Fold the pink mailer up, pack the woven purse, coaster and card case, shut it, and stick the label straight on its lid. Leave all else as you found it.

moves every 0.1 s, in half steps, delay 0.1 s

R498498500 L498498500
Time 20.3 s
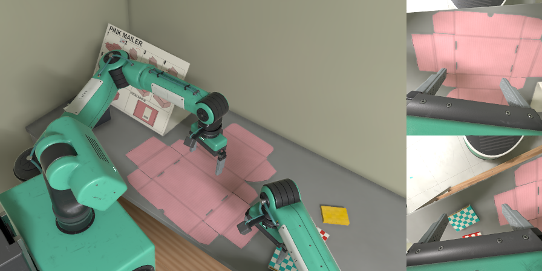C545 R558730381500600500434500575110e585690294 L519724449500600500434500575110e445682504

R498494500 L498494500
R498486500e502488502 L498486500e500488500
R496472500e502474502 L496472500e500474500
R496460500e502462502 L496460500e500464500
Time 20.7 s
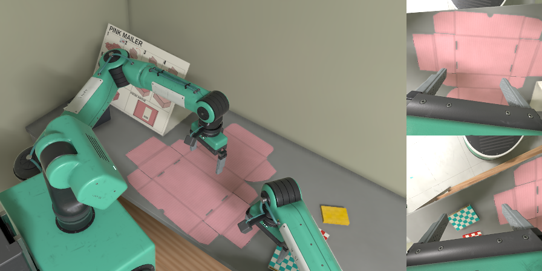C545 R558728381500600500434500575110e585689294 L519722449500600500434500575110e445681503

R496450500e502458504 L496452500e502460500
R498444500e502454504 L498444500e502454498
R498450500e500454502 L498450500e502456500
R498454500e500456502 L498454500e502458500
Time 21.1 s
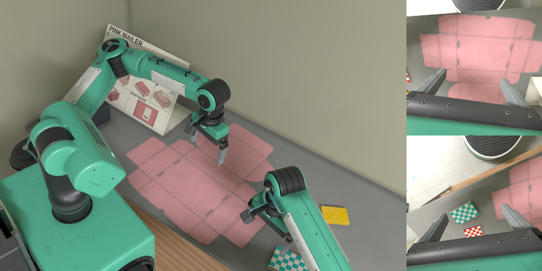C545 R558717381500600500434500575110e585680294 L519711449500600500434500575110e445671503

R498454500e502458502 L498456500e502460500
R498456500e502458502 L498456500e502460500
R496454500e502456502 L496456500e500458500
R496456500e502458502 L496456500e500458500
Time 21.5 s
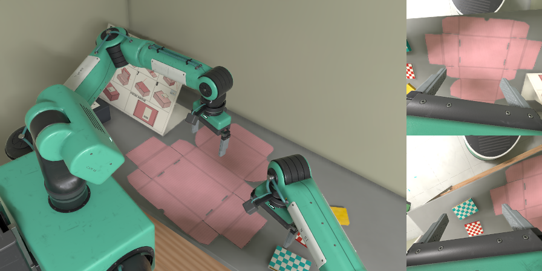C545 R558708381500600500434500575110e585670294 L519702449500600500434500575110e445662503

R498454500e502458504 L496456500e500458500
R498454500e502458502 L498456500e502460500
R498454500e502456502 L498454500e502458500
R496456500e502456502 L498456500e502458500
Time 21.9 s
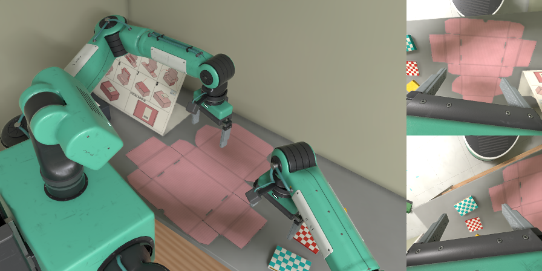C545 R558697381500600500434500575110e585658294 L519691449500600500434500575110e445650503

R496464500e502458502 L496464500e500462500
R496476500e502470502 L496476500e500474502
R498488500
hold
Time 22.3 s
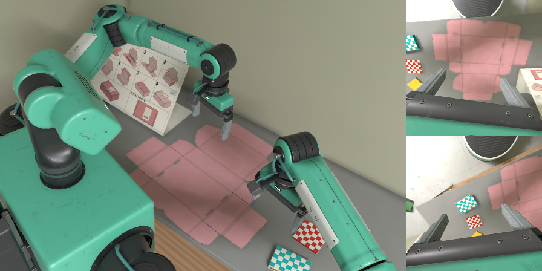C545 R558692381500600500434500575110e585652294 L519686449500600500434500575110e445644504

hold
hold
hold
B500499501
B496493509
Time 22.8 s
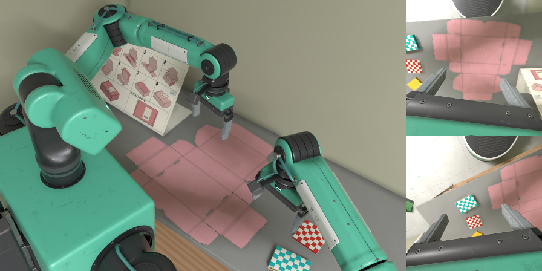C545 R558692381500600500434500575110e585652294 L519686449500600500434500575110e445644504

B489481524
B483467540
B478456552
B475450560
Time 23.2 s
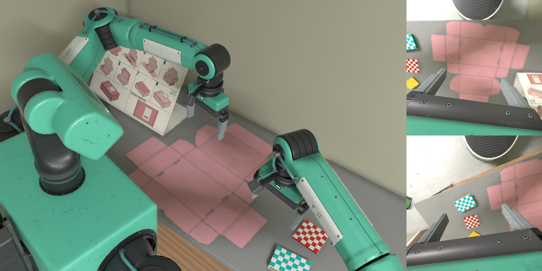C545 R557692382501600500429501570110e591652296 L514687447500600500429500570110e437644496

B474448563
B476451560
B479458552
B485469539
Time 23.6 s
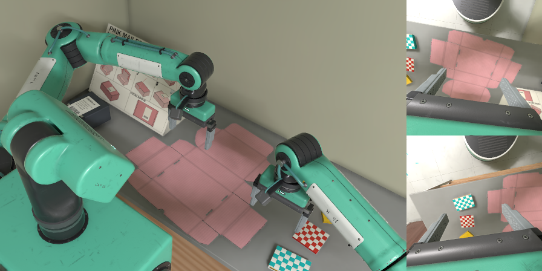C545 R558692379500600500417500556110e606652302 L504686435500600501418500557110e419644471

B491482522
hold
hold
hold
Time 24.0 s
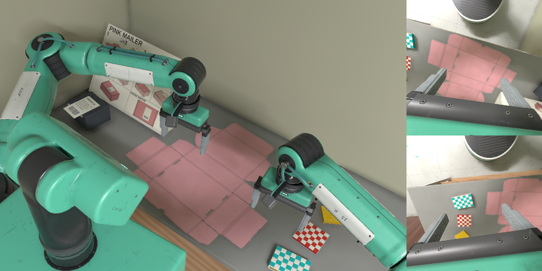C545 R559692379500600500413500550110e612652306 L501686431500600500413500550110e412644460

hold
hold
hold
hold
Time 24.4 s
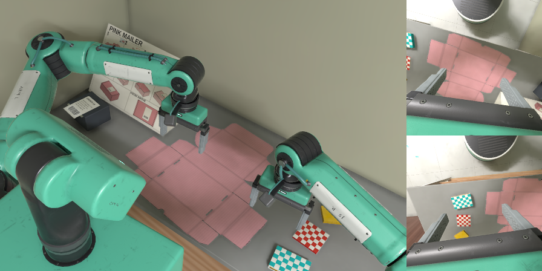C545 R559692379500600500413500550110e612652306 L500686431500600500413500550110e413644460

hold
R466524516500524500460 L500532520500504500500
R434550533500548500460 L502566538500506500500
R421560542500558500460 L503582549500508500500
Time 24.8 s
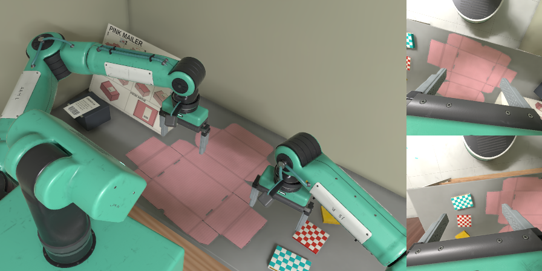C545 R554696381500600500420500560095e612653313 L501691433500600501414499552110e412648460

R421558542500560500460e482504593 L503580549500508498500
R423558538500560500460e478504592 L505578545500508498500
R424558536500558500460 L505578543500508500500
R423558538500558500474 L505578545500508500500e498540504
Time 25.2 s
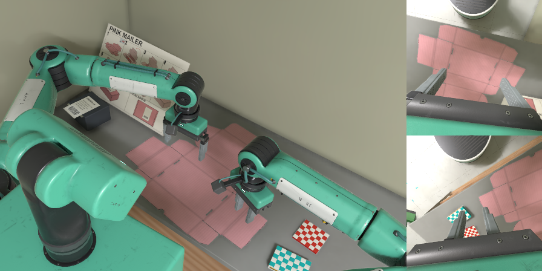C545 R538709390501600500453501588016e607654333 L502709444500600500418500557110e411658462

R423558540502560500500 L505580547500508500500e502536502
R423560538502560500500 L505576545500508498500
R425558538502558500500 L504574541500506498500
R425558538500558500500 L504572539502506500500
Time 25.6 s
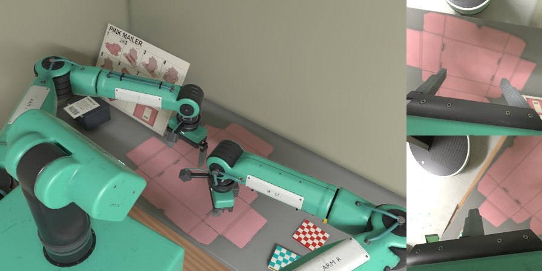C545 R524720398501600500490500600000e601658348 L504724453500600499421500561110e411664462

R426560536500560500500 L504570535502506500500
R426562536502560500500e446536572 L505568531500506498500
R428562536502558500500 L503568527500506498500
R432562535502554500500 L502566516
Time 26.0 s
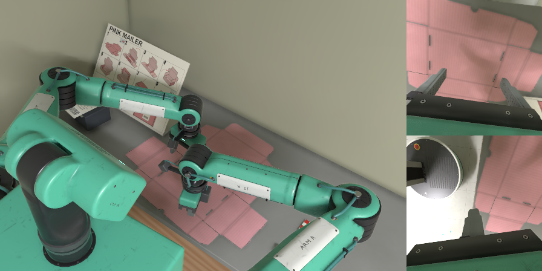C545 R506736408501600499539500592000e585667369 L505742462500600499424501565110e412675462

R440564530502548500500 L502560504e515530496
R460570520502532500500 L500534498e512516497
R477570509502518502500 L500510498e506506499
R492546501 L500498498
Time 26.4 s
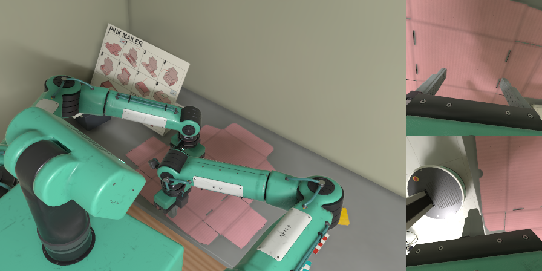C545 R496748414501600500563500577000e577675376 L505752464500600499425500566110e413679461

R498514498
hold
hold
hold
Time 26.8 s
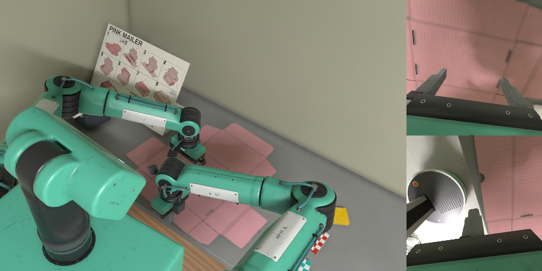C545 R494754414500600500566500575000e576679377 L505752464500600500425501566110e413679461

hold
L500496496
R500496496
hold
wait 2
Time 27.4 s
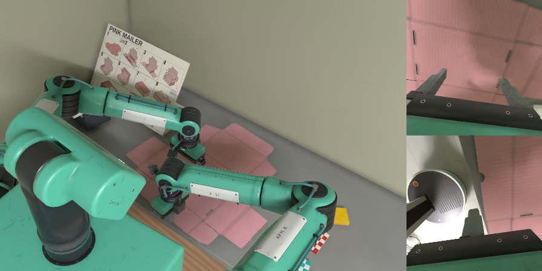C545 R495754414500600500566500575000e576679377 L505752464500600500425500566110e413678461

R499520506 L498520504
R497542512500502500500 L495544509500502500500
R497548512 L493554511
R497542510 L495550509
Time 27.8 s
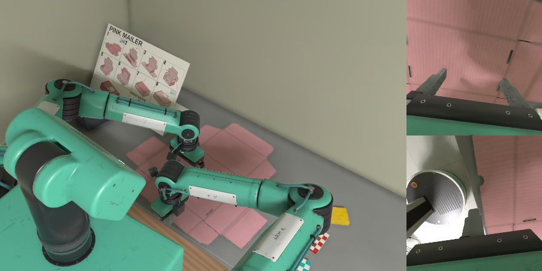C545 R494761416500600500566500575000e574683377 L504760466500600499425501566110e413683461

R498534504 L498540504
R500526498 L500530498
R500514496 L500524496e512512497
L500530496e510512497
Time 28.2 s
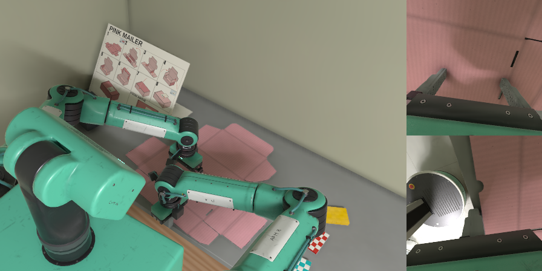C545 R494766417500600501566500575000e573686378 L504765467500600501425500566110e414685460

R500512498498500500500
hold
L498530496
hold
hold
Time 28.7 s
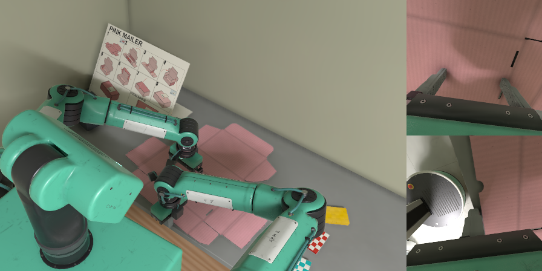C545 R494766417500600500566499575000e573686378 L504765467500600501425500566110e415685460

R502504500
R506498503 L500532496
R509498507
R511496511
R509490509
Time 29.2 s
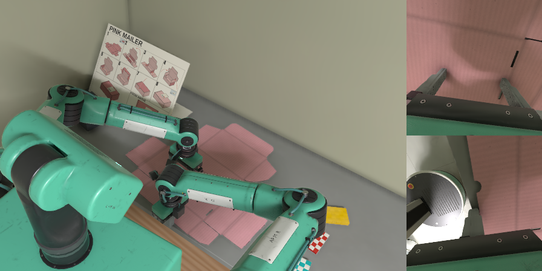C545 R495766418500600500566500575000e574686377 L504765467500600501425500566110e415685460

R507484507 L498532496
R505478507
R505474509 L496532496498502500500
R509470511
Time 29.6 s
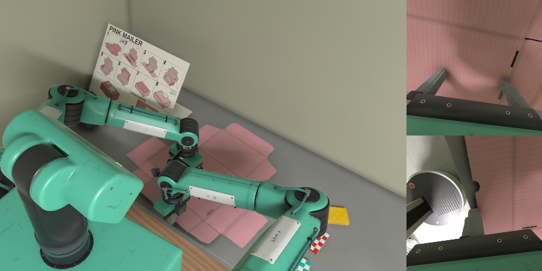C545 R496763419500600499566501575000e574685377 L504765467500600501425500566110e415685460

R511466513504500500500
R514466518510500499500
R518466522518500500500
R521468527530500501500
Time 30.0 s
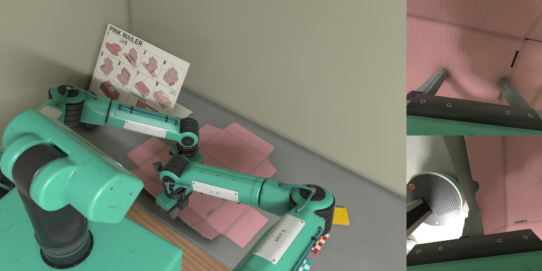C545 R498756421499600505566497575000e577680376 L505765467500600501425500566110e415685460

R523476529536498500500
R521486527534498502500
R519494524528498503500e527498475
R520498522524498505500e523502476
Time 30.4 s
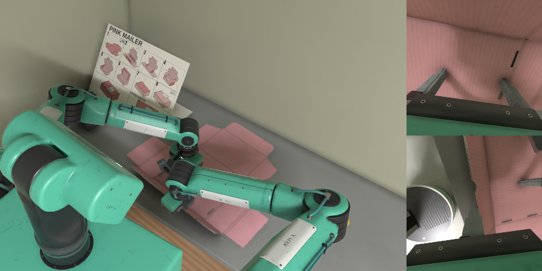C545 R501752424497597525565483574000e582678372 L505765467501600501425500566110e415685460

R520500522522496504500e523508474
R523502527523496509500e530512465
R529500529527494513500
R531502530526492517500
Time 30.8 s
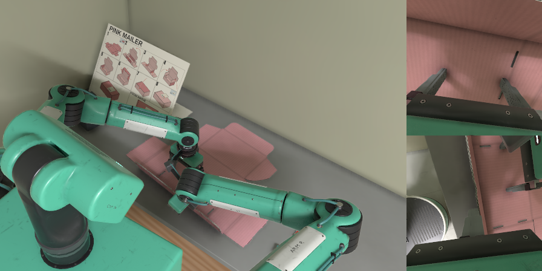C545 R505751430488590543564474572000e590680363 L505765467501600501425500566110e415685460

R527502527522492521500
R527504527518494518500
R529506529513496513500
R527512527507498507500
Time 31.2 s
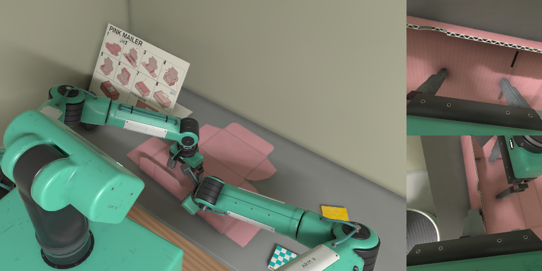C545 R510752435474581553564473572000e596685353 L505765467501600501425500566110e415685460

R521514525
R518514518
R513510511
R507506507
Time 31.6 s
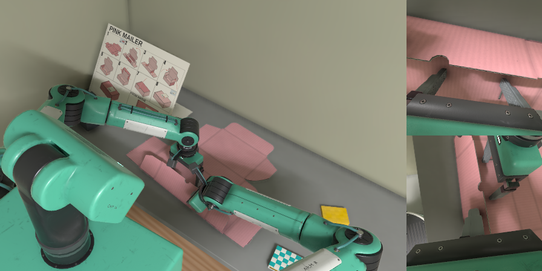C545 R513754439473580554564473572000e596686352 L505765467501600501425500566110e415685460

hold
hold
R511470491485502504500e508456503
R524440481473500507540
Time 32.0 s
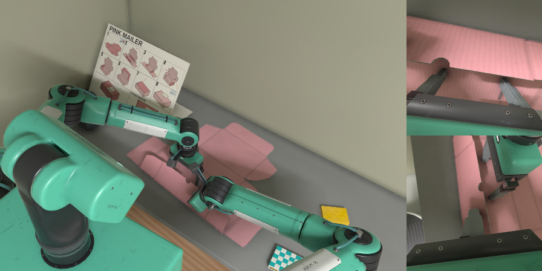C545 R514752438472581551564477573000e597683353 L505765467501600501425500566110e415685460

R545438479474484499540 L493526493
R561456481477464491540 L493520491
R570478488486452484500 L494520481
R569494492494446479500 L493520471
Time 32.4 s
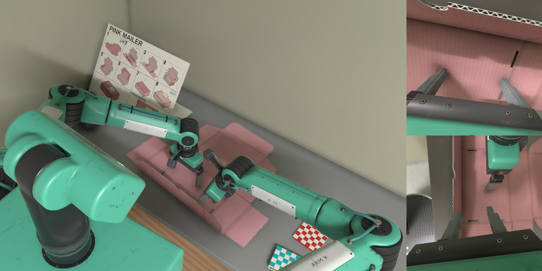C545 R524743435468589532550487586051e600671350 L505765467500600501425500566110e415685460

R569504492496444477500 L494520465
R571506492496444477500 L494520465
R571508494498444480500 L496520465
R573508496498444480500 L496520465
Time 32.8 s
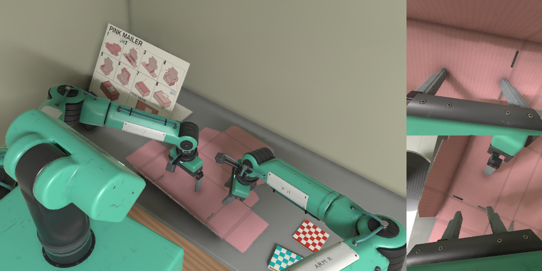C545 R539744433472594517509484598051e601668348 L504765462500600501425500567110e414686460

R573508496496444477500 L496520463
R573508496496444477500 L494520465
R573508496498444478500 L495526475
R573508496498444478500e495490508 L496530485
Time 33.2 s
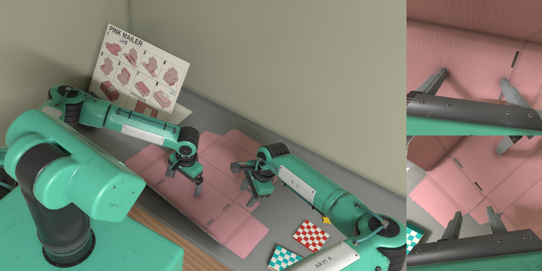C545 R555746432482598506466488593051e601667348 L504765457500600501425500567110e414686460

R575512498498444478500e495488509 L495532489
R572520500498448480500
R557542498498460484500
R536556498499472488500
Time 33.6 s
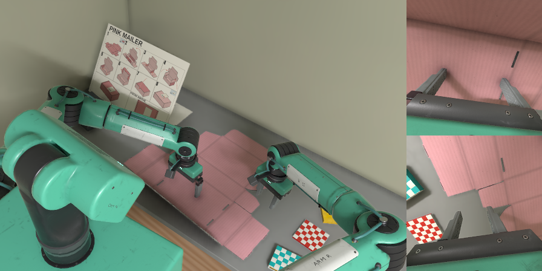C545 R571750432496600501432497573051e601666348 L504765456501600501425500567110e414686460

R516540500
R504514500500496498500
hold
hold
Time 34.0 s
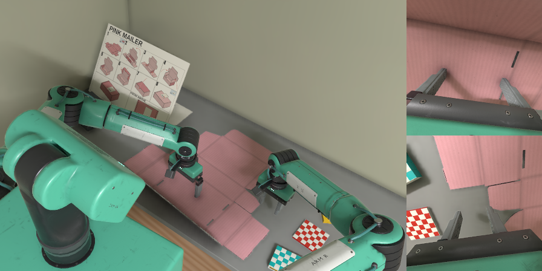C545 R574757432500600500425500566051e600669349 L504765456501600501425500567110e414686460

hold
R500500500
hold
R500502502
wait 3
R502526500
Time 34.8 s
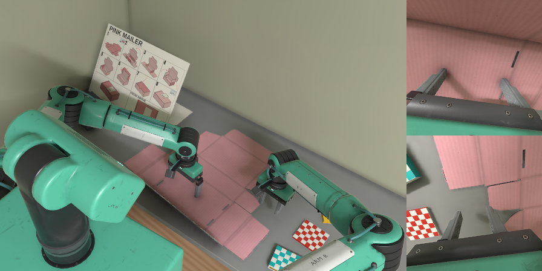C545 R574757432500600500425500566051e600669350 L504765456501600501425500567110e414686460

R506550501500498500500
R504552498
R502538500
R500520500
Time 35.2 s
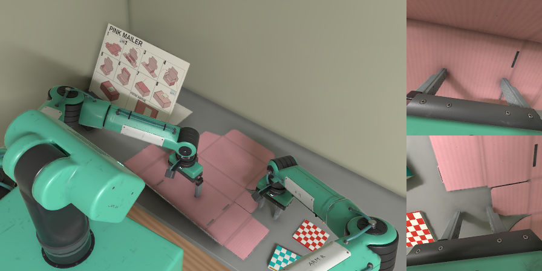C545 R575765432500600500425500566051e599674351 L504765456501600501425500567110e414686460

R500514498
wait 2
R496508502
R491502507
R489500511
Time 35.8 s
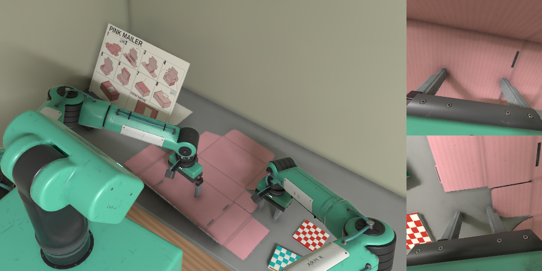C545 R575765432500600500425500566050e599675351 L504765456501600501425500567110e414686460

R487498511
R487492511
R487486511
R485476512
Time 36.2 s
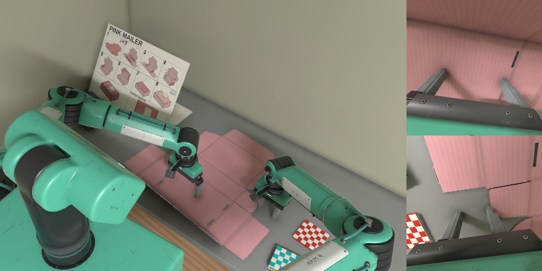C545 R574765433501600499425501566049e598674352 L504765456501600501425500566110e414686460

R483468512
R478462514
R476462517
R469464523
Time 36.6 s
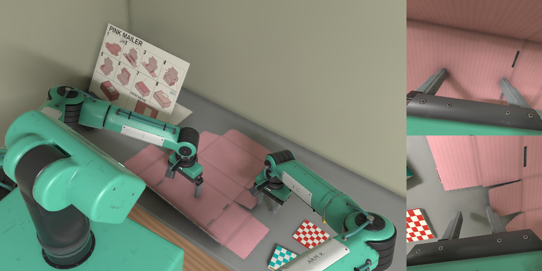C545 R573759434501600499425501566049e598671353 L504765456500600501425500566110e414686460

R465468526
R460474530
R460480530e478488534
R467482525
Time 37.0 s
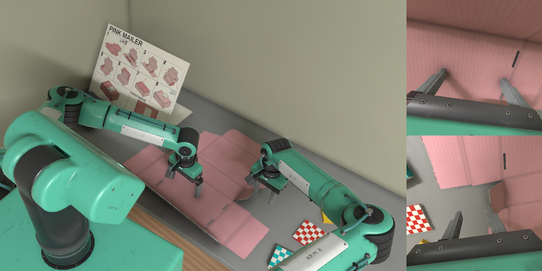C545 R568751439500600500425500566050e596668356 L504765456501600501425500566110e414686460

R476480517
R483482512
R487488511
R493518505
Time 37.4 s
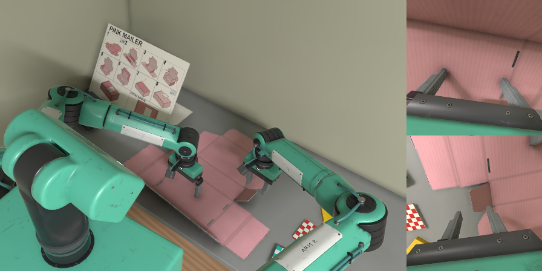C545 R562746443500600500425500566051e593665360 L504765456500600501425500566110e414686460

R500546500
R505562494
R502558496
R491542507
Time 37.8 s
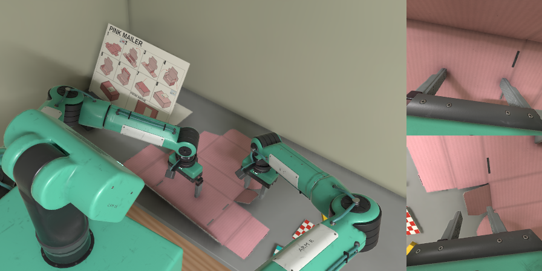C545 R562756443500600500425500566051e592671361 L504765456500600501425500566110e414686460

R482524518
R477500522
R475482521
R467474527
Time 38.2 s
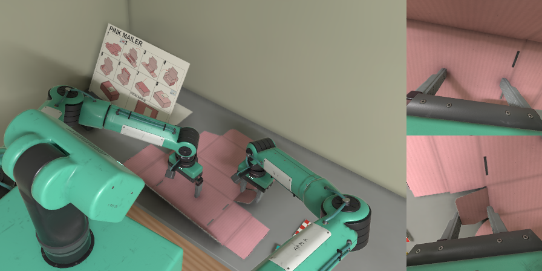C545 R559758446500600500425501566052e589672365 L504765456500600501425500566110e414686460

R462476532
R458484536
R464494530500500500460
R487498511500500500460
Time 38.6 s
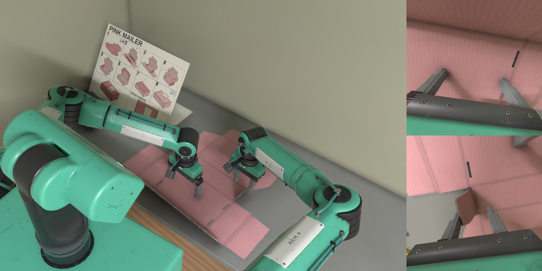C545 R553754452500600500425500566051e585671370 L504765456500600501425500566110e414686460

R511502491502500500470
R520502484
R515504488
hold
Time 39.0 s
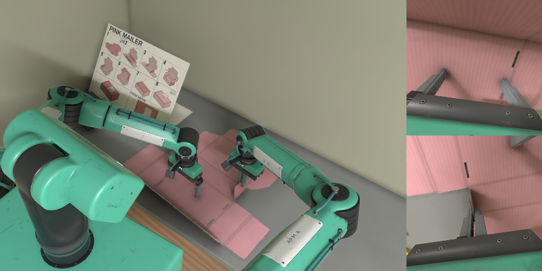C545 R553753451501600500425501566003e586671369 L504765456501600501425500566110e414686460

hold
hold
R499500494500502500497
R493496487502502498500
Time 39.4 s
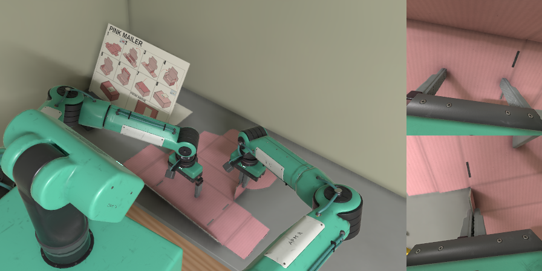C545 R553753451500600500424500565003e586671369 L504765456501600501425500566110e414686460

R482488478504500496500
R471482469505500494506e511474489
R460480461504498498500
R453482456502496502500
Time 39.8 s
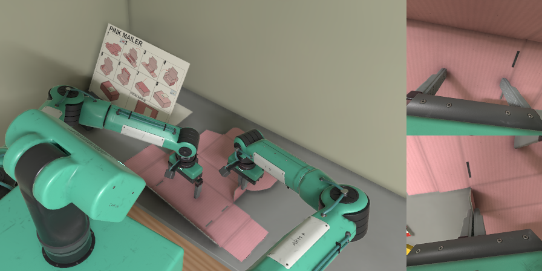C545 R551752446508599507426501567003e589665366 L504765455500600500428500569110e414686460

R449488456500496504500
R448500458500496504506
R450514458500494504500
R454524461502496502500
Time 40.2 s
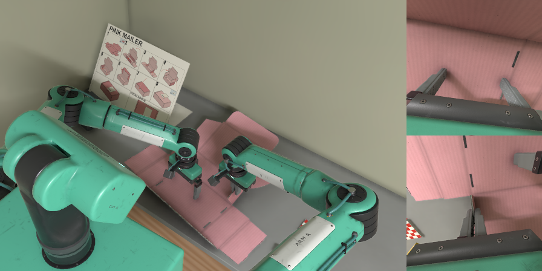C545 R546749439512599511426501568004e590663364 L504765455500600500429500570110e414686460

R458536463502496502500
R461542468502496502500
R469546474
R476548483497496506500
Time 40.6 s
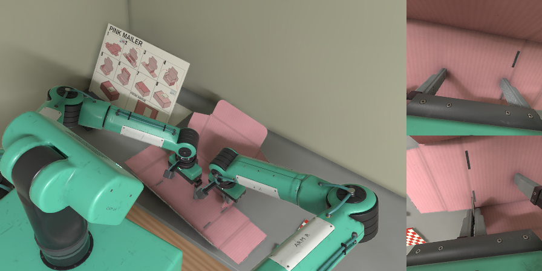C545 R539752432516597517426501568004e590663364 L504765455500600500429500570110e414686460

R490548497
R501550508
R507552511
R507552509496496504506
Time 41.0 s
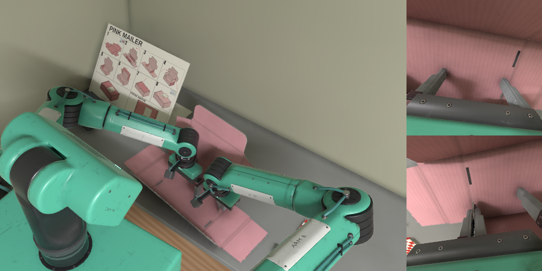C545 R536759431515597517426500567003e589667365 L504765455500600501426500568110e415687460

R506552503e493522507
R506552503e493522505 Le500510498
hold
R506546501498498502500
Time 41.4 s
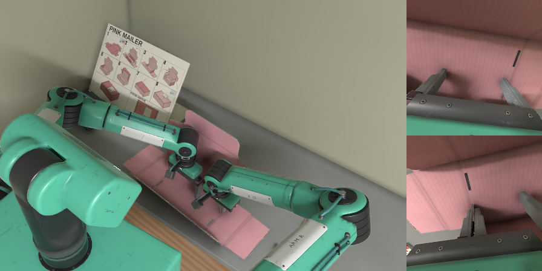C545 R537762432515598517425500567003e588669366 L504765456501600501425500566110e415686460

hold
hold
R506538501498500502506
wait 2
L490496503494500497500
L481466512491500493500
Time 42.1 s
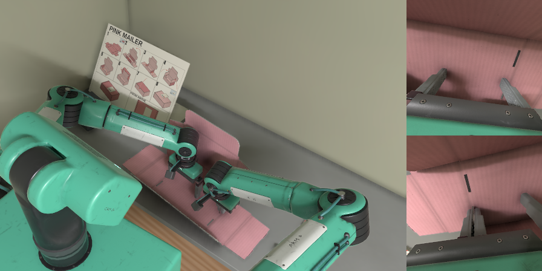C545 R537763432515597517425500566003e589669366 L504765456501600501425500566110e415686460

L466460534484500482500
L452474551477500475460
L443492560475498471460e400510493
L445496562475498471460
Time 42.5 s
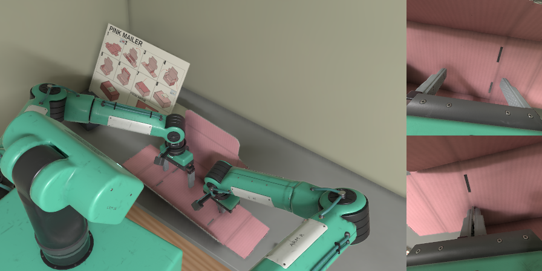C545 R537763432514597517425500566003e589669366 L497760462512599490426515566102e400686461

L447496564475498471460
L451498565475496471460
L458502574479494468460
L471506583483494468500
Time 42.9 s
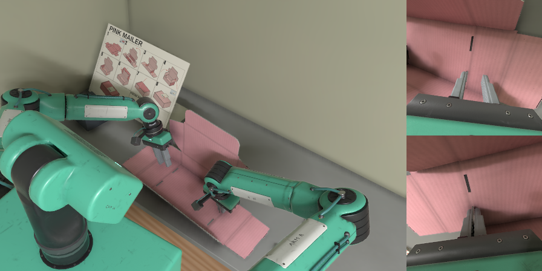C545 R537763432515597517425500566003e589669366 L484758478536589471432546557011e380691456

L492510592487492470500
L516512588493492475500e538530500
L542512559498496486500e558518506
L560506523
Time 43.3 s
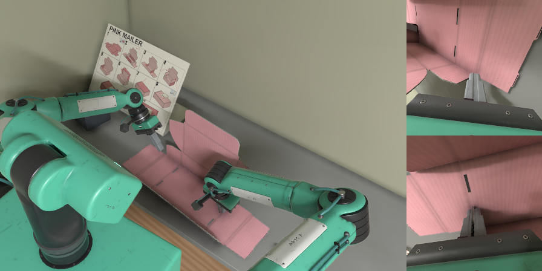C545 R537763432515597517425500566003e589669366 L482760494554577466440563550000e383697455

L552502484
L527500457
L496498447500498500500
L480494447
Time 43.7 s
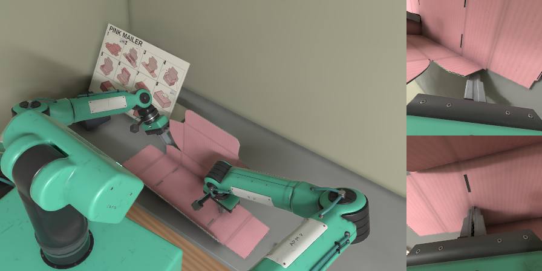C545 R537763432515597517425500566003e589669366 L491761493555576467442564550000e389698456

L482492448504500502500
L494492445509498507500e464478498
L506492446519496512500e475468503
L513494451525494515500e489466507
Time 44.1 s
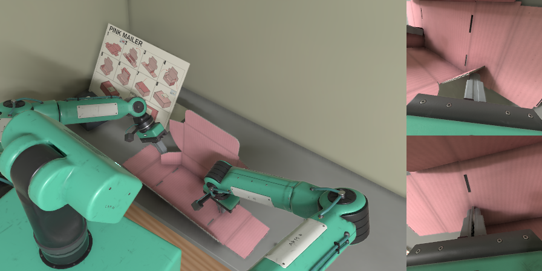C545 R537763432515597517425500566003e589669366 L488759482554579471439561551000e378696454

L523496456528494517500
L528496463530494517500
L532498465533494514500
L535500472535494510500
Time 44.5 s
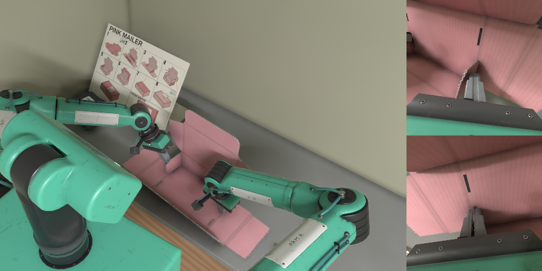C545 R537763432514598517425500566003e589669366 L491758473545589491430541559000e378688456

L541500476535496508500
L547502477535498508500
R498538496498494502506 L550502481536498506500
R496538498 L552502488536500506500
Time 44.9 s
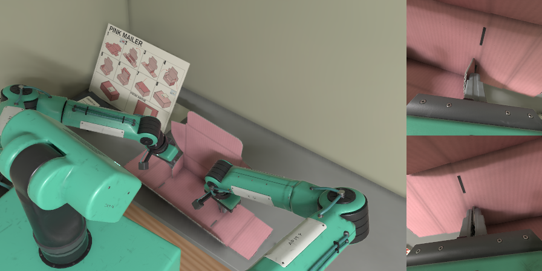C545 R538763432516597516427501568005e589669366 L496757470537591518425518563000e386686459

L547502507527500507500
L546502517519500506500e562502505
L531500513e540500502
L513500506e514498502
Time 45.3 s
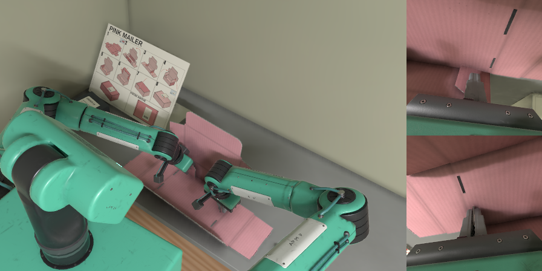C545 R537763433516597516426501567005e588669366 L507758470532587538424500565000e401688460

hold
hold
L481490476489476495500
L460478445475454491540
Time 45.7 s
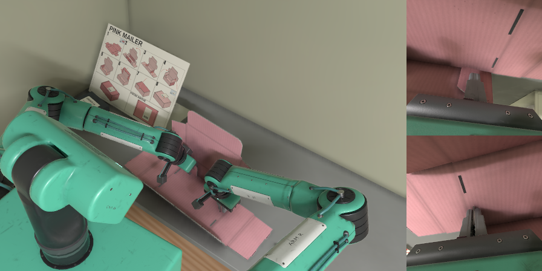C545 R537763433516597516426501567005e588669366 L507757470532587538423501563000e400688460

L451470436469442491540e468506496
L456464447469438492540
L464460462468436494540
L471458475468436494540
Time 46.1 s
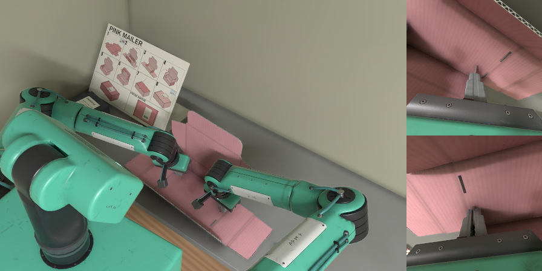C545 R537763433516597516426501567005e588669366 L499751458525592531406516529000e395689460

L470460483468436494540e484498498
L465466488468436494540e476496497
L461478492469436492540e460502494
L456490495469436489540e445510488
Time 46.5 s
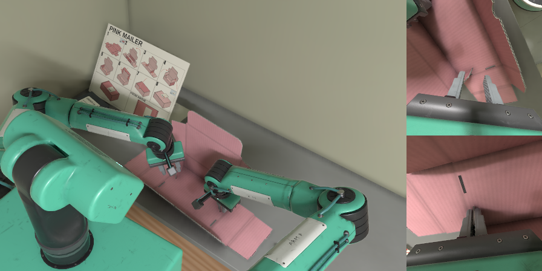C545 R537763433516597516426501567005e588669366 L492743454518597519405522478046e391689459

L450502500469438487540e432514482
L449512502471440487524e428516478
L462530502477454489500e444520478
L478546500485472492500e462520482
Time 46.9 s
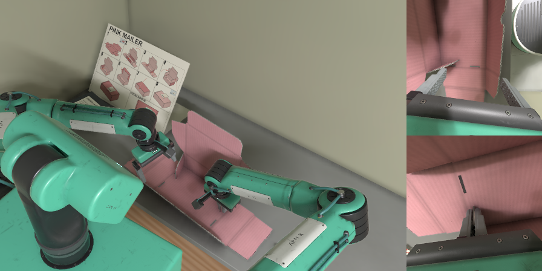C545 R537763433516597516426501567005e588669366 L481743453521598506428520433110e377691455

L490536501494486495500
hold
L502500500500500500500
hold
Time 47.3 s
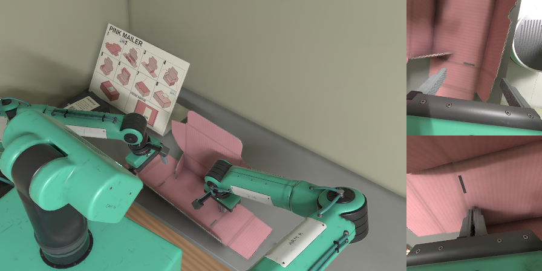C545 R537763433516597516426501567005e588669366 L478749453525597503439518423110e372694453

L504500500
L517502506
L531504511
L537504514
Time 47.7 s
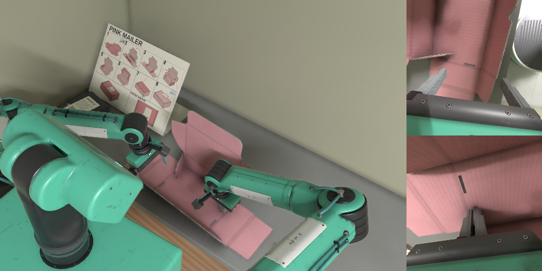C545 R537763433516597516426501567005e588669366 L480749454525597502439518423110e375695454

L537504514500498502500
L537506514
L535506514
L521512508
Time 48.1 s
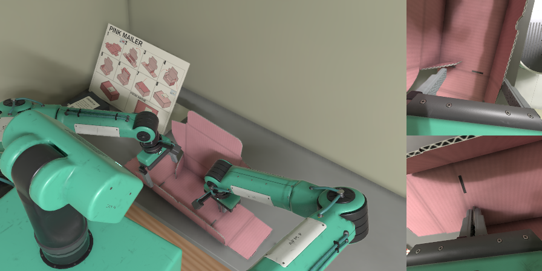C545 R537763433516597516426501567005e588669366 L487750457524597502439517422110e381696455

L508518503
L500524498
L498526498
L498528498498500502500
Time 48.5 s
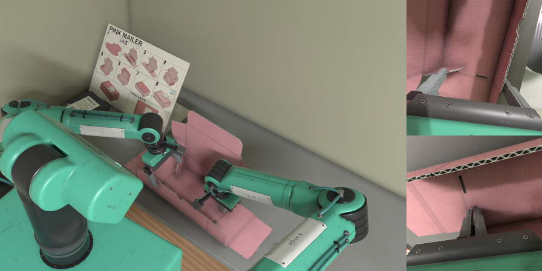C545 R537763433516597516426501567005e588669366 L489752458524597503439518423110e383697455

L496526498
hold
R499538494498496504500
hold
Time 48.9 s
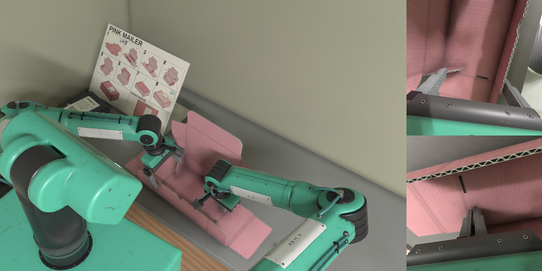C545 R537763433516597516426501567005e588669366 L489752458526596505440520423110e382698455

R501534494498496504511
R507520495498494504500
R513506495498490504540
R502502500500500500500 L502500500500500500500
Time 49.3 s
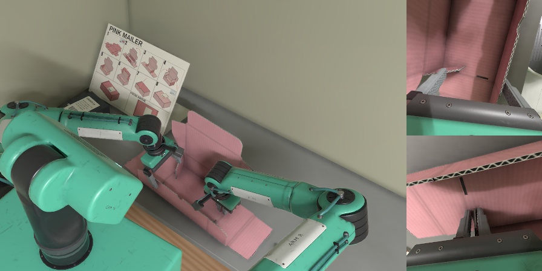C545 R538764431515598515426501567035e589670366 L489752458527596505440521423110e382698455

hold
R493502505
hold
R498502496500500500496
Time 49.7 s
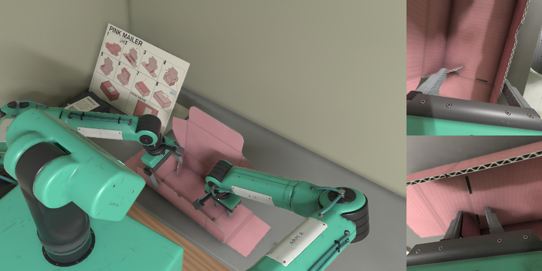C545 R538764433515598516426501567044e589670366 L490752458528596506440522423110e381698455

R498502496 L498502496
R500502498500500500496
hold
R500502496500500500496
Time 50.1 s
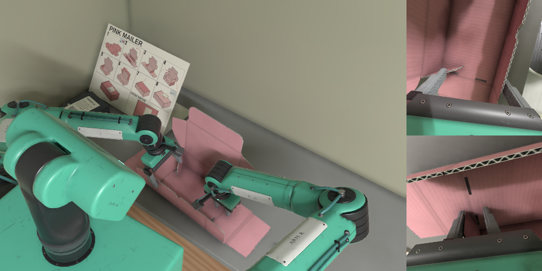C545 R537764433515598516426500567036e588670366 L490752458527596505440521423110e381698455

hold
R500502496500500500496
hold
R502502498500500498496
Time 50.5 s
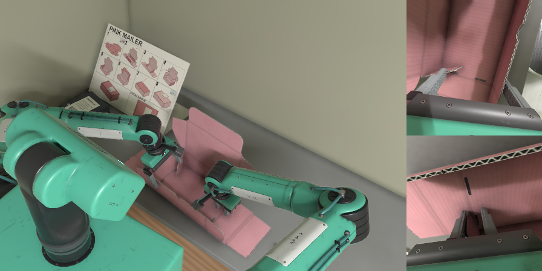C545 R537764432515598516426500567029e589670366 L490752458527596505440521423110e381698454

hold
R502502498498500500496
hold
R502502498500500500496
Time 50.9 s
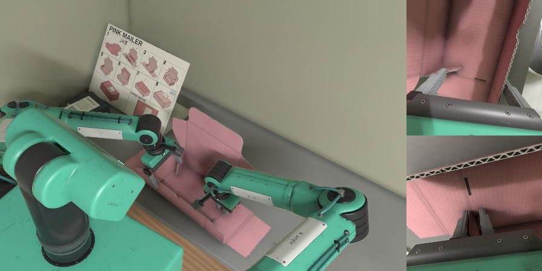C545 R537764432515598515426501567022e588670366 L489752458527596505440521423110e381698454

hold
R500498498500500500495
hold
hold
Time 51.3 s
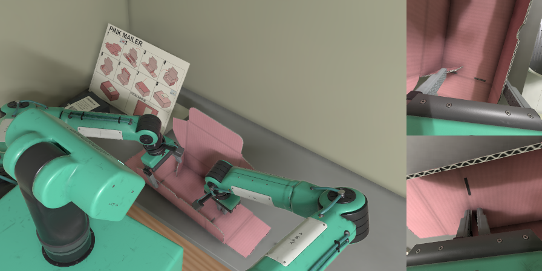C545 R537764432515598515426500567013e588670366 L490752458527596505440521423110e381698455

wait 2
R500498498500500500506 L498504500495502506500
L498508502493502509500
R500500500 L498518500
R502500500 L496528496
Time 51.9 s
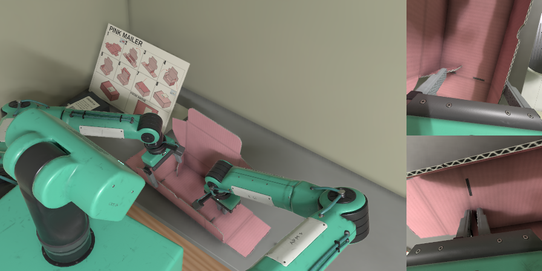C545 R537764432515598515426501567013e588670366 L489752458525597503439518423110e383697455

R504494504500496500500 L494526495496500504500
R509488507500492502500 L494526495
R507488507
R500490504500498500527
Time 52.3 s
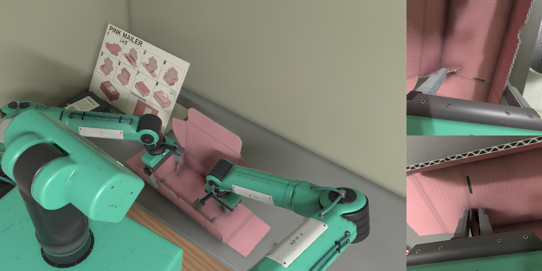C545 R539762433513598516424500565019e589669365 L490753459527596504439520423110e382698454

R481488512502500498500
R465484524504500496500
R460484534511500489500
R463486540520500482500
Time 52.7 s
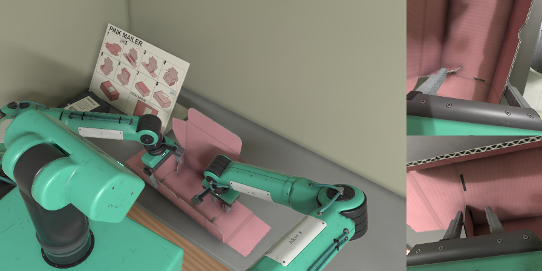C545 R535760436514597518423500564046e587668368 L490753459527596505439521423110e382698454

R466488549527500479500 L495524491
R475492558527498479500
R489494561522498484500
R504498553513500489500
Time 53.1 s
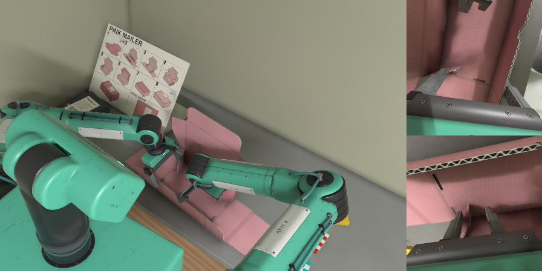C545 R529758446528590532424501565046e577667377 L490753459527596505439521423110e382698454

R507498531507500495500
hold
hold
hold
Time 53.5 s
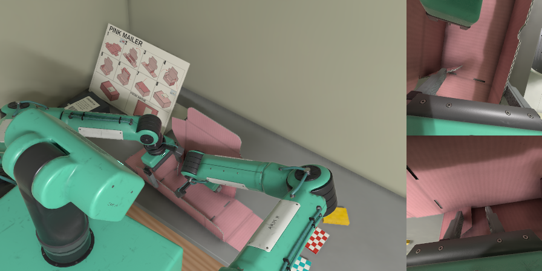C545 R529758453533587538424501564046e574668380 L490753459527596505439521423110e382698454

hold
hold
R502500498
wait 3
R486498464498500504460 L495522491491500509496
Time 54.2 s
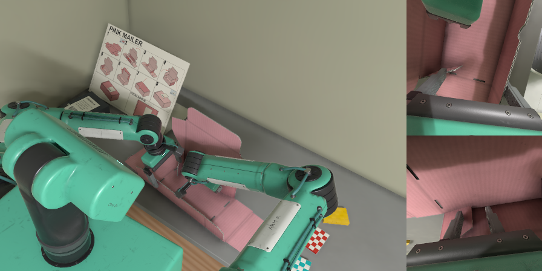C545 R529758453533587538424501564046e574668380 L490753459527596505439521423110e382698454

R474498429493500507460 L497522494
R472496412491500507461
R482498409489500509500
R514502413487500511500e547490459
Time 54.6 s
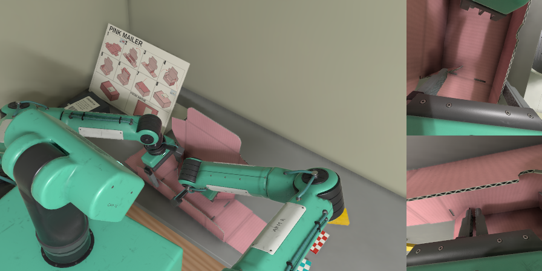C545 R525758441529589535423500564000e577667377 L490753459527596505439521423107e382698454

R547504417484500514500e561486438 Le514504502
R567506419482502514500
R571508419482502514500
R556508412487500511500
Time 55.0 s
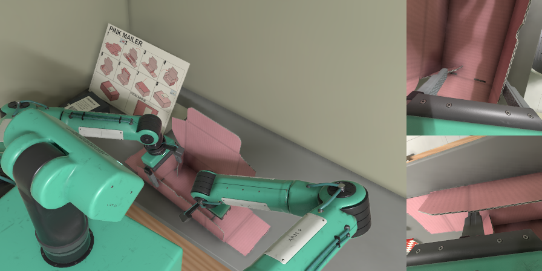C545 R532759423521595525424500565000e590665365 L490753459527596505439521423107e382698455

R535508405493500505500
R502508408496500502500
R473508420
R450508458
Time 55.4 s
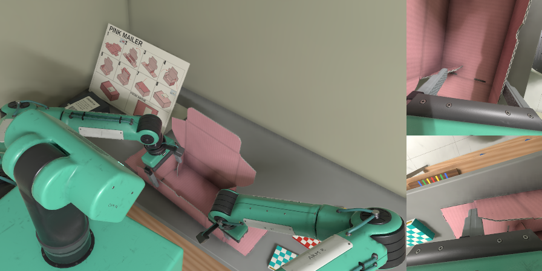C545 R540760403516597519424500565000e600665350 L490753459527596505439521423107e382698455

R444508496e473510547
R460504530
R486500551
R512494554
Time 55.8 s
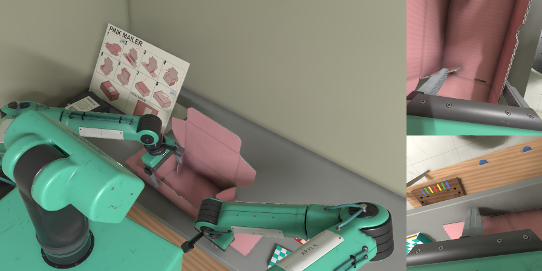C545 R530762402516597518424501564000e595667358 L490753459527596505439521423107e382698455

R529492549500500502500
R527490551498500504500
R516492556495500506500
R498494558491500509500
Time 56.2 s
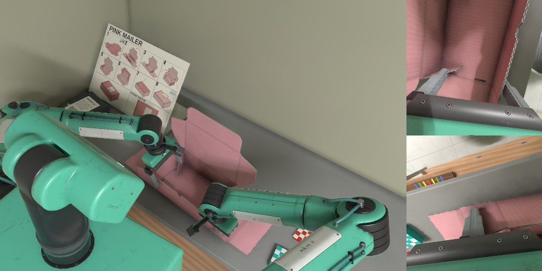C545 R534760413514598517424500565000e594666359 L490753459527596505440521423107e382698455

R486496557487500511500
R470496551485500512500
R459498544484500514500
R448500530487500513500
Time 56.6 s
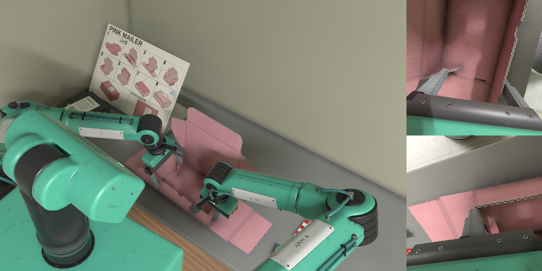C545 R531760424507599508424501565000e590667364 L490753459527596505440521423107e382698455

R444500518491500509500 L495522493491502509500
R439500501495500506500
R445498490
R467500488e484496514
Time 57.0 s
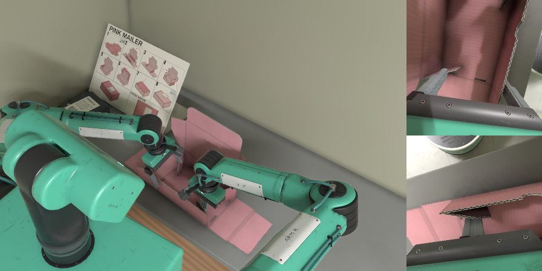C545 R518760428500600500424500564000e582670372 L490753459527596505439521423107e382698455

hold
R496500496
hold
R498500498
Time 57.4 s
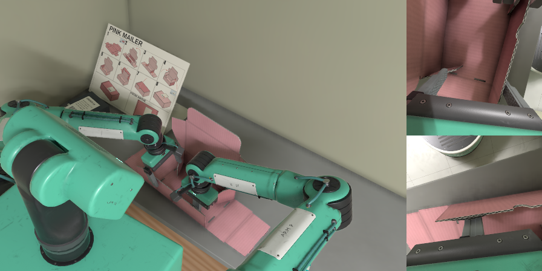C545 R516760427500600501424500565000e581669373 L489753459526596505438521424107e382697454

R514490516
R536474538
R549454550
R547440544
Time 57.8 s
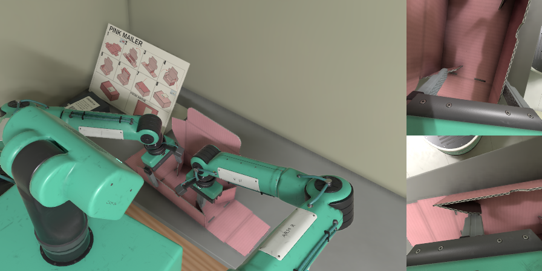C545 R521754433500600500424500564000e582667372 L490753459526596505438521424107e382697454

R542428521
R541422494
R554442468
R570478447
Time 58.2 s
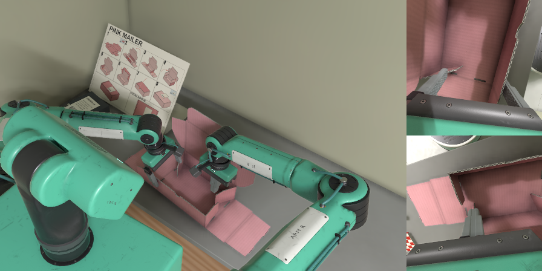C545 R529740435500600501423499564000e586661369 L490753459527596505439521424107e382697454

R581502437e557490426
R584508435
R579514438
R577524440
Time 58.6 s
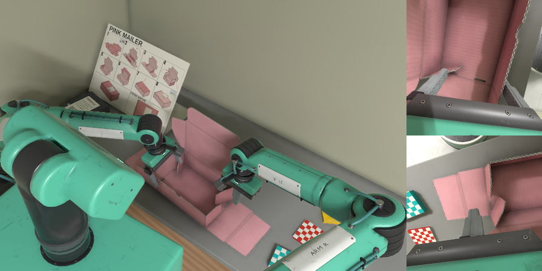C545 R548741420500600501423499564000e600658349 L490753459526596505439521424107e382697454

R572536446
R566546451
R563554455e522518448
R561556456
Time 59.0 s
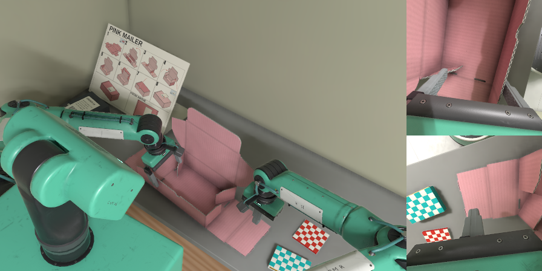C545 R563750409499600501424499564000e607662335 L490753459526596505439521424107e382697454

R542540468
R518518486
hold
hold
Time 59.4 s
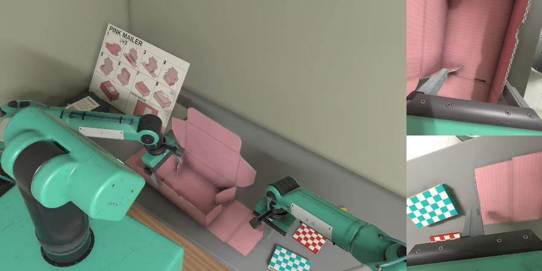C545 R569756405499600501424499564000e609664330 L490753459526596505439521424107e382697454

hold
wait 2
R498498502
hold
hold
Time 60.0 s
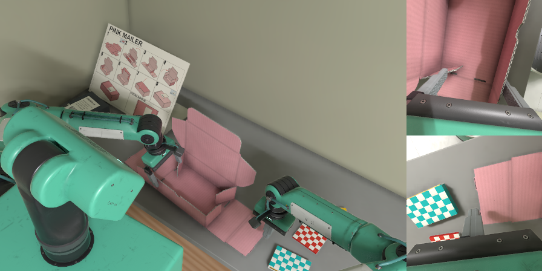C545 R569756405500600500424499565000e609664330 L490753459526596505439521424107e382697454

hold
L497516494
L497508494
L497504494
R498498500 L497500494
hold
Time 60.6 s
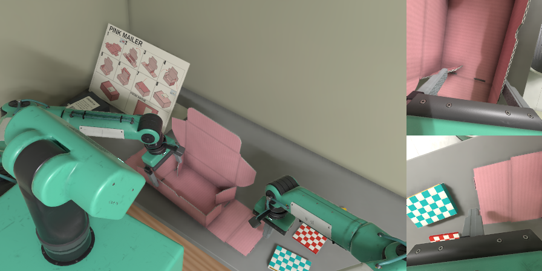C545 R569756405500600500424499565000e609664330 L490752459525597504439520423107e382697455

hold
hold
L496500496
L498496496
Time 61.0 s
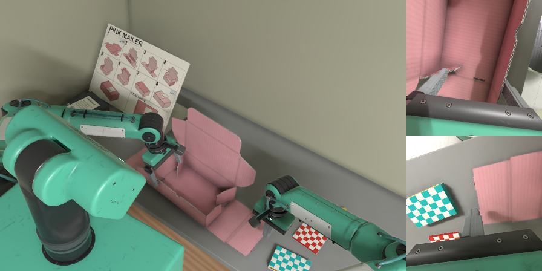C545 R568756406500600500424499565000e609664330 L490752459524597503439518423107e383696455

hold
hold
hold
L498496498
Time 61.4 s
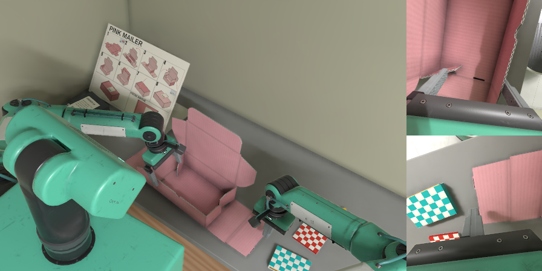C545 R568756406500600500424499565000e609664330 L489752459524597502438516423106e383696455

L498494498
hold
hold
hold
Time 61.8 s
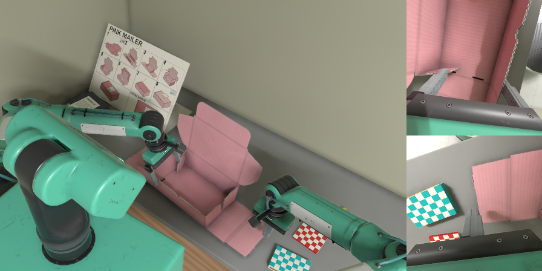C545 R568756406500600500424499565000e609664330 L489751459523597502438516423106e383696455

hold
hold
L496500498
hold
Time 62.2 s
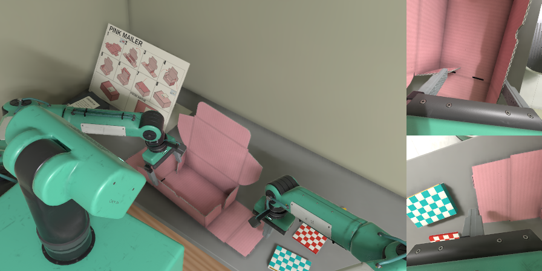C545 R568756406500600500424499565000e609664330 L489751458523597502438516423106e383696455

hold
hold
L498508498
L498514498
L496518496
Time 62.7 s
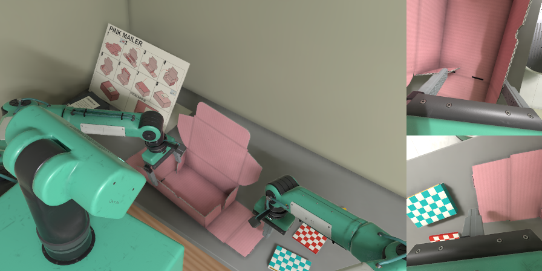C545 R568756406500600500424499565000e609664330 L489752458523597502438516423106e383697455

L496520496
L496520498
L496522498
hold
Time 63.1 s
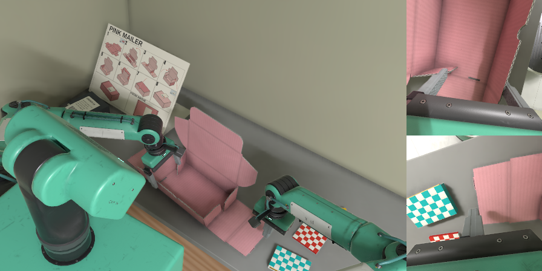C545 R568756405500600500424499565000e609664330 L489754458525597503439518423106e382698454

R500500500
hold
hold
L496518498
L498518500
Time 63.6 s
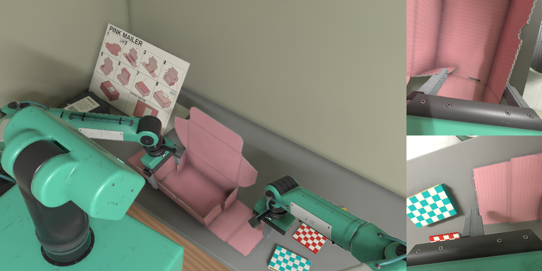C545 R568756405500600500424499564000e609664331 L489754458526597504439520423106e382698454

hold
L500520502493500505496
L500520502
R500502500 L498520500493500507496
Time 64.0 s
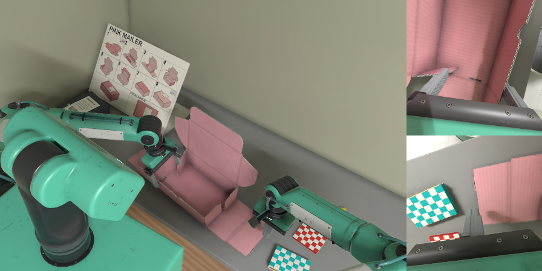C545 R568756405500600500424499565000e609664331 L490754459526596504439520423102e382698454

R500520496500502500500 L498520502
R503538492500504500500 L498522500493500507496
R503542492
R502536496500502500500 L496522498493500507496
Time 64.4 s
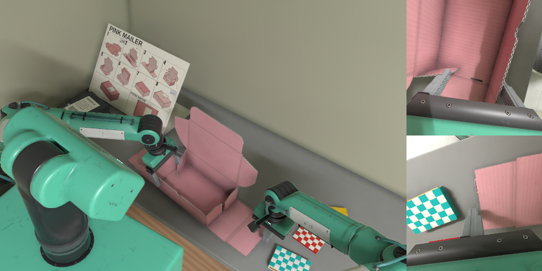C545 R569761404500600500425499566000e609666331 L490754459526596504439520423095e382698454

R500530498
R500524500
R500514500
L496522496
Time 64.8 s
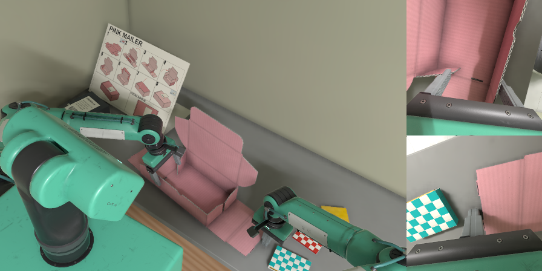C545 R569766404500600500425500566000e608669331 L490754460527596504439520423092e383698454

hold
hold
R495508506
R491504509
R489502513500500500500
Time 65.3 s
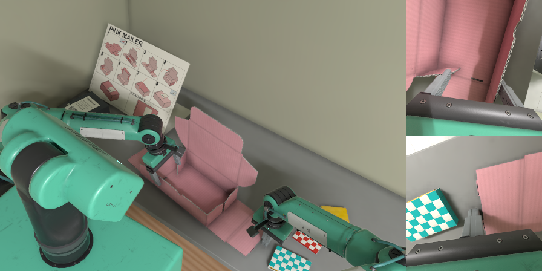C545 R569766404500600500425500567000e608670332 L490754460526596504439520423092e383698454

R486500515
R487494513
R489488509
R489480509
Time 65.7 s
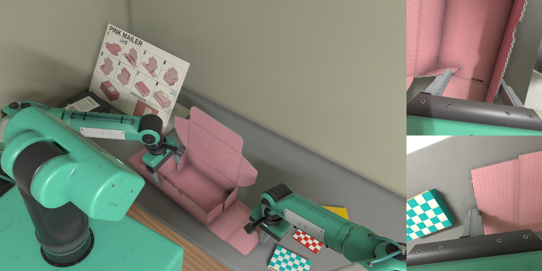C545 R568765406501600499425501567000e607669334 L490754460526596504439520423092e383698454

R489474509
R489470509
R487468511
R482468516e497482512
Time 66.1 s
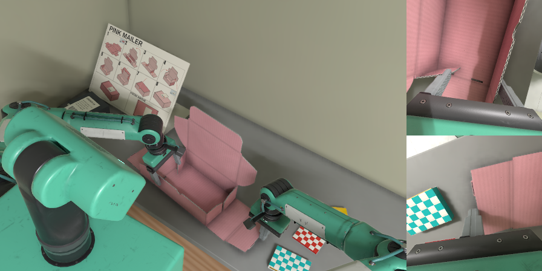C545 R567759407501600499425501567000e607667334 L490754460526596505439520423092e383698454

R478468520
R473468521
R472472521
R469478525
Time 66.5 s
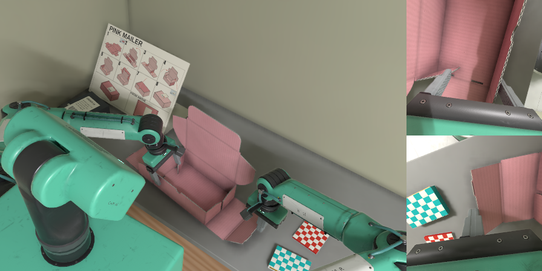C545 R563753410501600499425501567000e606663338 L490754460526596504439520423092e383698454

R475484523504500500500
R513492506511500493500
R556502486520500486500
R567514479520500486500
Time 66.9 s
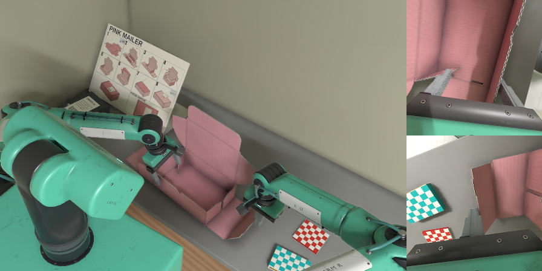C545 R566751412506600507425500567000e607662335 L490754460526596504439520423092e383698454

R550532481513500489500
R527552489507500493500e503520492
R508558497
R498536500
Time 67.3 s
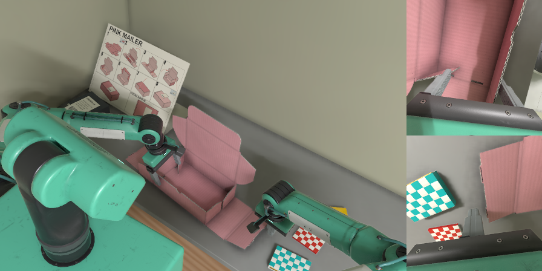C545 R573761409512598513425500567000e609666331 L490754460526596504439520423092e383698454

R498512500
hold
hold
R491502513500498500500
R481504526500496500500
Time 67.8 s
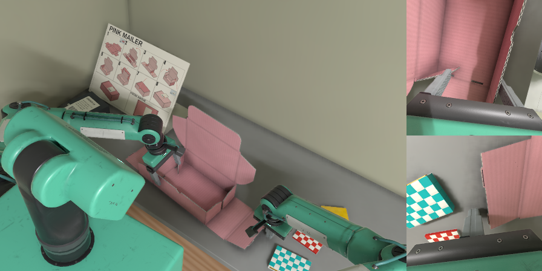C545 R573762409512598513425500567000e608667332 L490754460526596504439520423092e383698454

R479498524
R484488514
R482472514504500496500
R478462520509498495513
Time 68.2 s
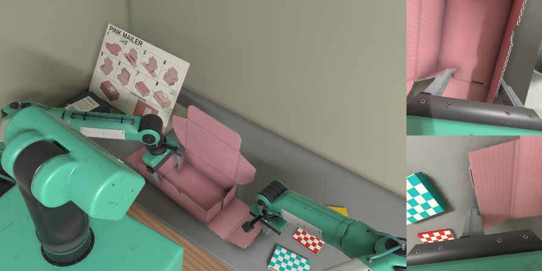C545 R570761413512598513425501566000e607666336 L490754460526596504439520423092e383698454

R475452521511498493500
R475446521511500491518
R473442525511500489500
R466442530513500489515e487470529
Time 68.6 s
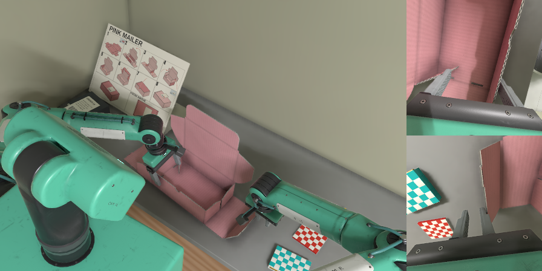C545 R566750417518596520425501566025e606661338 L490755460526597504439519423092e383698454

R460442536513500489500e482470538
R453446543515498488515e477474546
R449456547515498488500
R444464550515500488515
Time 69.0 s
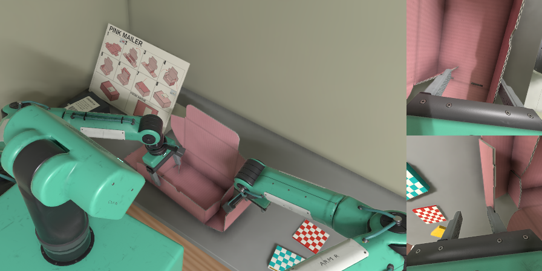C545 R557739426526591531424500565055e601656348 L490755460526597504439519423092e383698454

R440482554
R440500552502500496505
R451518543
R462532532500500500495
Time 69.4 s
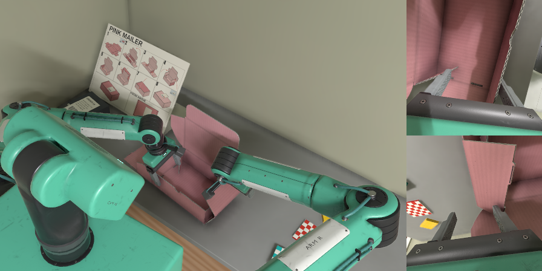C545 R545736437531588535424501565075e592657361 L490755460526597504439519423092e383698454

R475540521
R484540514
R491526505
hold
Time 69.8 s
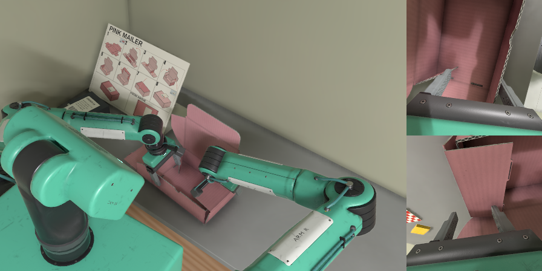C545 R540743441531588535424501566070e588661366 L490755460526597503439519423092e383698454

hold
hold
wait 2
R489516511500498500485
R478532520500496500480
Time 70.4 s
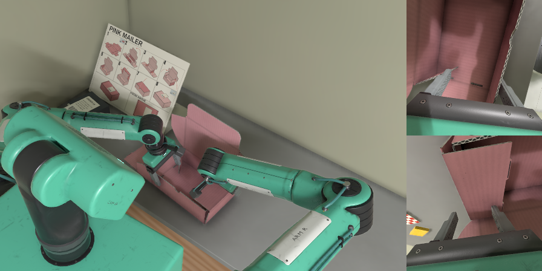C545 R540744441531588535425500566070e588662367 L490755460526597503439519423092e383698454

R485536512
R498536502500498502490
R507532495
R507532491500500502489
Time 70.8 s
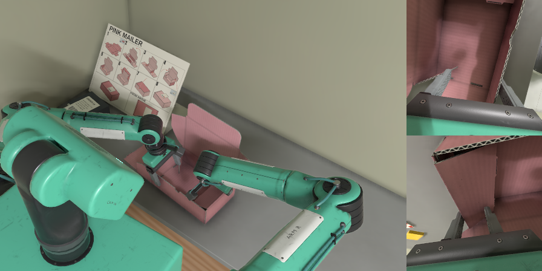C545 R537751443531588536424500564040e585667369 L490755460526597504439519423092e383698454

R509524491
R507524491500498502490 L499514494
R511516491 L499506494
R511518487500500498500 L499494494
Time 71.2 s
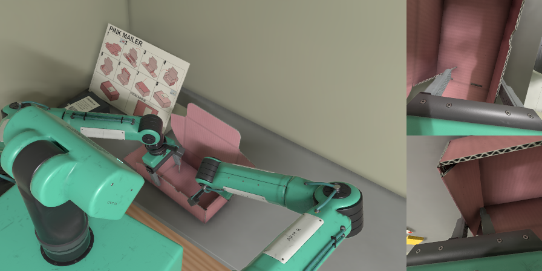C545 R538754442530588537423500564023e586669368 L490755460526597503439519423092e383698454

R512518485505500491497 L499484494
R508516485512500485500e493504507 L500474496
R501516488509500489500e491508509 L502472498
L500482498
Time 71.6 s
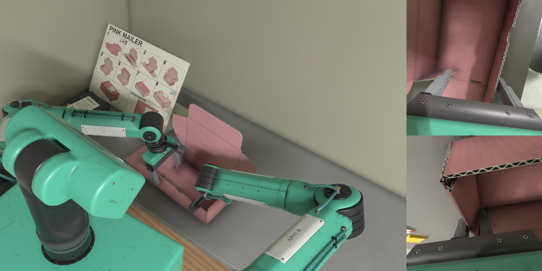C545 R540757440536583542423501564019e586670369 L490751460524597501438516423091e384696455

hold
hold
R500498498500500500500
L500498498
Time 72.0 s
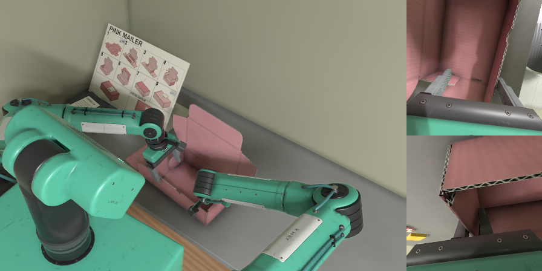C545 R540757440537583542423501564019e586670369 L490750459523597501438516423091e384696455

hold
hold
hold
R502504496 L502492498502500498500
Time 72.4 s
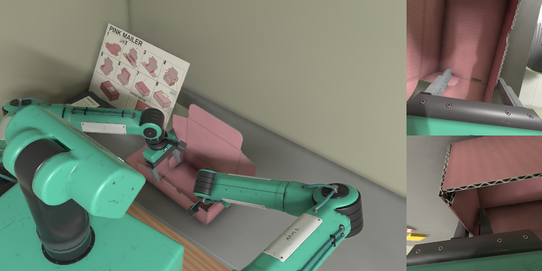C545 R540757440537583543423501564019e586670369 L490750459523597501438516423091e384696455

R504510496 L504486500
R505510494498500500500 L502488500502500498500
L502494500
hold
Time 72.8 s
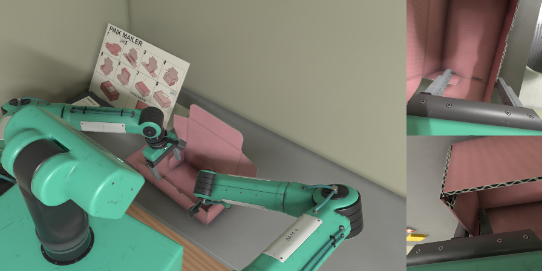C545 R540758440537583542423501564019e586670368 L490748460525597502438517423091e383696455

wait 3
L502498498
hold
hold
L502498496
hold
L502498498
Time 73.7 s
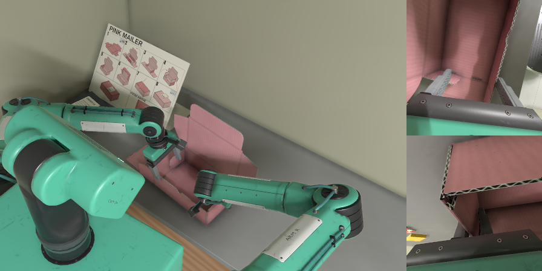C545 R541758440537583542423501564019e586670368 L490748460524597502438517423091e384696455

R500506496500500500491
hold
R498508498
R498510498498500500497
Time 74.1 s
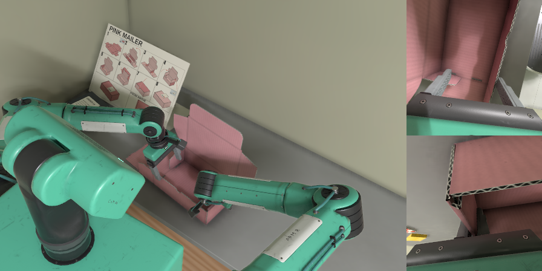C545 R541758440537582543424501565011e586670368 L490748460524597502438517423091e384696455

hold
hold
R498510498
R498514498
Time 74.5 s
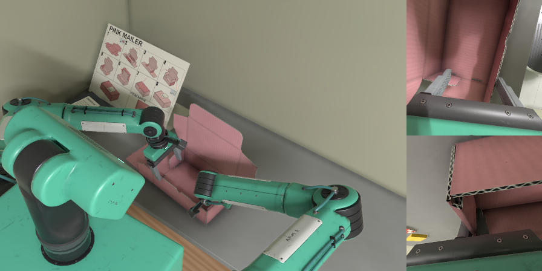C545 R541758440538582543424501565009e586671368 L490748460524597502438517423091e384696455

R498522496
R498530496
R498538496
R498544496
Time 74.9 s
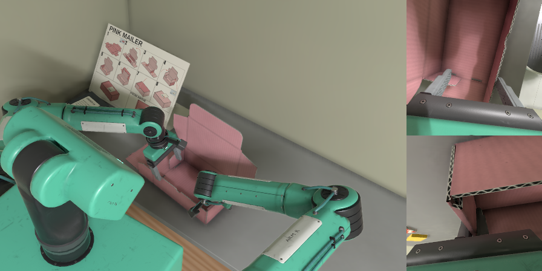C545 R541759440538582543424501565009e586671369 L490747459525597503438518423091e384696455

R498550496
R498554496
R500554496494498501503 L502500502
R500550496496498502497
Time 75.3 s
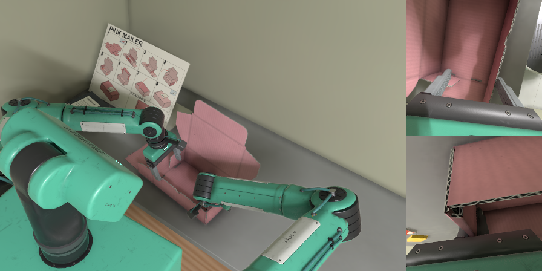C545 R541760440538582543424501565010e586672369 L490748459525597502438517423091e384696455

hold
hold
hold
hold
R502540498500498498506 L492490503
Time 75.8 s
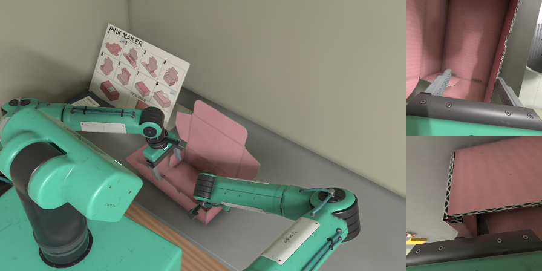C545 R540761440537583542424501565009e585673369 L490748459525597502438518423091e384696455

L479480504
R504540498500498498500 L464480502
R506536501 L451484503500502502460
R508528501 L452490499506514503460
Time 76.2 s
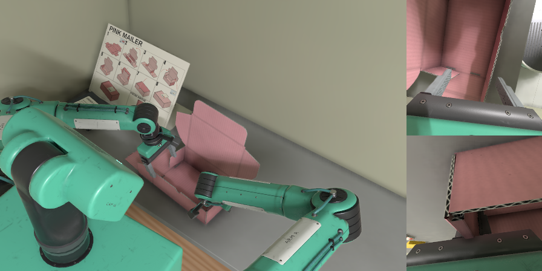C545 R540762439534585540423500564015e586673368 L483744460524597503438518423083e377693454

R508524501 L460496498509528505460
R508522501 L462500496511534505460
L462498496513534506460
L462498494513534508472
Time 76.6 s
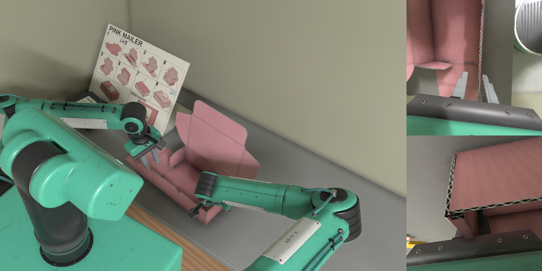C545 R540762440534585540423500564015e586673368 L475743459522597505424521439017e371691453

R508524501 L462498496513536508500
L464500496513536506500
L466504494511534505500e473484491
L472510495511534507500e479486494
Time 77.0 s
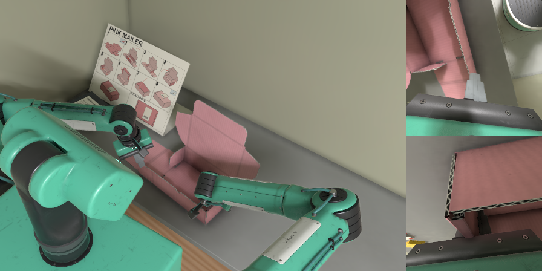C545 R540762440534585540423501564015e586673368 L467743458520598510410522463000e364689451

L478516498513534508500
L482524498513534508500
L488532497513534508500
L494538497513534508500
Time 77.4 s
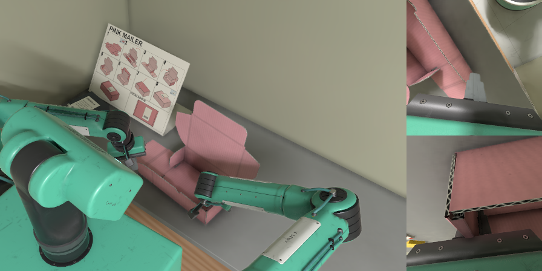C545 R540762440534585540423501564015e586673368 L462748458517597515402519493000e360687449

L498542502513534509500
L505548507511534509500
L513552511507536507500
L522542523505532507500
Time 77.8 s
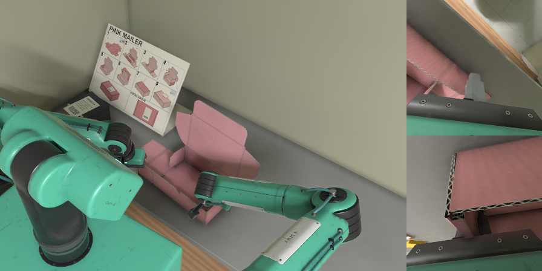C545 R540762440534585540423501564015e586673368 L462759459516597518403512520000e362691449

L530524534506530505500e534500516
L531506532506532505500e532494516
L525496527505534507500
L526494523505536507500
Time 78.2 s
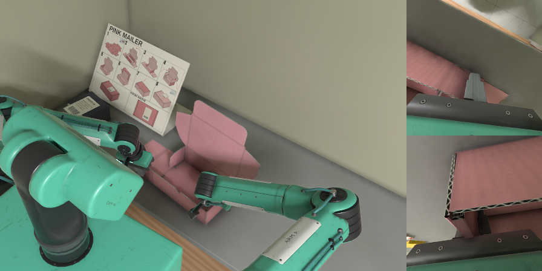C545 R540762440534585540423501564015e586673368 L468762465516597518410507543000e368690452

L528492519505534507500
L534492516503532508500
L543492513499526510500
L552496504493516511500
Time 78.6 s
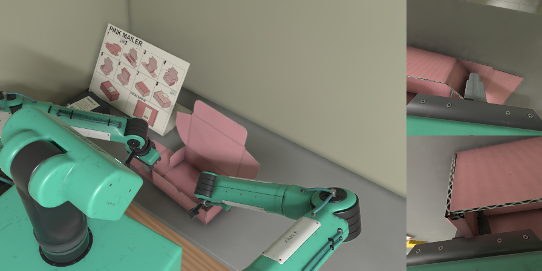C545 R540762440534585540423501564015e586673368 L474760469514598516421501562000e374690454

L557496492489506511500
L557498478485500512500e577500517
L552498466484498514500
L541498456487500513500
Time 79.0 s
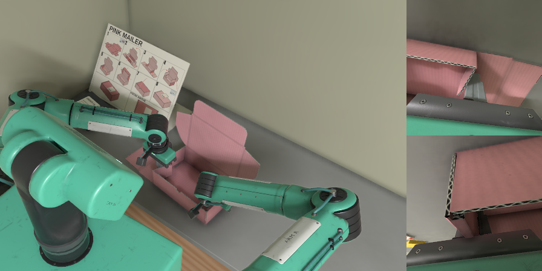C545 R540762440534585540423501564015e586673368 L487760465505600505424500565000e392690459

L528500445489500509500
L511502441493500505500
L498500443
L496500463
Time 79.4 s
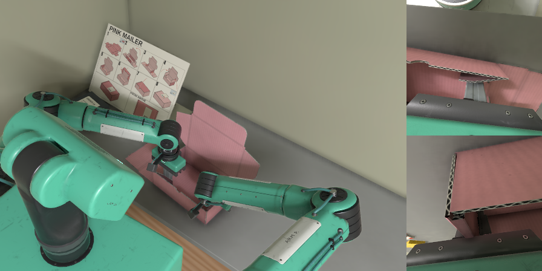C545 R540762440534585540423501564015e586673368 L490760453500600500424500565000e398692459

L497500488
hold
hold
L521486525
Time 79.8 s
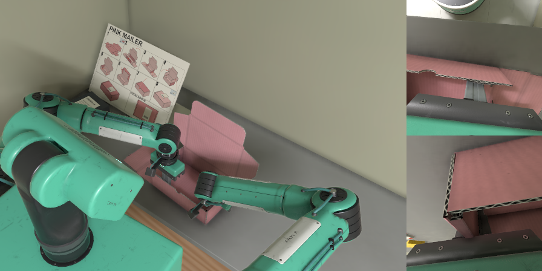C545 R540762440534585540423501564015e586673368 L489760452500600500424500565000e397692459

L541468549
L546448555e541470509
L535436548e531460509
L509424543
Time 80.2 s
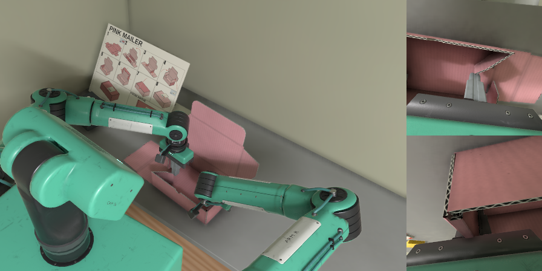C545 R540762440534585540423501564015e586673368 L497752461500600500424500565000e403689460

L481426540
L452454551
L433488563
L426504568
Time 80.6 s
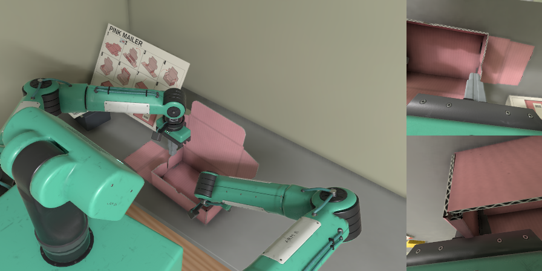C545 R540762440534585540423501564015e586673369 L489740473500600500424500565000e396681461

L426508570
L428516568e449498492
L432528565e458496493
L439540560e467506492
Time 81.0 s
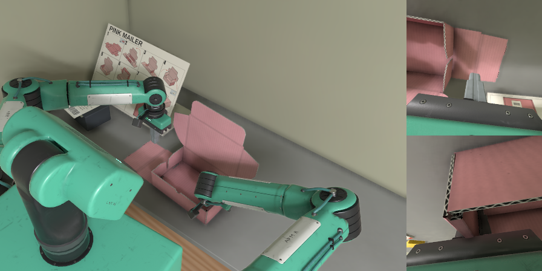C545 R540762440534585540423501564015e586673368 L473743488501600499424501565000e385681459

L445548556
L448556555
L452554549
L471534529
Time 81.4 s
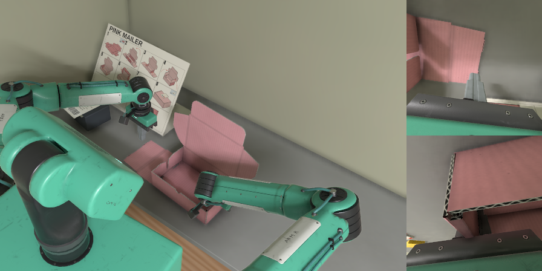C545 R540762440534585540423501564015e586673368 L461755500500600499424501565000e380684457

hold
hold
hold
L502500500
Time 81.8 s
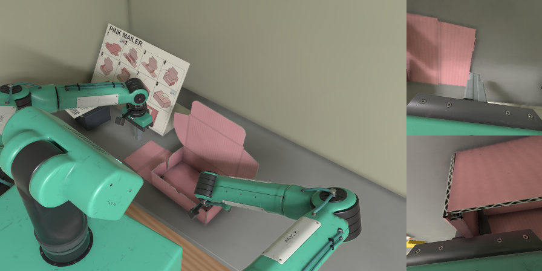C545 R540762440534585540423501564015e586673368 L460756501500600500424501565000e379685457

hold
L498510498500498500500
L492530495
L491542495500498500500
L492540497
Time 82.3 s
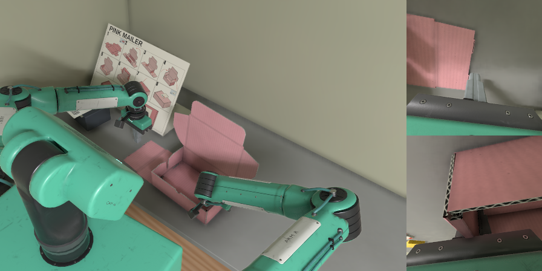C545 R540762440534585540423501564015e586673368 L458761501501600500423501564000e378687456

L496534498500498500500
L500528498
L500518498
L500512498
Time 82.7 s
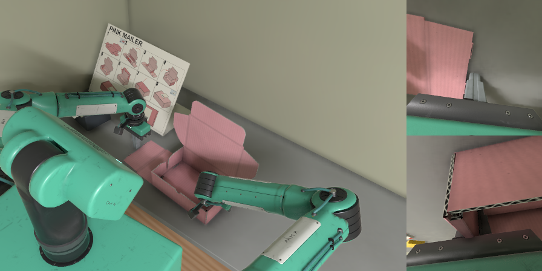C545 R540762440534585540423501564015e586673368 L458766500501600500423501564000e379690456

L500512498500500502500
hold
hold
L505506494e506496503
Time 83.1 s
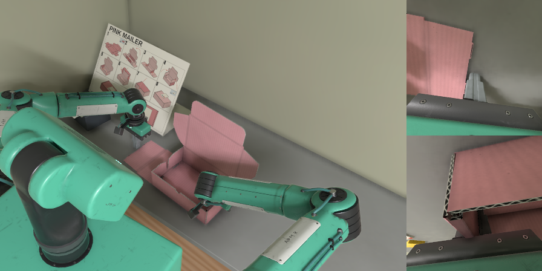C545 R540762440534585540423501564015e586673369 L458766500500600500423500564000e379690456

L509500491
L513498487
L515496488
L511490491
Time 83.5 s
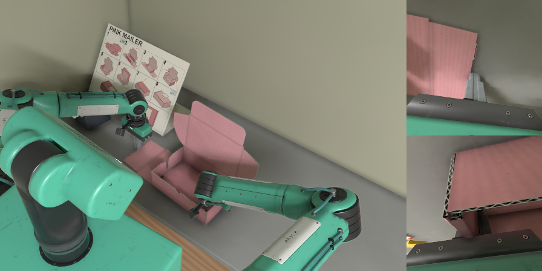C545 R540762440534585540423501564015e586673368 L459766499500600500423500563000e380689456

L511484491
L513480489
L515476490
L517472488
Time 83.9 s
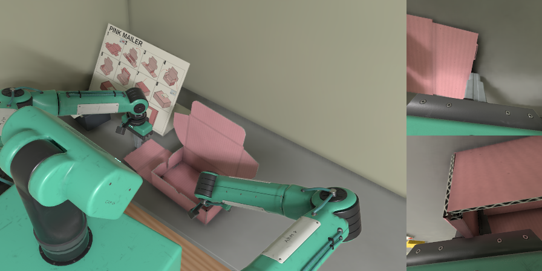C545 R540762440534585540423501564015e586673368 L459763499499600501423499563000e379687457

L518470486
L522470482
L525468479
L529470475
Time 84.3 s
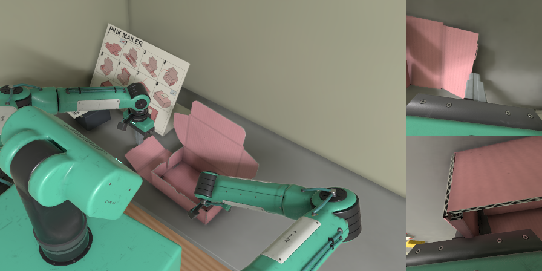C545 R540762440534585540423501564015e586673368 L462756497499600501423499563000e380685457

L533478473
L535484472
L533490477498502496500
L508498515507502489500
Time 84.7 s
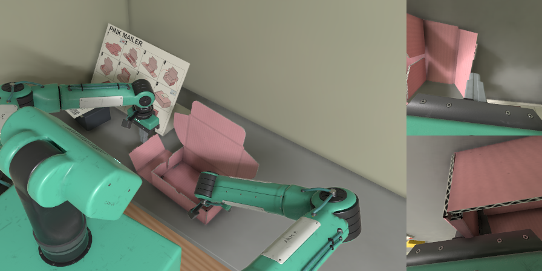C545 R540762440534585540423501564015e586673368 L466750493499600501423499563000e381684458

L482508554518500484500e461498490
L469520563518500484500e463502490
L477532546513500487500
L489550525
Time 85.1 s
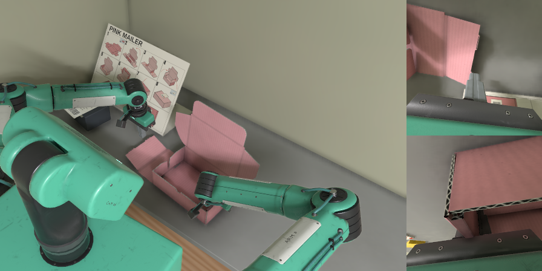C545 R540762440534585540423501564015e586673368 L463753503509599511423500564000e376684456

L497556508
L502538500
L502512500502500498500
hold
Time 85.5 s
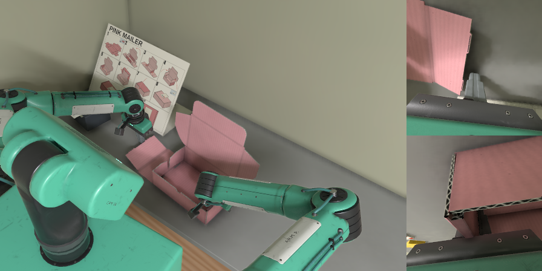C545 R540762440534585540423501564015e586673368 L462762505511599513423500563000e376688455

L500498498500500500500
L504500498
L514504498500502500500
L525506495500504500500
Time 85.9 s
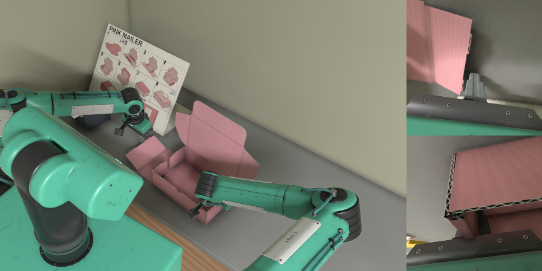C545 R540762440534585540423501564015e586673368 L462762505512598513423500564000e375688455

L523498492
L517486490
L520472484504502496500
L524462483507502493513
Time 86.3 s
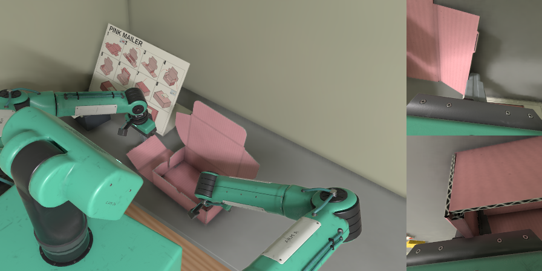C545 R540762440534585540423500564015e586673368 L466760503512598515424500565000e377688456

L526454483509500491500e490482501
L527450479509500491520e488478501
L529444477511500491500
L535440474513500489515
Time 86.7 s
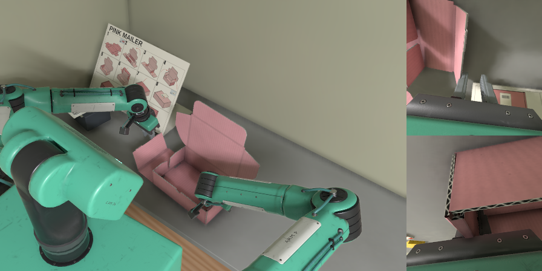C545 R540762440534585540423500564015e586673368 L471750500518596521424500565025e375685456

L542442468513500489500
L551448461513500487515
L557456456516500486500
L560466452513500487515
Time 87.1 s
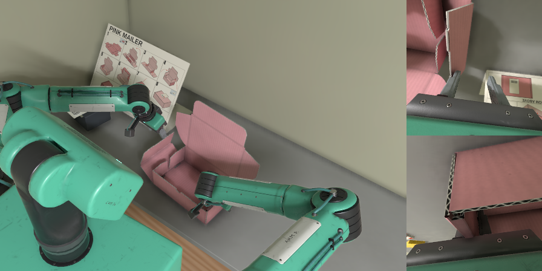C545 R540762440534585540423501564015e586673368 L480739493526591531424500565055e375683456

L562482451509500493500e537504510
L562500449502500498505e551508512
L553518456500502500500e547514509
L540534468500500500495e540520504
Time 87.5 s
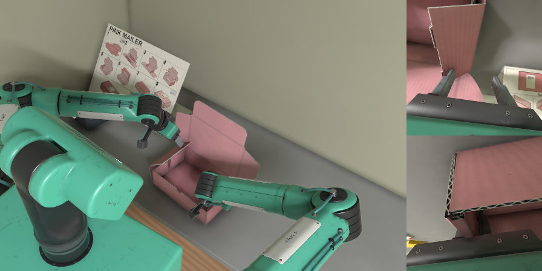C545 R540762440534585540423501564015e586673368 L493736482531588536424500565075e382684458

L525542479500500500500e528522501
L516542486
L509528491
hold
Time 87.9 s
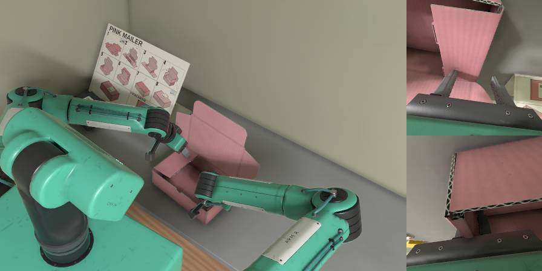C545 R540762440534585540423501564015e586673368 L498744478531588536424500565070e388688458

hold
hold
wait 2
L511516493500502500485
L517532490500502500479
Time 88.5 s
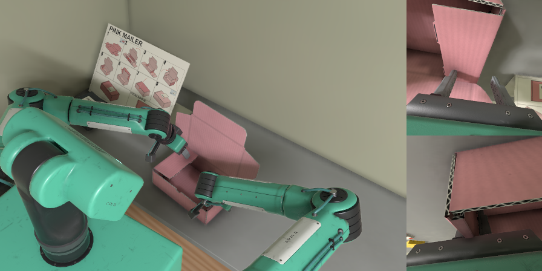C545 R540762440534585540423501564015e586673368 L498744478531588536424500565070e388688458

L513536493
L502532502500500502491
L495530506
L496536504498500500489
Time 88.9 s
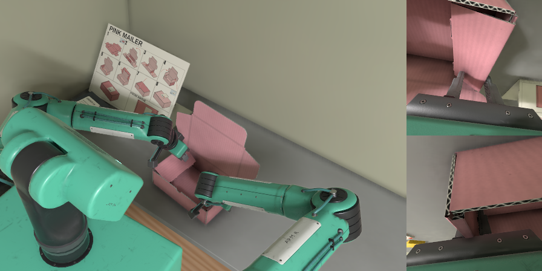C545 R540762440534585540423501564015e586673368 L499752477530588536424499565040e391692458

L493526505
L494530503498500500490
L493522507498500500489
L491524505500500500500
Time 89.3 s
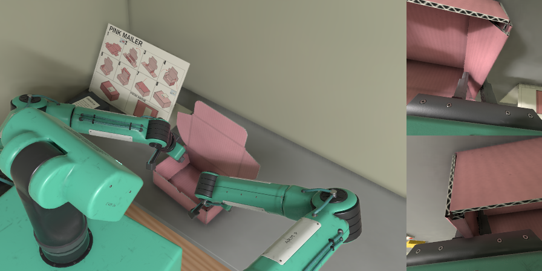C545 R540762440534585540423501564015e586673368 L498754478531588536424500565022e389693457

L487526505509500495500
L485524504515500490500e475512491
L490516503513500491500
hold
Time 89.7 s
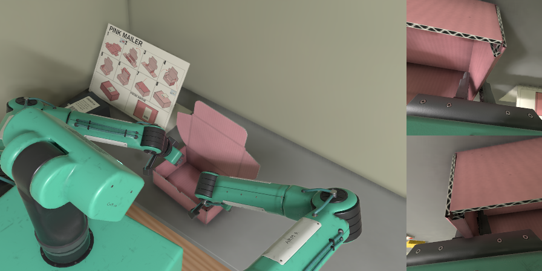C545 R540762440534585540423501564015e586673368 L497757479537583543425500566019e385695456

hold
L496504502
R500500500500500500500 L500500500500500500500
hold
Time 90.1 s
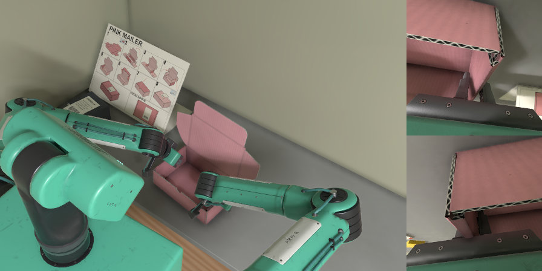C545 R540762439533586539423501564015e586672368 L497758479537582543425500566019e385696456

hold
hold
hold
R504516496507500493500 L496504500502500502500
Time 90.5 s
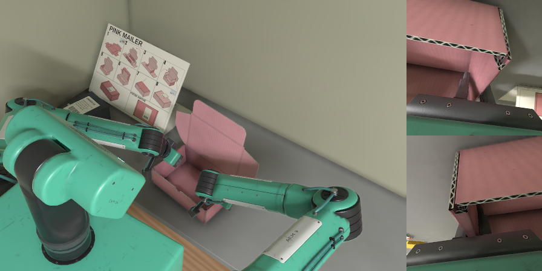C545 R540762440533586539423501564015e586672368 L496758479537582543425500566019e384696456

R506526497509502489500 L494510501
R507530493507502491500 L494510501500498502500
hold
hold
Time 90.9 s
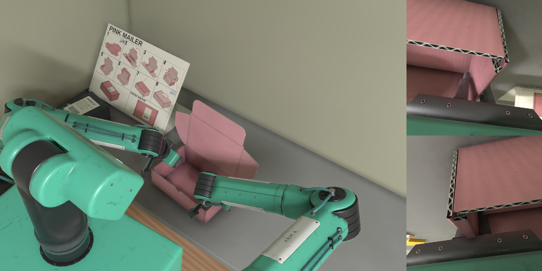C545 R540762440536584541424501564015e586673369 L496759479536582543424499565019e384696455

hold
L500506500500500502490
L500506500
L502508500
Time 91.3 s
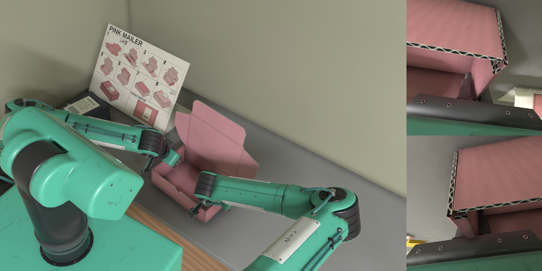C545 R540762440535585540424501565015e586673369 L495759479536583543424499565011e384696455

L502508498
hold
L502510498502500502497
hold
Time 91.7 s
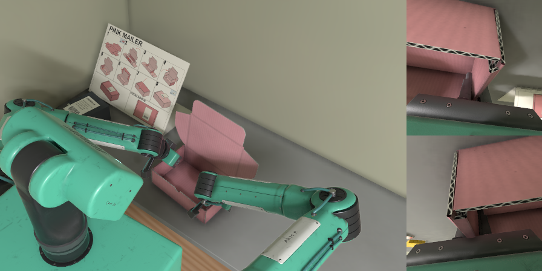C545 R540762440535585540424501565015e586673369 L495759480536583543425499566009e384696455

hold
hold
L502516498
L502524498
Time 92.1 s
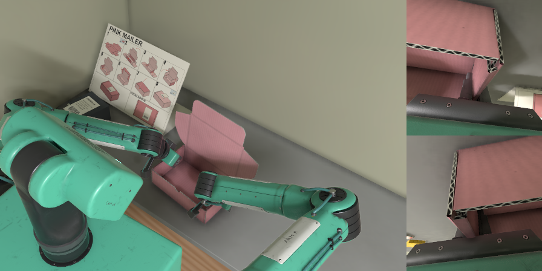C545 R540762440535585540424501565015e586673369 L495759480536583543425499566009e384696455

L502532498
L502540498
L502546498
L502552498
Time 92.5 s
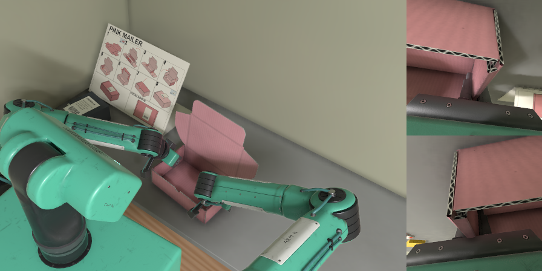C545 R540762440535584541424501565015e586673369 L495759480536582543425499566009e384697455

L502556498500498502500
L502558498
hold
L500558498
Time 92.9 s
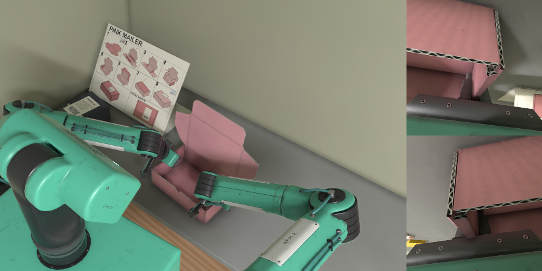C545 R540762440535584541424501565015e586673369 L495760480537582544425499566009e384697455

hold
hold
L502552498498500504511
hold
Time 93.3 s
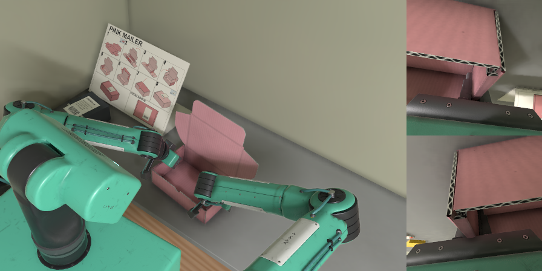C545 R540762440535585540424501565015e586673369 L495762479536583543425499566019e385698455

hold
L504528504504498498515
L500500504
L494468503504500496500e486482502
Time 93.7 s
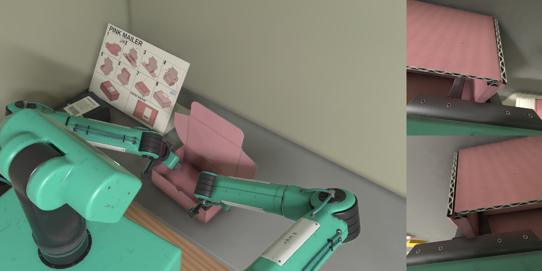C545 R540762440535585540424501565015e586673369 L495762479534584541425498566035e385697455

L481434486e472468503
L470412464e460460502
L462414460496496500500
L463422470486490498500
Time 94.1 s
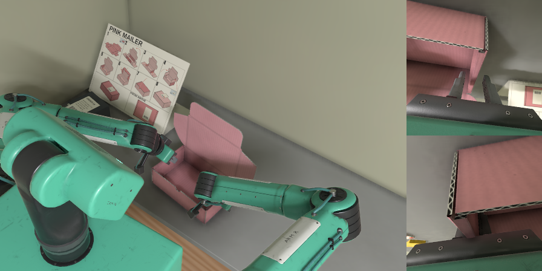C545 R540762440535584540424501565015e586673369 L489746474535584542424499565035e377690455

L471448491470480499500
L479476512456472499500
L485490527450468498500
L487494529448466498500
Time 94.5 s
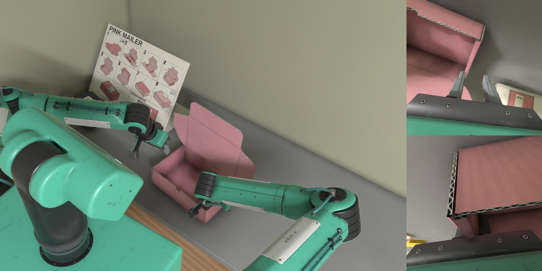C545 R540762440535584540424501565015e586673369 L483739475531592523414517547035e374686455

L487496527448466498500
L489494527448466498500
L489494529448466496500
L491492529448466496500e514502504
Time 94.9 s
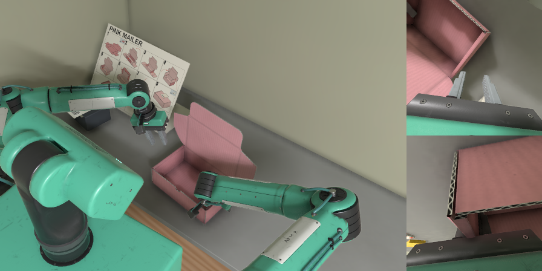C545 R540762440535584540424501565015e586673368 L480738480530595497406530519035e375686455

L491492529450468498500
L495492530450468498500
L499494530450466498500
L502494534450466498465
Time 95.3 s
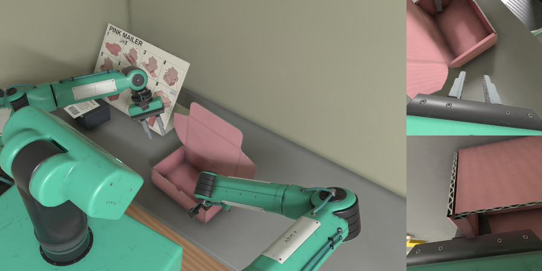C545 R540762440535584540424501565015e586673369 L478736488538586466408532478035e379688456

L512492538450466496500
L519494542450466496500
L529498545452464499500
L539500551452464499500
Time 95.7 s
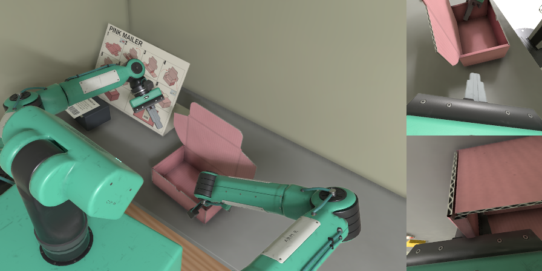C545 R540762440535584540424501565015e586673368 L481735496549571449417521449000e387691457

L544500555452464497500
L544500553456466497500
L529502531472478499500
L511500509
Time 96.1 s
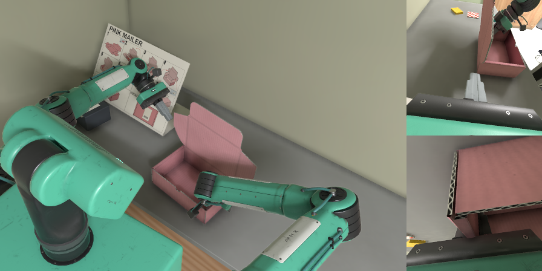C545 R540762440535585540424501565015e586673369 L490735507565550442433500426000e409694458

hold
R506528497
L505500494
L519500476
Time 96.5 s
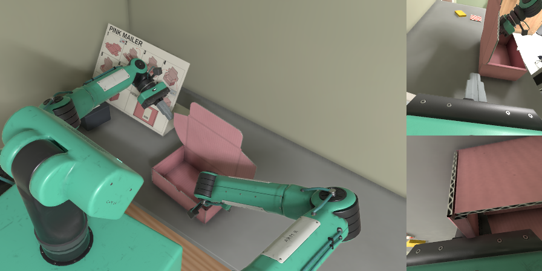C545 R540762440535584540424501565015e586673369 L490735508565550443434500425000e409694458

L533500457e474512497
L540500448e472512495
L536500448500498500527
L513498453
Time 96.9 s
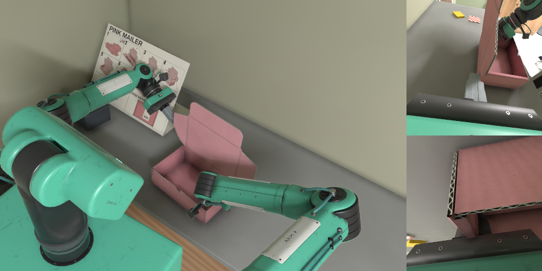C545 R540762440535584540424501565015e586673369 L497735497565550443434500425008e402697457

L490498463500500500537
L487500468
L495500469498502500506
L507500471
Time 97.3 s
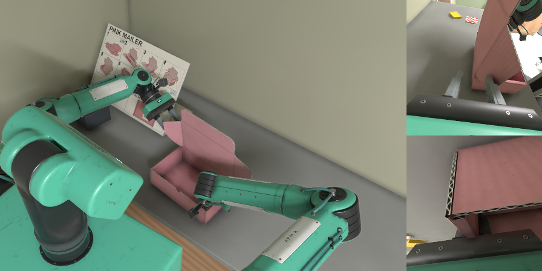C545 R540762440535584541423501564015e586673368 L495735491565550443434500425051e394699456

L519500472
L527500473500500500500
L535502472
L537502472
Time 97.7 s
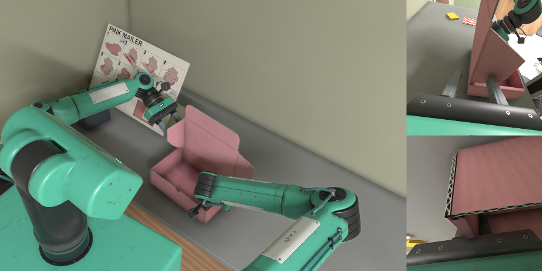C545 R540762440535584541423501564015e586673368 L499734486565550443434500425051e394700455

L537502472500500500490e514500502
L539500472
L541500476500498500480
L538500482
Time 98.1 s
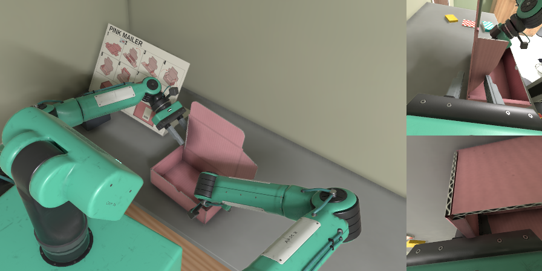C545 R540762440535584541423500564016e586673368 L506735480565550443434500425031e396701456

L531500489500500500481
L523500491
L515500492
L507500495
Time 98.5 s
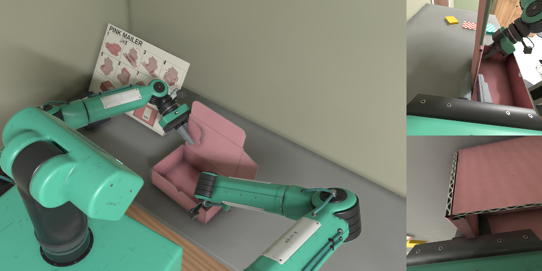C545 R540762440535584541424500564015e586673368 L511734478565550443434500425011e400701456

hold
hold
hold
R508528497507500491520 L486500500500500500540
L470500503500500500540
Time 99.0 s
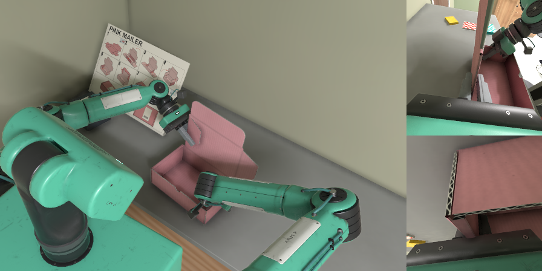C545 R540762440535584541424500564015e586673368 L512734478565550443434500425011e400701456

L452500513500500500540
L445502522500500500537
L440500536
R508528497 L433500543500500500511e472486501
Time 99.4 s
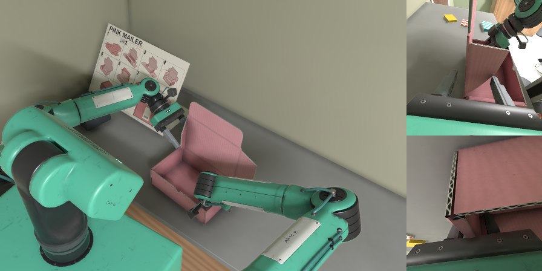C545 R540762440535584541424501564035e586673368 L500735481565550443434500425080e391701455

L421500540502502500500
R506524497 L411500524506508501500
R505498492507502493500 L418502479518524502500
R498464486507504493500 L431502434532538504500
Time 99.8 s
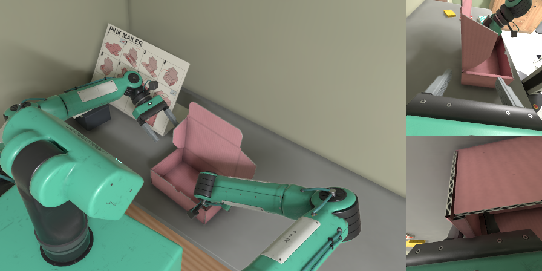C545 R540762440535584540424501565035e586673368 L483735488562552442431503428090e381698454

R483430474 L441500411538546502500
R468412460506502497500 L448498410540550502500e456474493
R469416456502506504500 L473502420540550502500e486476502
R480426460500512516500 L505506434538548502500
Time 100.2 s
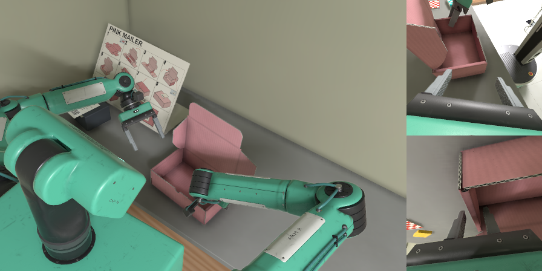C545 R535748433538583542425500566035e588664367 L471736471541570442411518458090e370693452

R504454468498522532500 L532508445538548504500
R523480478495530544500 L548506451540548504500
R530492483494532550500 L553506454540548502500
R530494487496534552500 L553504456538548502500
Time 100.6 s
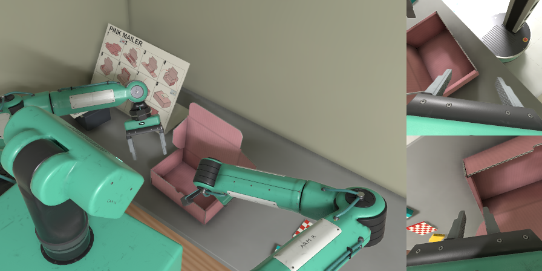C545 R536739428522591535440485578035e597664354 L478737460520586454402522498090e380692456

R530496487496534552500 L551504457538548502500
R531494489496534550500 L553504458538548502500
R529494489496532550500 L557504458538548502500e579482515
R529492489496532550500 L561506460538546502500
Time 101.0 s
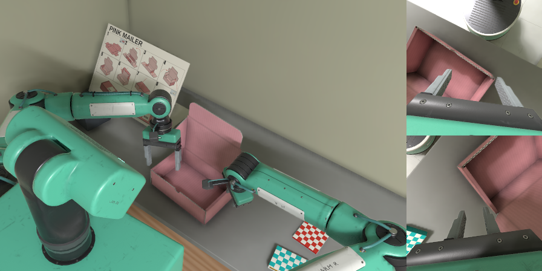C545 R542738426498595530466471590035e604669342 L488738452507596473407516534090e391690458

R531492491496534550500 L576512472534540502500
R531492495498534552500e517524437 L586522483526532501500
R532492502498534552500e512526445 L577540494516520500500
R534492506496534550465 L556558502510510499500
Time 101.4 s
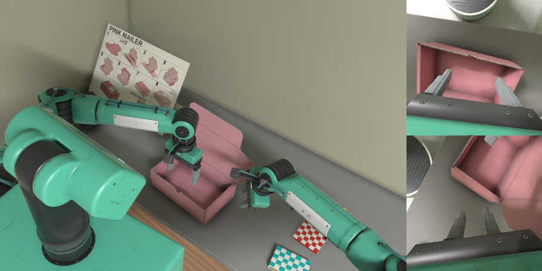C545 R549737424469590532502467595035e610674326 L504741446500600496422502562090e411688460

R533494512497534548500 L528574503
R536494520497534548500 L508580501
R539496530496534550500 L498574500
R544498541498536550500 L496562500500500500500e503526490
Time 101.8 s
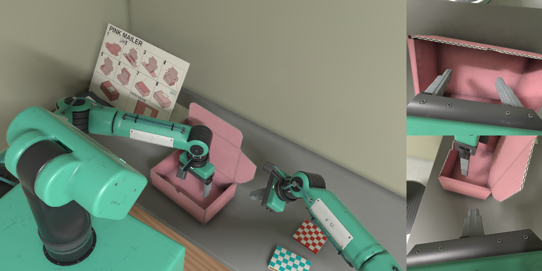C545 R558735428445573541540479589000e611683316 L512758447500600500425499566090e420697456

R547500547499536548500 L496548498e505518492
R543500545497534544500 L498534500
R525500529497522528500 L496520500
hold
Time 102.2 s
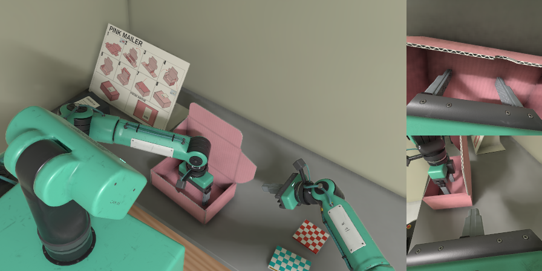C545 R568735437435553555565499576000e609691316 L512765447500600501425500566089e420699456

R500500504
hold
R496498504
R476498517502498500500
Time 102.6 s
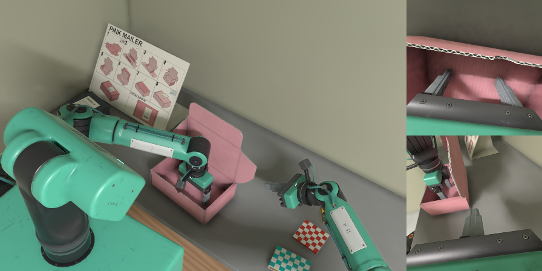C545 R568735438435552556566501575000e609691316 L512765447500600501425500566089e420699456

R454496535
R443496544502498500500
R445496540504498500523
R453498511
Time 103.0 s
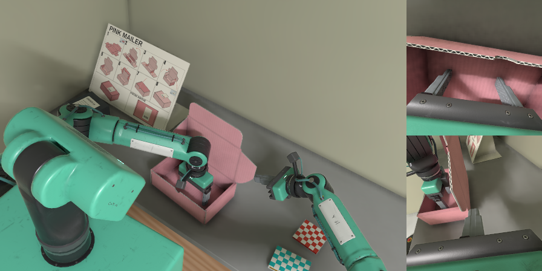C545 R558734446434550556564499576002e606693324 L512765447500600500425500566089e420699456

R462498484500500500540
R464498478500500500521
R467496488500500502508e502492500
R468496500
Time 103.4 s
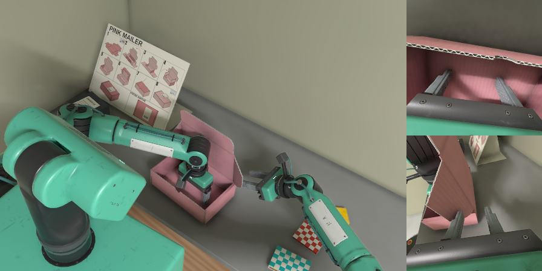C545 R552735443434550556565499576049e607693323 L512765447500600500425500566089e420699456

R467498508
R466498518
R467498525
R467500528
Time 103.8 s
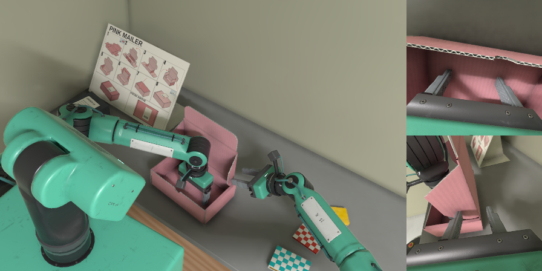C545 R545734446434550556564500576050e606692328 L512765447500600501425500566089e420699456

R467502528500500498492
R468500533
R472498535500502500488
R478498532
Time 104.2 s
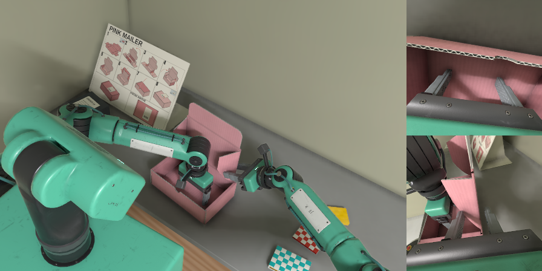C545 R538734452434550556564499576030e603692335 L512765447500600501425500566089e420699456

R485500527500500500481
R486500519
R489498511
hold
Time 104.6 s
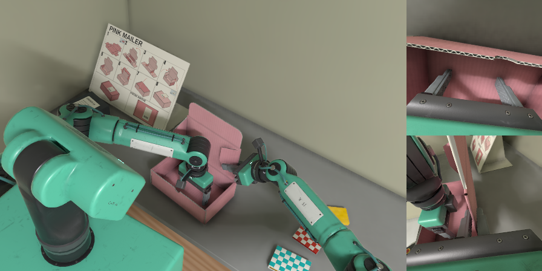C545 R536734456434550556564500577011e601693339 L512765447500600501425500566089e420699456

hold
R496500502
hold
R496500502
hold
R496500500500500500540
R500500486500500500540
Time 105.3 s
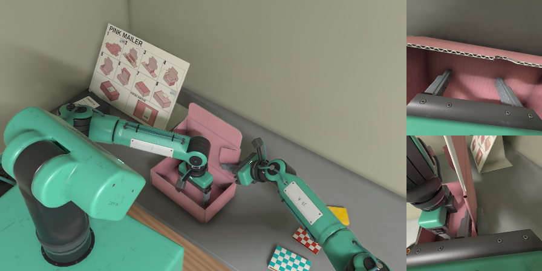C545 R536734456434550556564500577022e601693339 L512765447500600501425500566089e420699456

R508500469500502500540
R521500454500502500537
R532500445
R545500441
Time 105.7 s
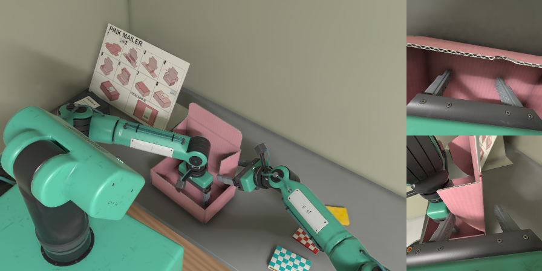C545 R538734449434550556565500576080e604692333 L512765447500600501425500566089e420699456

R555500436
R559498422e521492418
R552496409e520482408 L496516498
R544488396496498496500e519468401 L494498497
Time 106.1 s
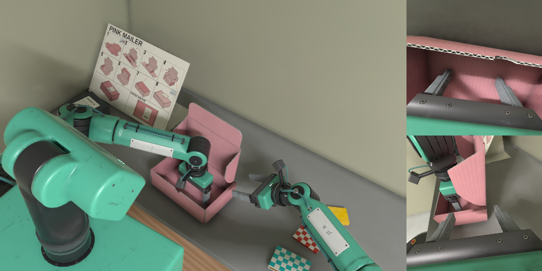C545 R552734431434550557565499576080e610690312 L512765447500600501425500566089e420699456

R537486387491496487522e515458403 L492472497500498500500
R540494394481492472500 L491436505
R548506409471488456500 L488410517
R555516424465486450500 L483402522
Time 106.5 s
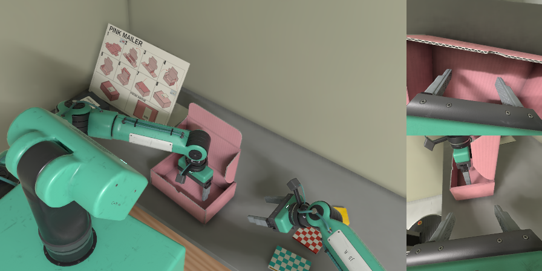C545 R561733409443568546561497579084e613679295 L511754448500600501424500565090e418694458

R558522434464488448500 L472406521e478448516
R561522438464488448500 L439430501
R561518438464488448500 L405460485
R559520438464488446500 L389482506
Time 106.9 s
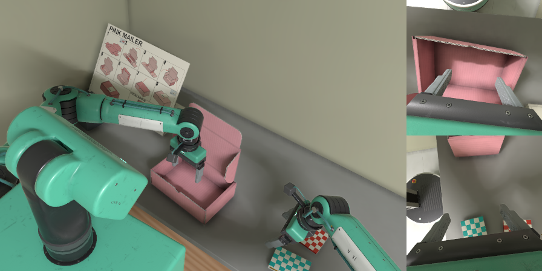C545 R575738395471593521552497585102e613672295 L499739449500600501424500565090e406686460

R557526442466488448500 L387492540
R545550457474490461500 L390500562
R527566473483494476500 L396500571498498500500e399484485
R511548487491498489500 L403494574496486498500e405478481
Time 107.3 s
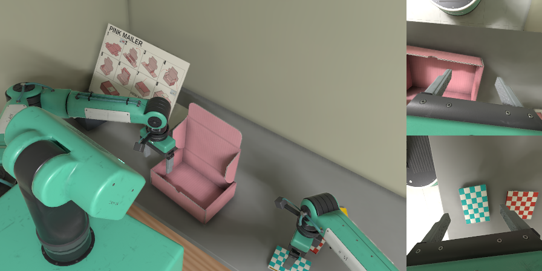C545 R584748385498600501546500589102e613672299 L476738461501600500424500565090e382683458

R502516496 L412484569495474491500
R498500498500500498500 L429476557493460487500
L449470543490448483500
L466466534488442481500
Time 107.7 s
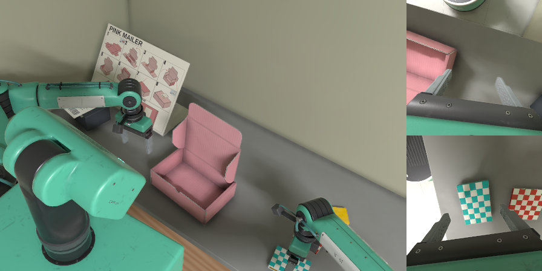C545 R584750385500600500546500589102e613672299 L461734474511599496409511541090e364680453

L475466529488442479500
L479466526488440479500
L481468524490446481500
L488480515493466487500
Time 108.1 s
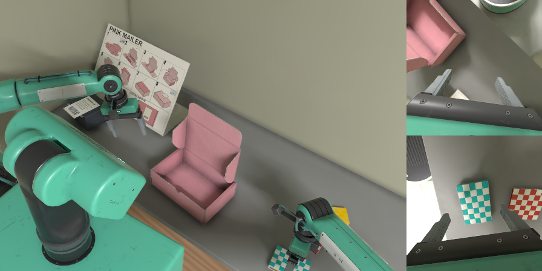C545 R584750385500600500546500589102e613672299 L456727480528596496404528498090e354679447

L496492504
hold
hold
hold
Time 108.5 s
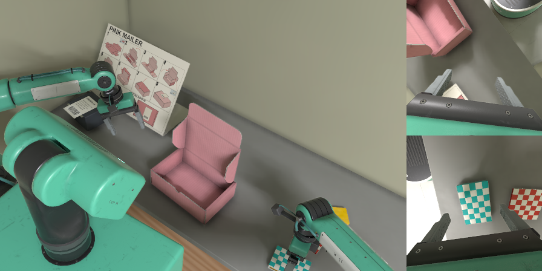C545 R585750385500600500546500589102e613672300 L455726480530595496405530492090e353679446

hold
L496500498
R500498496
hold
hold
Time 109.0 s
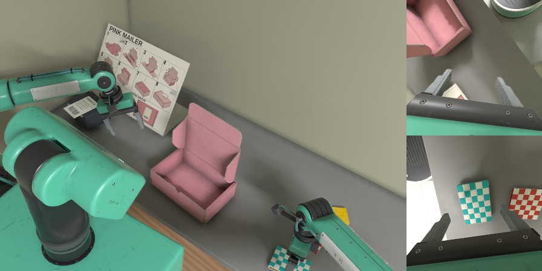C545 R585750384500600500546500589102e613672299 L455726480530595496405530492090e352679446

hold
R500526502
R502552504500502500500e500512520
R500562502 Le502494502
R500552500
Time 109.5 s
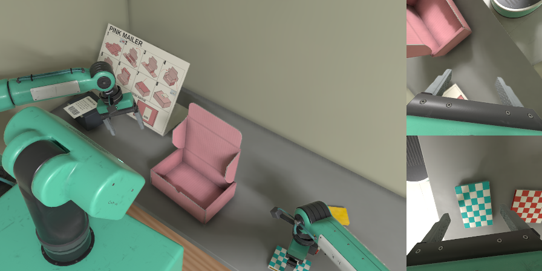C545 R585756385500600500546500589102e613674301 L455726480530595496405530492090e352679446

R500540498
R498528496
R498514498
hold
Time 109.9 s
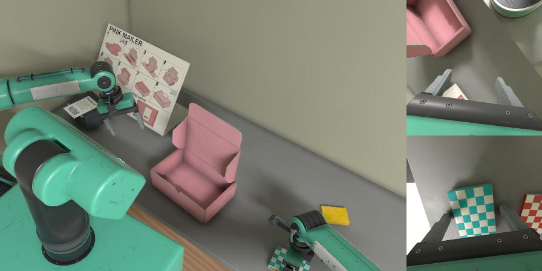C545 R585765385500600500547500588102e613677303 L455726480530595496405530493090e352678446

hold
hold
R500504498500500500460
R500504498500500500460
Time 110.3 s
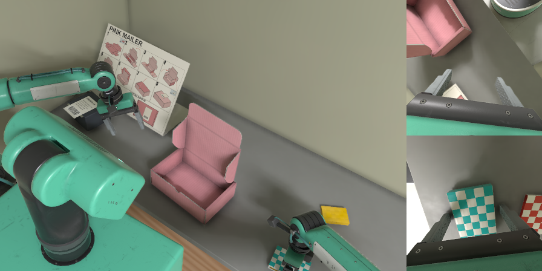C545 R585766385500600500547500588096e613677304 L455726480530595496405530493090e352678446

R498504498500500500460
R498504498500500500460
R498504498500500500490
R500504498500500500490
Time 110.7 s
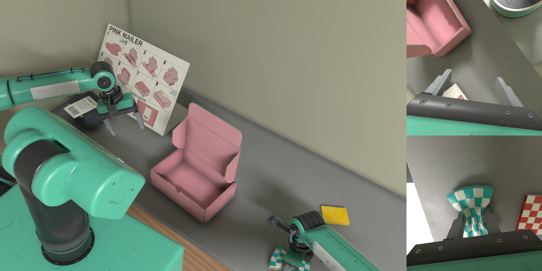C545 R585765385500600500547500588038e613677304 L455726480530595496405530493090e352678446

hold
hold
R500504500500500500497
hold
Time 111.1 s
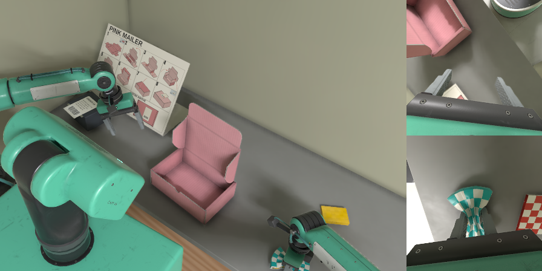C545 R585766385500600500547500588027e613677304 L455726480530595496405530493090e352678446

hold
hold
R500478500
R500450500
R496418502500498500500
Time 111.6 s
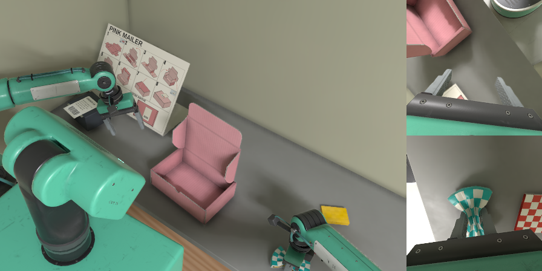C545 R585763386500600500547500588027e613677303 L455726481530595496405530492090e352678446

R488402503500492500500
R464412514500472500500
R441434526500452500500
R424460534500442500500
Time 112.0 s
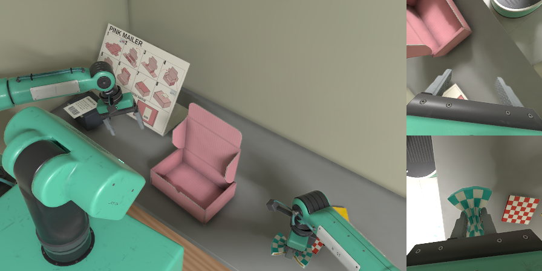C545 R580745387500600500533500594027e613671302 L455726480530595496405530492090e352678446

R419478537500438500500e494492574
R417488537500434502500e489496581
R418492535500436502500e485498583
R418492535500436500500e483500581
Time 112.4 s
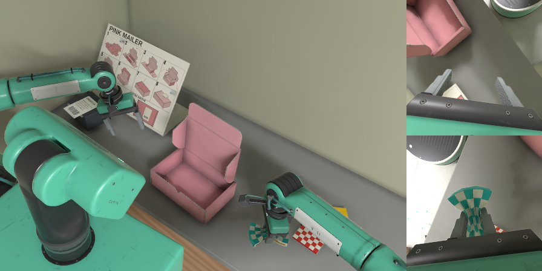C545 R560740397500600500481500598027e611669321 L455726480530595496405530492090e352678446

R418490535500436500500e476498586
R415492539500436500500e472500587
R411492544502438500500e463500595
R407492554502448502500e455500600
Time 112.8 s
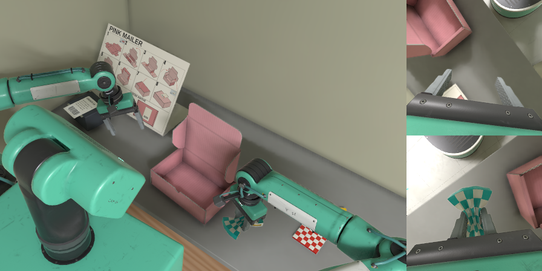C545 R545739404500600500442500582027e607669335 L455726480530595496405530492090e352678446

R404494564500460502500e444500606
R405494574500476500500e436504606
R409498578e431510599
R413500579e423510594
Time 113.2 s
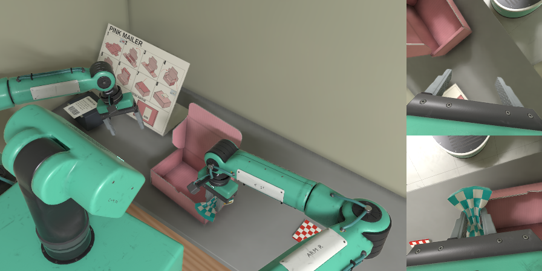C545 R522738421500600499423501564027e591669363 L455726481530595496405530492090e352677446

R420500582
R444502586
R470506589
R498512588
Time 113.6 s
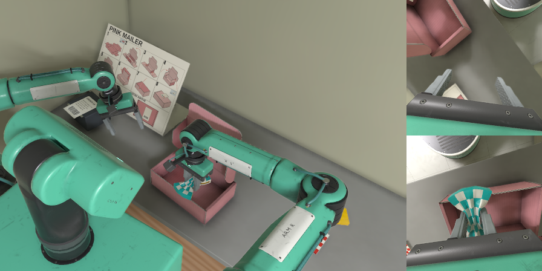C545 R509739440500600499423501564027e575671378 L455726481530595496405530492090e352678446

R517512580
R517508548
R508502515
hold
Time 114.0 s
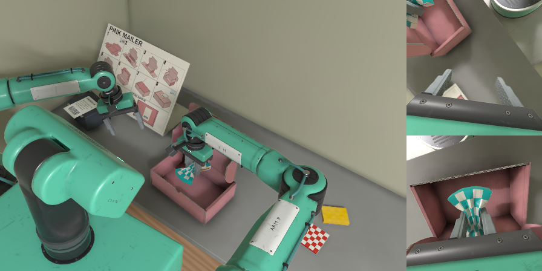C545 R510741452500600499423500564027e570673382 L455726481530595496405530492090e352678446

R504498496502500500500
hold
R502512498
R502536498
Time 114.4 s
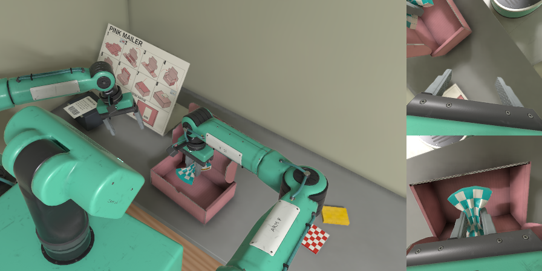C545 R511742452500600500423500564027e570673382 L455726481530595496405530492090e352678446

R502554498
R502560498
R502560498
R502558498
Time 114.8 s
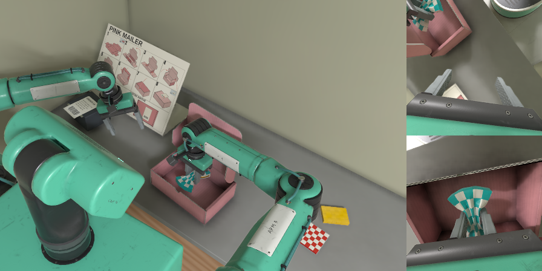C545 R511753452500600500423500564027e569678382 L455726481530595496405530492090e352678446

R502548498
R500534496
R500520496502500500540
R500508498500500500540
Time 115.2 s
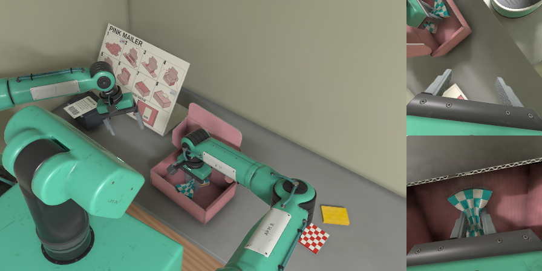C545 R511763453500600500423500564027e567684382 L455726481530595496405530492090e352678446

R502500498500500500540
R500498498500500500533
R500498496
hold
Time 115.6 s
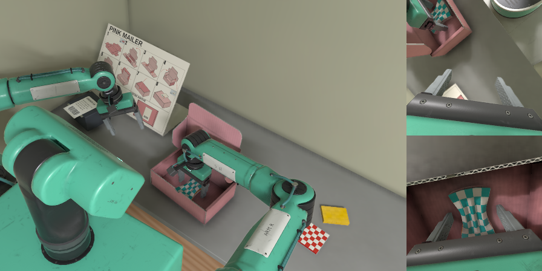C545 R511764453500600500423500564089e567685382 L455726481530595496405530492090e352678446

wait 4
R502498498
hold
hold
hold
R500474496
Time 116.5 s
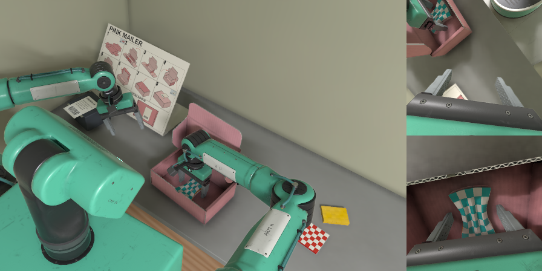C545 R512764453500600500423500564089e567685382 L455726481530595496405530492090e352678446

R499448494
R497422494
R495408487
R490410467
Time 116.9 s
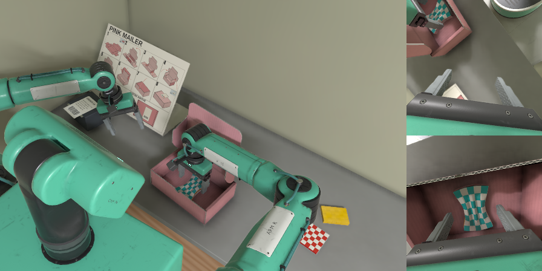C545 R511754452500600500423500564089e569680382 L455726481530595496405530492090e352678446

R487428440500502500500
R498454413
R515476397
R547492399
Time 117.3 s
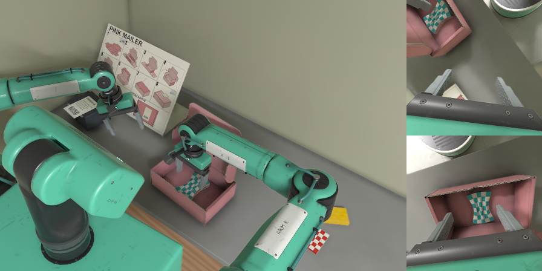C545 R510738438500600500424500565089e580671374 L455726481530595496405530492090e352678446

R575498408
R586500411e576490412
R590500415498500500521
R598500428
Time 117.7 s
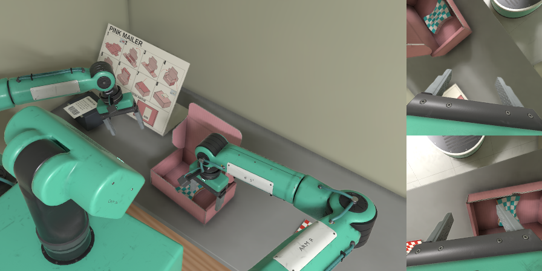C545 R525737418500600501424499565089e596668356 L455726481530595496405530493090e352678446

R607504443
R614504466
R618504487500498500500
R621504499
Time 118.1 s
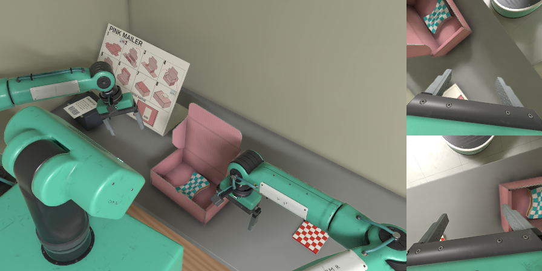C545 R548738409500600500424500565110e607668336 L455726480530595496405530492090e352678446

R622504504e518494448
R622504504
R618502503
R620502503
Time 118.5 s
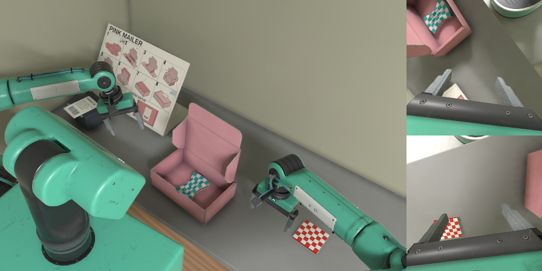C545 R571739410499600500423499564110e610667327 L455726481530595496405530492090e352678446

R620504505500498498500
R616508505
R604516504
R570542502e497514508
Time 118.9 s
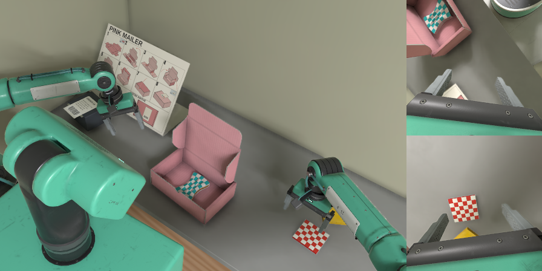C545 R597740411499600500423499563110e611669321 L455726480530595496405530492090e352678446

R536562500
R512546499
hold
hold
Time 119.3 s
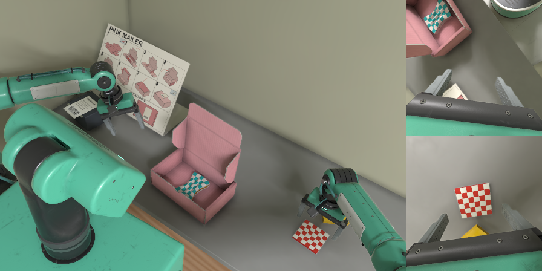C545 R608751411499600500423500563110e611672322 L455726480530595496405530493090e352677446

hold
hold
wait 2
R496498500
hold
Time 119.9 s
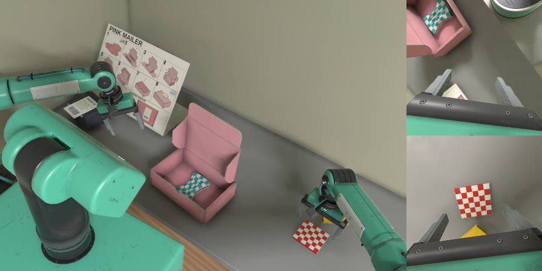C545 R607750412500600500423500564110e611672322 L455726480530595496405530492090e352677446

hold
hold
R498526496500502500500e497522506 Le506512505
R498552496
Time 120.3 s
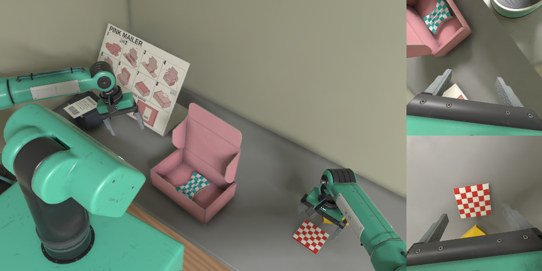C545 R607751412500600500423500564110e611673322 L455726480530595496405530493090e352678446

R498560496500502500500
R498550498
R498540496
R498528496
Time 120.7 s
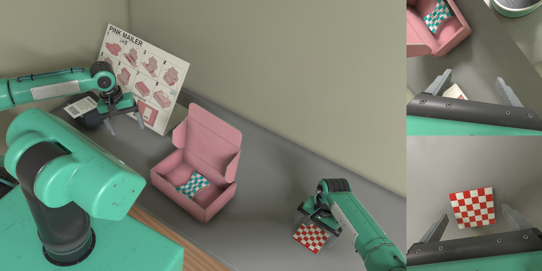C545 R607763411500600500424500565110e610679323 L455726480530595496405530492090e352678446

R498514498
hold
hold
hold
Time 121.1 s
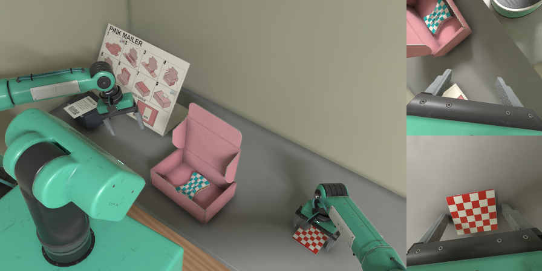C545 R607765411500600500424500565110e610680324 L455726480530595496405530493090e352678446

R498502498500500500473
hold
R500502498
hold
hold
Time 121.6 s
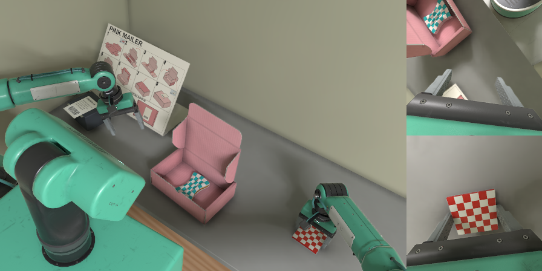C545 R607765411500600500424500565086e610680324 L455726480530595496405530493090e352678446

R500502498500500500495
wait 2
R500478498
R498448498
R496418500
R488406497
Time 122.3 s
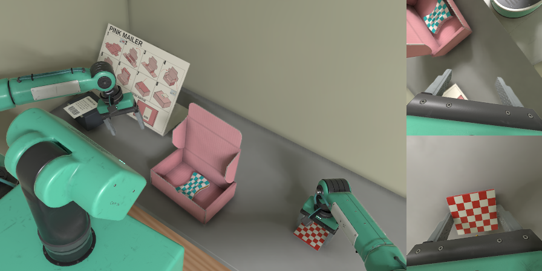C545 R607759411500600500424500565086e610678322 L455726481530595496405530492090e352678446

R456412497
R420430495
R394458494e498478516
R378478494 Le504500502
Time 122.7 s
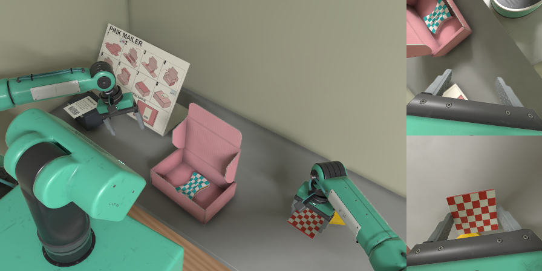C545 R592741411500600501424500565086e611670321 L455726480530595496405530492090e352679446

R370488494e492496535
R370490492500500502500
R370494490
R372488494
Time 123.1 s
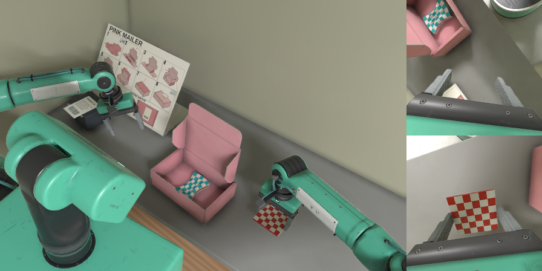C545 R564739409500600500424500565086e609669330 L455726480530595496405530492090e352679447

R372492496
R375492502
R379492521
R387494542e444500602
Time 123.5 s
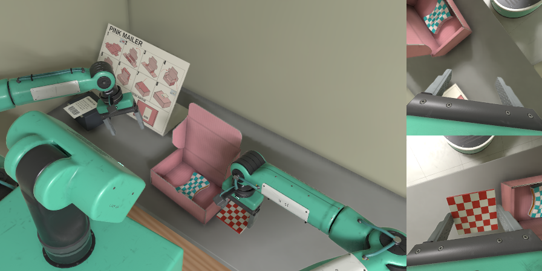C545 R537738411500600500424500565086e602670346 L455726480530595496405530493090e352679447

R399498561
R409500574
R417500579
R422498582
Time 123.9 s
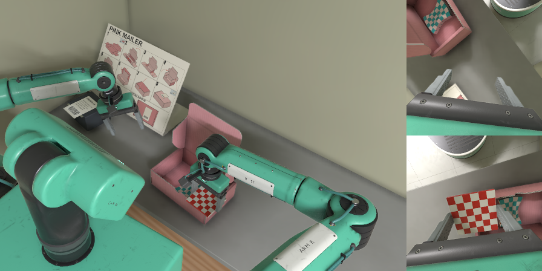C545 R519738424500600499424500565086e591671363 L455726481530595496405530492090e352678447

R446502585
R472508589
R500512589
R517512580
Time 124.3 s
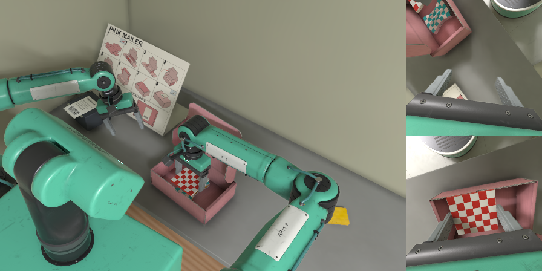C545 R508739443500600499424500565086e576673378 L455726481530595496405530492090e352678447

R519508548
R510502515
hold
R504496496
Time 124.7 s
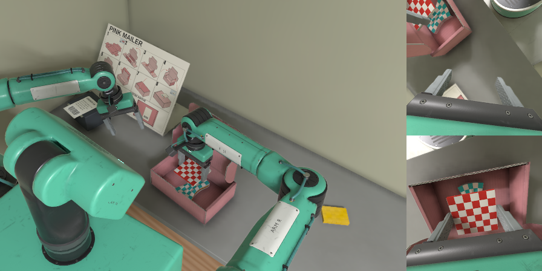C545 R510741452500600500424500565086e570674382 L455726481530595496405530493090e352678447

hold
hold
R504498498
hold
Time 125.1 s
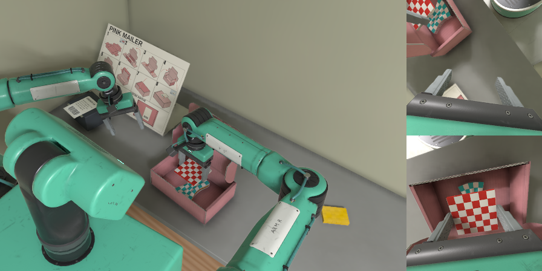C545 R511741452500600500424500565086e570674382 L455726481530595496405530492090e352678446

hold
hold
R502528498
R504558498
R502572498
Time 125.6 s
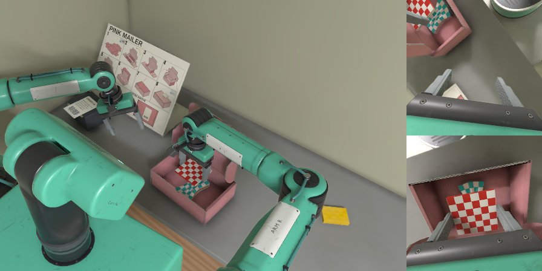C545 R511743452500600500424500565086e570675382 L455726480530595496405530492090e352678446

R502568500
R500552498
R502532496500500500516
R500514496
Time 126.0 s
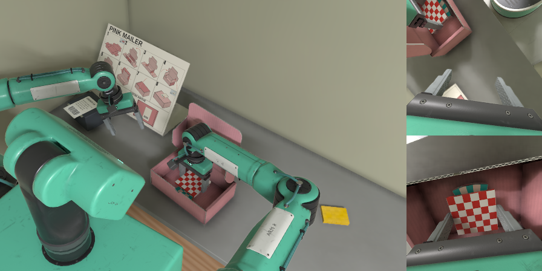C545 R512758453500600500424500565086e568684382 L455726481530595496405530492090e352678446

hold
R500498498
hold
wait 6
R498472496
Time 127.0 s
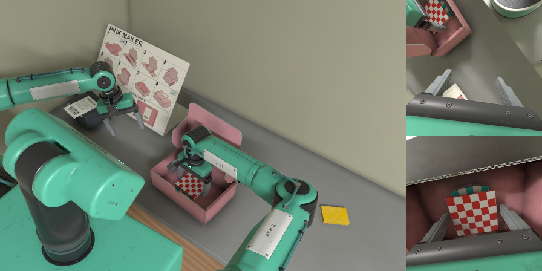C545 R512759453500600499424500565102e568684382 L455726481530595496405530492090e352678446

R499444494
R495418487
R491408475
R484424442
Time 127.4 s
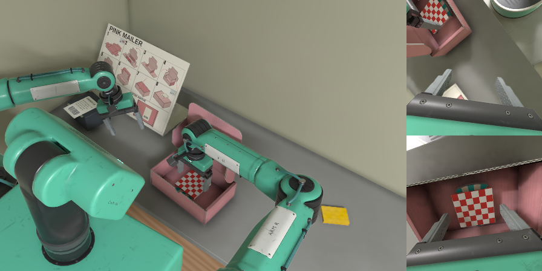C545 R511747451500600500424500565102e571676381 L455726481530595496405530492090e352678446

R490454406
R520478392
R554490393e578486428
R578496400
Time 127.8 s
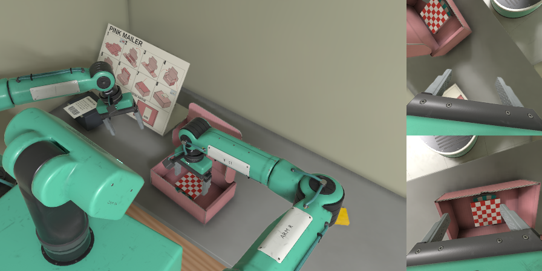C545 R511738435500600500424500565102e580672374 L455726481530595496405530492090e352678447

R589498407500502500480
R598502416498504500500
R604502431498508500500
R615504460498516500500
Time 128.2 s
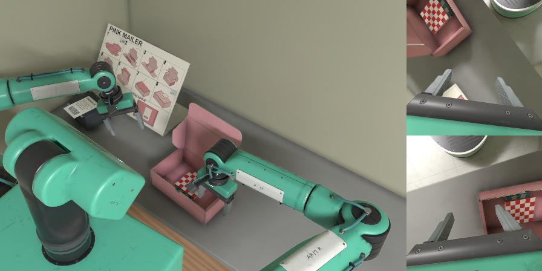C545 R529737416500600501425500566082e597670354 L455726480530595496405530493090e352678446

R622504489498524500500
R625504512500528500500 L500498498
R624502524500530500500e517492460
R624502528500532500500e511492471
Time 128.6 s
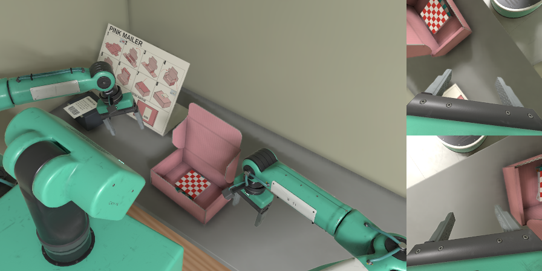C545 R558738413499600500438500579082e607669335 L455726480530595496405530492090e352678446

R623502530500534498500
R622502528500532498500
R624502528500532498500
R624502528500532498500
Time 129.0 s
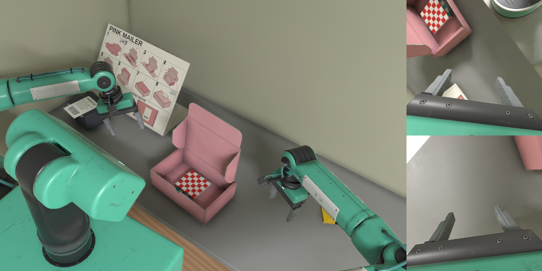C545 R581739419499600500456500590082e608669331 L455726480530595496405530492090e352679446

R622502528500532498500
R622502528500532498500
R622504528500532498500
R618506529502532498500
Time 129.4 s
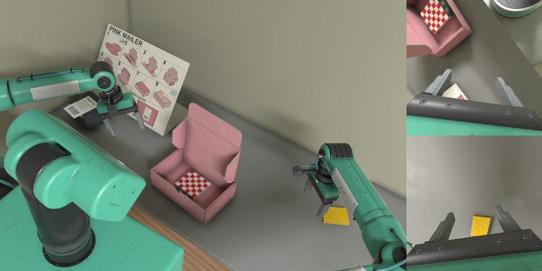C545 R611740426499600499482500598082e607671336 L455726480530595496405530493090e352679446

R608514526502530498500
R574540518500520498500
R537562508500510498500
R514548504
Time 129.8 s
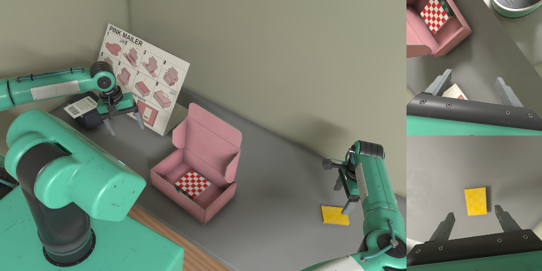C545 R631746431499600500501500600082e603677344 L455726480530595496405530492090e352679446

hold
R496500500500500498500
R496498498
hold
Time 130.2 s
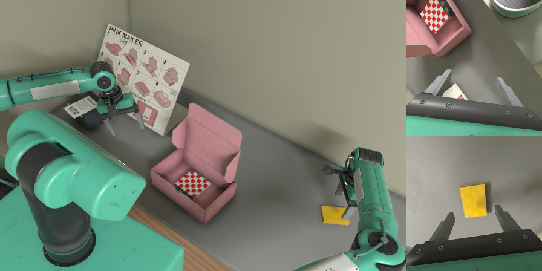C545 R632750431500600500502500600082e602678345 L455726480530595496405530493090e352679446

hold
hold
hold
R496498498
hold
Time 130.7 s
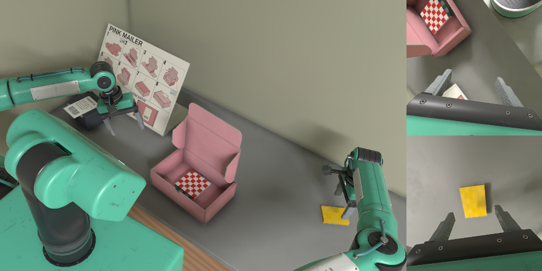C545 R632750432500600500502500600082e602678345 L455726480530595496405530492090e352679446

hold
hold
R496524500500504500506
R492548501500508500500
R494556499
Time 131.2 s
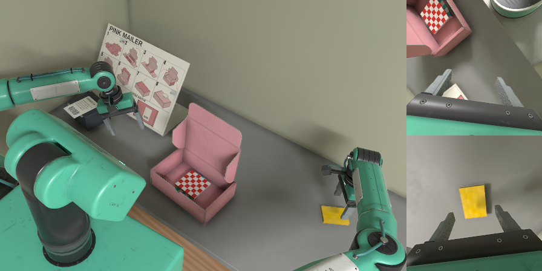C545 R631754432500600500503500600088e601680346 L455726480530595496405530493090e352679446

R498548498502504500500
R498536498
R498524498
R498512498
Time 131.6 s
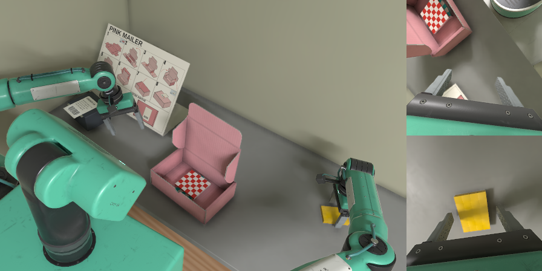C545 R631764432499600500506500600088e600685347 L455726480530595496405530493090e352679446

hold
hold
hold
hold
R498496498500500500468
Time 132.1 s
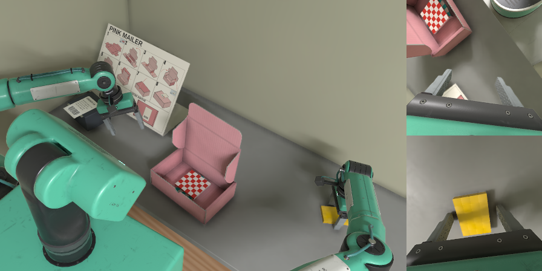C545 R631765432500600500506500600088e600685347 L455726480530595496405530492090e352679446

hold
hold
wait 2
R500498498500500500496
hold
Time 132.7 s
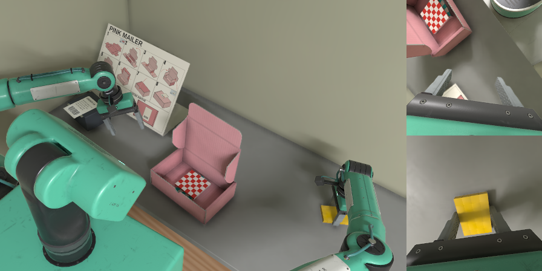C545 R630765432500600500506500600059e599685348 L455726480530595496405530492090e352679446

hold
hold
R498474496
R498446496
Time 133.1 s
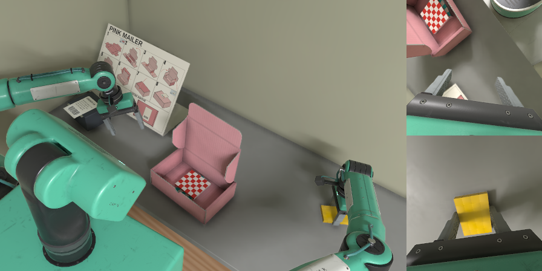C545 R630763432500600500506500600059e600684347 L455726480530595496405530492090e352679446

R498418498e509456493
R488408497500496500500
R459414489500488500500
R424434479500480500500
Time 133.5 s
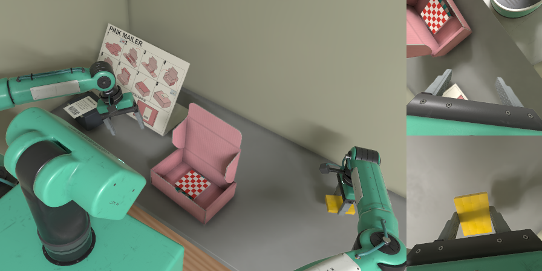C545 R627746431500600501502499600059e604674342 L455726480530595496405530492090e352678446

R396458472500472500500
R383480469500466502500
R375494466498466502500
R373496466498466502500
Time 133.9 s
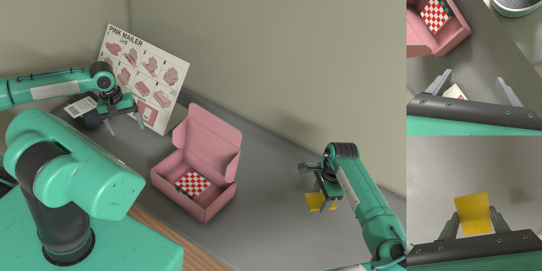C545 R607740426501600501482499598059e607671334 L455726480530595496405530492090e352678446

R373496468500464502500
R375496468500466502500
R375496466500466502500e497496510
R375496466498464502500e494494519
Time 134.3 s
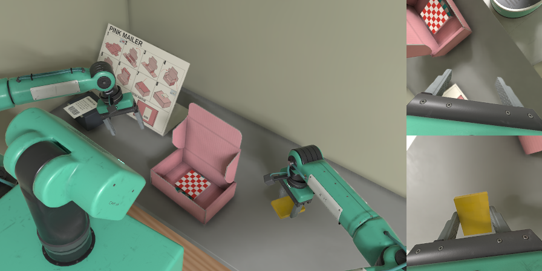C545 R576739418500600501455500589059e608670332 L455726480530595496405530493090e352678446

R375494468498464502500e491498527
R373494468500466502500e486502537
R374496472500468502500e481500548
R375496480500468502500
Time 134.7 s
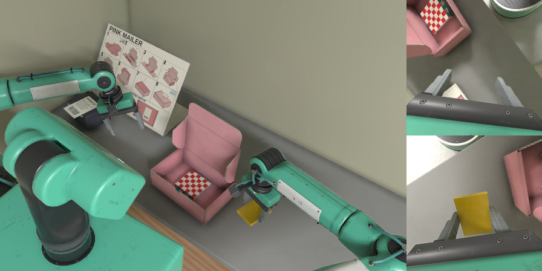C545 R550738412500600500434500575059e605669339 L455726480530595496405530493090e352678446

R381496503500474500500
R388496530500482500500
R399498557
R409498572
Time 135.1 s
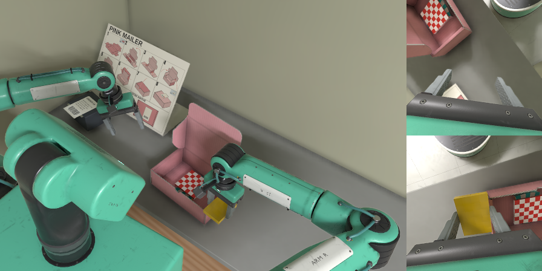C545 R528738416500600500424501565059e598670353 L455726480530595496405530492090e352678446

R415498579
R423500580
R446502585502498500500
R474506590
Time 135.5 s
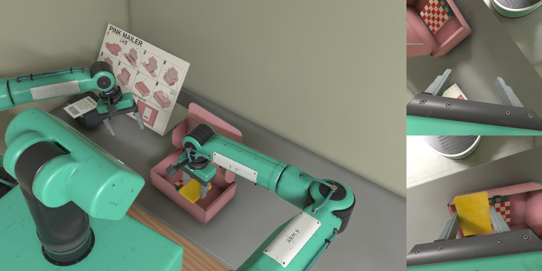C545 R510738436500600499424501565059e579672376 L455726481530595496405530492090e352678446

R500512589
R517514580
R519508548
R510500515
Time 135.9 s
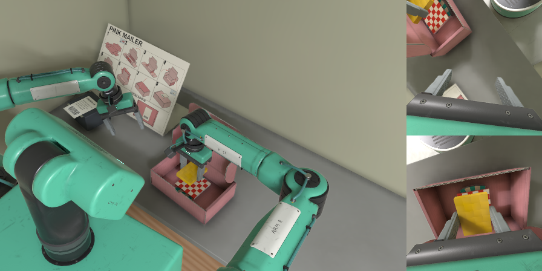C545 R510741452500600499424500565059e570674382 L455726481530595496405530492090e352678447

hold
hold
hold
hold
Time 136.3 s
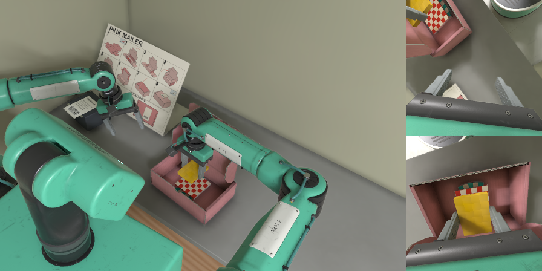C545 R511741452500600500424500565059e570674382 L455726480530595496405530492090e352678446

R504498498
hold
R504498496
hold
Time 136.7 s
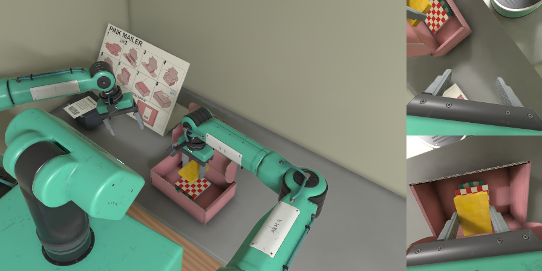C545 R511741452500600500424500565059e570674382 L455726481530595496405530492090e352678446

hold
R500498498
R500512498
R502538498
R502558500
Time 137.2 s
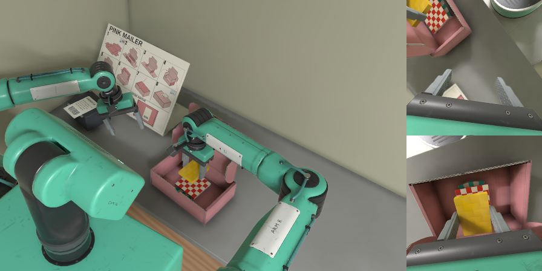C545 R511743452500600500424500565059e570676382 L455726480530595496405530492090e352678446

R502560500
R502550498
R500536498
R500520498502500500517
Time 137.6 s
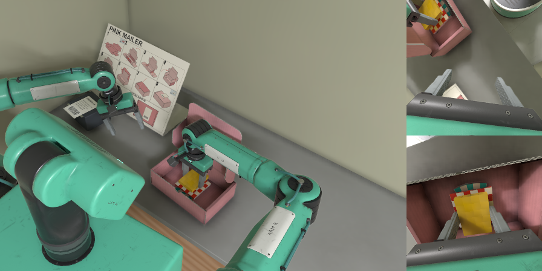C545 R512754453500600500424500565059e569681382 L455726481530595496405530492090e352678447

hold
R502500496
hold
hold
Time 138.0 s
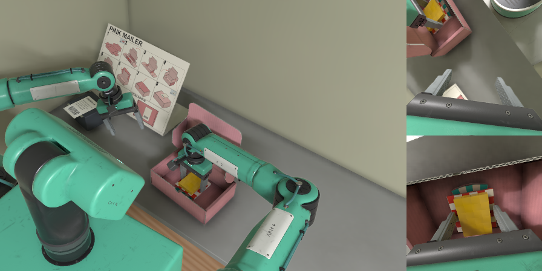C545 R512757453500600500424500565076e569683382 L455726480530595496405530492090e352678446

hold
hold
hold
R498498496
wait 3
R500472496
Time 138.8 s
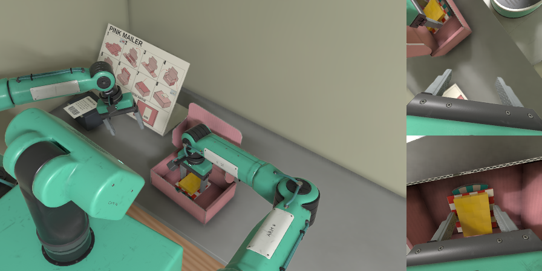C545 R512757453500600500424500565076e569683382 L455726481530595496405530492090e352678446

R499444494
R494420481
R488414460e521450490
R490434424
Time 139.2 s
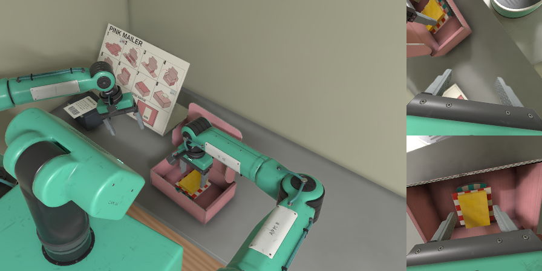C545 R510745450500600501424499565076e572674380 L455726481530595496405530492090e352678446

R499466397
R532488391
R568494399498500502500
R587498403
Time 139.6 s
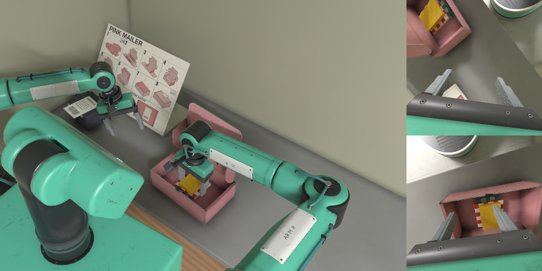C545 R512738432500600501424499564076e582671372 L455726480530595496405530492090e352678446

R595500410498504504534
R590500434496518514500
R583502461497534526500 L502494496502504500460
R568504489496544536500 L515482494509524493460
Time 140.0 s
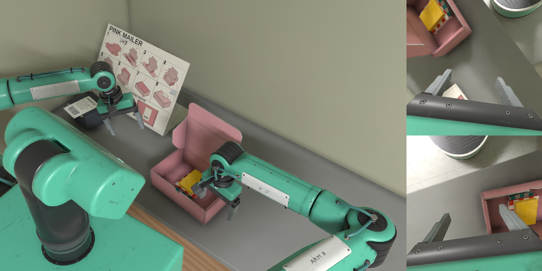C545 R533738414493600500430495571110e602673345 L455726480530595496405530493090e352678446

R551502514496548540500 L531466489516544486462
R537500528496550540500e517526452 L536460486518554482500
R530500534498550540500e513526459 L538458486518556480500
R530500536498550540500 L536458486518556480500
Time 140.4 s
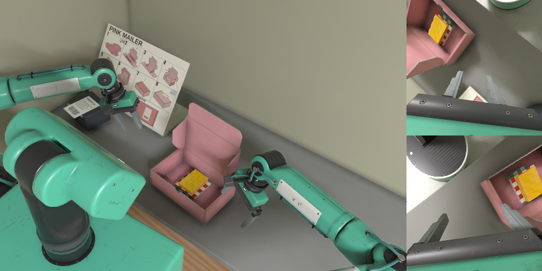C545 R542738416468595504458482589110e606677335 L460720479537593496410537521045e353678447

R532498538498550540500 L536456484520556482500
R532498538498550540500 L538458482520556482500
R532498538498550540500 L538458484518556482500
R532498540498550540500 L534458484518558482500
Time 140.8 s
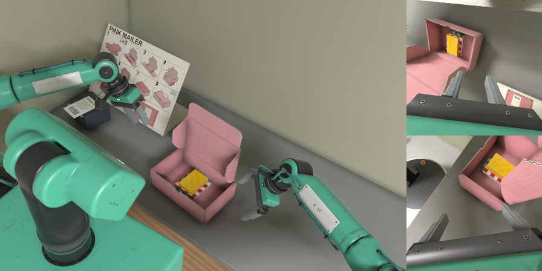C545 R549738425445581518500478598110e608684327 L468711476547588491433542561045e356678449

R534498542498550540500 L534458484518558480500
R535500544498550540500 L534458484518556480500
R539502551498550538500 L534460484518556482500
R543512567498544534500e486534517 L534458484520556482500e540498519
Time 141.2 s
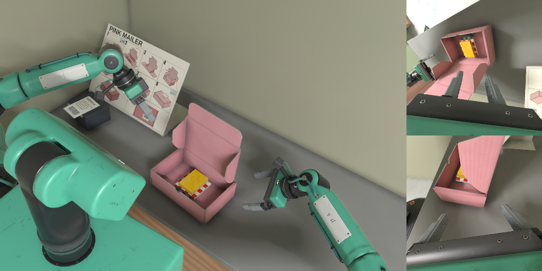C545 R558738436433561543546489588110e607694321 L477702472553582480477538590045e364680452

R541522585499536528500 L534458482520556480500
R522532591500520516500 L534458484518556480500
R498540586 L536460486518556482500
R470540575 L542462485518556482500
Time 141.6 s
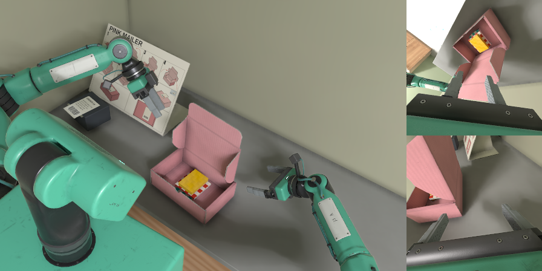C545 R565744454434550556565500576110e601701334 L484693469553578468521524595045e374680456

R447536563 L554462484518556482500
R434534551 L572466486518550482500e594490523
R430534547 L588472490516542486500
R435534543 L595488496509526491500
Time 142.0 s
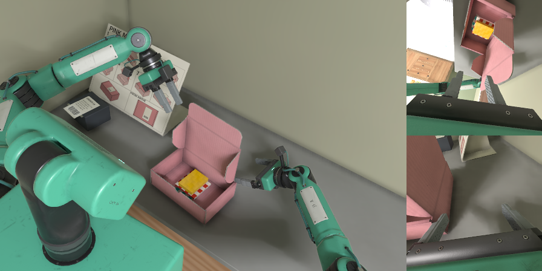C545 R556751466434550556564500576110e594705344 L495686467549577459555509583045e387679460

R439530538 L597500501
R449526528 L596506505502502498500
R458518515 L588504504
R477510506 L554502500
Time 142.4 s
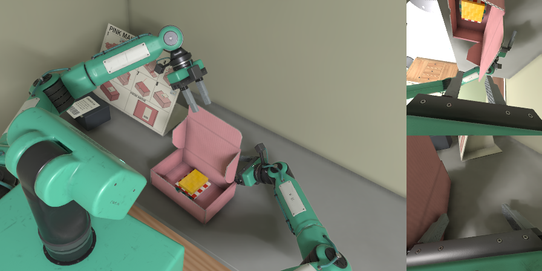C545 R542759475434550556564500576110e585710354 L519686468547576456566503575045e413677462

L518500498
hold
L496498500500498500500
R498498498
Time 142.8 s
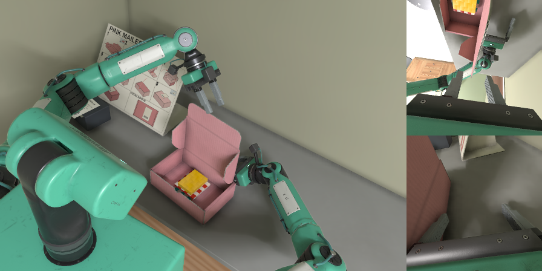C545 R540760476434550556565499576110e584711355 L523686468547576456565503576045e415677461

hold
R498498496500502500500 L498512496
L496534496e494512499
L494552495502502498500
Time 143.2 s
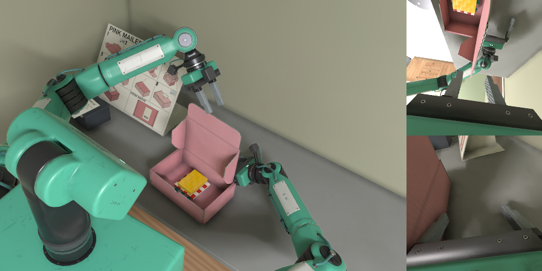C545 R540760476434550557565500576110e585711354 L523688468547577456565503576045e414678461

R500498498 L496560496
L498556496500500500461
L498546496
L496528496504500496500
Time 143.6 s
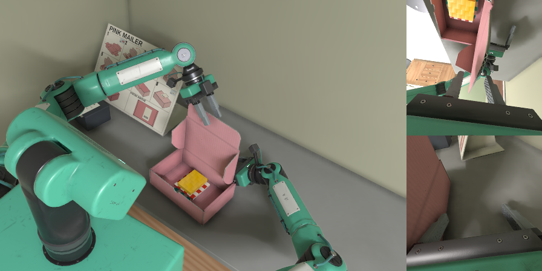C545 R540760476434550557565500576110e585711354 L523701468547577456565503576022e412685461

L494512495511500489500
L493506493525500479497
L491506491542500464500
L489510489555498454500e409538488
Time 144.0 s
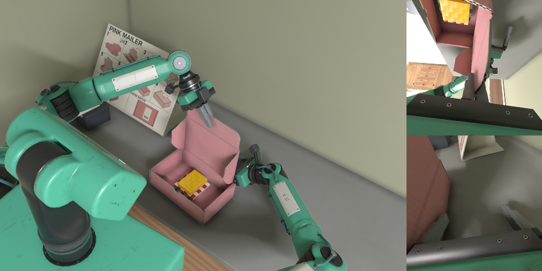C545 R540760476434550557565500576110e585711354 L522703467554576463565490575003e407687460

L487512487562498447500e400542481
L487516487567500441500
L489518487569500439500
L493520489569500439500
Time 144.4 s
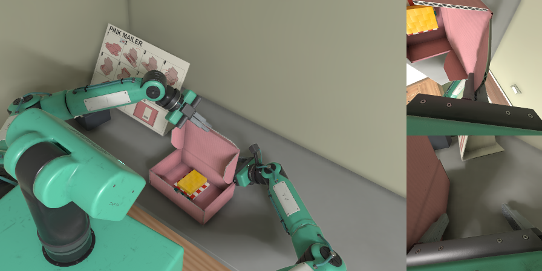C545 R540760476434550557565500576110e585711354 L520704465581559495550436559002e386696456

L495520489569500439500
L497520492569500441500
L499518494565500443500
L498514496560500446500
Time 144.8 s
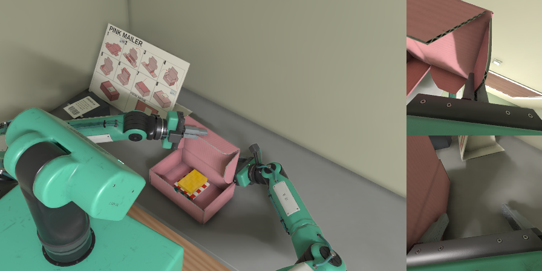C545 R540760476434550557565500576110e585711354 L519709463598515514513402515002e373714445

L500512498554498452500
L500510500542498462500
L502506500529498475500
L502498500507498495500
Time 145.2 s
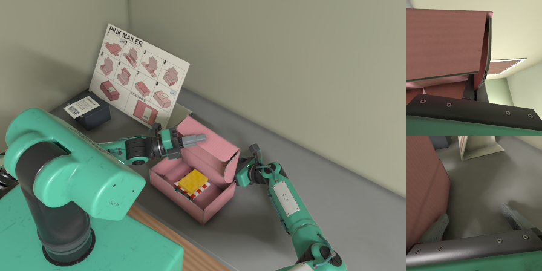C545 R540760476434550557565500576110e585711354 L518712463596476512480405477002e375730434

L500490498480498518500
L498482498458498536540
L498478496444500548540e488420555
L495474491438500555540e496398568
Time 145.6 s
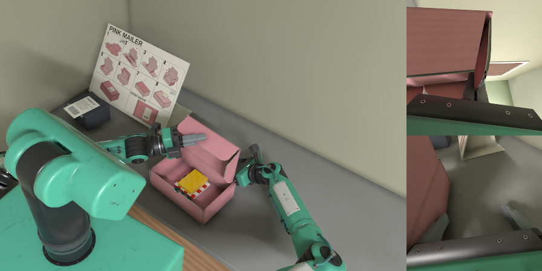C545 R540760476434550556565500576110e585711354 L519710463599493516494400493021e373722439

L486470480435500557524
L475458469442500552500
R500496498 L466444460453500543500
L474434463461498540500
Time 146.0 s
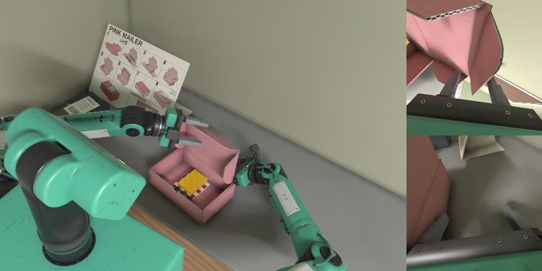C545 R540760476434550557565500576110e585711354 L515703458593536509531412537056e373701451

L489428473467496541500
L516440486477488546500
L543464497490478553500
L560484503502472559500
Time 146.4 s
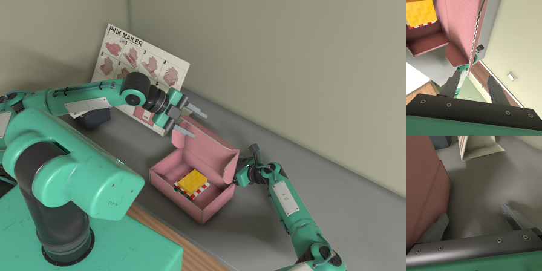C545 R540760476435550557565500576110e585711354 L514690454576565504552436557056e390685460

L566490507508470559500
L564492507510470559500
L564492507512470558500
L548492505511476545500
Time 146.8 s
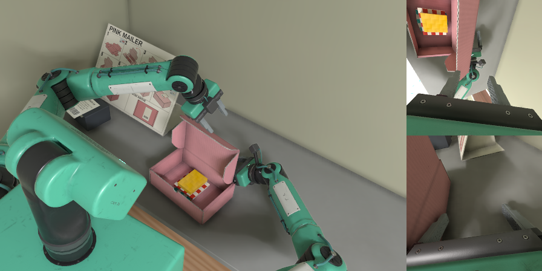C545 R540760476434550557565500576110e585711354 L528688456539590520561459567056e425666460

L522496500506488523500
hold
hold
hold
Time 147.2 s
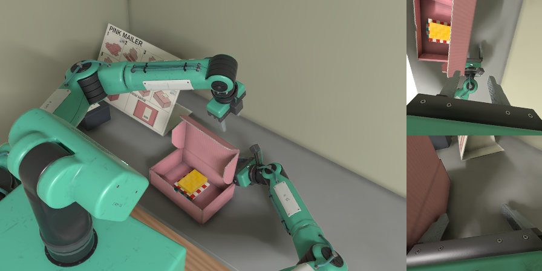C545 R540760476434550557565500576110e585711354 L533687456522594526561466571056e433662458

hold
hold
hold
hold
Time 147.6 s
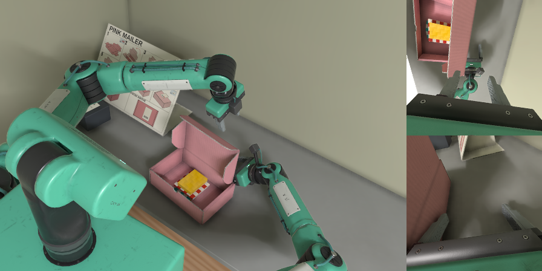C545 R540760476434550557565500576110e585711354 L533687456523594526561466571056e433662458

R496498496500502500500 L502516500
R497498494 L504534500500502500500e502516500
R497498494 L506542501e500518500
L502540498
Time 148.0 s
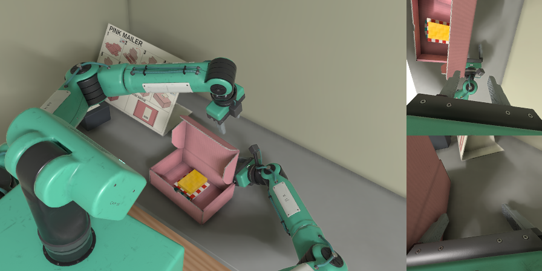C545 R540760475435550557566500575110e585710354 L534691457523594526562466571056e433664458

L486544484
L470544466
L451548448
L443554437
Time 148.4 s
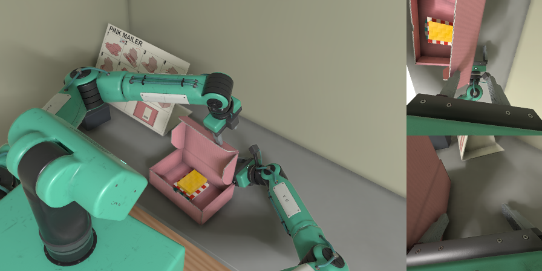C545 R540760475435550557566500575110e586711353 L531702452523594526562465570056e428671460

L448562444
L459568455
L472564467
L479558475
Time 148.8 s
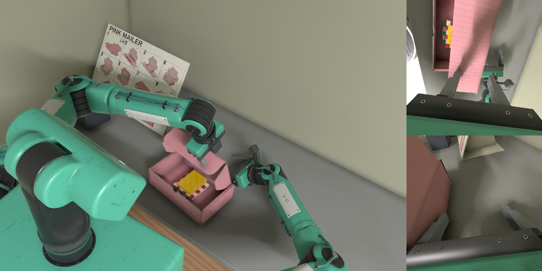C545 R540760475435550557566500575110e585711353 L521715441523594526562465570056e422679460

L488552485
L491550489e492524497
L495544493e494518497
L496538498
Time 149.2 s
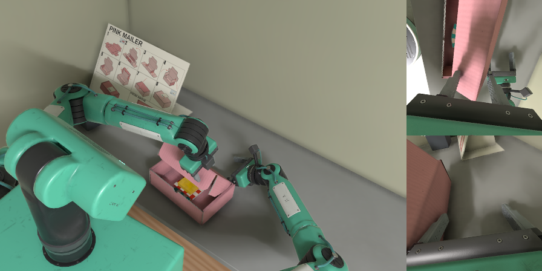C545 R540760475435550557566500575110e585710354 L518727438523594525562466571056e420684460

L498536500
L498534498
L496530498
L496528498
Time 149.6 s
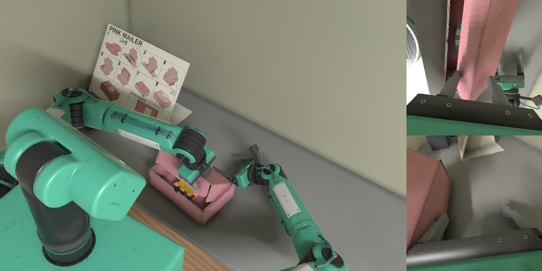C545 R540760475435550557566500575110e585710354 L517734437523594525562466571056e419688459

L496526498
L496522498
L494520495
L494518495
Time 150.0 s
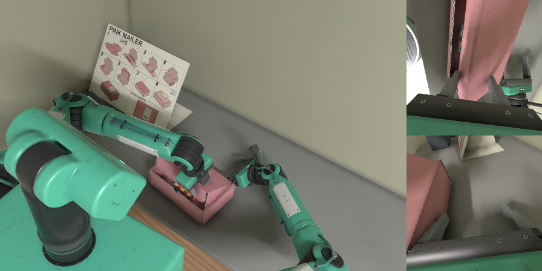C545 R540760475435550557566500575110e585710354 L516739436523594525562466571056e418691459

L496516498500500500497
L500508500500500500496
hold
L500502502
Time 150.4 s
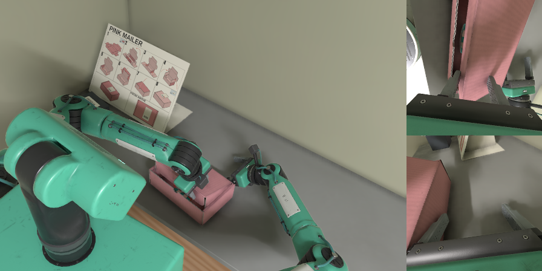C545 R540760475435550557566500575110e585710354 L516741435524593527562464570054e418692458

hold
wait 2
L500502502498500502503
R498498500
hold
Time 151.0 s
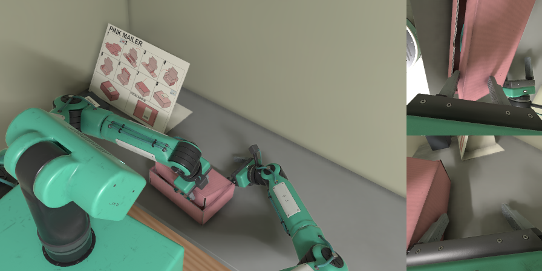C545 R540760475435550557566500575110e585710354 L516742435524594526562465570058e418692458

L502500502500500502497
hold
hold
L500500502
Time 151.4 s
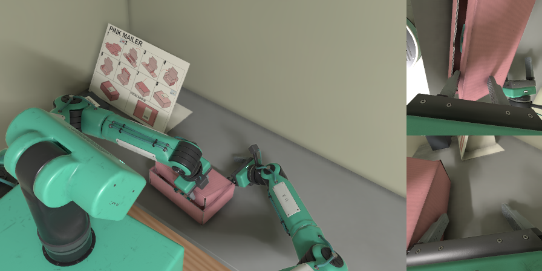C545 R540760475435550557566500575110e585710354 L516742435523594526562465570056e418692458

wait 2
L494508495489500509514
L489514489480500518500
L489518489475502523500
L493516493475502523500
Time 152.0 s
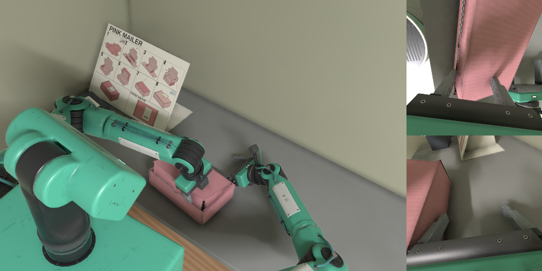C545 R540760475435550557566500575110e585710354 L514744434515597517564477573070e419693458

L496514496478500520500
R498498498 L498514498484498514500
L498516500491500507500
L498516500
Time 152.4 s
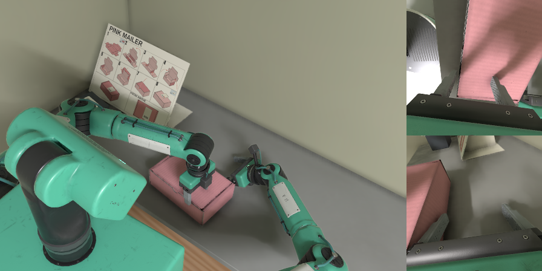C545 R540760475435550557566500575110e585710354 L514748433503600503566496575069e423695457

hold
hold
R515488496 L498480500
R533474490 L496452502500500500486
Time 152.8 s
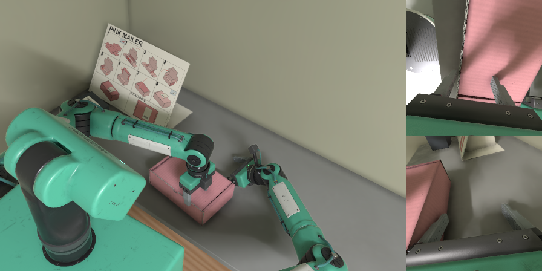C545 R540759475435550557566500575110e586710353 L513747433503600503566496575070e422694457

R551458475 L479430512504500498500e482460514
R561448458e542468462 L455428523508498497500e456456517
R564440449 L425452542513498493500e416470517
R562438445 L403482556515500490500e386484510
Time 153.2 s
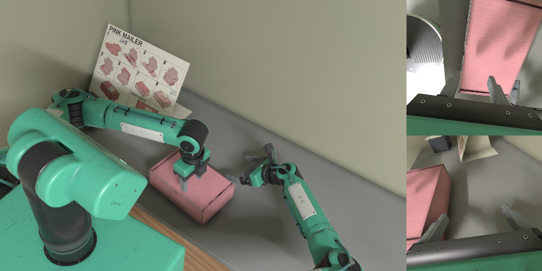C545 R553749467435550557566500575110e595704345 L505734438506599509566490575056e412686460

R553440441498500498500 L392498563517500490500
R541442438494500495460 L390498562517498490500
R503452434489500487460 L393498561517498490500
R467460432484500480460 L392498563519498490500
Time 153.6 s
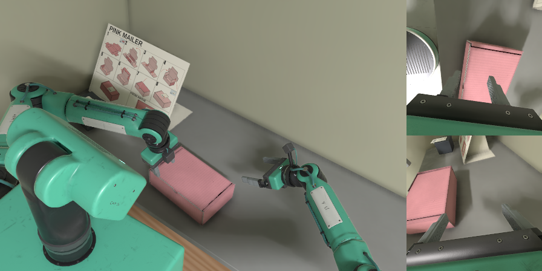C545 R561738454438555556566499575089e604693332 L482734452514597521564475573056e383684458

R441470435480498478460 L392498563519498490500
R430476438478498477460 L390498562517498490500
R428480440477500475460 L392500563517500490500e376476440
R434480444478500477460 L392498563519500490500e385468433
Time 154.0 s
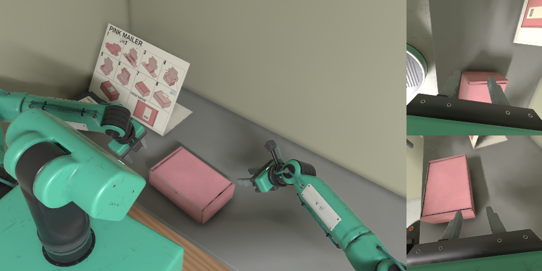C545 R549733442447571547566499575038e608681329 L461734464520592533561462570056e361682451

R460486463487500487470 L393496561519498490500
L393496561519498490500
L395496561519498490500
L395496561519498490500
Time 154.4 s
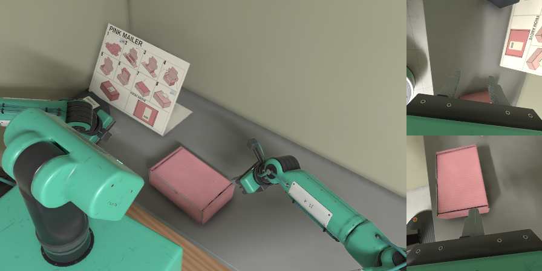C545 R542731436454579541566499575000e608672332 L435734479527584547556447563056e331674429

L395496561519498490500
L392496563517498490500
L393496561517498490500
L393494561519500490500
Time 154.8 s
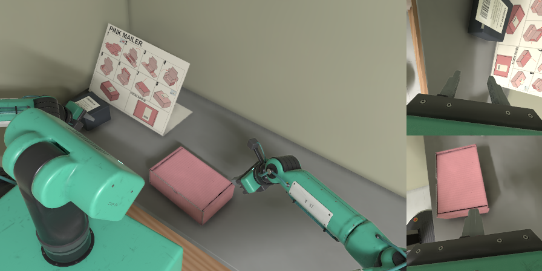C545 R542731436454579541566499575000e608672332 L415733491532576557552436557056e321668416

L395494559519500490500
L399496559519498490500e480484462
L411506561517498490500e490498481
L429516561515498492500
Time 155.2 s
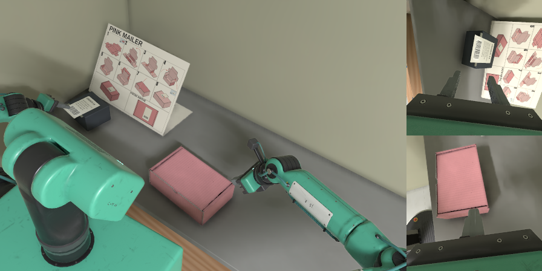C545 R542731436454579541566499575000e608672332 L390733507537564568546424546056e314662404

R500500498 L472536551509498495500
R500500498 L512548540504500498500
L520532522
hold
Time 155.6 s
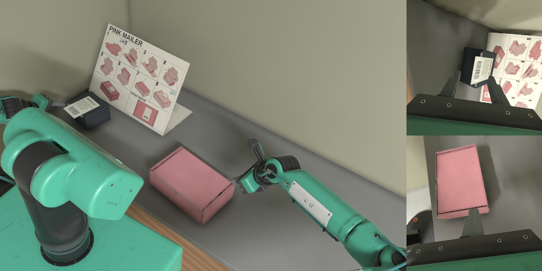C545 R542731436454579541566499575000e608672332 L388742515539560570544421543056e317665409

L500496496
hold
hold
hold
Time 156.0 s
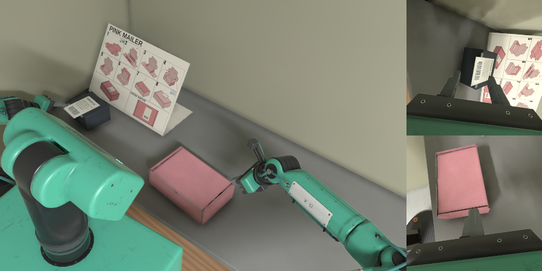C545 R542731436454579541566499575000e608672332 L388742516538560570544421543056e317665410

hold
hold
L502494498
hold
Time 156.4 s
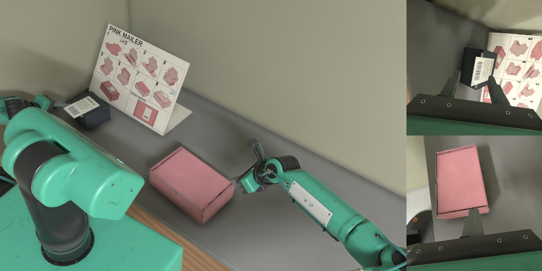C545 R542731436454579541566499575000e608672332 L388742516538560570544421543056e317665410

hold
hold
L509506511
L519512524
L525510527
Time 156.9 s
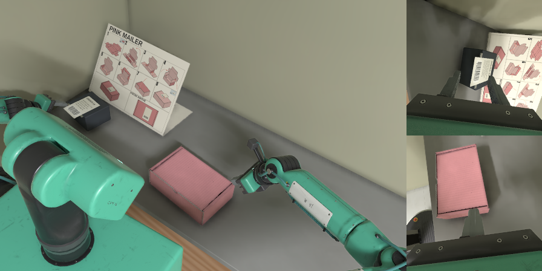C545 R542731436454579541566499575000e608672332 L389743518539560570544421543056e319667414

L522504523
L520500520
L520500516
L513498509
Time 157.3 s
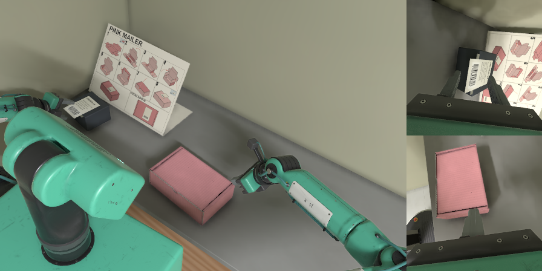C545 R542731436454579541566499575000e608672332 L393744523538560570544421543056e322669418

hold
hold
L500496496500498500460
L502498496500498500460
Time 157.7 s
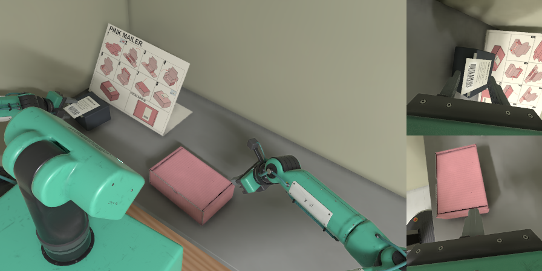C545 R542731436454579541566499575000e608672332 L395744524538560570544421543056e323670419

L502498498500500500460
L500496498500500500468
L502496500
hold
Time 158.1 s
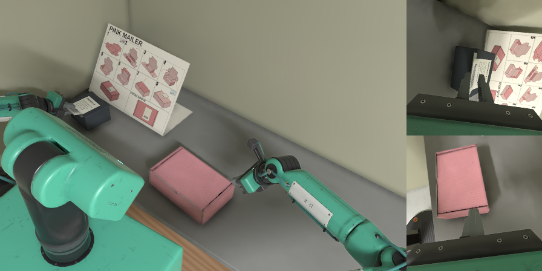C545 R542731436454579541566499575000e608672332 L395744524538560570543421544009e323670419

hold
hold
L500494498
L498484496
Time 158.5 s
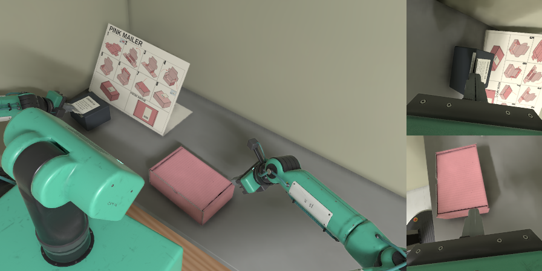C545 R542731436454579541566499575000e608672332 L395744524538560571543421544000e323670419

L498470496
L497464494
L497460492
L495458491
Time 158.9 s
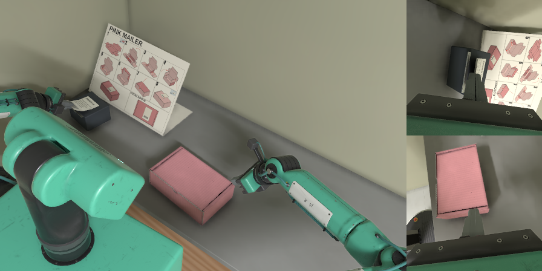C545 R542731436454579541566499575000e608672332 L395738524538560570543421544000e321668416

L495454491
L493450491
L493446489
L497444488
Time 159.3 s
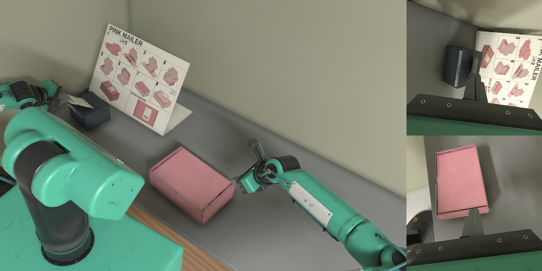C545 R542731436454579541566499575000e608672332 L393728523538560570543421544000e318666412

L515440475
L538440462
L566460449
L585486443
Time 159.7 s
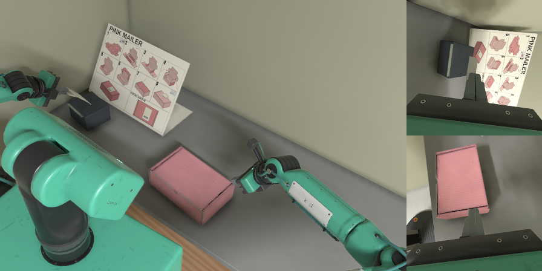C545 R542731436454579541566499575000e608672332 L398716517538560570543421544000e317664409

L595498442
L595500442500498500500
L595500440
L593500438
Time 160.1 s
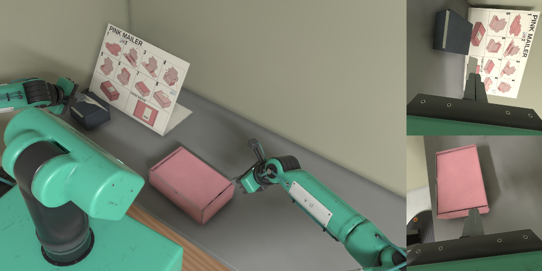C545 R542731436454579541566499575000e608672332 L416716506537560571543421544000e320666415

L593500438
L593500440
L593500442500498500500e561522569
L593500440e568518572
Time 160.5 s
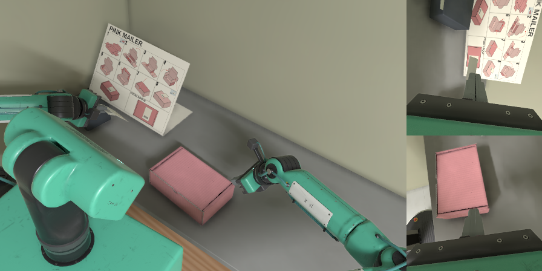C545 R542731436454579541566499575000e608672332 L438717492537560571543421545000e331672429

L593498440
L593500440500498500500
L593500440
L593500440
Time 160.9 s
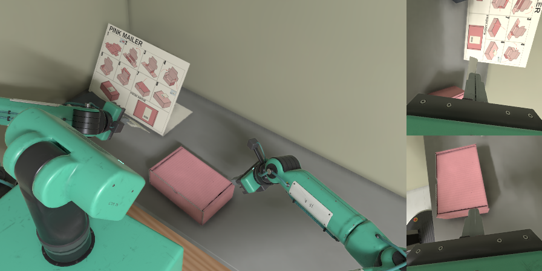C545 R542731436454579541566499575000e608672332 L458717480536560572542421545000e349678444

L593500440
L593500440e619526553
L591500440500498500500e628522546
L591498442
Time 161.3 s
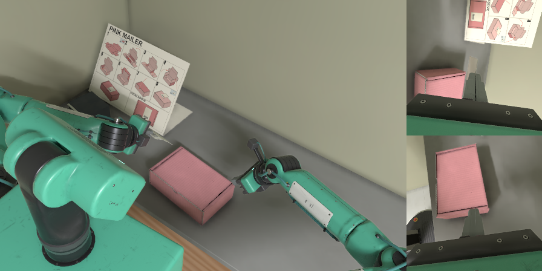C545 R542731436454579541566499575000e608672332 L476717469535560572542421545000e367683453

L593500440
L591500440
L589502441500498500500
L580508447e617514499
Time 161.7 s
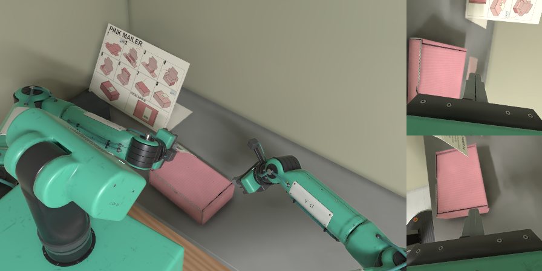C545 R542731436454579541566499575000e608672332 L499717455535560572541421546000e402689460

L559526456
L531538471
L510528485
L501508494
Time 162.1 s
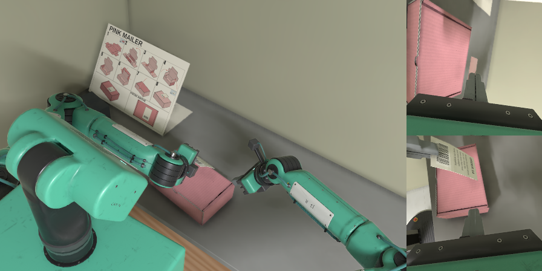C545 R542731436454578541566499575000e608672332 L510724447534560572541421546000e414693458

hold
hold
hold
hold
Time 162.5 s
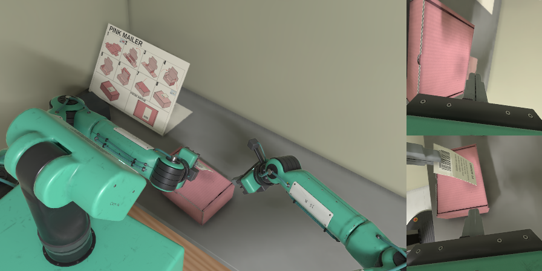C545 R542731436454578541566499575000e608672332 L510724447534560572541421546000e414693458

L496498500
L494498499
hold
hold
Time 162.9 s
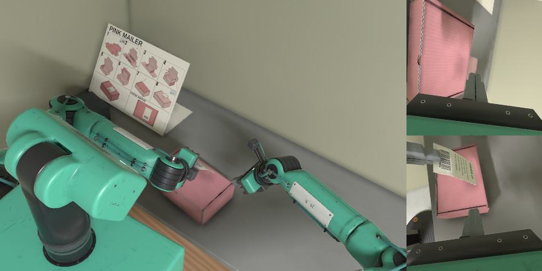C545 R542731436454578541566499575000e608672332 L510724447534560572541421546000e414693458

hold
R485500506 L498510498
R472504515 L499522494
R463508524 L497526494
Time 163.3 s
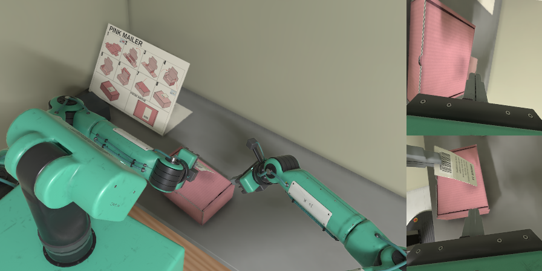C545 R540732438454578541566499575000e607673334 L510726446534560572541421546000e414695458

R458510532500498500500e478500554 L494522495
R454512537e473500561 L491518491502500498500
R451512541e471508559 L485520486504500498500
R447512540 L484526484504500496500
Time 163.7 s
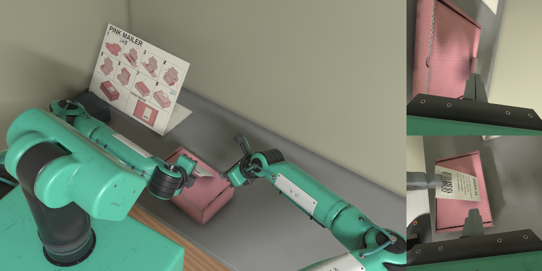C545 R532734445453579541566500576000e604672342 L509731445534559573540421545000e413697457

R449512541 L486528484
R454514537 L489528487502500496500
R460516532 L491524489504500496500
R472520521 L493522491504500496500
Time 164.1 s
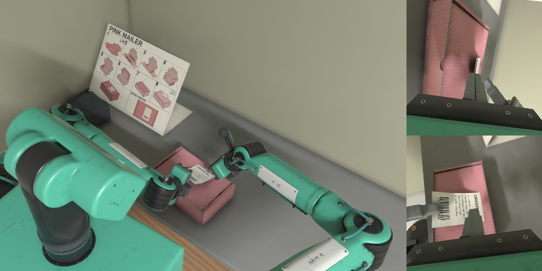C545 R521738454453579541566500575000e596675356 L506738442536556575538418543000e412702456

R485524510 L495522493
R494524503 L498518496502500498500
R498524500 L498510496502500500513
R498524498 L498504498
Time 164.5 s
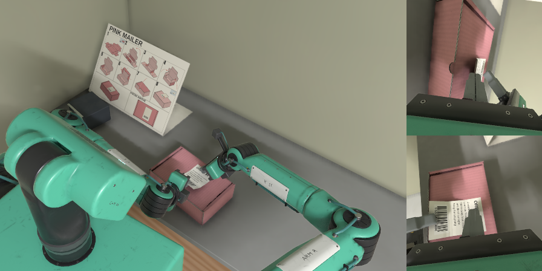C545 R519743456453579541566500575000e594678358 L506741442537554576537417542000e411704455

R498522496 L498500498500500500500
R498514496
hold
hold
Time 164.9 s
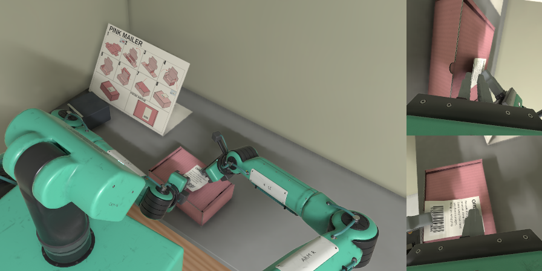C545 R519745456453578542566499575000e594680358 L505742441537554576537417541013e411705455

hold
hold
L500498500
hold
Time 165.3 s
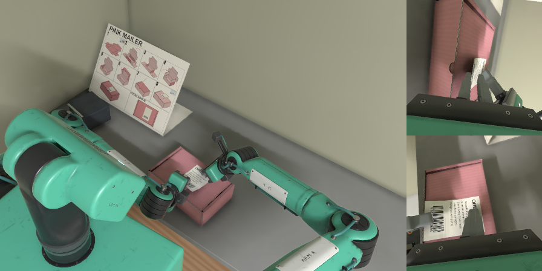C545 R519745456453578542566499575000e594680358 L505742441537554576537417542013e411705455

L502498500
hold
hold
hold
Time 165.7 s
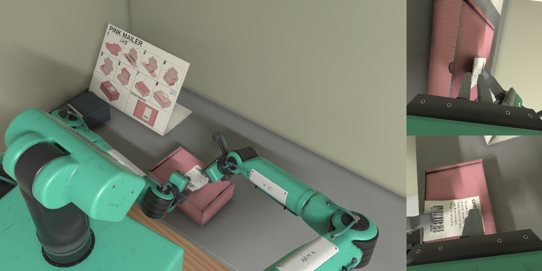C545 R519745456453578542566499575000e594680358 L506742441537554576537417542013e411705455

L486498484e498498502
L471496469e496502500
L464494460e494506497
L468492466496502500500
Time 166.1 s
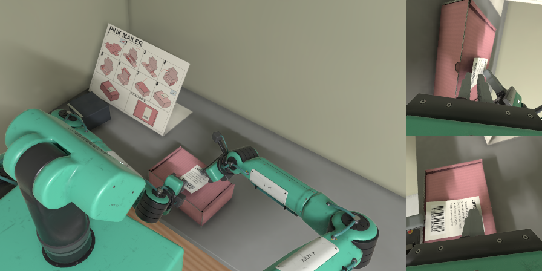C545 R519745456453578542566499575000e594680358 L502741437537554576537417542013e411705455

L485486488480512502500
L506480515465524504487
L524484535465524504500
L537492546473518503500
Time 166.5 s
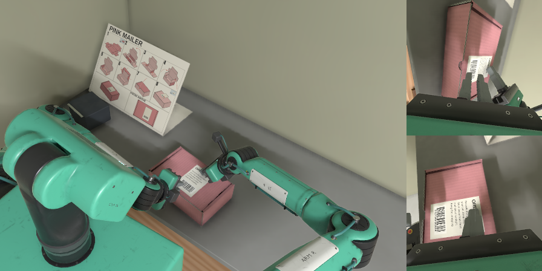C545 R519745456453578542566499575000e594680358 L500738437543566561544425550000e403701456

L545506551
L547518551496504500500
L536530538
L521536525e510510497
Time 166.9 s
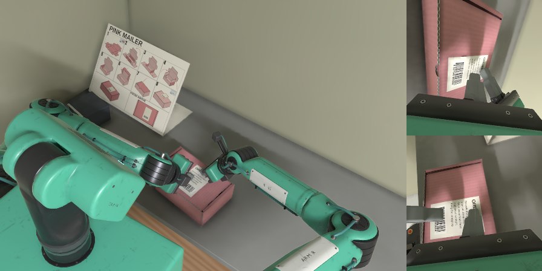C545 R519745456453578542566499575000e594680358 L510742448546572552548431554000e400698457

L507532509e506510497
L498520500
L489510487
L480510478
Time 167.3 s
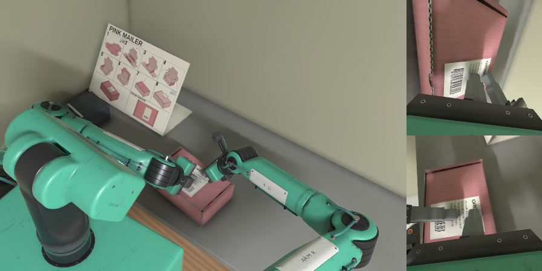C545 R519745456453578542566499575000e594680358 L511746449547571553547430553000e401699457

L472510467
L468510464
L468508464
L472508467
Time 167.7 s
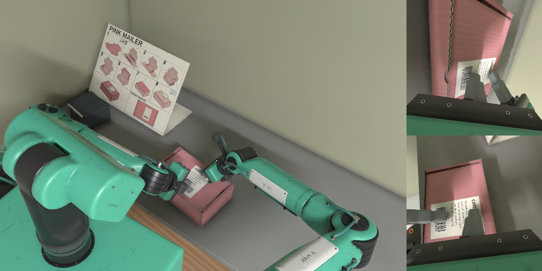C545 R518745456453578541565500576000e594680358 L506746443547570553547429552000e397701456

L480508478
L489506489
hold
hold
R504496500 L494488495
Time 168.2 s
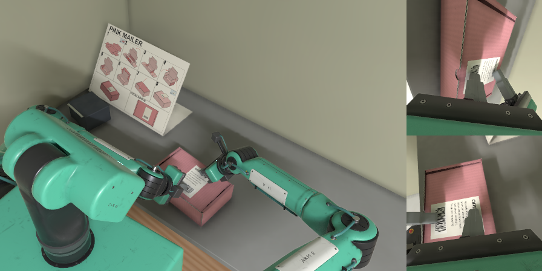C545 R518745456453578541565500576000e594680358 L504746441547571553547429553000e397702456

R504476498 L494468497
R507446493 L490442503e495464511
R513424477 L477426508e481454512
R527426457 L454428517e449448508
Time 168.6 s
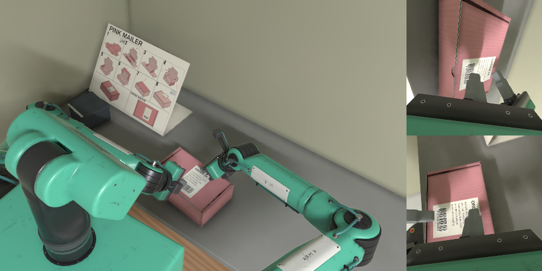C545 R520738455453578541566500575000e596675356 L502738442546572552548430554000e395695458

R539438438500500500540 L434438529500500500540
R546442431500500500540e540466430 L428444536500500500540
R544448434498500500540 L434448535500500500540
R527468461498500500540 L457468521500498500540
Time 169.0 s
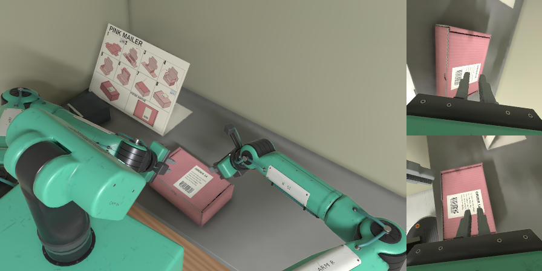C545 R527726444454578541566499575024e603669345 L490726447546572552548430554030e381687457

R508490485500500500540 L485490506500498500540
R500500500500500500537 L500500502500500500531
hold
hold
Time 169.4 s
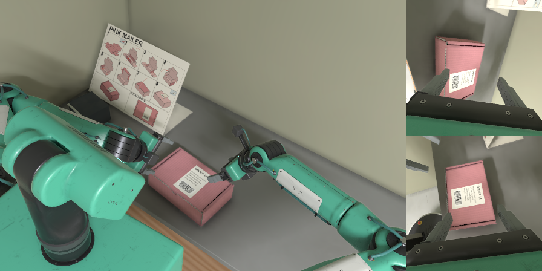C545 R531722439454579541566500575100e605666339 L485722450546572552547430554100e373683456

hold
hold
R500498498
hold
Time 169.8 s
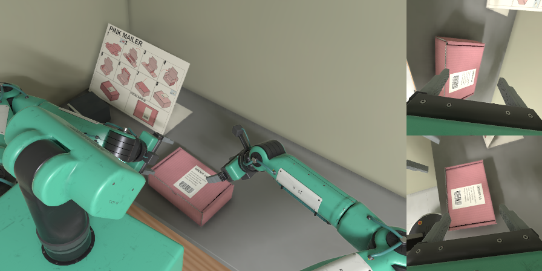C545 R530722439454579541566500575100e605666339 L485722450546572552547430554100e373683456

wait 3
L498500496
hold
hold
L500498498
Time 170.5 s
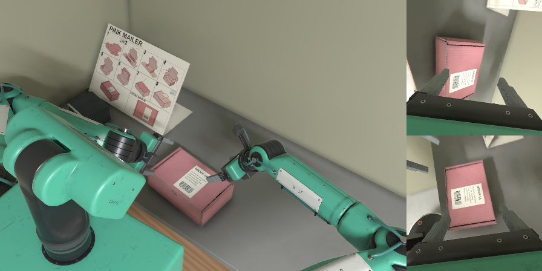C545 R530722439454579541566500575100e605666339 L485723450546572552547430554100e373683456

hold
hold
hold
hold
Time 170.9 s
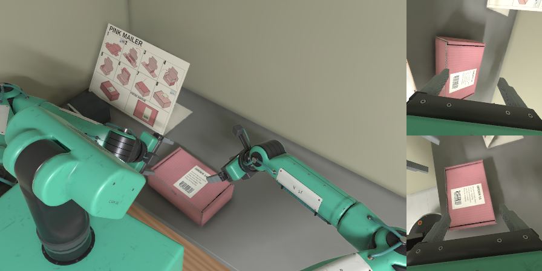C545 R530722439454579541566500575100e605666339 L485723450546572552547430554100e373683456

hold
hold
hold
hold
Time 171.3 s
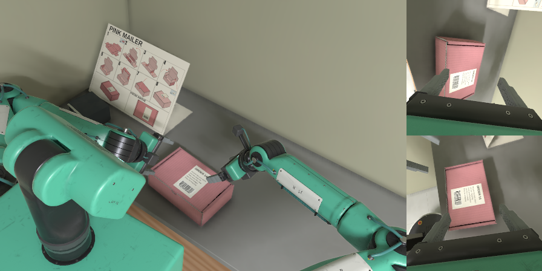C545 R530722439454579541566500575100e605666339 L485723450546572552547430554100e373683456

done
